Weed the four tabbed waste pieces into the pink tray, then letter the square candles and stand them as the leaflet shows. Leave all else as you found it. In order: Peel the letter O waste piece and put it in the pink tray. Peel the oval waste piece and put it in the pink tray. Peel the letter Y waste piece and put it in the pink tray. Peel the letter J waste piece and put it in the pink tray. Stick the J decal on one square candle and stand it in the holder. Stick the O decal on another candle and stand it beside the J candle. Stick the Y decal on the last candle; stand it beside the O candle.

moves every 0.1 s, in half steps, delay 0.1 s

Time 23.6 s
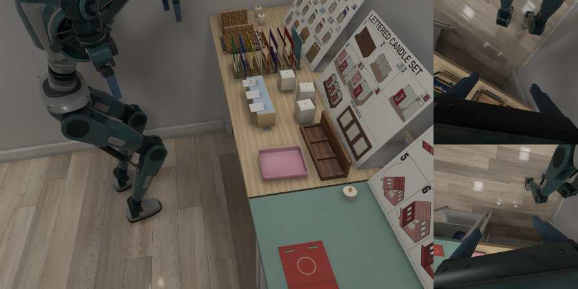C546 R419631433500600500451500587110e448579502 L445651570500600500451500587110e396607626

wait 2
B501497499
B502494498
B503491497
B503488496
B504486494
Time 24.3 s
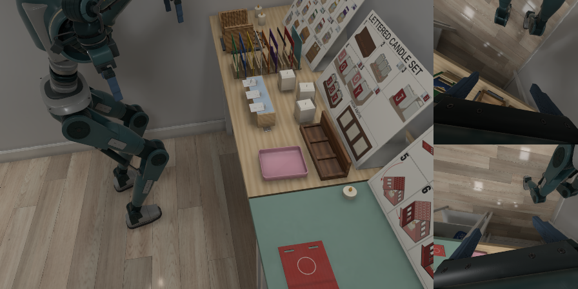C546 R420631430500600500452500588110e449579500 L447651567500600500451500587110e398607624

B505483493
B506480492
B506477492
B507475491
B508473490
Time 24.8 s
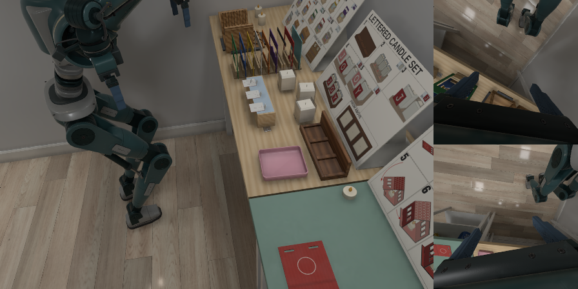C546 R424631421500600500454500589110e455579490 L455651557500600500454500589110e407607616

B509471489
B509469488
B509467488
B510465487
B510463487
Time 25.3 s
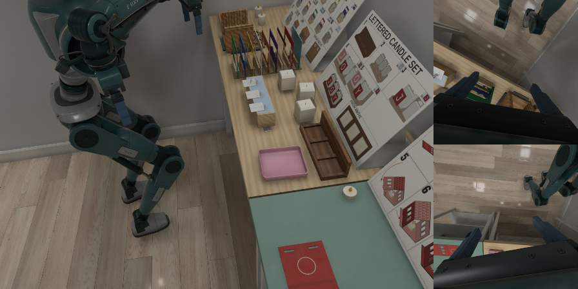C546 R431631406500600500458500591110e465579474 L468651541500600500457500590110e422607602

B511462486
B511461486
B511460485
B511459485
B512459484
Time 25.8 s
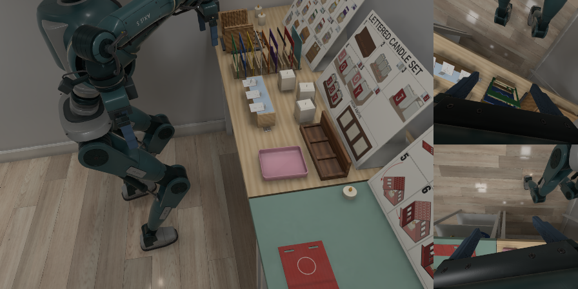C546 R439631386500600500463500593110e476579453 L482651519500600500462500593110e440607583

B512459484
B512459485
B512459485
B512459485
B511459485
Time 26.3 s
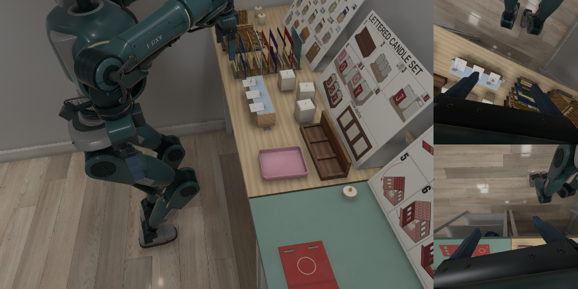C546 R446631365500600500468500595110e487579430 L497651496500600500468500595110e458607562

B511459485
B511461485
B511462486
B510463486
B510465487
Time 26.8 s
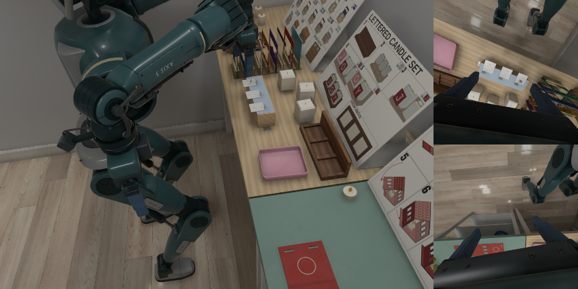C546 R452631345500600500473500596110e496579407 L510651472500600500473500596110e474607540

B510467488
B509469489
B508470489
B508472489
B507475490
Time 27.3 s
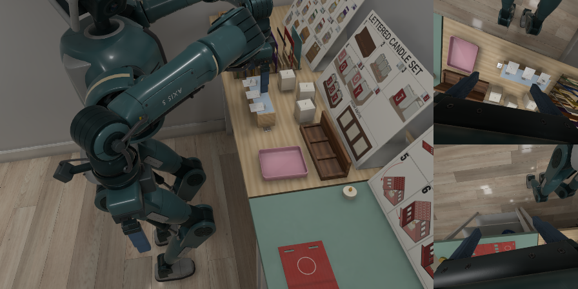C546 R456631328500600500477500597110e503579388 L519651453500600500477500597110e487607522

B507478492
B506480493
B505482494
B504485494
B503488495
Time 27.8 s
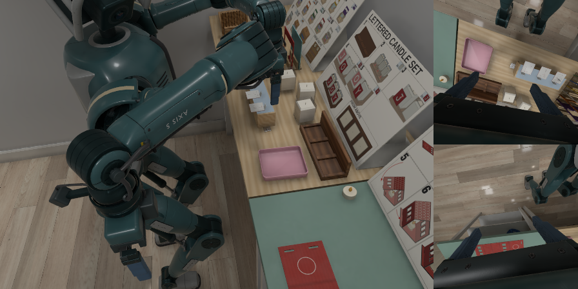C546 R458631317500600500480500598110e507579375 L525651440500600500479500598110e495607509

B503491496
B502494498
hold
hold
L500500502500500500489
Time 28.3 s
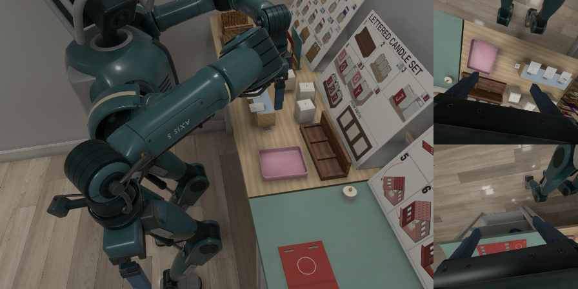C546 R459631313500600500481500598110e508579370 L526651436500600500480500598110e498607504

L501502508500494500500
L500504516502488502484
L500506528503480505500
L501508538505472507488
L499510546505466507500
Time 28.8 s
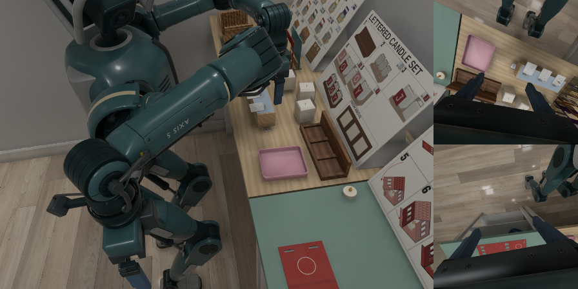C546 R459631313500600500481500598110e508579370 L526652440498600501470498595085e497607506

L499512550505464507488
L501512553505462507500
L501512551505462507488
L499512548505462507500
L499514550505462507487
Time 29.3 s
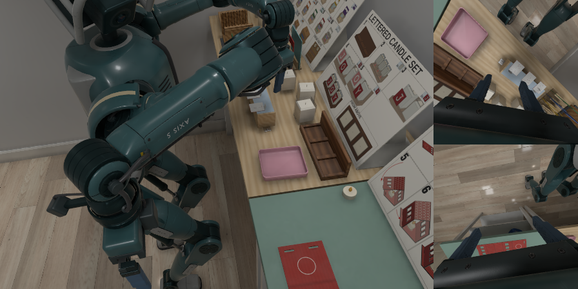C546 R459631313500600500481500598110e508579370 L526655453491600504441492580057e495609515

L499514550505464507500
L499514550505464509487
L497514548505462509500
L499516548507462507488
L499516548507464507500
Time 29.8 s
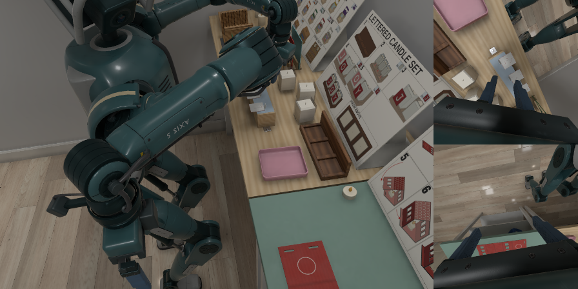C546 R459631313500600500481500598110e508579370 L526659466483598504418484555031e492611524

L497516548505462507491
L497518546505462507500
L497520546505464507496
L497520546505464507500
L496522544505462507500
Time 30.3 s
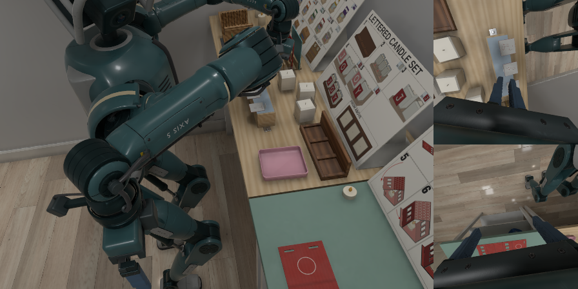C546 R459631313500600500481500598110e508579370 L525663478476597502406476524014e488613531

L496524542505462507500
L494528542505464507500
L492534539505470507500
L491540537503476505500
L492536527502486502500e485508518
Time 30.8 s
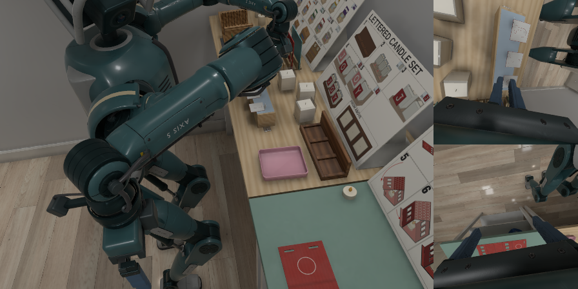C546 R459631313500600500481500598110e508579370 L524671489470595497405470493014e484617539

L493530519500492502500
L495516509500498500500
hold
hold
hold
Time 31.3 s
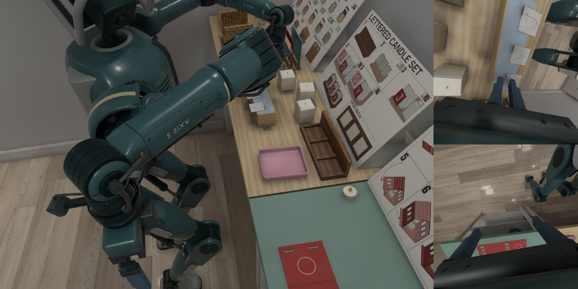C546 R459631313500600500481500598110e508579370 L522676493470595496406469488014e481619542

hold
hold
L502500498
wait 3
L496506499
L494512499
L490520499
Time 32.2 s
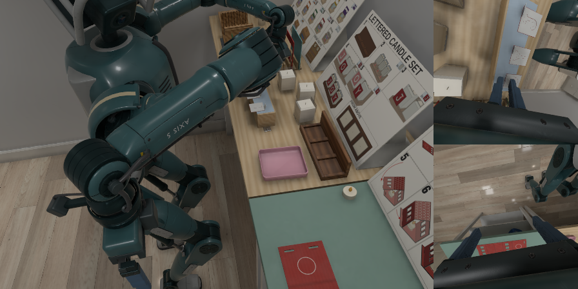C546 R459631313500600500481500598110e508579370 L523676492470595496406469488014e481619542

L490524499
L492522499
L494514499
L496508499
hold
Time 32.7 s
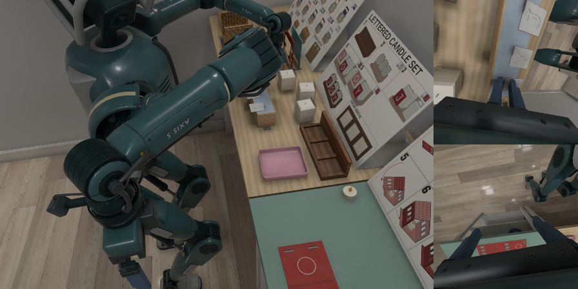C546 R459631313500600500481500598110e508579370 L520681492470595496406469488014e481621543

hold
hold
L502500500500500500486
hold
L500500500
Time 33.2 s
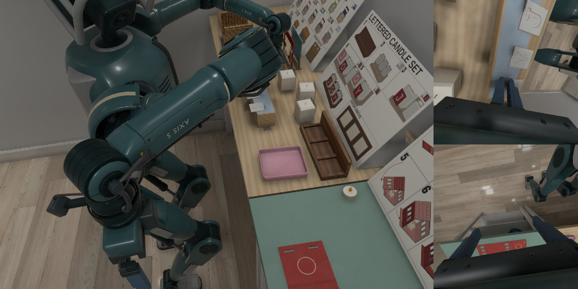C546 R459631313500600500481500598110e508579370 L521682492470595496406469488003e481622543

hold
hold
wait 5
L500496500
L500492500
L500482500
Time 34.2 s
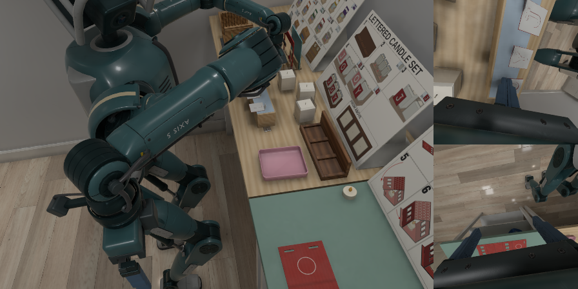C546 R459631313500600500481500598110e508579370 L520681492470595496406469488000e481622543

L500470500
L501458490
L506454473500496500500
L511462449500494500500
L515476421500492500500
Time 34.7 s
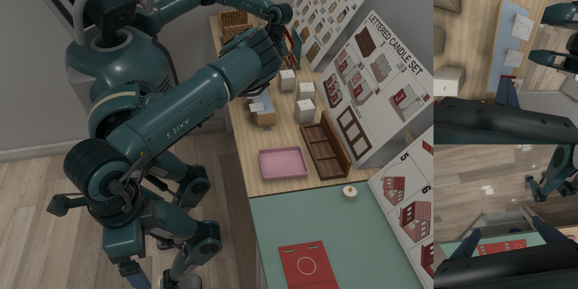C546 R459631313500600500481500598110e508579370 L521672489470595495406469486000e481618542

L520490402500490500500
L522502392500488502500
L522512392500488500500
L522516392500490500500
L522518392500490500500
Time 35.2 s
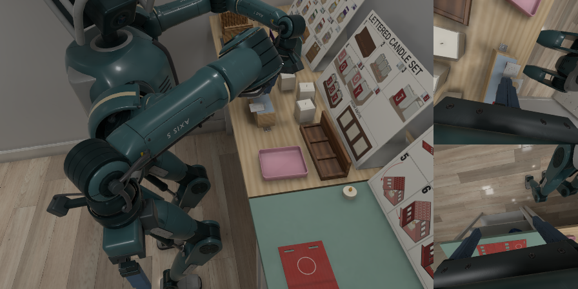C546 R459631313500600500481500598110e508579370 L526672463470595493408469478000e493618525

L522522392500488500500e531508410
L522526392500488498500e526506405
L521530394498488498500
L521538396498488498500
L523542398500488498500
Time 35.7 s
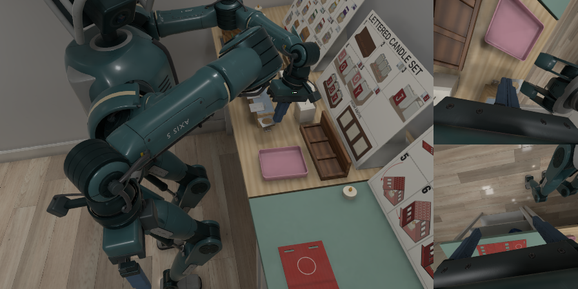C546 R459631313500600500481500598110e508579370 L532678434470595490411469468000e500621500

L519548408500490498500
L518556418498490500500
L515556438498490500500
L510546459500492498500
L507528481
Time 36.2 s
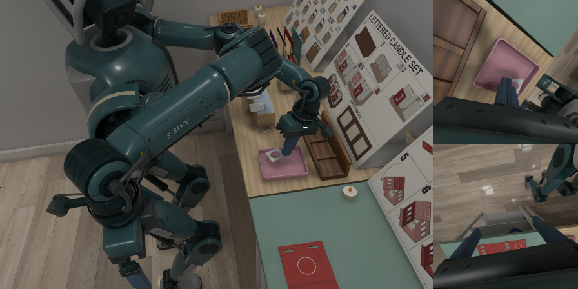C546 R459631313500600500481500598110e508579370 L536691414471595487414468460000e499629474

L503512492
hold
hold
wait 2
L500500502500500500514
hold
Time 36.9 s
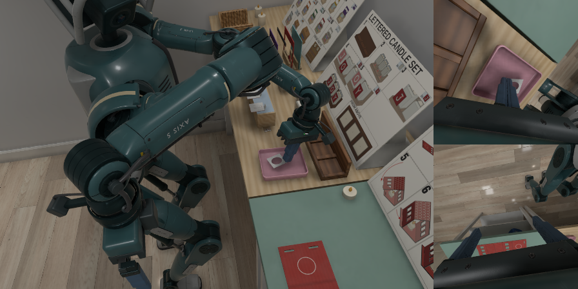C546 R459631313500600500481500598110e508579370 L536693412472595487414469459000e498631470

hold
hold
L500498500
L499488508
L497474518500504500500
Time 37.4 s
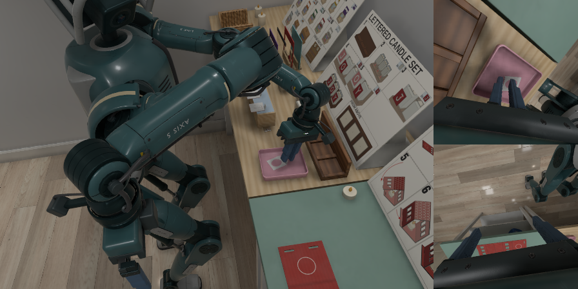C546 R459631313500600500481500598110e508579370 L536693412472595487414469459014e498631470

L494454540500506500500
L489442559500508500500
L487440579500510500500
L483448590500510502500
L481456600500510502500
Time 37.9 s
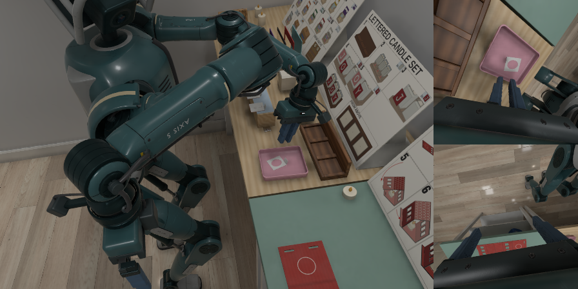C546 R459631313500600500481500598110e508579370 L534682424472595489412470464014e501624486

L479464604500510502500
L479470606500512502500
L479476606500512502500
L478478608500510500500
L478482610502510500500
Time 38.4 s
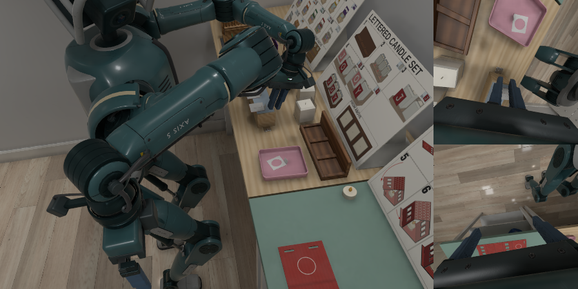C546 R459631313500600500481500598110e508579370 L529673450471595491409469473014e497618513

L476488610502510502500
L476494608502512502500
L475504605500512502500e451496576
L471512603500510500500
L469526590500510500500
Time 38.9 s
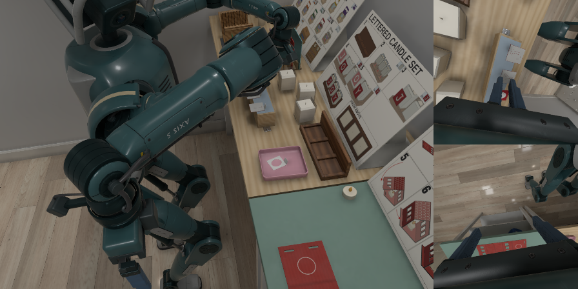C546 R459631313500600500481500598110e508579370 L523670479470595494407469482014e487617535

L469538574502508502500
L474544551502506502500
L480542527500504500500
L488532510
L493518503
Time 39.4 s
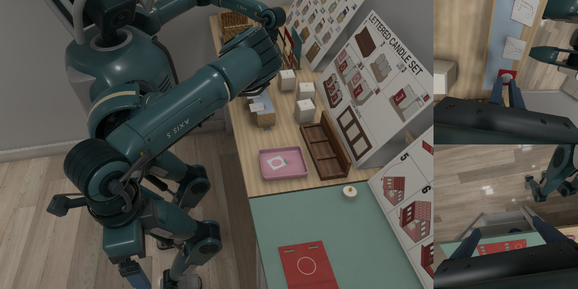C546 R459631313500600500481500598110e508579370 L516679495469595496406469488014e477621547

L498508500
hold
hold
hold
L500500500500500500486
hold
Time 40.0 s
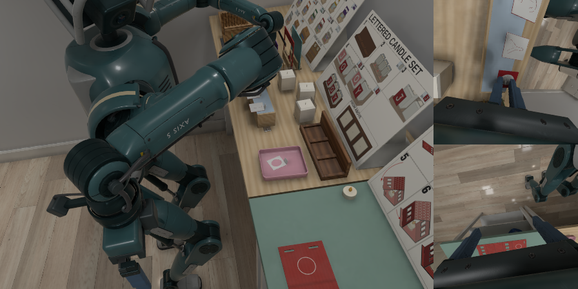C546 R459631313500600500481500598110e508579370 L515682496470595496406469488014e476622547

hold
hold
hold
hold
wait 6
L500496500
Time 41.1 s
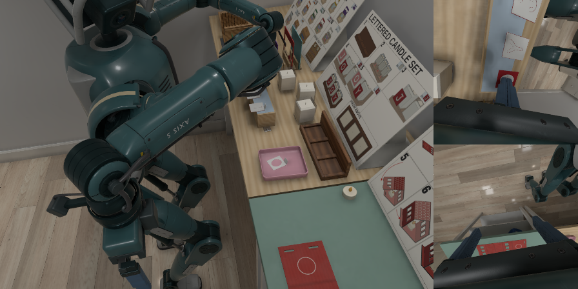C546 R459631313500600500481500598110e508579370 L515682496470595496406469488000e476622547

L500492500
L500482498
L501472492
L505462479
L512458457
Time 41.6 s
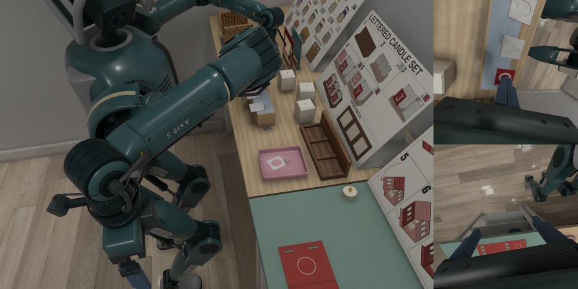C546 R459631313500600500481500598110e508579370 L516677495470595496406469488000e476621547

L519462436
L524474415500498500500
L526486403e555486429
L527496397500498500500
L527504399500498500500
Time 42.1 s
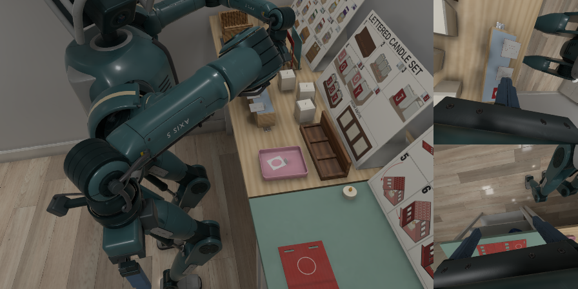C546 R459631313500600500481500598110e508579370 L521670475469595496406469487000e487617535

L529512399
L529516397500498500500
L529520399
L526524401
L526530401498498498500
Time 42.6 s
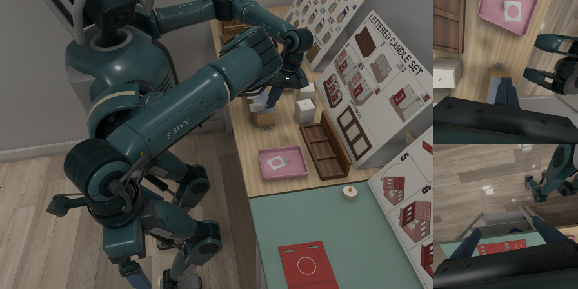C546 R459631313500600500481500598110e508579370 L528674448469595496406468486000e498618511

L528538405
L527548409500498498500
L524556419500498500500
L518562432
L515558452498498498500
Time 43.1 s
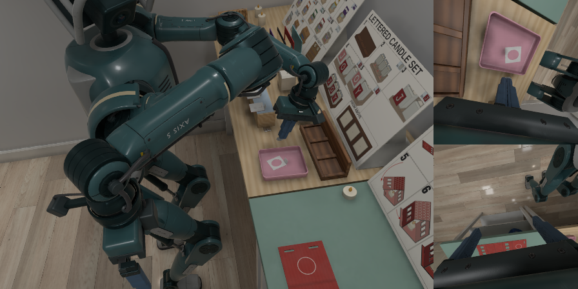C546 R459631313500600500481500598110e508579370 L535685425468595495407468484000e500625484

L511546469
L508530485
hold
L502504500
hold
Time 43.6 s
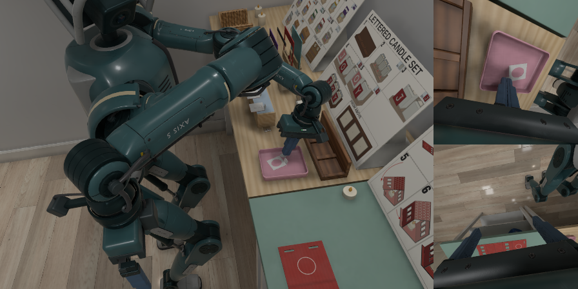C546 R459631313500600500481500598110e508579370 L536694419469595494406469484000e498631471

hold
L500500500500500500514
hold
hold
hold
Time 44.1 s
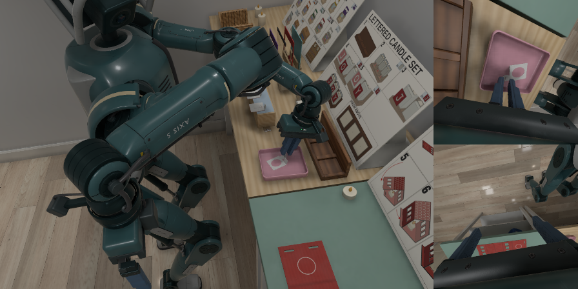C546 R459631313500600500481500598110e508579370 L536694419470595494406469484014e498631472

L500492502
L499480508
L497460524
L496442542500502500500
L491434561
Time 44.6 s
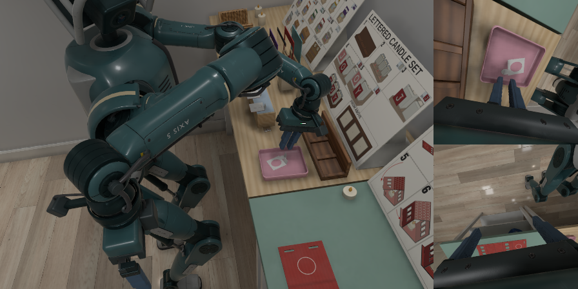C546 R459631313500600500481500598110e508579370 L536688422470595494406469484014e499629476

L489436579
L487444591500502502500
L486452599
L481464602502504502500
L481474604e476474598
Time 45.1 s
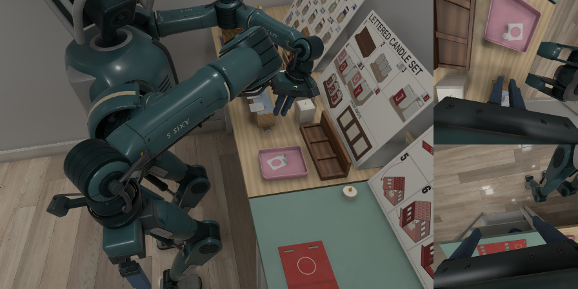C546 R459631313500600500481500598110e508579370 L533673444470595495406469485014e500620500

L479484604e472484593
L477496606500502500500e469494590
L474514595
L472532583500502500500
L471542559500502502500
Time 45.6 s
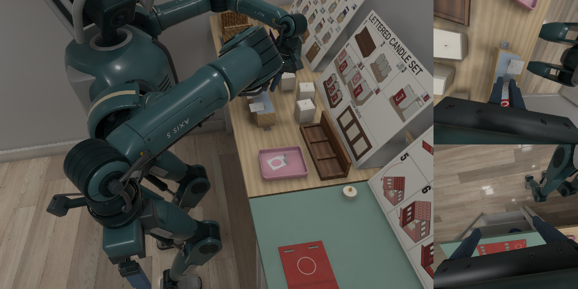C546 R459631313500600500481500598110e508579370 L527672470470595495406470487014e493617525

L477546535
L484538514
L491526505
L496514499
hold
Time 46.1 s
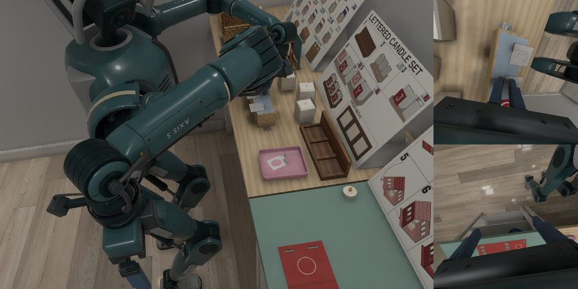C546 R459631313500600500481500598110e508579370 L522682476469595496406469488014e488622533

hold
hold
L500500500500502500486
hold
hold
hold
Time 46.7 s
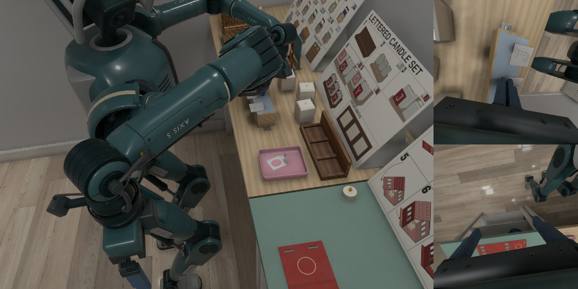C546 R459631313500600500481500598110e508579370 L522682476470595496405469489001e488622533

L498496500
L500494500
L500486500
L500478500
L500468500
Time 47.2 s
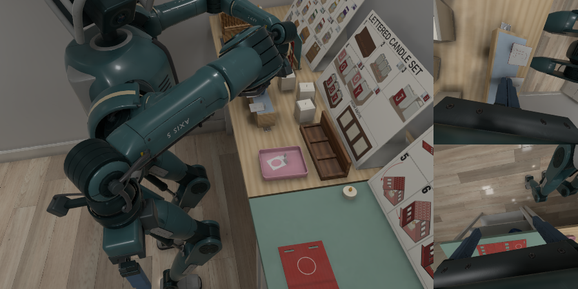C546 R459631313500600500481500598110e508579370 L522680476469595496406469489000e488622533

L500464502
L500468502
L502476500
L502484500
hold
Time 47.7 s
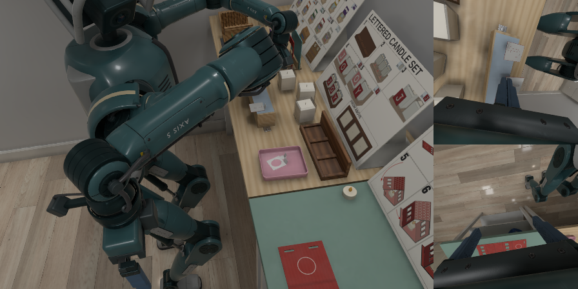C546 R459631313500600500481500598110e508579370 L522672476469595496406469489000e488618533

hold
hold
L500500498
L501500496 B499502499
L503500494502498500500 B499504498
L505500493 B498506497
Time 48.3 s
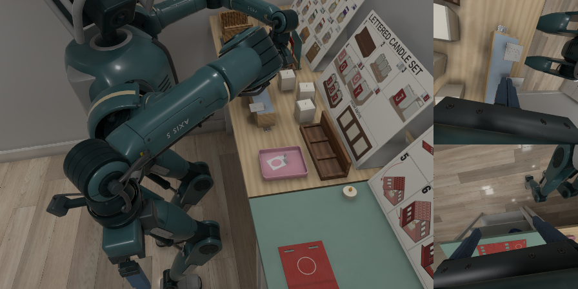C546 R458631314500600500481500598110e508579370 L522672476469595496406469489000e488618533

L507500491500498500500 B497508496
L508500487 B496511495
L508500487500498500500 B496513494
L510502485500496500500 B496514494
L512502484 B495514494
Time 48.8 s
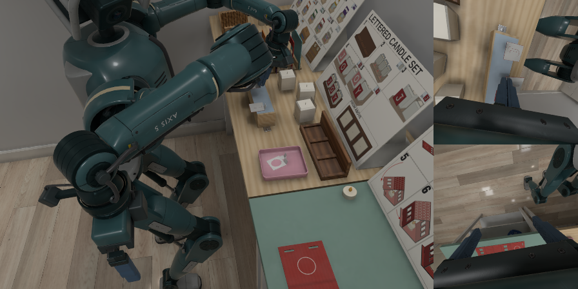C546 R454631318500600500483500599110e505579373 L522672476469595497406469488000e489618533

L511500481500498500500 B495515493
L511498481500498500500 B495515493
L511500481500496500500 B495515493
L512502484 B495515493
L510500483 B495514493
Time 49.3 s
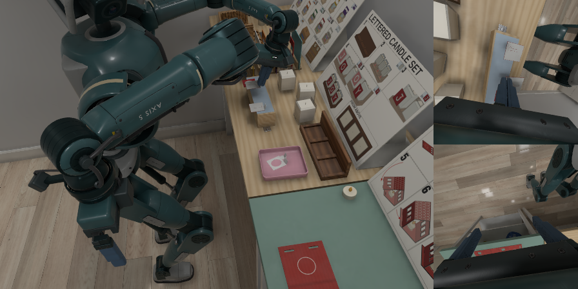C546 R447631324500600500485500599110e499579378 L522672476469595496406469488000e490618534

L510500485498498498500 B496513494
L508500487 B496512495
L508500489500498500500 B497510496
L507500491 B497508496
L505500493500498500500 B498506497
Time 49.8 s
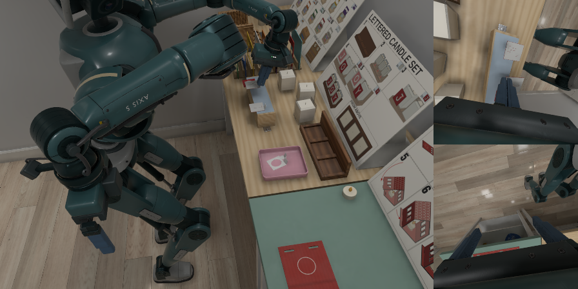C546 R441631330500600500487500599110e495579383 L522672477469595496406469489000e490618535

L503500494 B498504498
hold
hold
hold
hold
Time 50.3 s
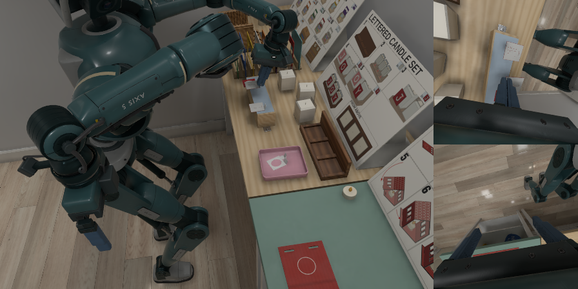C546 R440631331500600500488500599110e493579384 L522672476469595496406469488000e490618535

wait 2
R498498500
R492494501499502504500
R483486504499504510500e508514497
R475478506498508514500e515524494
R468470510497510518500e518530490
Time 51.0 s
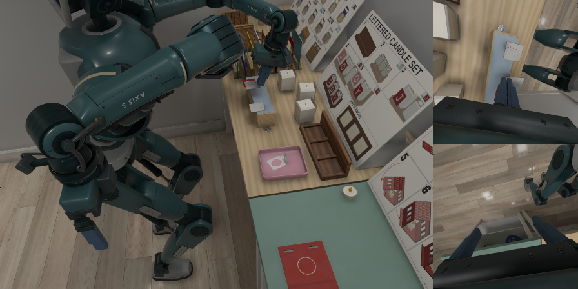C546 R438630331497600500489500599110e494580383 L522672476470595496406469488000e490618535

R463462515495512523500e522538491
R461452521494514527500e524546489
R462442527493518531500e524554485
R465432535493520535500e525560483
R471424544490524539500e525568483
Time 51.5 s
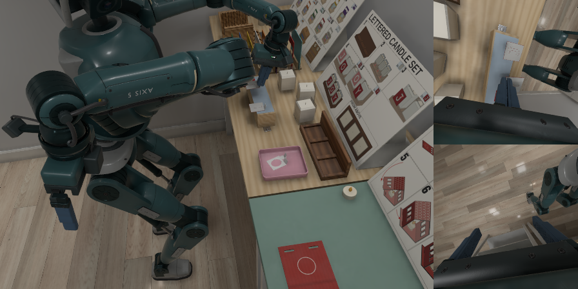C546 R429619336476597497501504600110e499590381 L522672477470595496406469488000e490618535

R482416556488526543500e521576481
R496414568484528544500e517582478
R513414581481530546500e513586478
R532420589477532547500e507590477
R550430600475534549500e500596472
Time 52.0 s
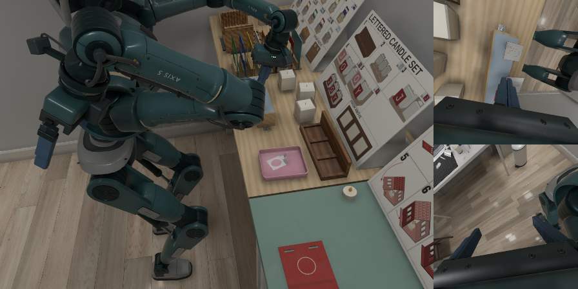C546 R426597352441580495520521596110e504610376 L522672476470595496406469488000e490618535

R565444612477536549500e490594460
R573458628482538552500e477592446
R579474639493542551500e465580432
R590490644505544547500e456562425
R597500637519538537500e461538436
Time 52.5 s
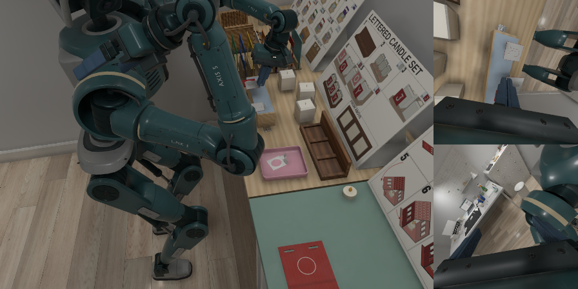C546 R443584382411545508532550581110e501633365 L522672477470595496406469488000e490618535

R599504623528528528500e474514458
R597506613534520519500e489500480
R596512607534518513500e497490492
R594522604533518507500e502486498
R593538598530522502500e504488503
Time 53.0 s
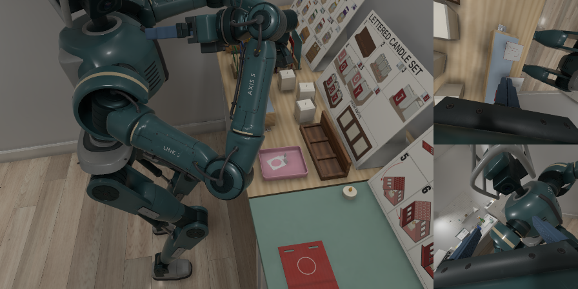C546 R469586414408517535539541583110e495637356 L522672477470595496406469488000e490618535

R590552592527524498500e502488500
R587564581521524493500e500490498
R583572571518524488500e502486498
R576578559514522486500e501486496
R568580548512520486500e500492498
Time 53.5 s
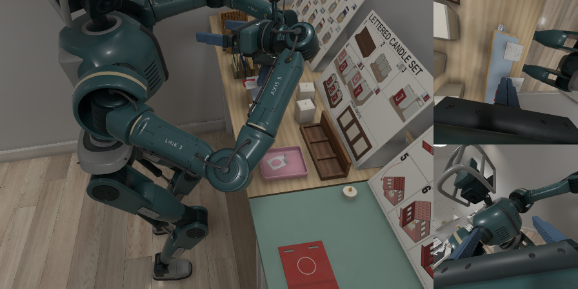C546 R492601436416510554555522581110e496635357 L522672476470595496406469488000e490618535

R561578537509518483500e500490498
R555578528505516482500e500490498
R548570519503514482500e500492498
R539562512502512484500e500494498
R529552508502508488500e498500498
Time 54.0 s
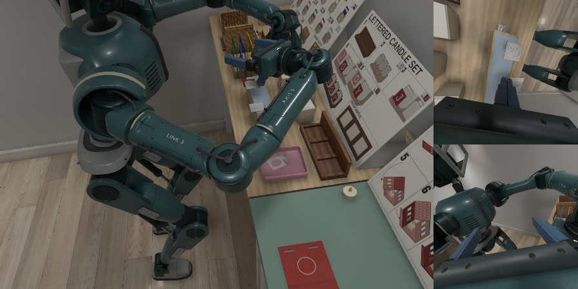C546 R508622444427516566568508573110e496633356 L522672476470595496406469488000e490618535

R523542505499506490500e500498500
R516530502499504494500e500498500
R508514501499502496500
R502506500
hold
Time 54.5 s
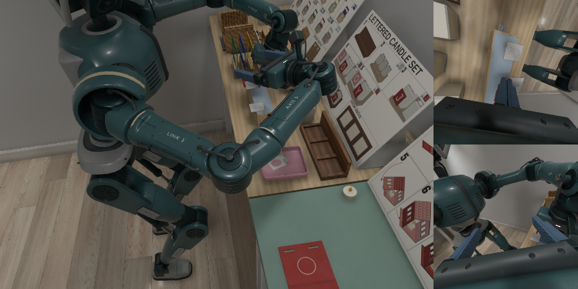C546 R513631445432522570572503570110e496632356 L522672476470595496406469488000e490618535

hold
R500500500500500500484 L500504500
R500500500500500500468 L502512500
L502522500
R500500500500500500463 L502528500
L502532500
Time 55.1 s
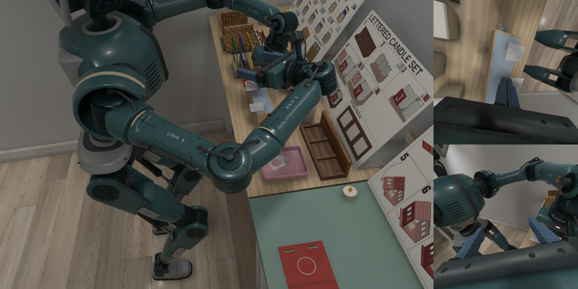C546 R513631445432522570572503570090e496632356 L522674477469595496406469488000e490619535

R500500500500500500465 L504532499
L504524499
R500500500500500500467 L502516500
L500508500501500496500
R500500500500500500469 L500502500501500492500
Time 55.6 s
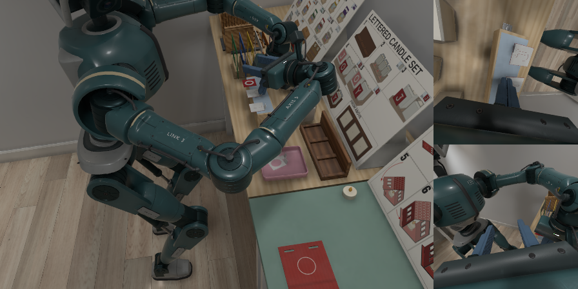C546 R513631445432522570572503570045e496632356 L523681476469595496406469488000e490623534

L498498500503500482500
R500500500500500500473 L496496501504500474500
L496496499505500466500
L498494500503500462500
L496496499503500462500
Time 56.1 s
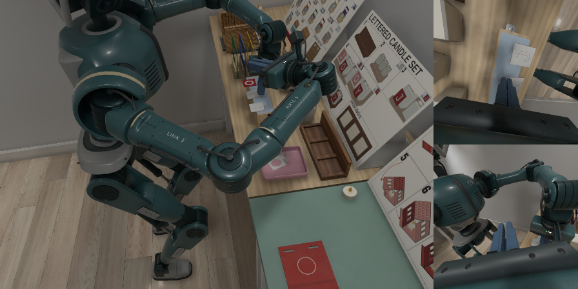C546 R513631446432522570572503570000e496632356 L523681476487599499402487488000e488620539

L496496499505500462500
L496496499505500462500
L496496499504500460500
L496498501504500460500
L494498499505500462500
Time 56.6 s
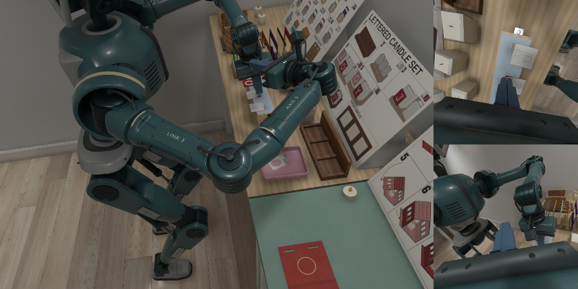C546 R513631445432522570572503570000e496632356 L522680476522597503403523488000e486615545

R505508507498500498500 L494496499505500462500
R512518514497500495500 L494498499506500460500
R520536527491500491500 L496500501504500460500
R529548537488502488500 L496498499503500462500
R532558543486502486500 L494498499505500462500
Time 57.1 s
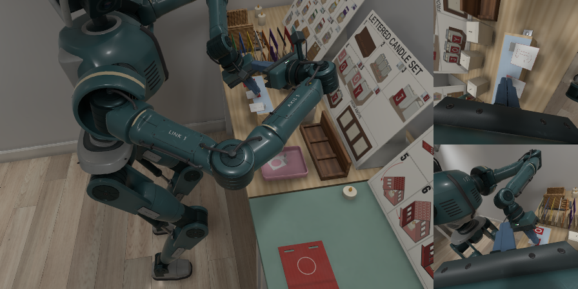C546 R515635448432526569572502570000e498633360 L520679476555583506417555490000e485614545

R532562545484502486500 L494500499506500460500e514506474
R530566545484502484500 L494502499505500462500
R528566546484502484500 L496500499505500466500
R524566546484502484500 L496502499504500474500
R519568547484500484500e513498548 L498500500503500482500
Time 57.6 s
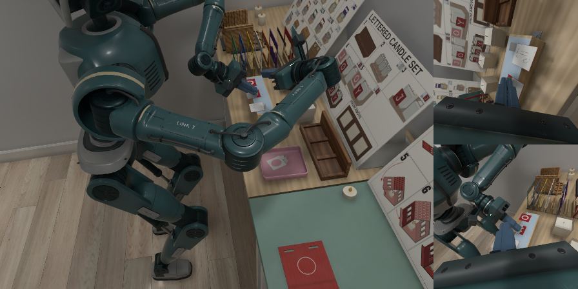C546 R523651460438544565573503568000e504633372 L519679476580560509441580493000e489617539

R514570546486500486500e510496544
R508568546488502486500e508502540
R500564542490502488500e503514533
R492560539493502493500
R489546531497502495500
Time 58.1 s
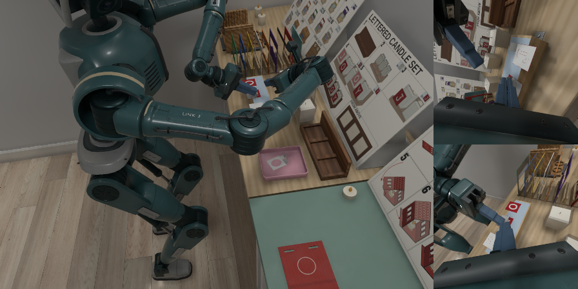C546 R526669472444559559573502568000e506634384 L518679476584553510447585494000e490619536

R491530519498500498500 L500500500
R495512509
R497504504
hold
R500500498
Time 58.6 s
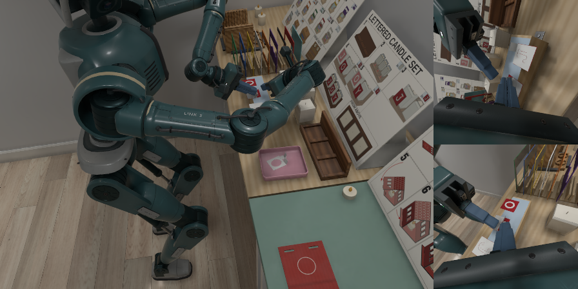C546 R525676476445561557573502568000e506637387 L518679476584553510447585494000e490618536

hold
hold
hold
hold
hold
R498502502500502498500 L498500502501500496500
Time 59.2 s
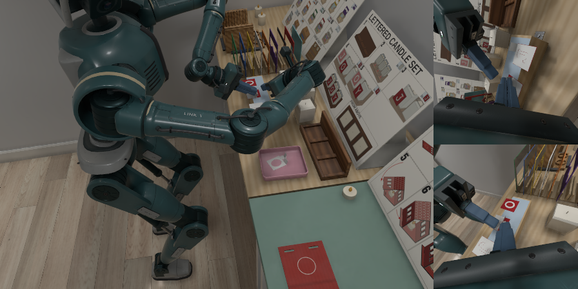C546 R525676476446561558573502568000e506637387 L518679476584553510447585494000e490618536

R497504504501504494500 L498502502499500494500
R495506507500506488500 L498502500499500490500e505500482
R492508511500510486500 L498502500502500486500
R490510511503510482500 L498504500502500486500e509494469
R490512511503510482500 L498504500502500486500
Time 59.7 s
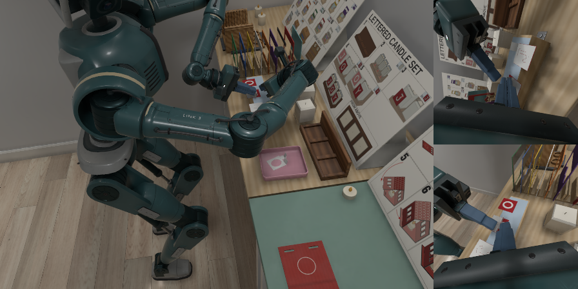C546 R523677478454565561577495564000e506637384 L518679476589545510455589494000e490619534

R490512511500510484500 L500504500501500490500e506492471
R492512511500508488500 L500502500501500494500e505488479
R493512507 Le502490486
R493512505
R493510505500500500500
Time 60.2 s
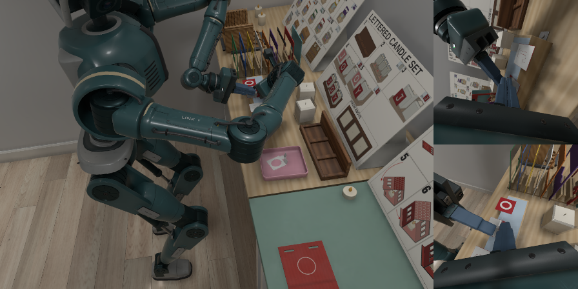C546 R521681480465569563580486559000e505636379 L518679476592539511462592495000e492616528

R495508503 L500502500
R495508503500500500500
R495508503
hold
hold
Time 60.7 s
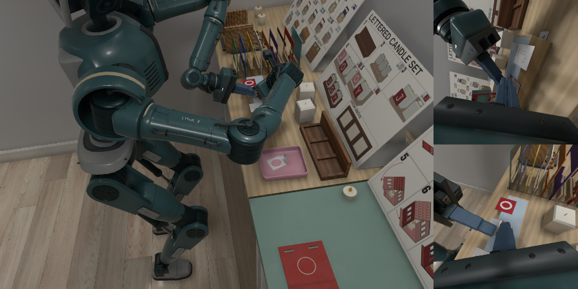C546 R521681481466569564580485558000e505637379 L518679476591539511461592495000e492616528

hold
hold
R495506503
hold
hold
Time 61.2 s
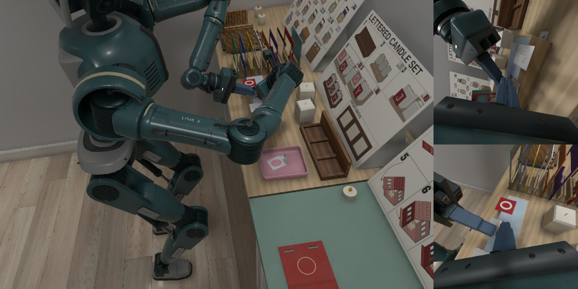C546 R521681481466569564580485558000e505637379 L518679476592539511462592495000e492616528

hold
R499504504498508500500
R503504505498516500500
R505504507500518500500
R507506509500516502500
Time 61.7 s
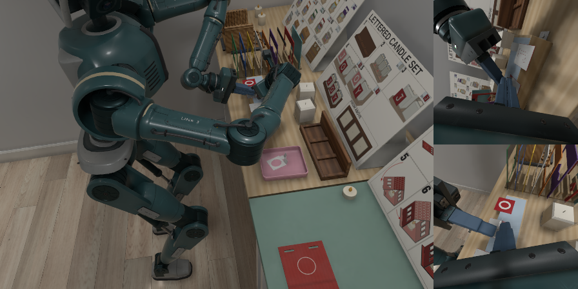C546 R521681481470569566584486553000e505636377 L518679476592539511462592495000e492616528

R505510511
R501510510500506500500
R497510508
R493510507
hold
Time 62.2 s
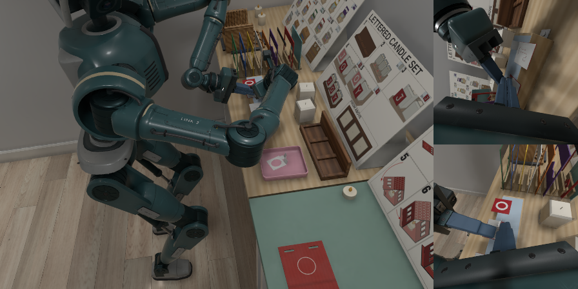C546 R521681481474569568587486547000e504636376 L518679477591539512462592495000e492616528

R495512505498500500500
hold
hold
hold
hold
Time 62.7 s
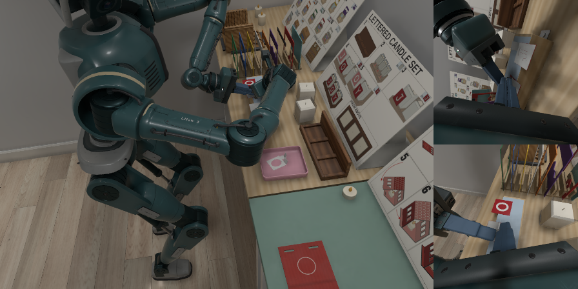C546 R521682482474569568587486547000e504636377 L518679476591539511462592495000e492616528

R500504498
hold
hold
hold
Le501494496
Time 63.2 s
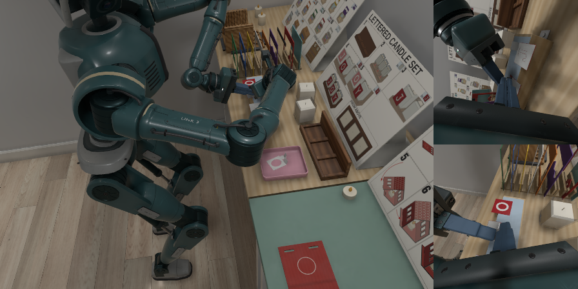C546 R521682482474569567587486547000e504636377 L518679476591539511462592495000e492616528

L496500497e500488486
L494496497e500484486
R500506500 L492494499e500482488
L494494501e500480488
L496496501e500480488
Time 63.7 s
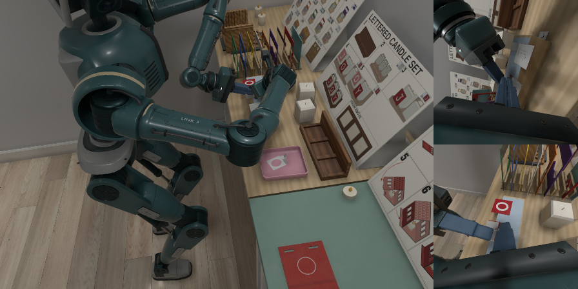C546 R521682482474569568587486547000e504636377 L516678476591539511461592495000e492613525

hold
L500500500
hold
hold
L498496500500500502500
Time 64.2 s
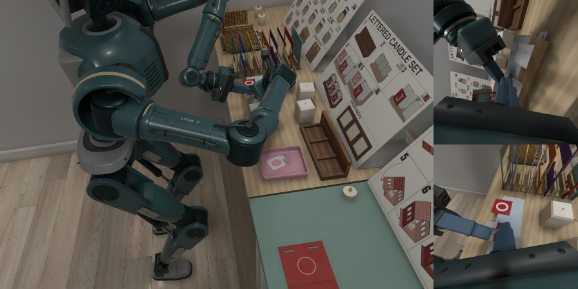C546 R521682482474569568587486547000e504636377 L516678476591539511461592495000e492611524

L496490499499500506500
L492482499499500510500
L488476498498500514500
L486474498499500518500
L488476500497500518500
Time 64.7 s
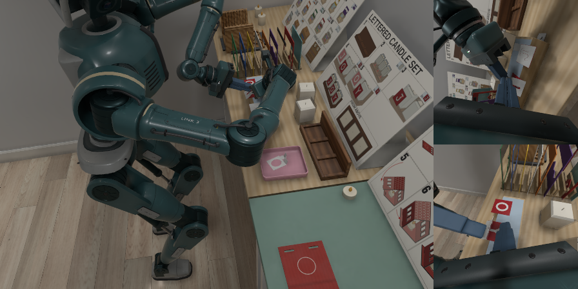C546 R521682482474569568587486547000e504636377 L514674476588547510454588494000e491607527

L490480501498500512500
L494488499499500508500
L498494500
L500498500
hold
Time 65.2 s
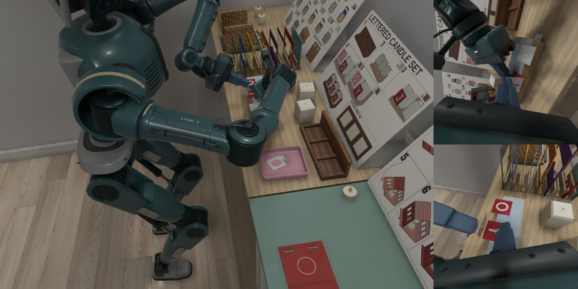C546 R521682482474569568587486547000e504636377 L512670476583554510446584493000e489603531

hold
R501498496
R501490494498500500510
R504474488498500498508
R507462481498498498519
R511454463499494496500
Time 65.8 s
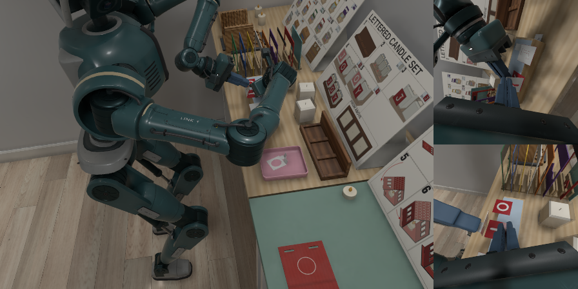C546 R521679481475570567587486547008e504635376 L512670476583554510446584493000e489603531

R514454445495492493520
R519460426494490489500
R521472410492488487517 L500498498500498502500
R524484400490486486500 L503492494497496504500
R525492397490484486517e474480444 L506484489493494509500
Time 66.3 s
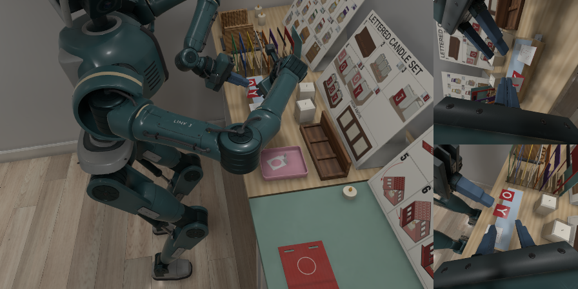C546 R526669463476575561581481555045e502628365 L512669475583555510446584493000e489603531

R523500394490484484500e473484448 L511474477488490514500
R523504394490486484517e469488447 L517468464483486520500
R523504394490486484500e471490451 L526472449478484525500e500490498
R525508395490486486514e472490458 L531482442478484527500
R525510395490486486500 L534492434478482527500
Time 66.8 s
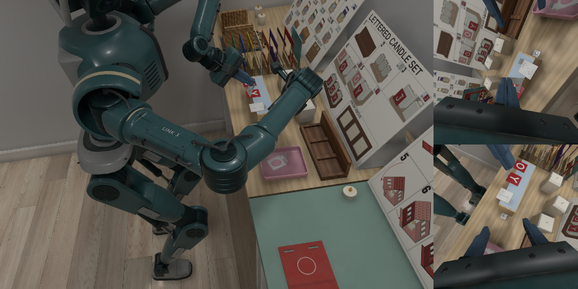C546 R531669435479583551570476567075e494624351 L517663467571569510434571475000e488600532

R525510395490486486506 L534500430476482525500
R525510395488486484500 L534506430476482525500
R525512397488486484500 L534512432478484525500
R523514394490486484500 L534516430478484527500
R523514396490486486500 L534520430476482527500
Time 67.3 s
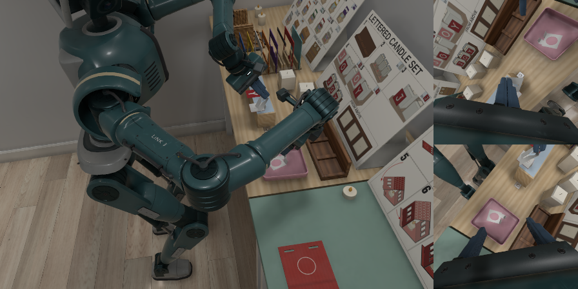C546 R538671407485590541558475578086e486624342 L525664449551586504426546451000e492606522

R524514400490488486500 L534522430476482525500
R523514410492488487500e481494481 L532526432476482525500
R516512432493490491500 L532530434476482525500
R511506455495494493500 L532534434476482525500
R505502480 L532542434478484525500
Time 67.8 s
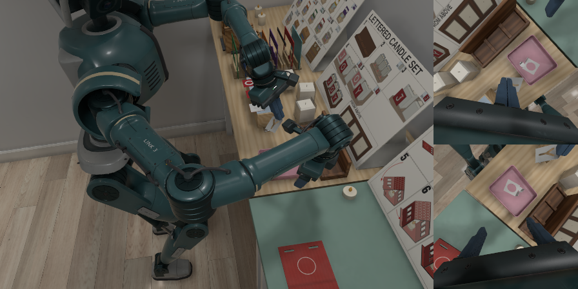C546 R543675385490594533546475585086e479623336 L534671431529595492428516432000e494616508

R501500494 L532548434478486523500
L529560440483488518500
L526568449488490510500
L519560464
L513544480498498500500
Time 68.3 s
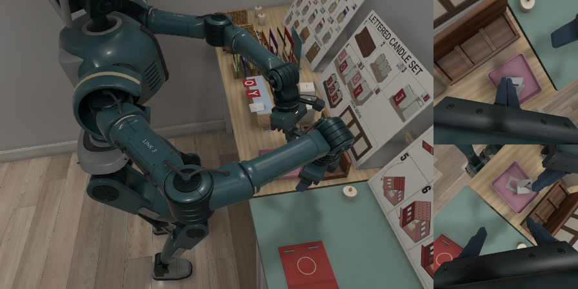C546 R543675383491594532546475585086e479623335 L541685416514597480436493424000e491628490

L507522491
L502508498
hold
hold
L500500500500500500514
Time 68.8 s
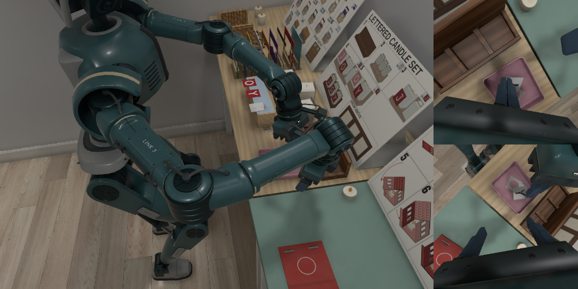C546 R543675383491594532546475585086e479623335 L542690414514597480436493424000e490631485

hold
hold
hold
L500498500500502500500
L499488504500506502500
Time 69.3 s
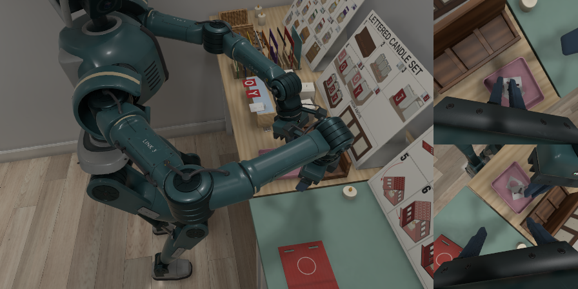C546 R543675383491594532546475585086e479623335 L542690414514597480436493424014e490631485

L499474510501510504500
L495456521503518508500
L489444535502526512500
L484440552504532515500
L482444566504534515500
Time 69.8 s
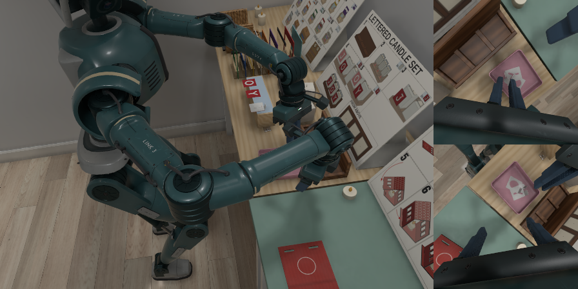C546 R543675383491594532546475585086e479623335 L541680419504598480425490434014e491627488

L479454578504534515500
L476464583504534515500
L473476589506536517500
L473486589506536517500
L471500589506536517500
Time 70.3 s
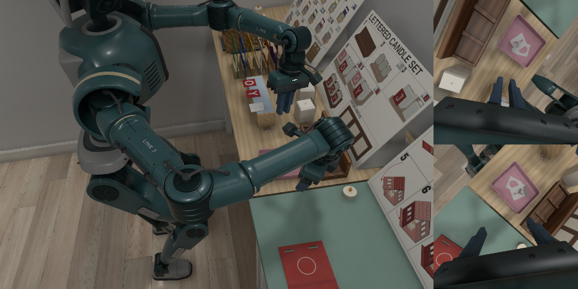C546 R543675383491594532546475585086e479623335 L535670440486598485410481460014e494623504

L468514584504534515500
L465532572504532515500
L468544554504528513500
L473546532505520511500
L482542516503512507500
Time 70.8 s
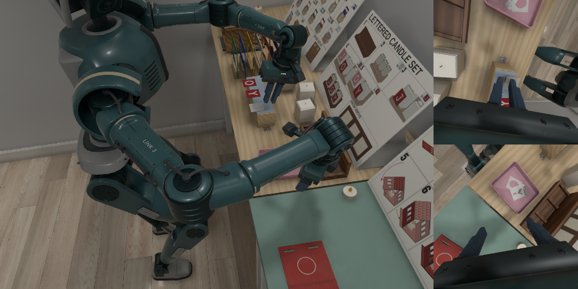C546 R543675383491594532546475585086e479623335 L527676458471596494406471485014e494627517

L487532506
L494520501500502500500
L498508500
hold
hold
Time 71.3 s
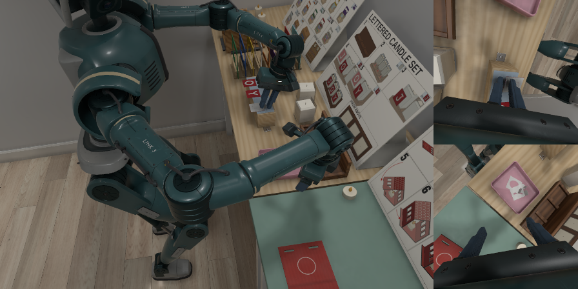C546 R543675383491594532546475585086e479623335 L524682459469595496406469489014e493631519

L498500502500498500500
hold
L498500502500498500500
hold
L500500500500500500486
hold
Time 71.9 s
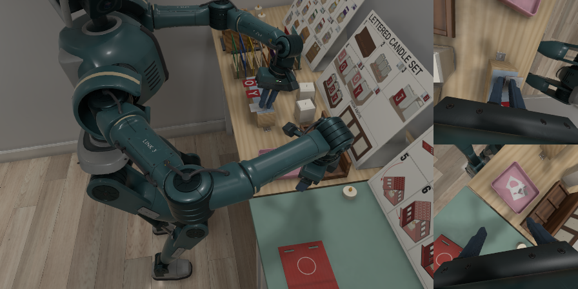C546 R543675383491594532546475585086e479623335 L524682460470595496406469487014e493631520

hold
hold
R500500500 L498496500
L498494500
L500486500
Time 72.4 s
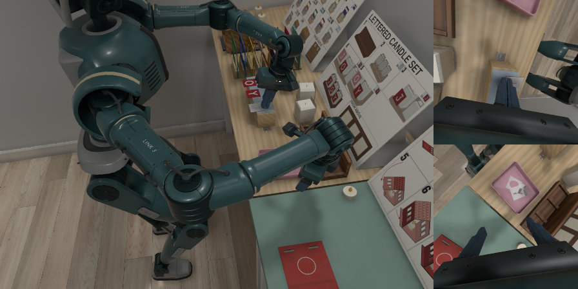C546 R543675383491594532546475585086e479623335 L524682460470595496406469488000e493631520

L500478500
L500468500
L500464500
L500468500
L500476500
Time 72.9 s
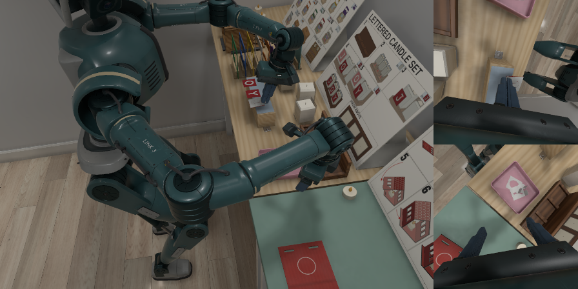C546 R543675383491594532546475585086e479623335 L524676460470595496406469488000e493627520

L500486500
L500494500
hold
hold
L502504500
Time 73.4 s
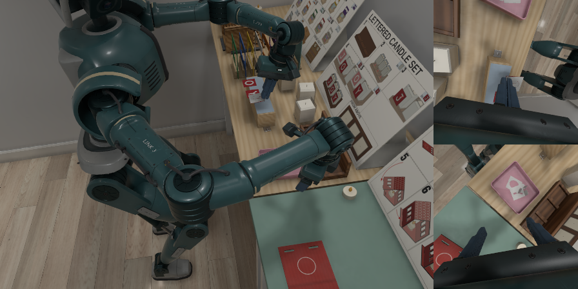C546 R543675383491594532546475585086e479623335 L524672460470595496406469488000e494626520

L502512500
L502522500
L502528500
L502532500
L502530500
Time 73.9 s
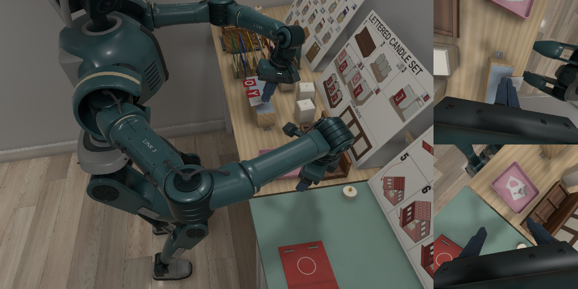C546 R543675383491594532546475585086e479623335 L524676460469595496406469488000e494628519

L502524500
L502516500
L500508500500500498500
L500502500501500492500
L498498500503500482500
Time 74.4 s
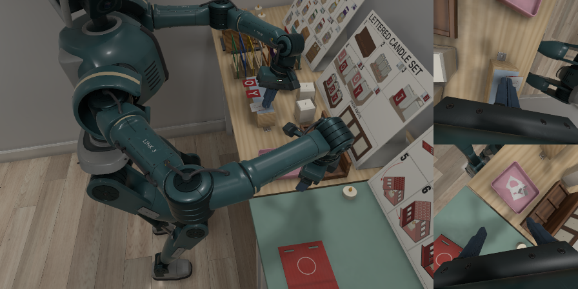C546 R543675383491594532546475585086e479623335 L525681460470595496406470488000e493630519

L498496500504500474500
L496496499503500468500
R500500502500500500488 L496496499503500464500
R498496512500504502500 L496496501505498462500
R498492526501508504478 L496496499505498462500
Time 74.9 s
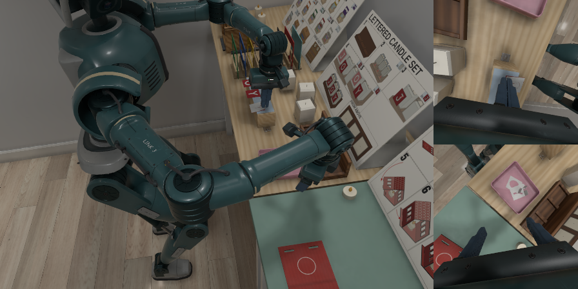C546 R543675383491594532546475585083e479623335 L524681460493600499401493487000e492628526

R497486550503512507500 L494498499505500462500
R494482572507516509484 L496496499505500462500
R491484588506520511500 L496496499505500462500
R491488594506524513485 L494498501505500464500
R488492597508524513500 L494498499505500462500
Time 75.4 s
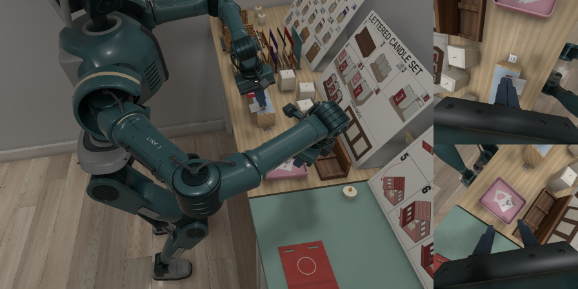C546 R542672398489592537558476578049e483623339 L523680460528596504405528487000e492624530

R488494597508524513485e527496526 L494498499505500462500
R488496597508524513500 L494498499505500462500
R488498597508524511485 L494500499505500462500
R486502597508524511500 L494500499505500462500
R484504595508524513484 L494500499505500462500
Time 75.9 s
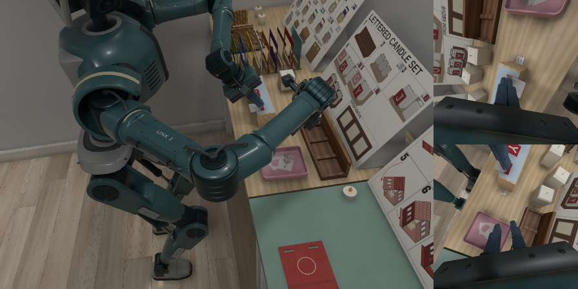C546 R539670423488588545576479562017e490623347 L522679459558581508420559489000e492622529

R482506596508524513500 L494502499505500462500
R480508594508522511500 L494504499505500464500e507484454
R477514592506520511500e525502540 L494504499505500464500e508462445
R475518589505518511500 L494506499505500464500e506462432
R474522581505512507500 L496506501505500466500e502472428
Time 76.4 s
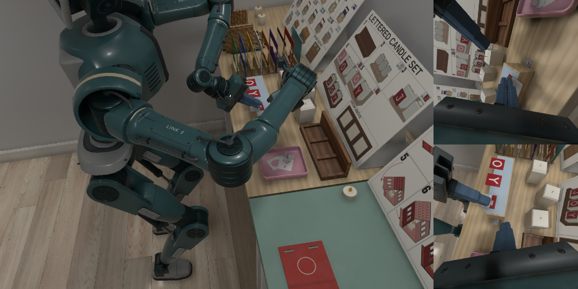C546 R534673448489584553589484544000e497625357 L520679459583555511446584492000e494619519

R470528568504508503500 L496506501507498469500e501484434
R475522549 L496506501505498477500e499492447
R482516530 L498504502502500486500e497492463
R492510513 L498506502501500496500
hold
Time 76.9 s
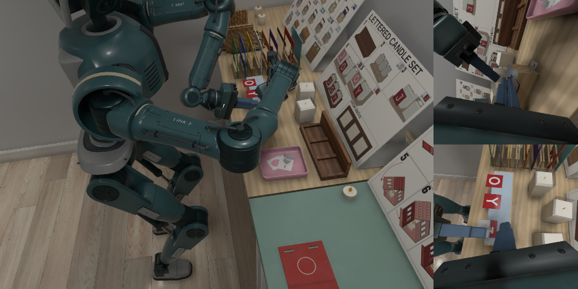C546 R528678464490582556592486537000e502627365 L519679459594531512470595495000e493614503

R500500500500500502500
hold
hold
R496504499
R490508499
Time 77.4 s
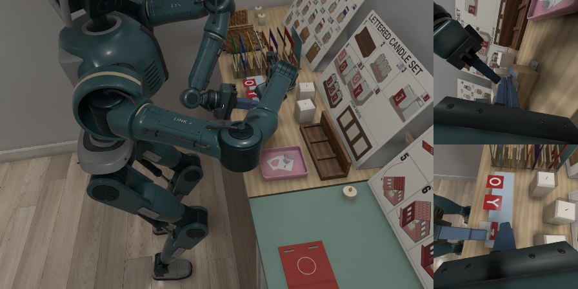C546 R528678464490582556592486537000e502627366 L519679459595530512471595495000e493614502

R484512496
R482514495
R486512496
R492510499
hold
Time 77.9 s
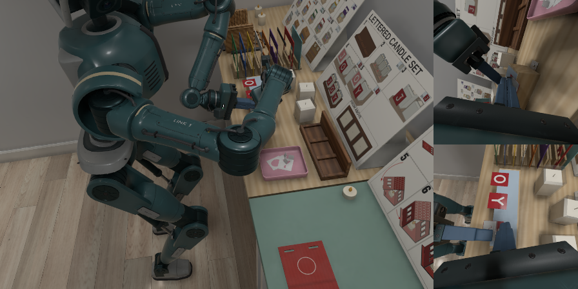C546 R524681464490582556592486537000e501628364 L519679459595530512471595495000e493614502

R498502500
hold
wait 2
R500502500
R500504500
R500506500
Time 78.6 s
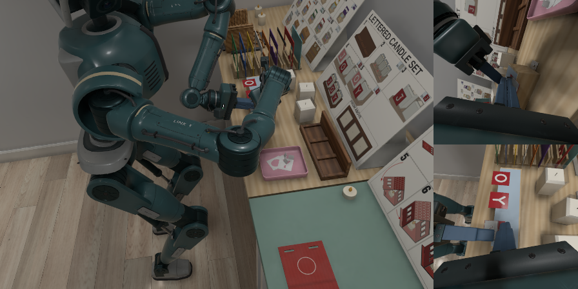C546 R524682464490582556592486537000e501628364 L519679459595530512470595495000e493614502

hold
R500504500
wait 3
R500504500 L498504502
R500506500 L496502501
L494498501
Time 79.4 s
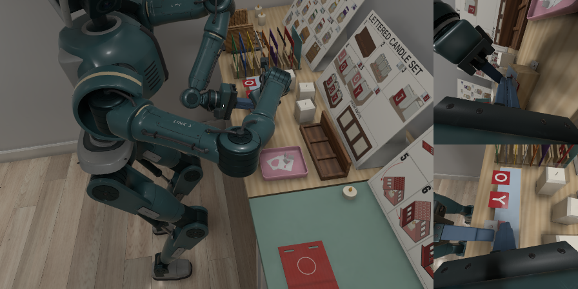C546 R524682464490582556592486537000e501628364 L519679459595530512470595495000e493614502

L492492501501498506500e498486500
L490486499501498510500e496472499
L488480498498500514500e493458505
L488476500497500518500e493458517
L486474500497500520500
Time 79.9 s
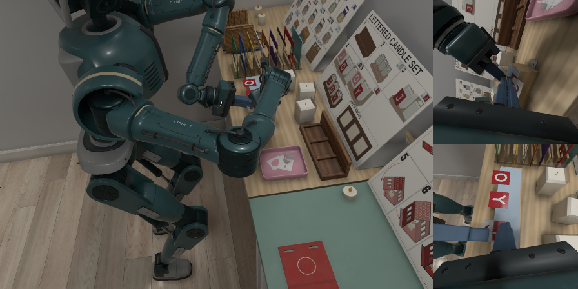C546 R524682464490582556592486537000e501629364 L516676459593536512464593495000e493608503

L486476498497500520500
L490484499500500516500
L496488499501500510500
L498494500499500506500
L500498500
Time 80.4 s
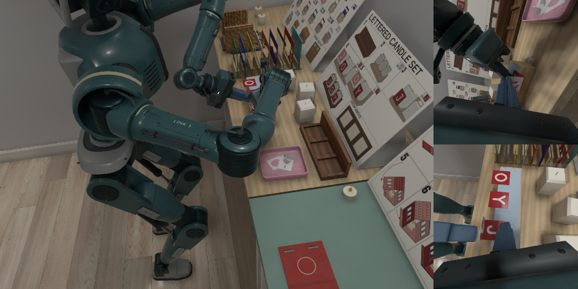C546 R524682464490582556592486537000e501628364 L513671458586549512451587494000e492602509

hold
hold
hold
R502498500
R505488497500500500510
R507470491500500498509
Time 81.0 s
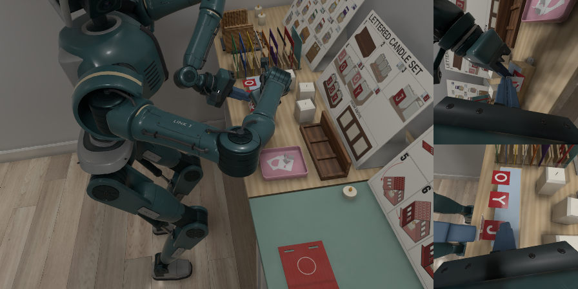C546 R524682464490582556592487537000e501628364 L513671458586550511450586493000e491602509

R509456483498498498522
R509448465497496495500
R510448445493492495527
R507456420491488493500
R508468404489486490526
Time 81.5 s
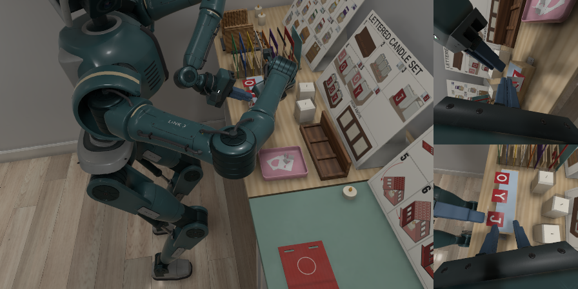C546 R526670454490584553590485541036e499623359 L513671458586550511450586493000e491602509

R507482392490486488500
R506492386488486488524
R507500384488484488500e448488440 L501494496497498504500
R508504386488484488518 L503488490495494509500
R508506386488484488500 L509480483490490517500
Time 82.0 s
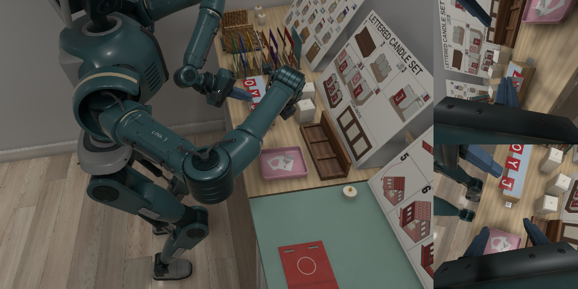C546 R528667425493590543582480554077e487620343 L513670458585552512449585492000e491602510

R506508386487486490503 L514476474485488522500
R506512386487486490500 L520480462480488525500e502498512
R508514388488486488500 L523488455480488527500e504504503
R507514392490486488500 L523496451480486529500
R506516400489488490500 L524504447480486529500
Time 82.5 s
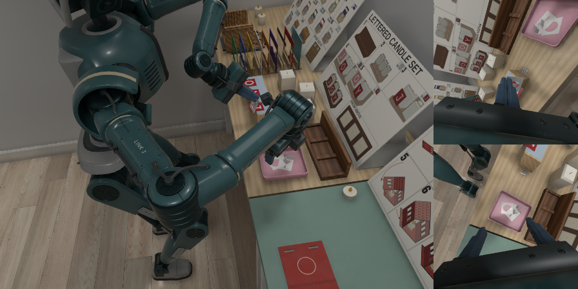C546 R529669396497594533572479567085e473620331 L518665449570571511434570474000e491602513

R507510424491490493500 L526506447478486529500
R503506450493494495500 L524510447480486529500
R501502476 L524514447480486527500
L524518445480486527500
L524520449480486527500
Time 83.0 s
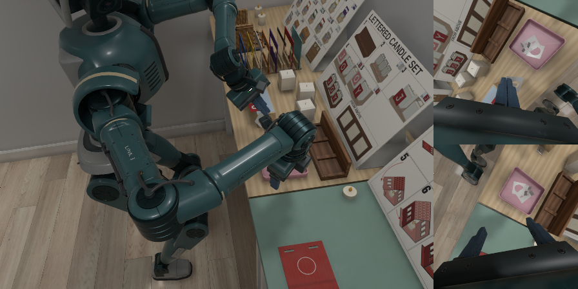C546 R530671381500596527566479572085e465621327 L524668435547588504423544453000e493609508

L524522449478486529500
L522526449478486529500
L522530449478486527500
L519536450480486527500
L519544452480486527500
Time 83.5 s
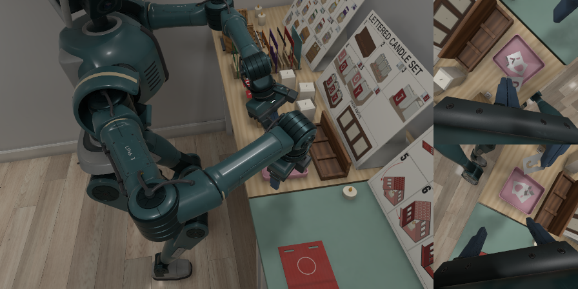C546 R530671381500596527566480572085e465621327 L530675422523597491423513438000e493619498

L518554456483488522500
L518560462488490516500
L514554472493494509500
L509540483495498503500
L505522495
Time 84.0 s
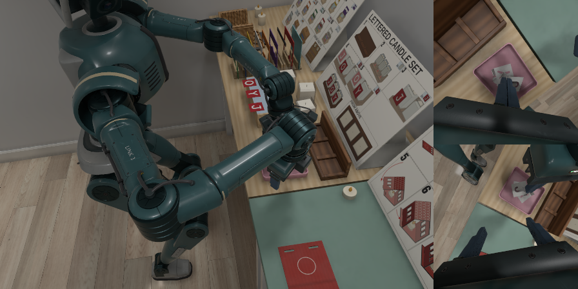C546 R530671381500596527566480572085e465621327 L534689412508598482428493431000e490630486

hold
hold
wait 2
L500500500500500500514
hold
hold
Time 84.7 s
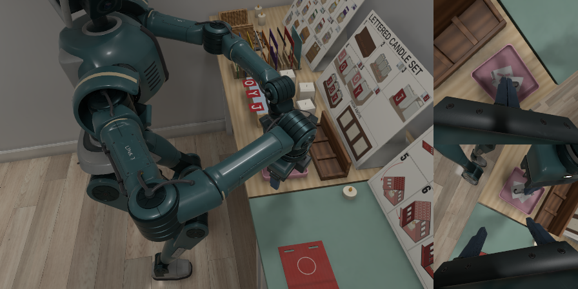C546 R530671381500596527566480572085e465621327 L535690412508598481428493431002e490632485

hold
L500498500
L498488502
L493474505500502502500
L482454512502504502500
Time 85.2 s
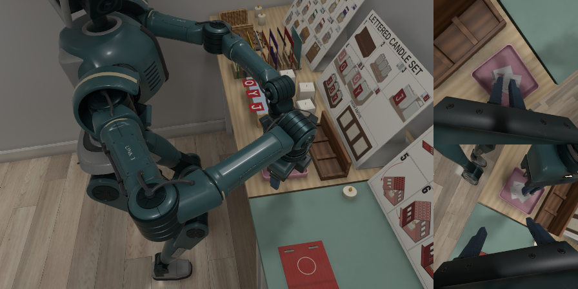C546 R530671381500596527566480572085e465621327 L534690412508598481428493431014e490631486

L471440520502504502500
L457434530502506502500
L444440540499506504500
L433450547499506504500
L426458550501506504500
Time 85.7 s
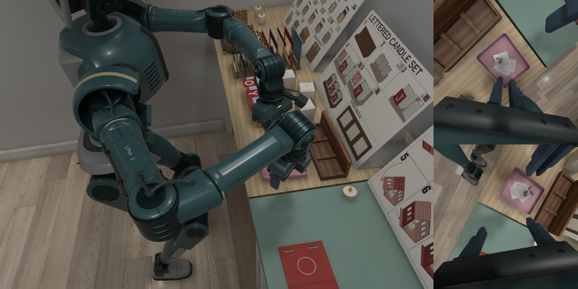C546 R530671381500596527566480572085e465621327 L526675418506598481425492434014e493624497

L426468550501506504500
L433478545501506504500
L448488535
L466492523502504502500
L484496512
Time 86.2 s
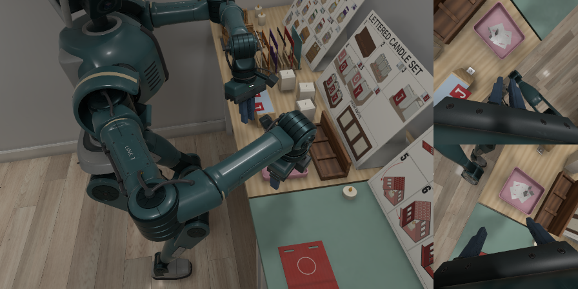C546 R530671381500596527566480572085e465621327 L509667430503598481423490438014e494621513

hold
hold
hold
B499498504
B497493514
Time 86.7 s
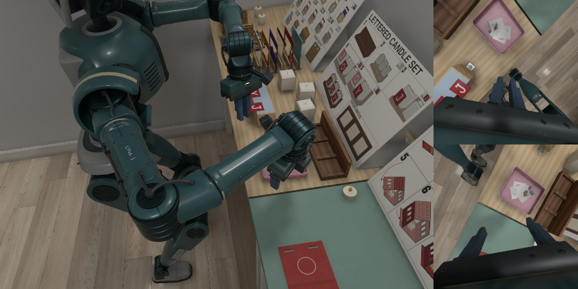C546 R530671381500596527566480572085e465621327 L507667431502598482422490438014e494621515

B493487530
R500502498 B490480546
B488474558
B486469567
B485466572
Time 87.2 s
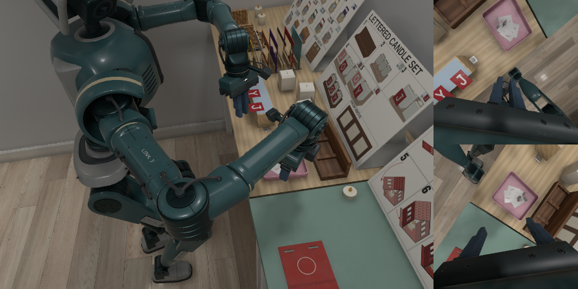C546 R536671389496596527555480581085e478621326 L506667435505598482432490428014e483621516

B485466574
B486468572
B488471564
B490476553
B492482540
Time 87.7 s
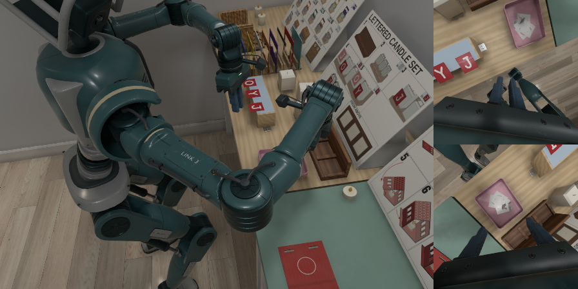C546 R543671405489596525533480592085e503621329 L502667442509598484452490413014e460621514

B494489525
hold
hold
hold
hold
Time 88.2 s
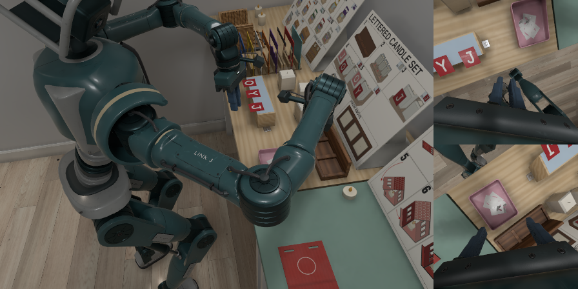C546 R544671409488596524528480594085e511621332 L501667443510598484457490410014e453621512

hold
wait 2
L499502494498500500500
L496502485494502499500
L494504475490504501500e500502500
Re498496500 L492506469486504500500e500496502
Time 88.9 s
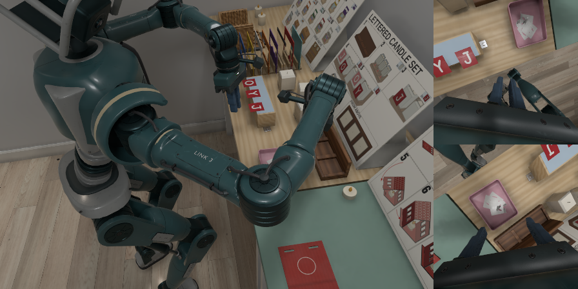C546 R544671409488596524528480594085e511621332 L501667441510598482456488411014e453622512

L490508458482504499500e497496504
L487506452478504501500e497500504
L484502443473504502500e500502500
L481502437469504502500e500504500
L477502432465502501500e497502504
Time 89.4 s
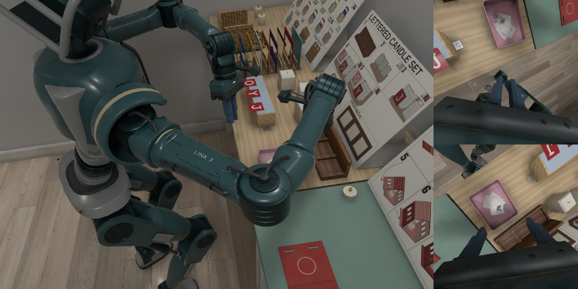C546 R544671409488596524528480594085e511621331 L498669429508593463453471417014e453621512

L474496428463500503500e497500504
L472490427461500504500e500504500
Re500496502 L470486425457498506500e500504502
L472482427454494508500e497502504
L473476432454490510500e497502504
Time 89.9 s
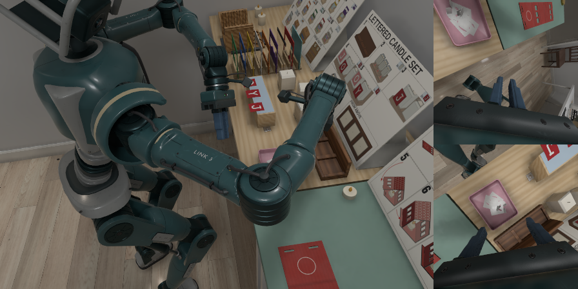C546 R544671409488596524528480594085e511620332 L491667410506574433455442432014e453621513

Re500506500 L477470436452488511500e499502504
L482468443452484511500e497506504
L490466454454478514500e499506504
L497464463453474516500e499504504
L506468475455470516500
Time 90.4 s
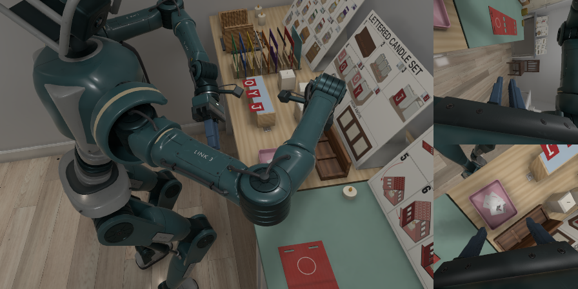C546 R544671409488596524528480594085e511621332 L486659395511542410471414457014e453622513

L514472488457464516500
L522478501461460517500e500504502
L530486514465458517500e500502502
L536494527469454516500e500504502
L539502540473452516500e500502502
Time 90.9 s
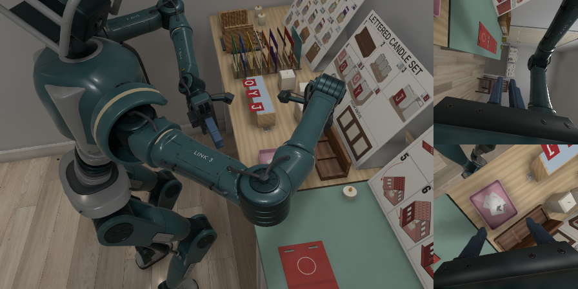C546 R544671409488596524528480594085e511621331 L491653394539513409496401484014e453623513

L539514552477450517500e500502502
L537522564482448516500e500502500
L532528573488446514500e500502500
L527534581492446513500e500502502
L520538586496448512500e500502502
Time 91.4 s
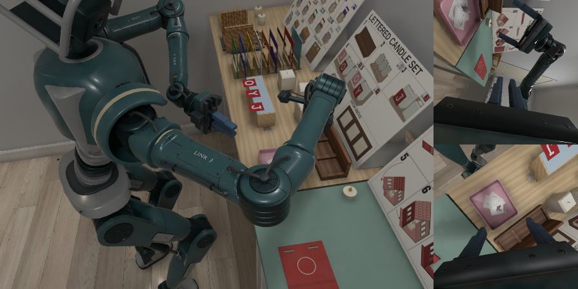C546 R544671409488596525528480594085e511621332 L500658410575507434512401503014e452623514

L511540589499450510500e500504502
L505538592503450510500e502498498
L499536591505452509500e502498498
L492532586509458507500e500502500
L486530583509462505500e500502498
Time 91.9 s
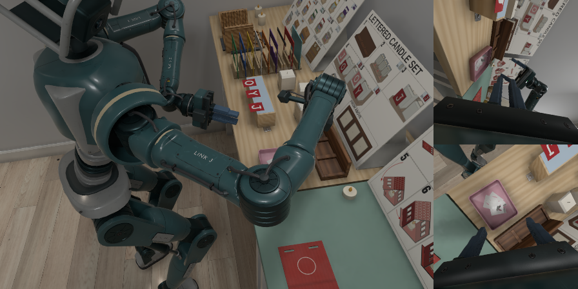C546 R544671409488596525528480594085e511621332 L502668434595515472518402509014e452623514

L483524576511464506500e500504502
L482518568512468504500e500504500
L481516562510472503500e501504496
L482512552510476503500e502498498
L484508542510480503500e500504500
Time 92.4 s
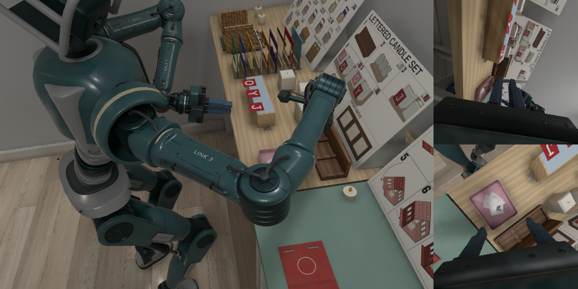C546 R544671409488596524528480594085e511621332 L497674452598520502520402506014e452624515

L487504533508484501500e502500500
L490504525504488501500e500504498
L494502515502494500500e500498500
hold
hold
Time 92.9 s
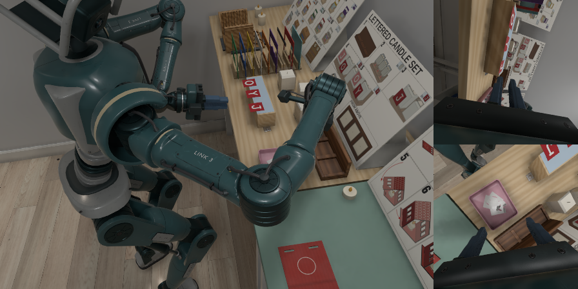C546 R544671409488596524528480594085e511621332 L494674459597521513521402503014e452624515

hold
R503494510499496496500 L504500499
R506488527495492491500 L508498501
R511484550492488483500 L512498502
R516484569491484477500 L516498502
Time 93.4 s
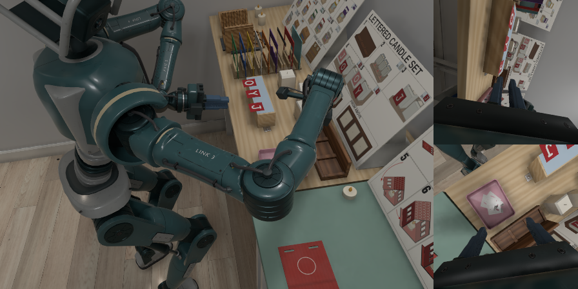C546 R545670412491597522523481595085e512621334 L495674459597521513521402503014e452624515

R520488586490480474500 L520498503
R523496594488478472500 L522498503
R522504598488478470500 L522500503
R524508598488478470500 L522500503502498500500
R524514596490478470500 L520502503
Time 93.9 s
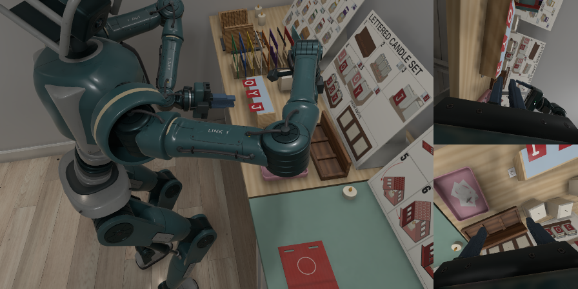C546 R551668435512599512501488599085e523618354 L501674460597521513521402503014e451622516

R523520596490478472500 L520502503
R520528588490482474500 L520502503
R517534577491486478500 L518502503
R512534556496490487500 L514502502
R507528535499494494500 L510502499
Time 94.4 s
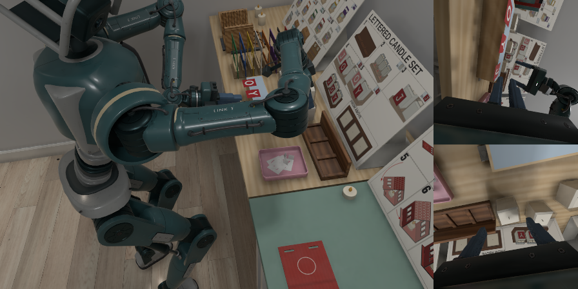C546 R557675458532595506483500599085e526618379 L506674461597521514521402502014e451622516

R504516515
R501506506
R502500500
hold
R500502498500500500496
R501506496500502500500e500494500 L502506500
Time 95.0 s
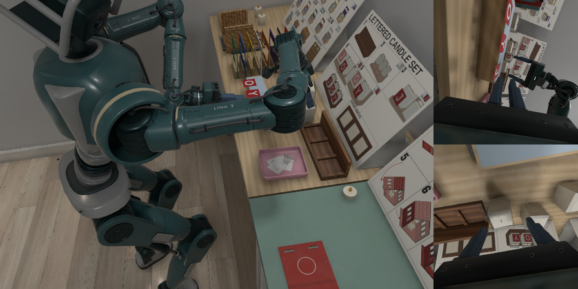C546 R557677461533594506482500598085e526620384 L507675461597521514521402502014e451622516

R503510492500502500491 L506514499
R505518491500504500500 L510524497
R503526490 L514532498e508516485
R503530492 L520532499
R501528496500502500500 L524528499
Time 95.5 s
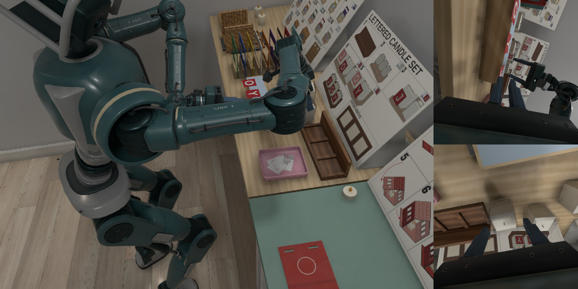C546 R558681460533594506484500599072e526620383 L509679460597521514521402502014e452625514

R500522498 L522518501
R500514500 L520510503
R500506500 L516504502
L510502501
L504502501
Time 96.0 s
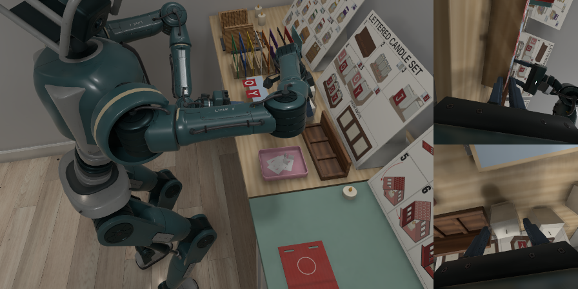C546 R558686459533594505485500599072e526622383 L514684461597521514521402502014e453627512

hold
hold
R500500500500500500460 L500500500500500500486
R500500500500500500460
R500500500500500500460
R500500500500500500460
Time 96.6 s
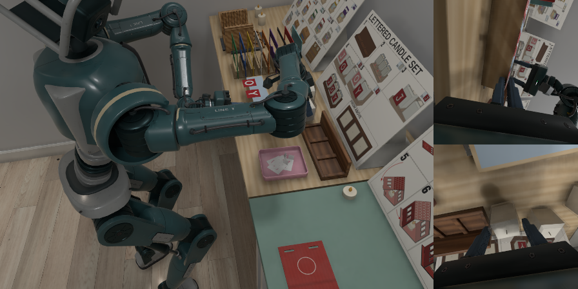C546 R558686459533594505485500599063e526622383 L515684461597521514521402502004e453628512

R502502500500500500460
R502500500500500500490
R502500500500500500490 L500506500
R502494500500500500490 L500500500
R502486500 L498492500
R500474500 L496478499
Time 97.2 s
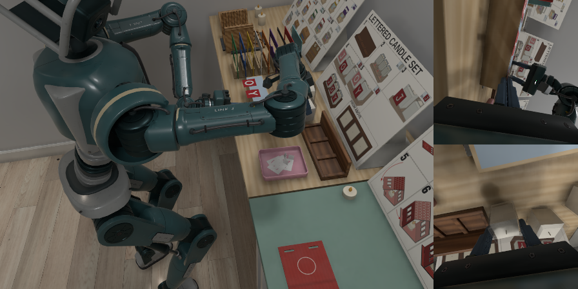C546 R558686459533594505485500599055e526622383 L515683461597520514520402502000e453627512

R498464500502500502500 L494466499500502502500e497470508
R494458499501502510500e499490496 L494460499499504504500e494460511
R490458499499504518500e500484502 L494460497501504508500e490456515
R482462497500506526500 L496460497500506514500e485452518
R475466494499508532500 L496462497501506518500e483446518
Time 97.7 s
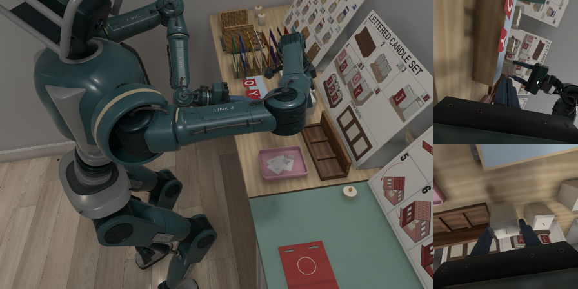C546 R557677459527596505486499599055e526619383 L513675460596524512524403502000e452620515

R467472493499508534500 L499464496501508518500e482446516
R463476493501506536500 L499464494499508518500e480448515
R461478490501506536500 L497464493499508518500e478446515
R461482488501508536500 L495464493499508518500e478448509
R459484490499508536500 L497464493501508518500
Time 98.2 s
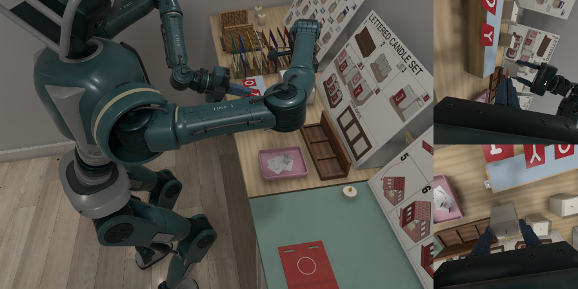C546 R549670457496600505493495600055e526618383 L513665459592539506539408500000e447606519

R457486490499508536500 L497464493501508518500
R455486489499508536500 L497464492499510518500
R457486488501508536500 L497462492499510518500
R455488489501508536500 L497464492501508518500
R455490489501508536500 L497464492501508518500
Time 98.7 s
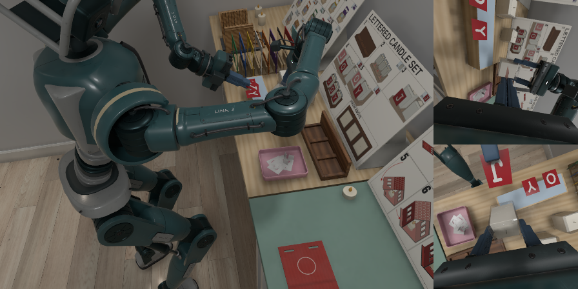C546 R537667455464593506503494600055e526621382 L512656457584554499554416496000e441593520

R457490490499508538500 L497464490499508520500
R457492490499508538500 L498464488499508520500
R457494490501508536500 L500472484501508518500e487462480
R459496490501508536500 L502480484501508518500
R463500491499506536500 L504492486499508518500
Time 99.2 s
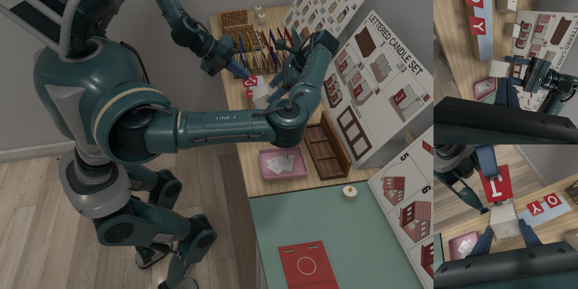C546 R526665452436576511512496599055e526627379 L511646454573568493567426491000e436582518

R467502493499506532500 L506504489500508516500
R477504495501504524500 L505514491500506512500
R486502496500504516500 L503514492499504508500
R492502499501502508500
hold
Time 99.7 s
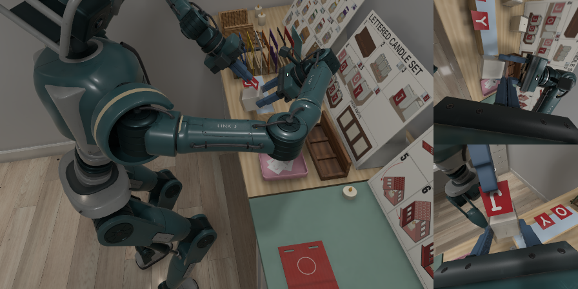C546 R518666450420558514517500598055e526633377 L513647451564576489575435486000e437581515

L500500502
R500498500500500502500
hold
hold
L500504500
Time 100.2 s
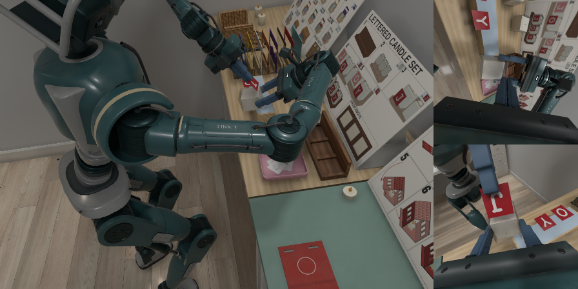C546 R518666450419557515518500598055e526634376 L513648451564576489575435487000e437582515

L500508498502498500500
L498514498503498505500
L496518497503498510500
L494522499503498519500
L492520501506500527500
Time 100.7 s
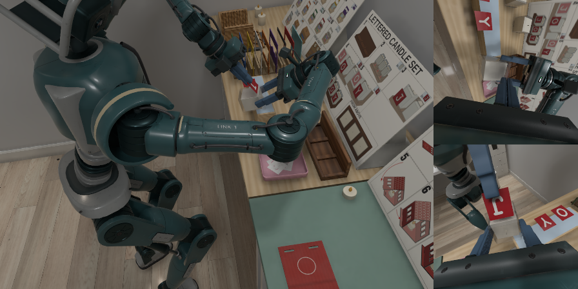C546 R518666450419557514518500598055e526634376 L512650451561579491577438486000e439582514

L492518501506500531500
L494518501505500533500e521512481
R500498500 L496520501506500531500e523514479
L498520500504500527500e525518479
L498516498503500521500e520516485
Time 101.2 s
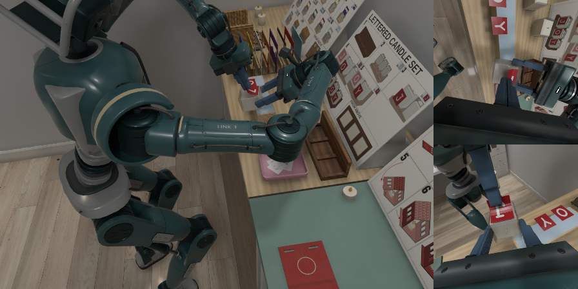C546 R518666450419557514518500598055e526634376 L511655451538592495591462484000e444585510

L498512500502500512500
L500506500501500506500
hold
L500500500
hold
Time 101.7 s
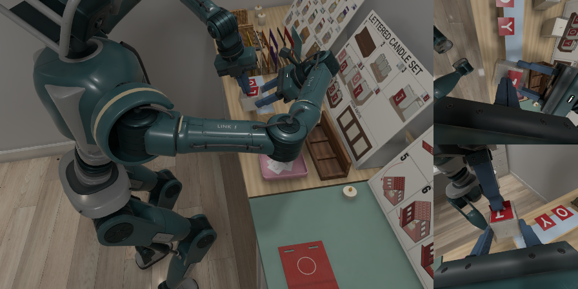C546 R518666450419557514518500598055e526634376 L511658451528596497595472484000e447588507

hold
L500500502
L497500504
hold
L498500502500500500532
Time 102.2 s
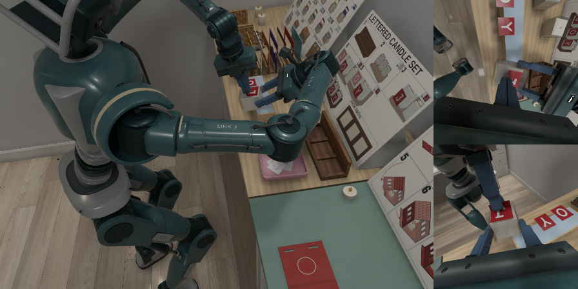C546 R518666451419557515518500598055e526634376 L510658451528596497595472484000e447588508

hold
hold
hold
hold
hold
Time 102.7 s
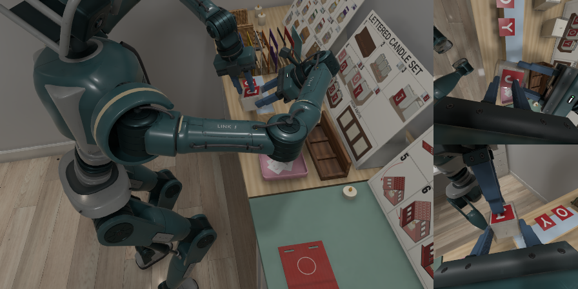C546 R518666450419557514518500598055e526634376 L510658451528596497595472484032e446588508

L500500500500500502500
L500502500501500510500
L502504498502500516500
L502506498502500516500
L502508498
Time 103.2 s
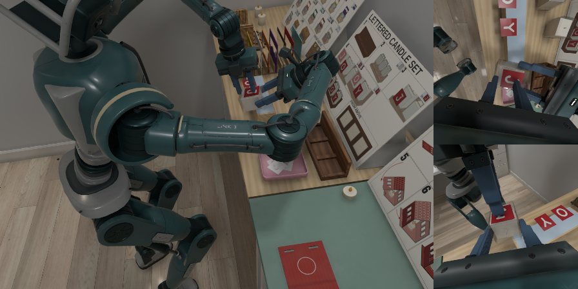C546 R518666450419557514518500598055e526634376 L510659451522598497596478484032e448589506

hold
hold
hold
L498502502
L494504501500500502500
L488506502
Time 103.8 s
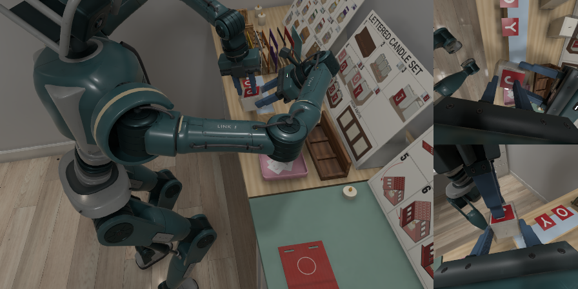C546 R518666450419557514518500598055e526634376 L511659451518598497597481483033e449591505

L481508503
L475506504
L473504504
L473498504
L477492505e485484508
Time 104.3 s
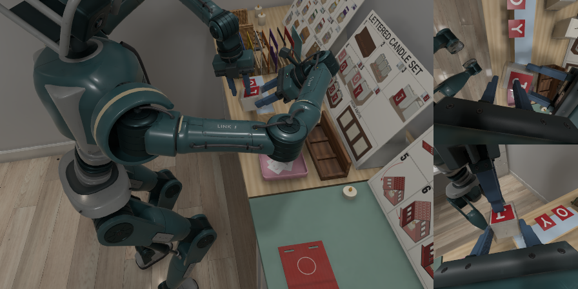C546 R518666450419557514518500598055e526634376 L506660452518598497597482483032e447590508

L483488504
R500498500500500500500 L488488502500500500497
R504498499501498496500 L490492503501500496500
R508496497499498490500 L489496506501498490500
R517494494499496482500 L484498514501496482500
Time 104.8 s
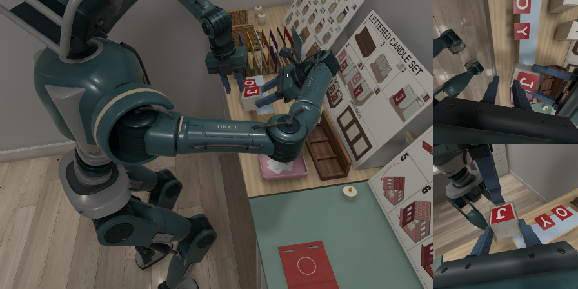C546 R518666450420558514517500599055e526634376 L501658453519598497597481483029e444587510

R523494491500496474500 L481498521499494476497
R530496490501494468500e503466492 L480500527498494469500
R536498489501494466500 L481504532499494467500
R540500490499492464500 L485508536499492467500
R540504490499492465500 L490512539501492468496
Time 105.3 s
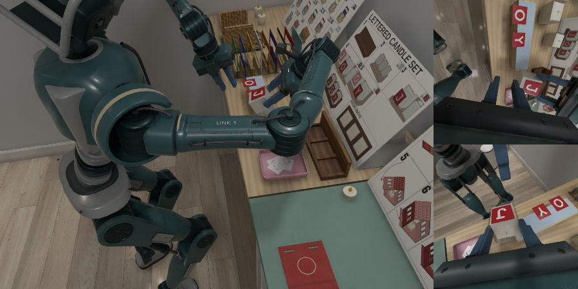C546 R525665448436576511512496599055e526627375 L497658459541591498591459488026e435581517

R538504489499492465500 L494514540501494468500
R538506489499494465500 L498514540501494468500
R540506490499494464500 L500516540499492467500e485524534
R540508490501494464500 L502516541499492467496
R540508490501494464500 L504516539499494465500
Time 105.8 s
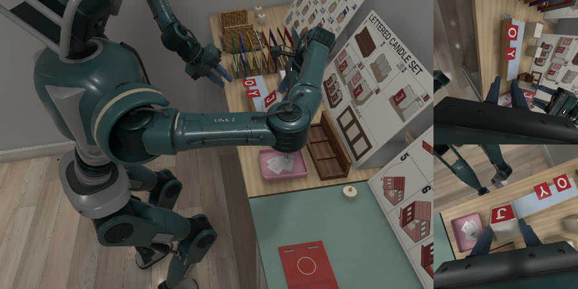C546 R535667445463593506504495600055e526622373 L496662469565576502576435494022e428583525

R540508490499494465500 L504516539499494465500
R540508492499494465500 L506514539499492465500
R539510494499492465500 L508514540501492466500
R538512491499492464500 L508514540501494468500
R538512491499492464500 L511514538499494467497
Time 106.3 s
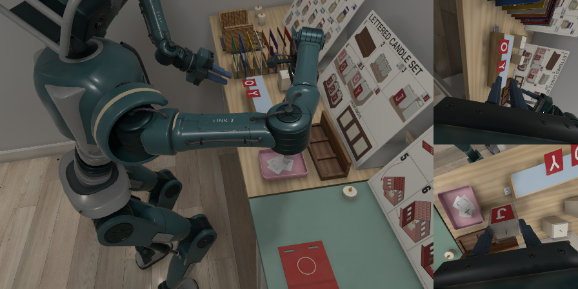C546 R546669443494600504497496600055e526619369 L497666480585553506553415499018e426599536

R535514493501494466500 L513514538499492465500
R535516495501494466500 L513516538499492465500e476590529
R535522495500494470500 L517518537500494472500e468590528
R531524496500494474500e499502492 L521520537501496478500e469576520
R525522497498498484500 L520516529500498486500
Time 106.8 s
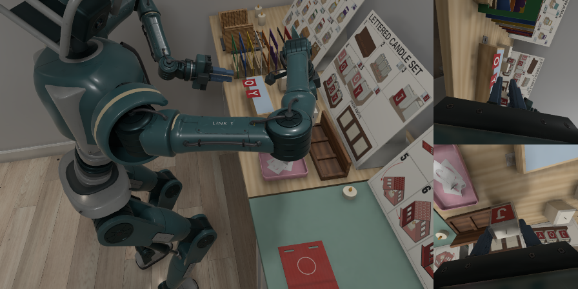C546 R555674441525597504489498599055e525620365 L500671490595528511528404502015e420620543

R516518498499500492500 L515514520499500492500
R508510499501500496500 L508504511501500496500
hold
hold
L500500500
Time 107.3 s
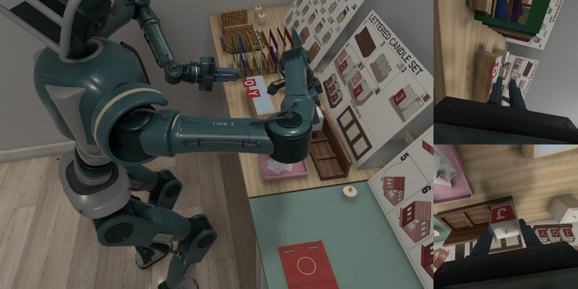C546 R559678440534594504488500599055e525621365 L503674495597520512520402502015e417626545

hold
R504498499
R507500497
R509502495
R509502495500502500500
R509502495
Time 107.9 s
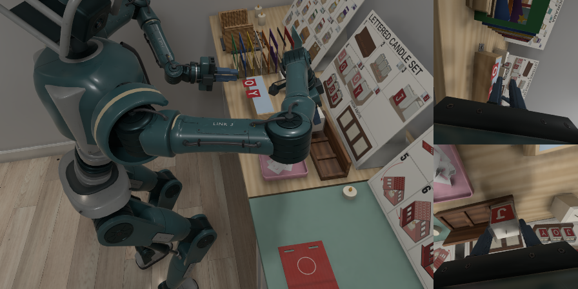C546 R560678440533594504488500599055e525621364 L504674495597521512520402502015e417626545

R509502495
R509504495
R509504495500502500500
R507506497
R502506498
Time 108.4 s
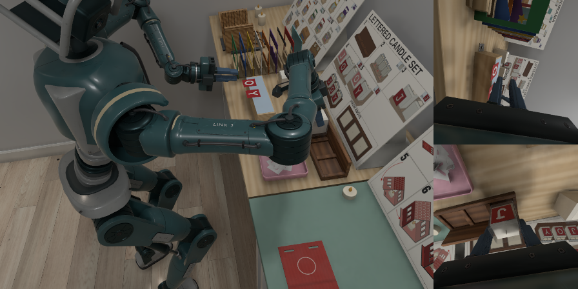C546 R563680439533594504489500599055e525621364 L504674495597521512521402502015e417626545

R502510500
R502512500
R502512500
R500510500
R500510500
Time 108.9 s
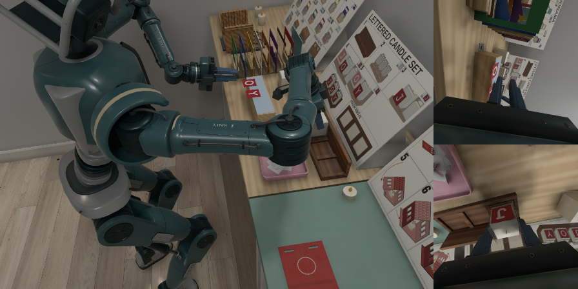C546 R563682439533594503490500599055e525623364 L503674495597521512520402502015e417626545

R500508500
hold
hold
R500500500
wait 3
R500498500
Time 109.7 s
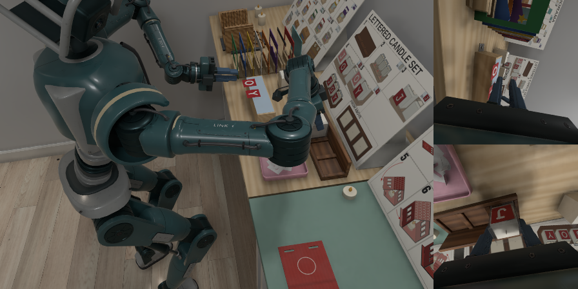C546 R563683439534594504490500599055e525623364 L504674495597521512521402502015e417626545

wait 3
R500498500500500500510
R500500500500500500504
hold
hold
R500498500
R500486500
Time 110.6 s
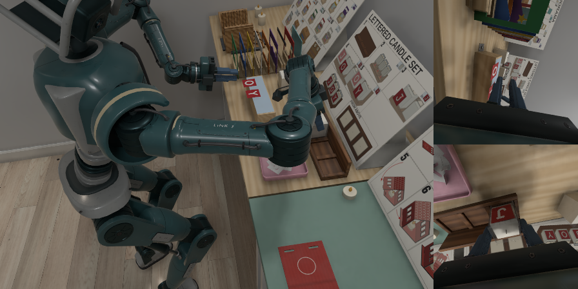C546 R563683439533594504490500599059e525623364 L504674495597521512520402502015e417626545

R502468502500500500510
R500454512
R500446526500502500513
R499452546500506500500
R500464569500508500507
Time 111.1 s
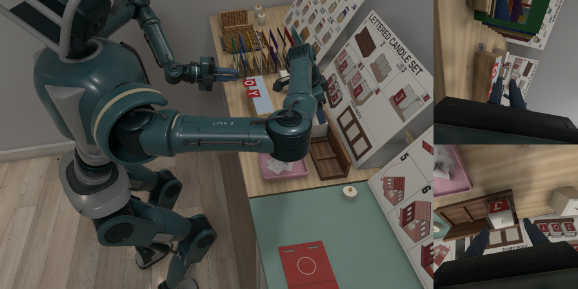C546 R563675441534594504490500600076e525620366 L503674495597521512520402502015e417626545

R500478587500508500500
R500492597500508500500
R500504599500510498500
R500514599500510498500
R501522591500508500500
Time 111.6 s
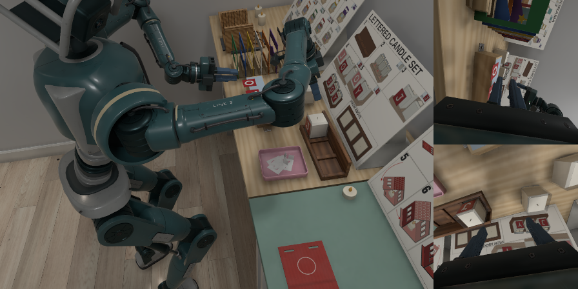C546 R563670463534594501498500600083e525618390 L503674495597521512521402502015e418626545

R500532581500506500503
R499534561
R501530538500502498500
R501520520
hold
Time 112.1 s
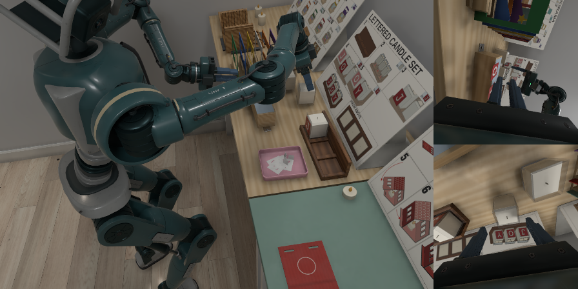C546 R563676481534594499503500600086e519622411 L503674495597521512521402502015e418626545

hold
hold
hold
R500504500500500500492 L502508500
R500510500500500500486 L504516499
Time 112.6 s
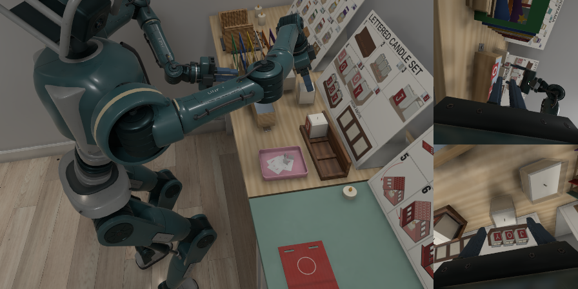C546 R563677482534594499503500600086e519622412 L504674495597521512520402502015e417626545

R498518500 L506526499
R498524500500502500500 L510534499500498500500
R496526499 L514536500
R496526499500502500500 L518530499
R498520500 L520518501
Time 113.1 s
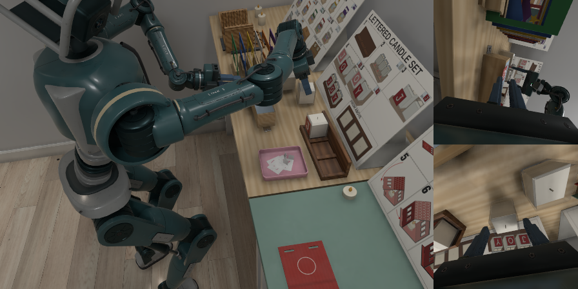C546 R563683482534594498504500600072e518625412 L506681495597521513520402502015e420631543

R498514500 L520510503e515500492
L516506502
R500502500 L510504501
L504502501
hold
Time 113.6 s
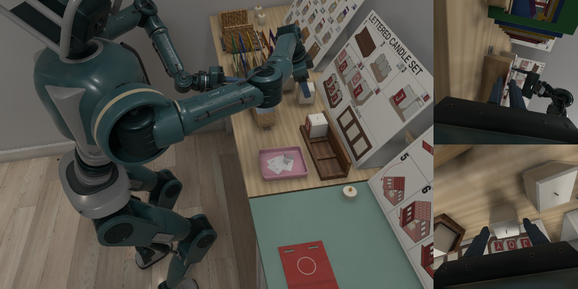C546 R563685482534594498505500600072e518626413 L510684495597521513520402502015e423632541

hold
R500500500500500500460 L500500500500500500485
R500500500500500500460
R500500500500500500460
R500500500500500500460 L500500500
R500500500500500500490
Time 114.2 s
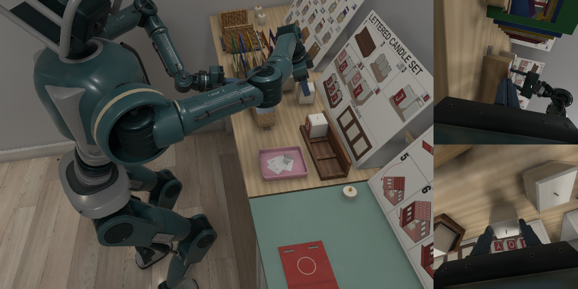C546 R563685482534594498505500600055e518626413 L510683495597520513520402502000e423632541

R500500500500500500490
R500496500500500500490 L500500500
R500490500 L498494500
R500480500 L496480499
R500468500502500502500 L494468497
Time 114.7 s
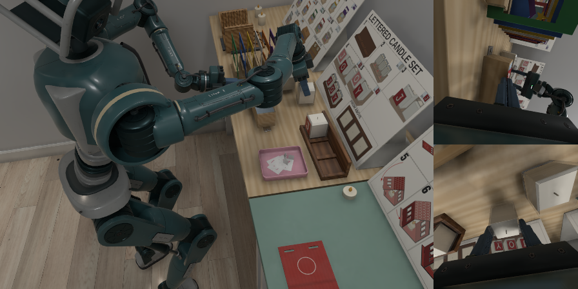C546 R563685482534594498505500600055e518626412 L510683495597521513520402502000e423632542

R496458497501502506500 L495458495499502504500
R491450493502502512500 L495450491501504508500e495450505
R482448483503502521500 L496446483501506510500
R474452472504504529500 L500446472502510514500
R467458465505506533500 L501448464501510518500
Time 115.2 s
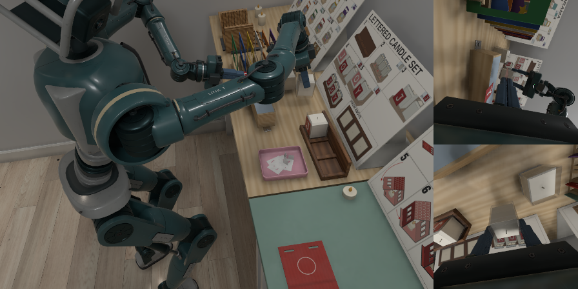C546 R560674481525597500506499600055e519621410 L509672493596525511525403501000e421622543

R462466458505506535500 L502450456501510518500e519426481
R458474454505506537500 L503454450501510518500
R455480451507504537500 L504458446501512518500
R453486449507504537500 L504462446501512518500
R453486449505506537500 L504464444501510518500
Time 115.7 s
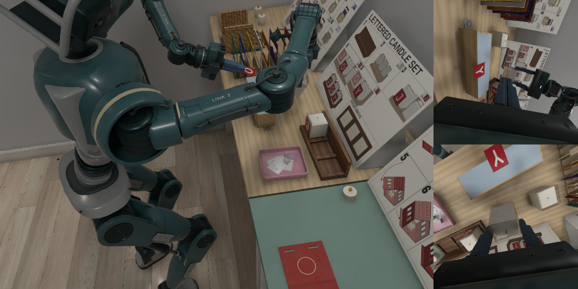C546 R550666470494600505512496599055e524620399 L510659481591540502540409497000e425605538

R453490449505506537500 L505468440501510518500
R453492449505506537500 L503470438501510518500
R453494447505504537500 L505472438501510518500e520438448
R453496447505504537500 L505474436501512520500
R453498447504504539500 L505478434501512520500
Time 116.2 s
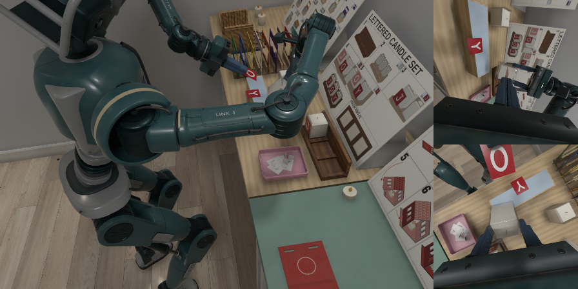C546 R538664457463592511518496598055e526625384 L511651466583555494554416492000e431589527

R455500449504506539500 L505482434501510518500
R455504449505506537500 L506488432501510518500
R457508449505506537500 L508494432501510518500
R460512454505504537500 L509502435499510518500
R465516461505504535500e488522454 L510514443499510518500
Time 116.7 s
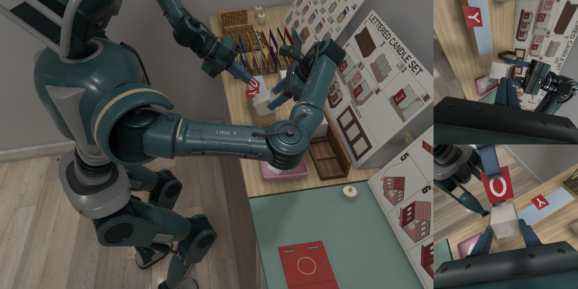C546 R526665444436575518524497597055e525633368 L512646448572569488567427485000e436579513

R472516470504504529500e489520464 L511520455500510514500
R481514477503504521500e492518475 L508518471501508510500
R490510488502502512500e495514489 L504512484501504506500
R496504497501500506500e498504498
hold
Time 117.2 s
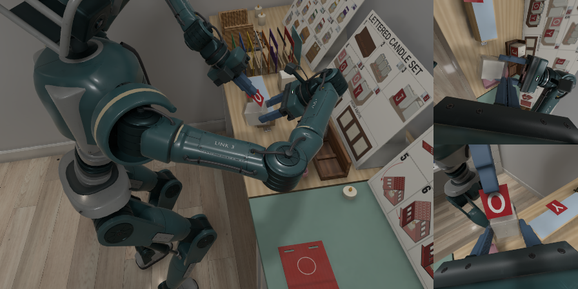C546 R520669436422558522527499596055e523638360 L515650438562576483574436479000e443581505

hold
hold
L500502500
hold
L500504500
L498508502502498500500
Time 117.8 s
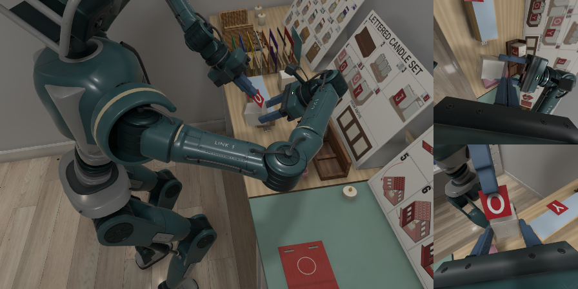C546 R520669436421558522527500596055e523638360 L515651437562577483574436479000e443581505

L495514503503498505500
L495518503505498511500
L495518503505498519500
L493518503508500525500
L492518501510500530500e517512482
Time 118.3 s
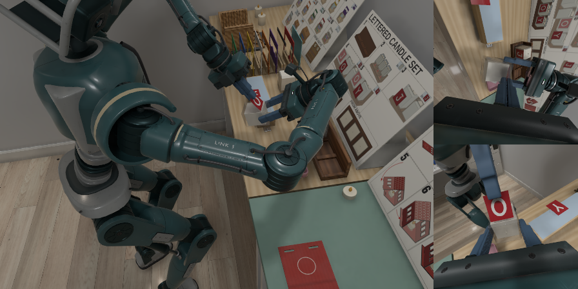C546 R520669436421558522527500596055e523638360 L514654438557581487579442479000e445582504

L494520501510500532500e519516479
L496520499508500529500
L498518500506500527500
L498516500505500519500
L500512500502500512500
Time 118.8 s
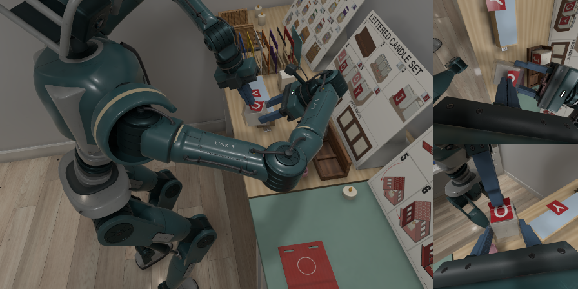C546 R520669436421558522527500596055e523638360 L513659438533594493591466475000e450587499

L500506500
hold
hold
L500500502
L499500504
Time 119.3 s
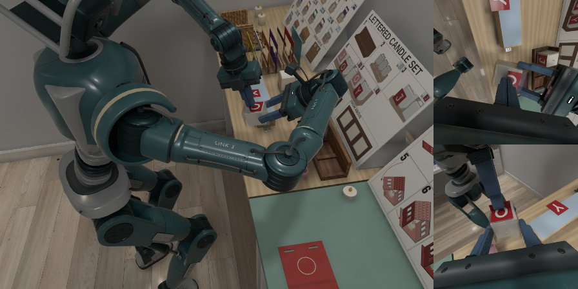C546 R520669436421558522527500596055e523638360 L512661438528596494592472474000e452589498

hold
L498500502502500500532
hold
hold
hold
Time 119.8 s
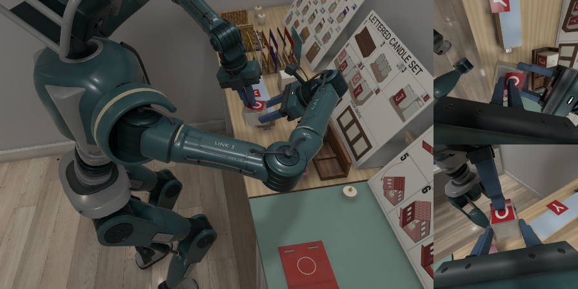C546 R520669436421558522527500596055e523638360 L512661439528596495592472474014e451589498

hold
hold
L500502500500500502500
L502504498501500510500
L502506498502502516500
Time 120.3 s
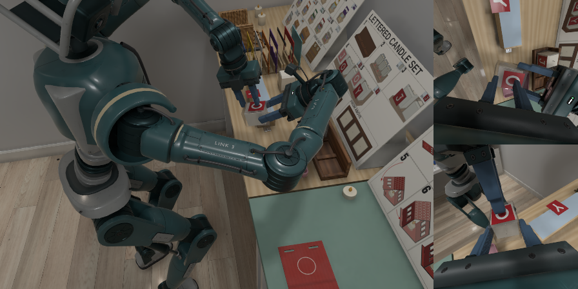C546 R520669436421558522527500596055e523638360 L512661439527596495593472474032e451589498

L502508498500502514500
L502508498501500508500
hold
L500502500500500502500
L500502500
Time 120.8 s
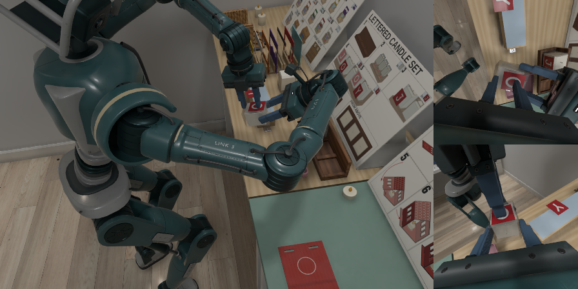C546 R520669436421558522527500596055e523638360 L513662439518598496595482474032e454592495

hold
hold
L502502498
L504500499
L508500499
L510500497
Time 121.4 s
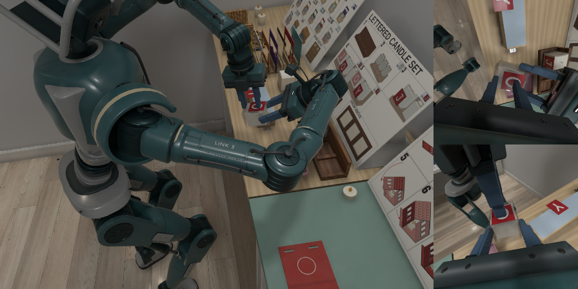C546 R520669436421558522527500596055e523638360 L513662439517598495595482474032e454593495

hold
L498502500
L490504503
R498498500 L479508505
L473508508e490486513
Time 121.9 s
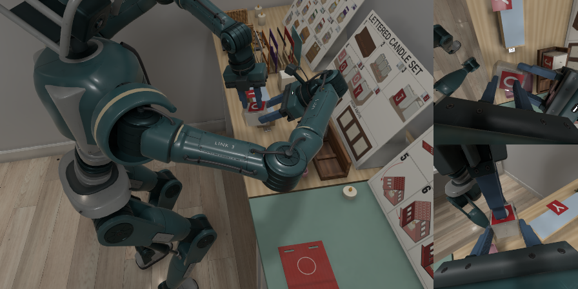C546 R520669436421558522527500596055e523639360 L513662439518598495595482474033e454593495

L470506510
L471500508
L473494508
L477488507
R500496500 L483488504500500500497
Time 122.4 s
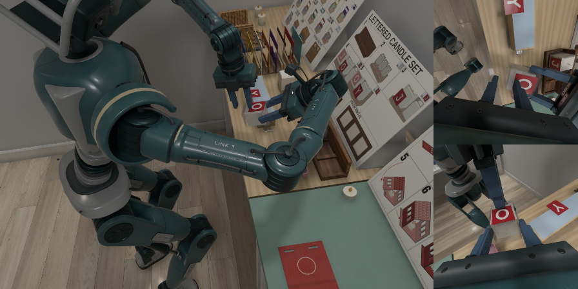C546 R520669436421558522527500596055e523638360 L506663441517598495595482474032e451590500

R500488500499498496500 L487492504501498496500
R502478498499498490500 L489494506499496490500
R505460497499496480500 L482492512499494482500
R509444495498494471500 L476490515499494476497
R515432494499490467500 L471490520500492470500
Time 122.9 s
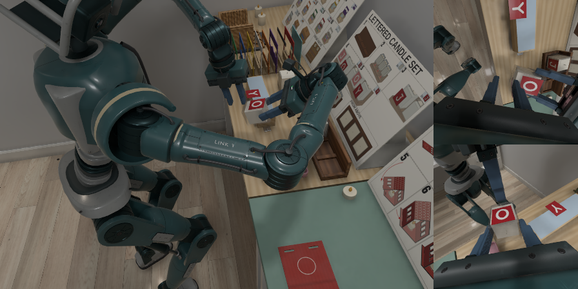C546 R520665436426564520525498597055e523636360 L502661442525597495594475476029e447585503

R519430493497490465500 L472494524499490467500e453450516
R526432490497492463500 L475498531497490467500e454456512
R532434486497492463500 L477500533496490469496
R543442482497490465500e498442498 L483504536498490469500
R552450479497490465500e495432493 L488510539499490467500
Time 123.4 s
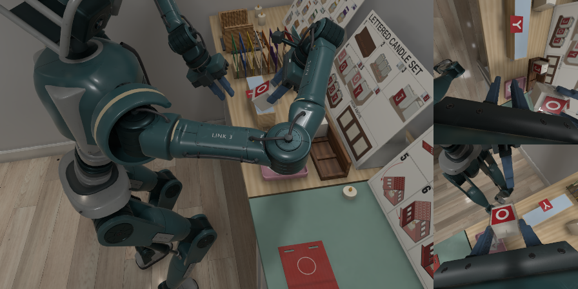C546 R526647433449585513516494599055e525624361 L496659449552586497584449484022e436574508

R560466474497492463500e492438487 L494514540499490467500
R566484473499492464500e490458482 L499514538497490467496
R568508473499490464500 L504514539497490467500
R566526475497490463500 L508516540499492467500
R560544478497492463500 L511516538499492467500
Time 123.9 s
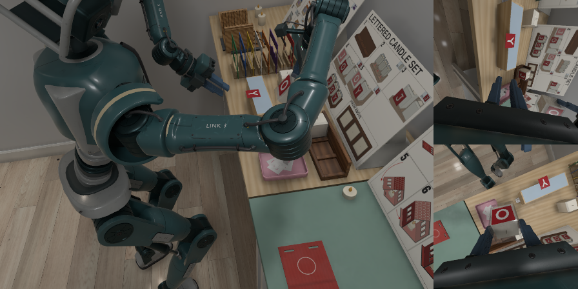C546 R542641427479597508506493600055e523611358 L494663459574567501567426492018e435579515

R553556481497492463500 L513518536499490467500
R547564484497492463500 L515518537497490465500
R540568490497492463500 L517518535497490465497e522562517
R533570493497492463500 L519518535497490465500
R527572494499492465500 L522518531499490467500e518572515
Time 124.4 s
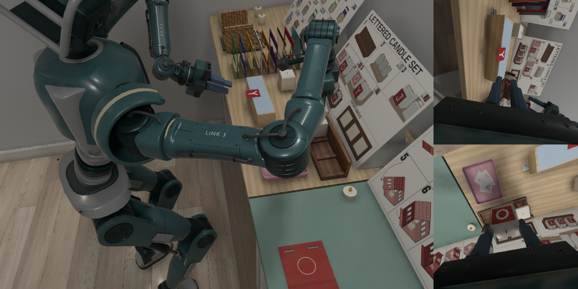C546 R556655422512599504496496600055e521616351 L498668469590543507543410499015e440595522

R523574495500492472500 L528520532498492471500e504582529
R516574498499494480500 L530520531499494478500e493578531
R510560499 L527518526500496486500e491556523
R506542499499500496500 L522514517e492534513
R504520499500500498500 L513508510500500498500e493518509
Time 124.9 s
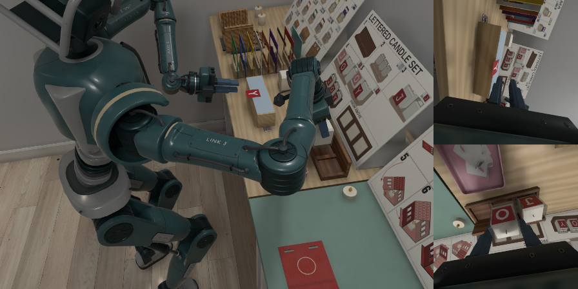C546 R561674421533594504489499599055e520622347 L504673477597522512522402502015e441613528

Le495508505
hold
hold
hold
R502500500
R506502499
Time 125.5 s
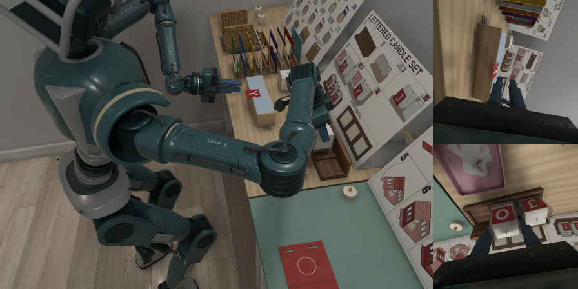C546 R562677421534594504489499599055e520623347 L506674479597521513521402502015e440616529

R508504499
R508504501
R508504501500498500500
R508504499
R506506499
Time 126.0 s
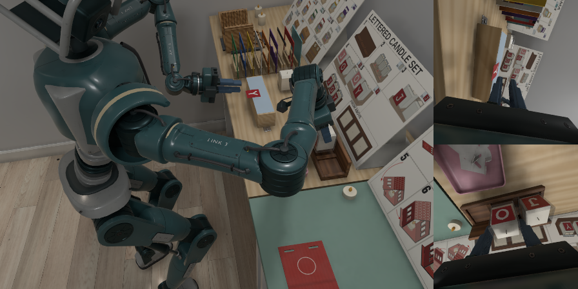C546 R564679421533594504489500599055e520624348 L506674479597521513521402502015e440615529

R504510501
R502510500
R502510500
R502512500
R502512500
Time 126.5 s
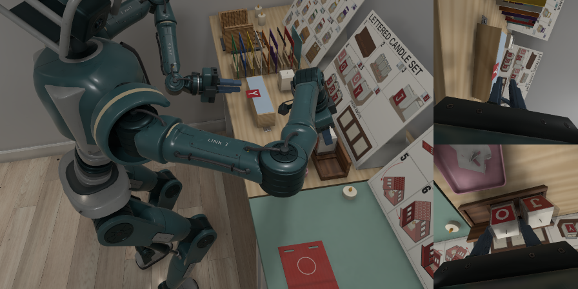C546 R565681421533594504489499599055e520625348 L506674479597521513521402502015e440615529

R502510500
R500508500
hold
hold
R500498500
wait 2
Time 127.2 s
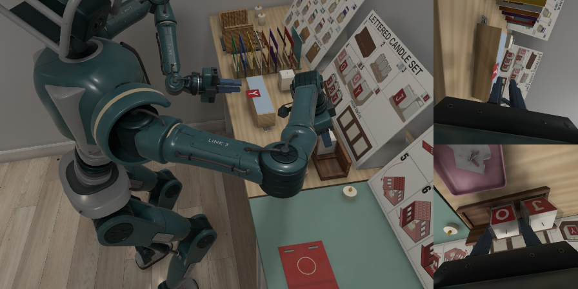C546 R565683421533594504489500599055e520625348 L506674479597521513521402502015e440615529

hold
R500500500500500500510
R500500500500500500504
hold
hold
R500500500
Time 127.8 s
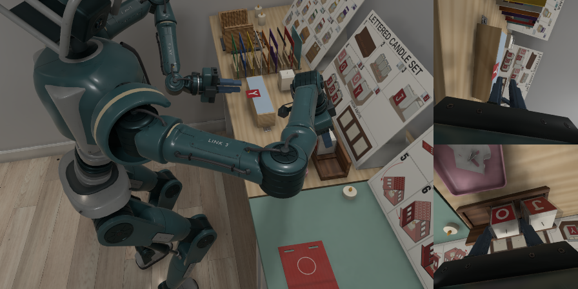C546 R565683421533594504489499599059e520625348 L506674479597521513521402502015e440615529

R500496498
R500486498
R500470500
R499456510500500500506
R496448528
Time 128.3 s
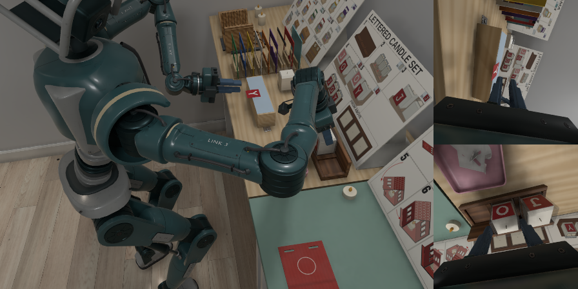C546 R565679421533594504489499599059e520624348 L506674479597521513521402502015e440615529

R491452551498500500506
R485464575
R483476592500500500505
R481486600
R481494604500502500504
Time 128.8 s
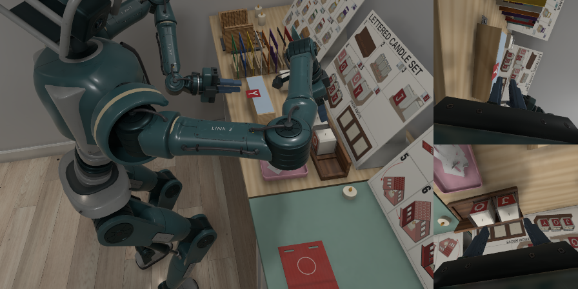C546 R562669438533594504489500599074e524621361 L506674479597521513521402502015e440615529

R481498606
R479502606500500498505
R479504604
R479506604500500500500
R481506604
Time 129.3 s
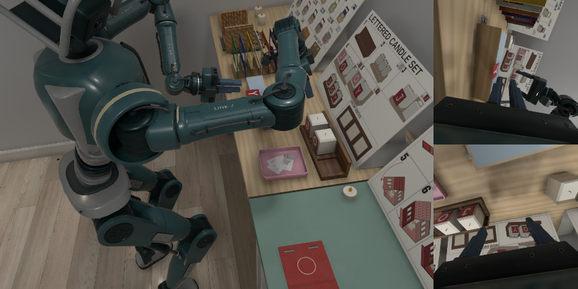C546 R557669466534594503490500599083e526621387 L506674479597521513521402502015e440615529

R481510604
R481514602
R480520600502500498503
R482526594
R487528579
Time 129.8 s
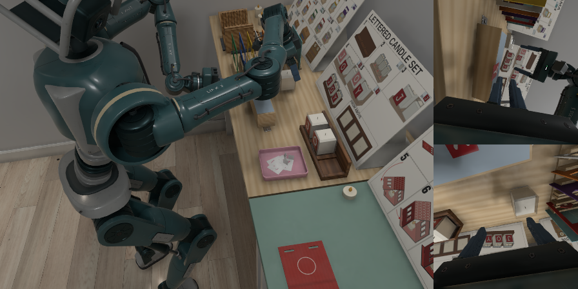C546 R552672492534594503490500599086e517622415 L506674479597521513521402502015e440615529

R490526555500500500500
R495518532
R500508514
hold
hold
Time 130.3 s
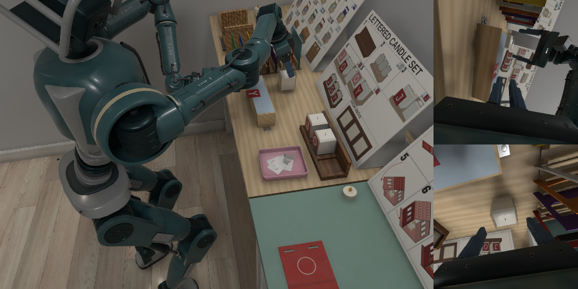C546 R550677503534594503490501600086e506624430 L506674479597521513521402502015e440615529

R498504500500498498494 L502506498
R494508501502496498486 L504514499e497528504
R492516501502496500500 L508526499e496548512
R494520499500496500500e505506493 L510534499e490558511
R494524499500496500500e505510495 L516534500e491558505
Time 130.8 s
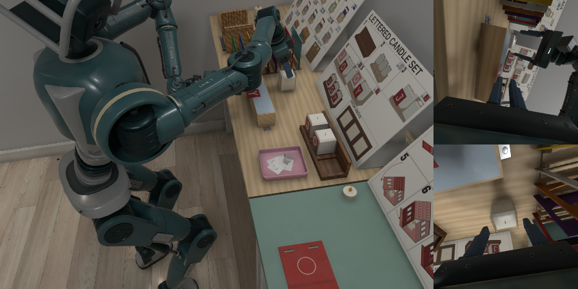C546 R549679503534594505488500599072e508625429 L507678478597521513521402502015e440620530

R496524499 L520528501500498500500e491550505
R498520500 L522518503
R500512500 L520510503
R500506500500498500500 L514506500
L510504501
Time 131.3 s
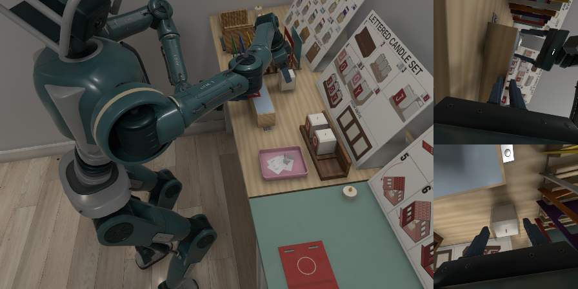C546 R548684503534594505486500599072e508627428 L512683479597521514521402502015e438630531

hold
L502500500
hold
R500500500500500500460 L500500500500500500485
R500500500500500500460
R500500500500500500460
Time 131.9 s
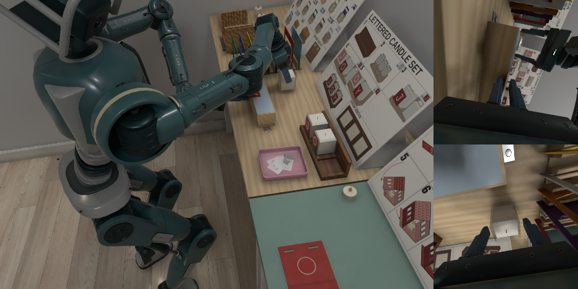C546 R548684503534594505485500599067e508628428 L513683479597521514521402502012e439630530

R500500500500500500460
R500500500500500500490
R500500500500500500490
R500496500500500500490 L498500500
R500490500 L498494500
R500478500 L494482499
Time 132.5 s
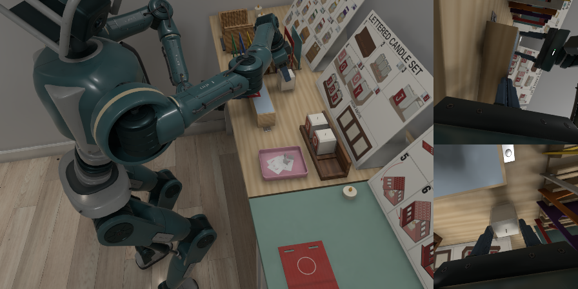C546 R548684503534594505485500599055e508628428 L513683479597520514520402502000e439630530

R498466498500502502500 L492468499
R495456493501502506500 L488460498500502502500
R492450485500502512500 L486456500499504506500e488456514
R484448471499504522500 L480454497500506512500
R474452458500506530500 L479452493502506516500
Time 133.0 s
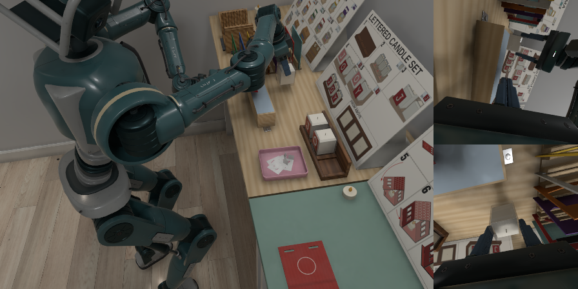C546 R547676502530595505487499599055e510623426 L511675479597523512523403502000e437624533

R470462445501506535500 L478452487501508518500
R467472435501508536500 L479454481499508518500
R464478430499508538500 L480456473499508518500e491436493
R460484430499508538500 L481460465499508518500e498436484
R460490428501506538500 L484462457501508518500
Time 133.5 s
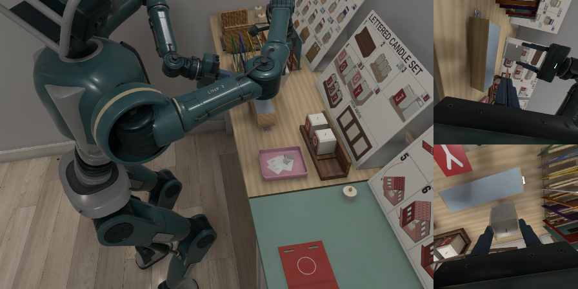C546 R539667487501600505494495600055e518621413 L505663475592538506538407500000e432608534

R460494428501508536500 L486466456501508518500
R460494428499508538500 L489468452501508518500
R460496428499506538500 L491472450499508518500
R462498428499506538500 L495474449499508518500
R462502428499508538500 L496478447501508518500
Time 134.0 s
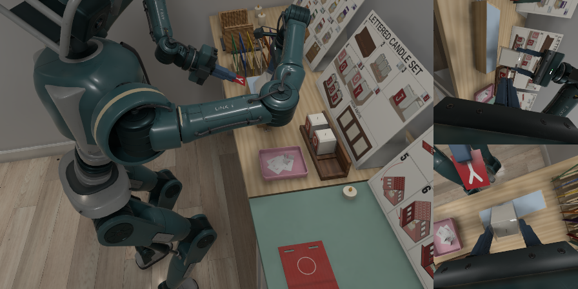C546 R529665469468595506502494600055e525627395 L502654463585552500552415496000e434594528

R462502428501508538500 L498480445501508520500
R462504428501508538500 L500486443499508520500e516466458
R462508430501508538500 L506492442499508518500
R463512432498506540500 L510498445499508518500
R467516437499506538500 L513506449499508518500
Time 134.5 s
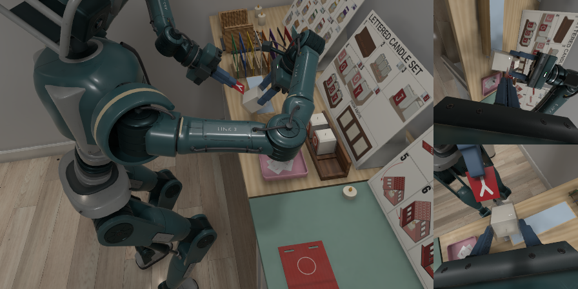C546 R519666451440579510511495599055e525636376 L501649448575566494566425492000e438585517

R470520443499506536500 L516514456500508516500
R474520454500506530500 L517518466500508514500
R484516469501504520500 L515516480501504510500
R490510484500502512500 L509512491499502506500
hold
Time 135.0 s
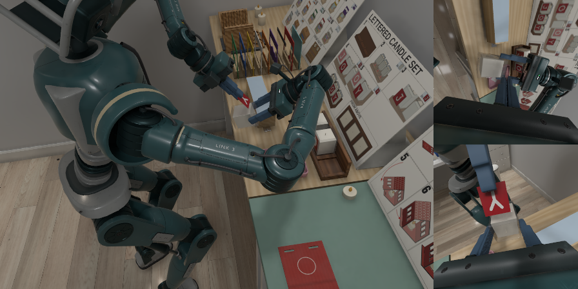C546 R512671438421560514517499599055e522643363 L506653438564576490575435487000e444586510

hold
hold
hold
L498504500
L496510499502500500500
L494516501504498503500
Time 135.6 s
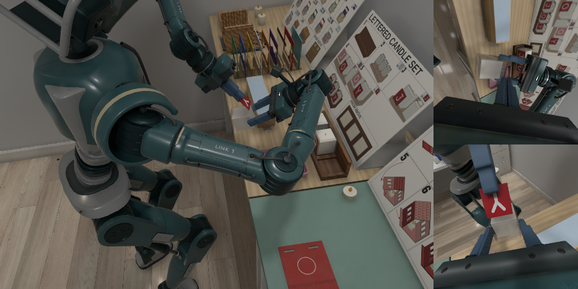C546 R511672437420558514517500599055e522644362 L506654438564576489575435487000e445587509

L492520501505498507500
L490524503506498517500
L490522503504498525500
L490520503506498531500
L492520501505500533500e515510482
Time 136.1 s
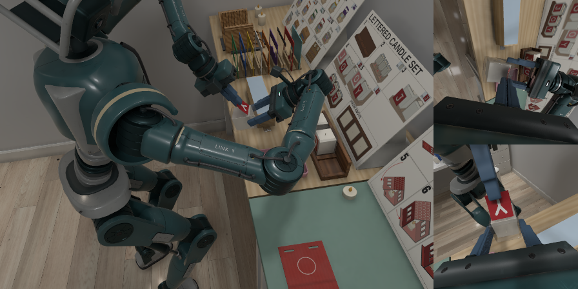C546 R511672437420558514517500599055e522644362 L504659438555583494582445486000e447588507

L494522499505500533500e517512480
L498520500504500529500
L498516500503500523500
L500512500502500514500
L500506500
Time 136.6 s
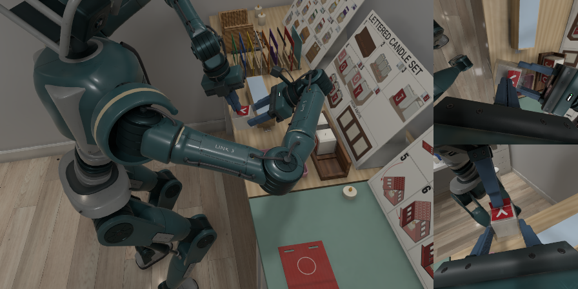C546 R511672437420558514517500599055e522644362 L502664438531595497594469484000e451592503

hold
hold
hold
L498498502
hold
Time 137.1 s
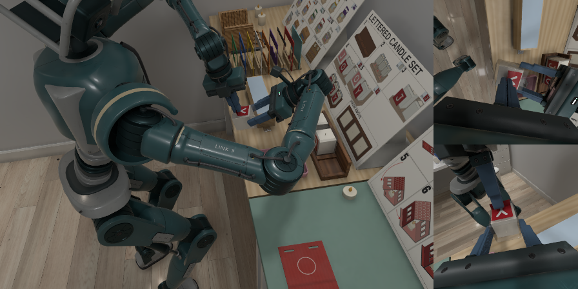C546 R511672437420558514517500599055e522644362 L502665438528596498595472484000e452593503

L498496502
L498498502500500500532
hold
L500500500
hold
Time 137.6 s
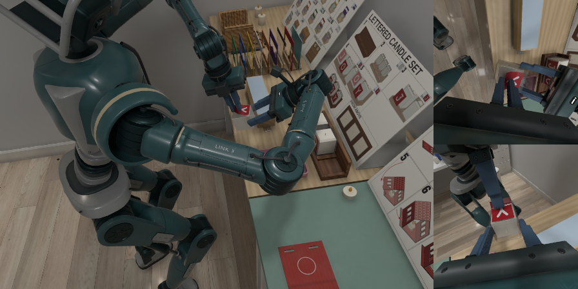C546 R511672437420558514517500599055e522644362 L502664439529596498595471484013e451592503

hold
hold
L500500500500500502500
L502504498501500510500
L504506499499502518500
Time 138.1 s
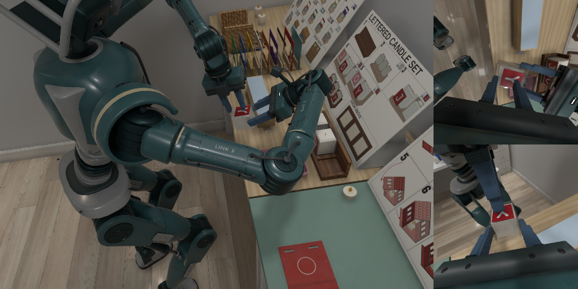C546 R511672437420558514517500599055e522644362 L502664439528596498595472484032e451593503

L504508499500502516500
L504508501501500510500
L502508500
hold
hold
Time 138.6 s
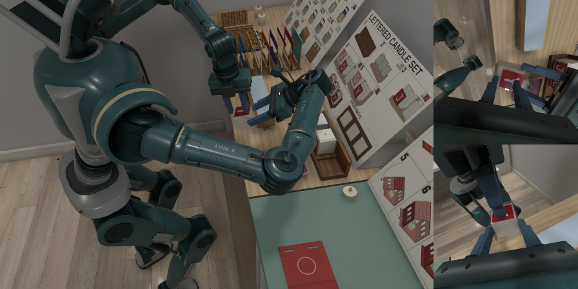C546 R511672437420558514517500599055e522644362 L503666438517598498597482484032e454596501

hold
L502500500
L504500499
L506500499
L506500499
hold
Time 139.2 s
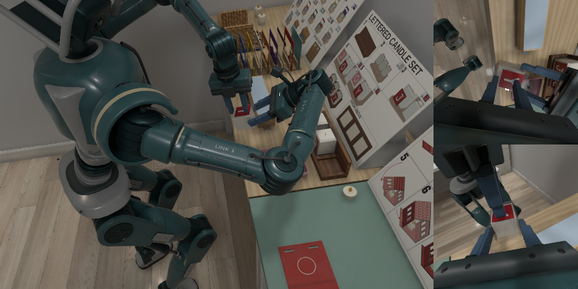C546 R511672437420558514517500599055e522644362 L504666438517598498597482484032e454596501

L498502500
L490504503
L479506503
L473508504
L471506504
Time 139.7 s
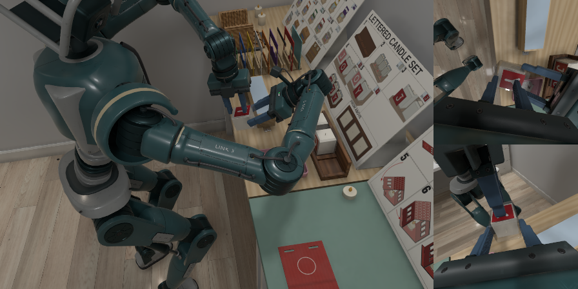C546 R511672437420558514517500599055e522644362 L502667439518598498597482484033e453596502

L471500506e488486512
L473492506
L479488503
L484488502500500500512
R503496494501500496500 L486488502500500498500
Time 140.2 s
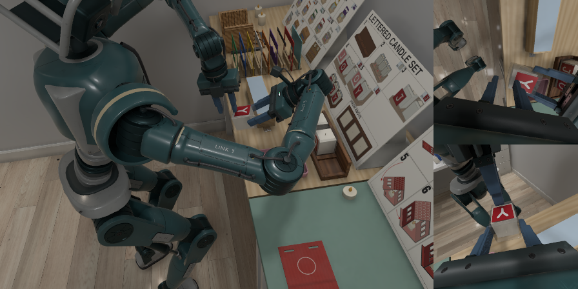C546 R511672437420558514517500599055e522644362 L495666440518598498597482484032e451593505

R506494485499498490500 L479486503498500498517
R514488474501496482500 L467484505499500496500
R519486464500494474500 L452482507499500492500
R524486457499494467500 L446482508499500492500
R529488454499494464500 L444486508499500492500
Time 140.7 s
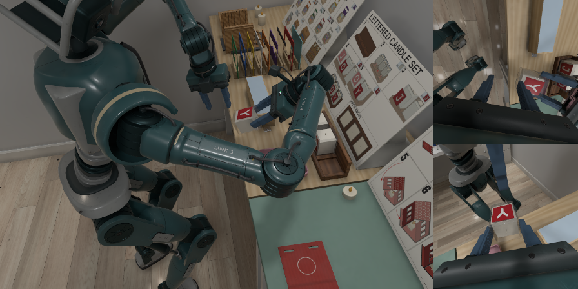C546 R514670432428568512514498599055e522641358 L488662441522598497596478484050e447589509

R535492453499494464500 L456492508499500494500
R539494451499492464500 L471498506
R541498453499492465500 L486500502
R543498456499494464500 L496500499500500500500e496492497
R543500456499494464500
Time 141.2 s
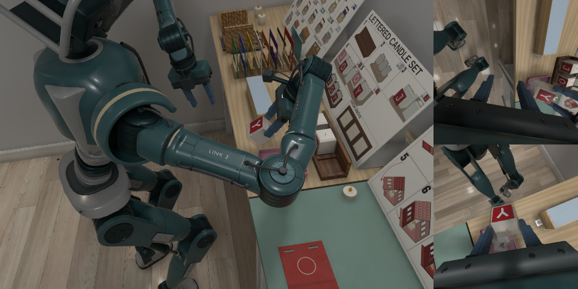C546 R523668420453588507507495600055e519634348 L478660443526596496595474484050e442586513

R544500458499492464500 L500500500
R548502460499492464500
R552504463499494464500
R553506465501494464500
R553508469501494466500
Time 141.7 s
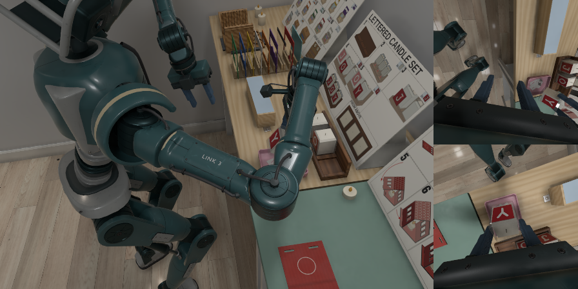C546 R535669409485599505499495600055e515631338 L478660442526596496595473484050e442585513

R556508474499494464500
R557510480499494464500
R559510486499492464500
R560512490499494465500
R561514499500496472500
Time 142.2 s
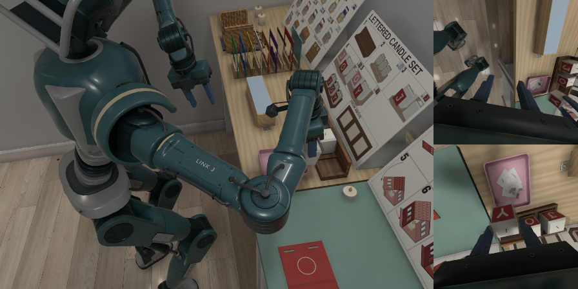C546 R550672402517598504492497600055e511630332 L478660442526596496595474484050e442585513

R558518506501496478500
R545516511500498486500e507502509
R531510509
R517502507500500498500
hold
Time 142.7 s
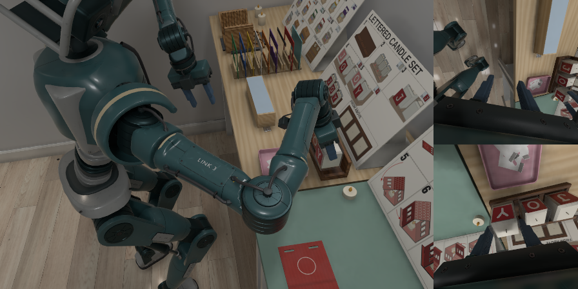C546 R563676403534594504489500599055e512631333 L478660442526596496595473484050e442585512

hold
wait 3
R502500500
R504502501
R508504501
R508506499
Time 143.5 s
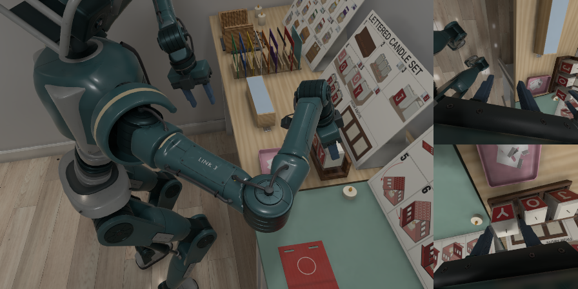C546 R564677404534594505488499599055e512631334 L478660442526596496595474484050e442585512

R508506499
R508506501
R506506501
R504508501
R504510501
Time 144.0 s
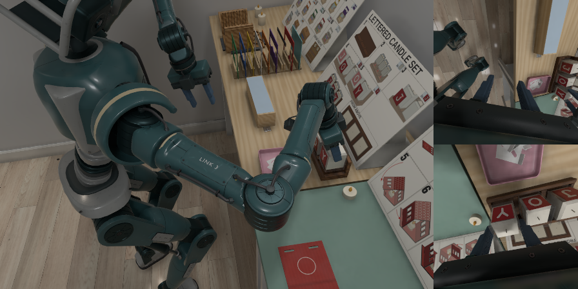C546 R566679404533594504489500599055e512632335 L478660442526596496595473484050e442585512

R502510500
R500512500500500500500
R500512500
R500512500
R500508500
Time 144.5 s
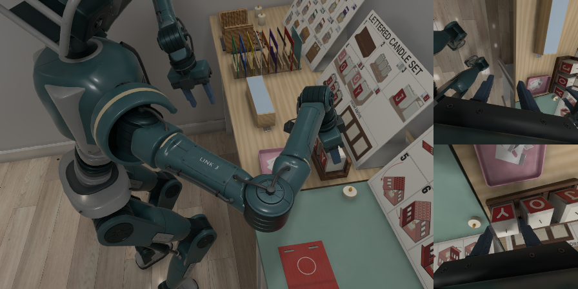C546 R566681404533594504489499599055e512632335 L478660442526596496595473484050e442585512

R500504500
hold
R500504500500500500500
hold
R500498500
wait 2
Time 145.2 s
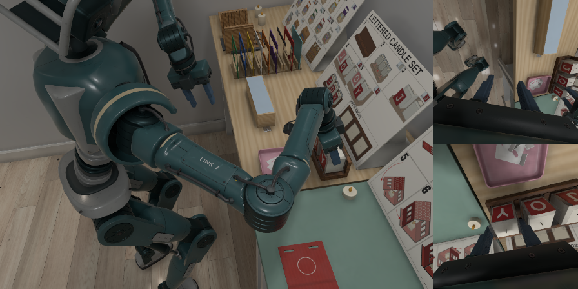C546 R566682404534594504489500599055e512633335 L478660442526596496595473484050e442585512

hold
R500500500500500500510
R500500500500500500504
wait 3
R500498500
R500494498500500500504
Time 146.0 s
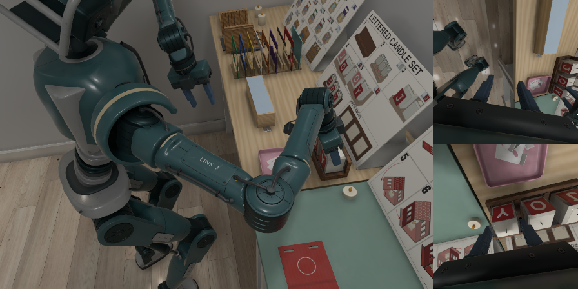C546 R566682404533594504489500599059e512633335 L478660442526596496595473484050e442585512

R500480498
R500464498500500500516
R495446495
R485434492500500500518
R470428482
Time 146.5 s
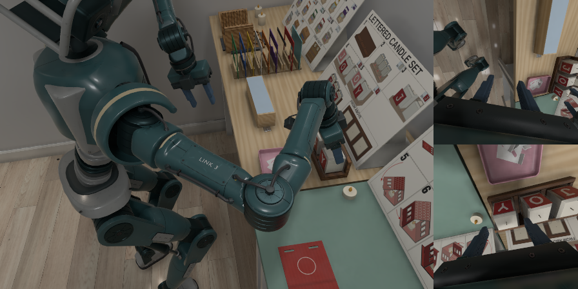C546 R566675403533594504489500599079e512631334 L478660442526596496595474484050e442585512

R457428474
R446438468
R442448465
R452462471
R467476479
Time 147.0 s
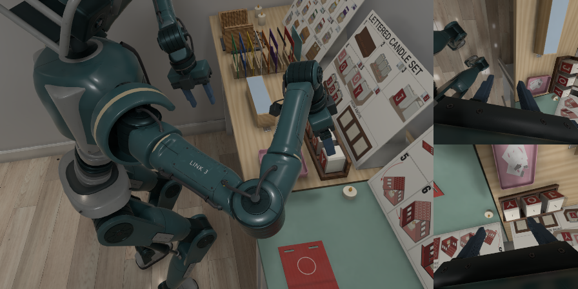C546 R554658396534594504489499599090e507626327 L478660442526596496595474484050e442585512

R483488490
hold
R498500500
hold
hold
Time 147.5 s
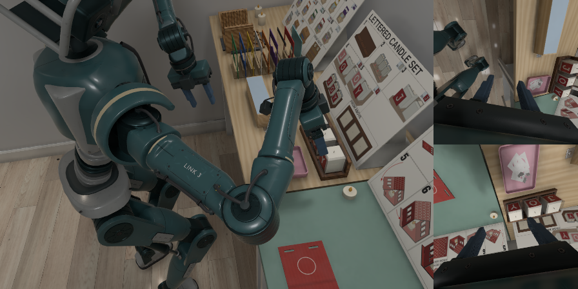C546 R550655394533594504489499599090e505624324 L478660442526596496595474484050e442585512

hold
hold
hold
hold
hold
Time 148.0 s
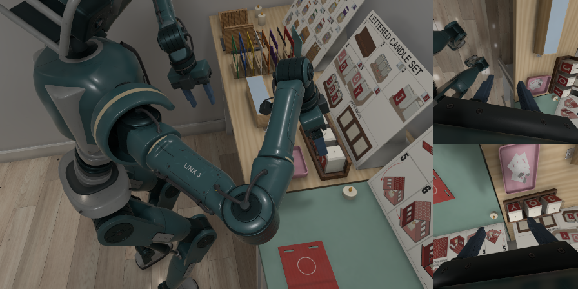C546 R550655394533594504489499599090e504624324 L478660442526596496595473484050e442585512

done
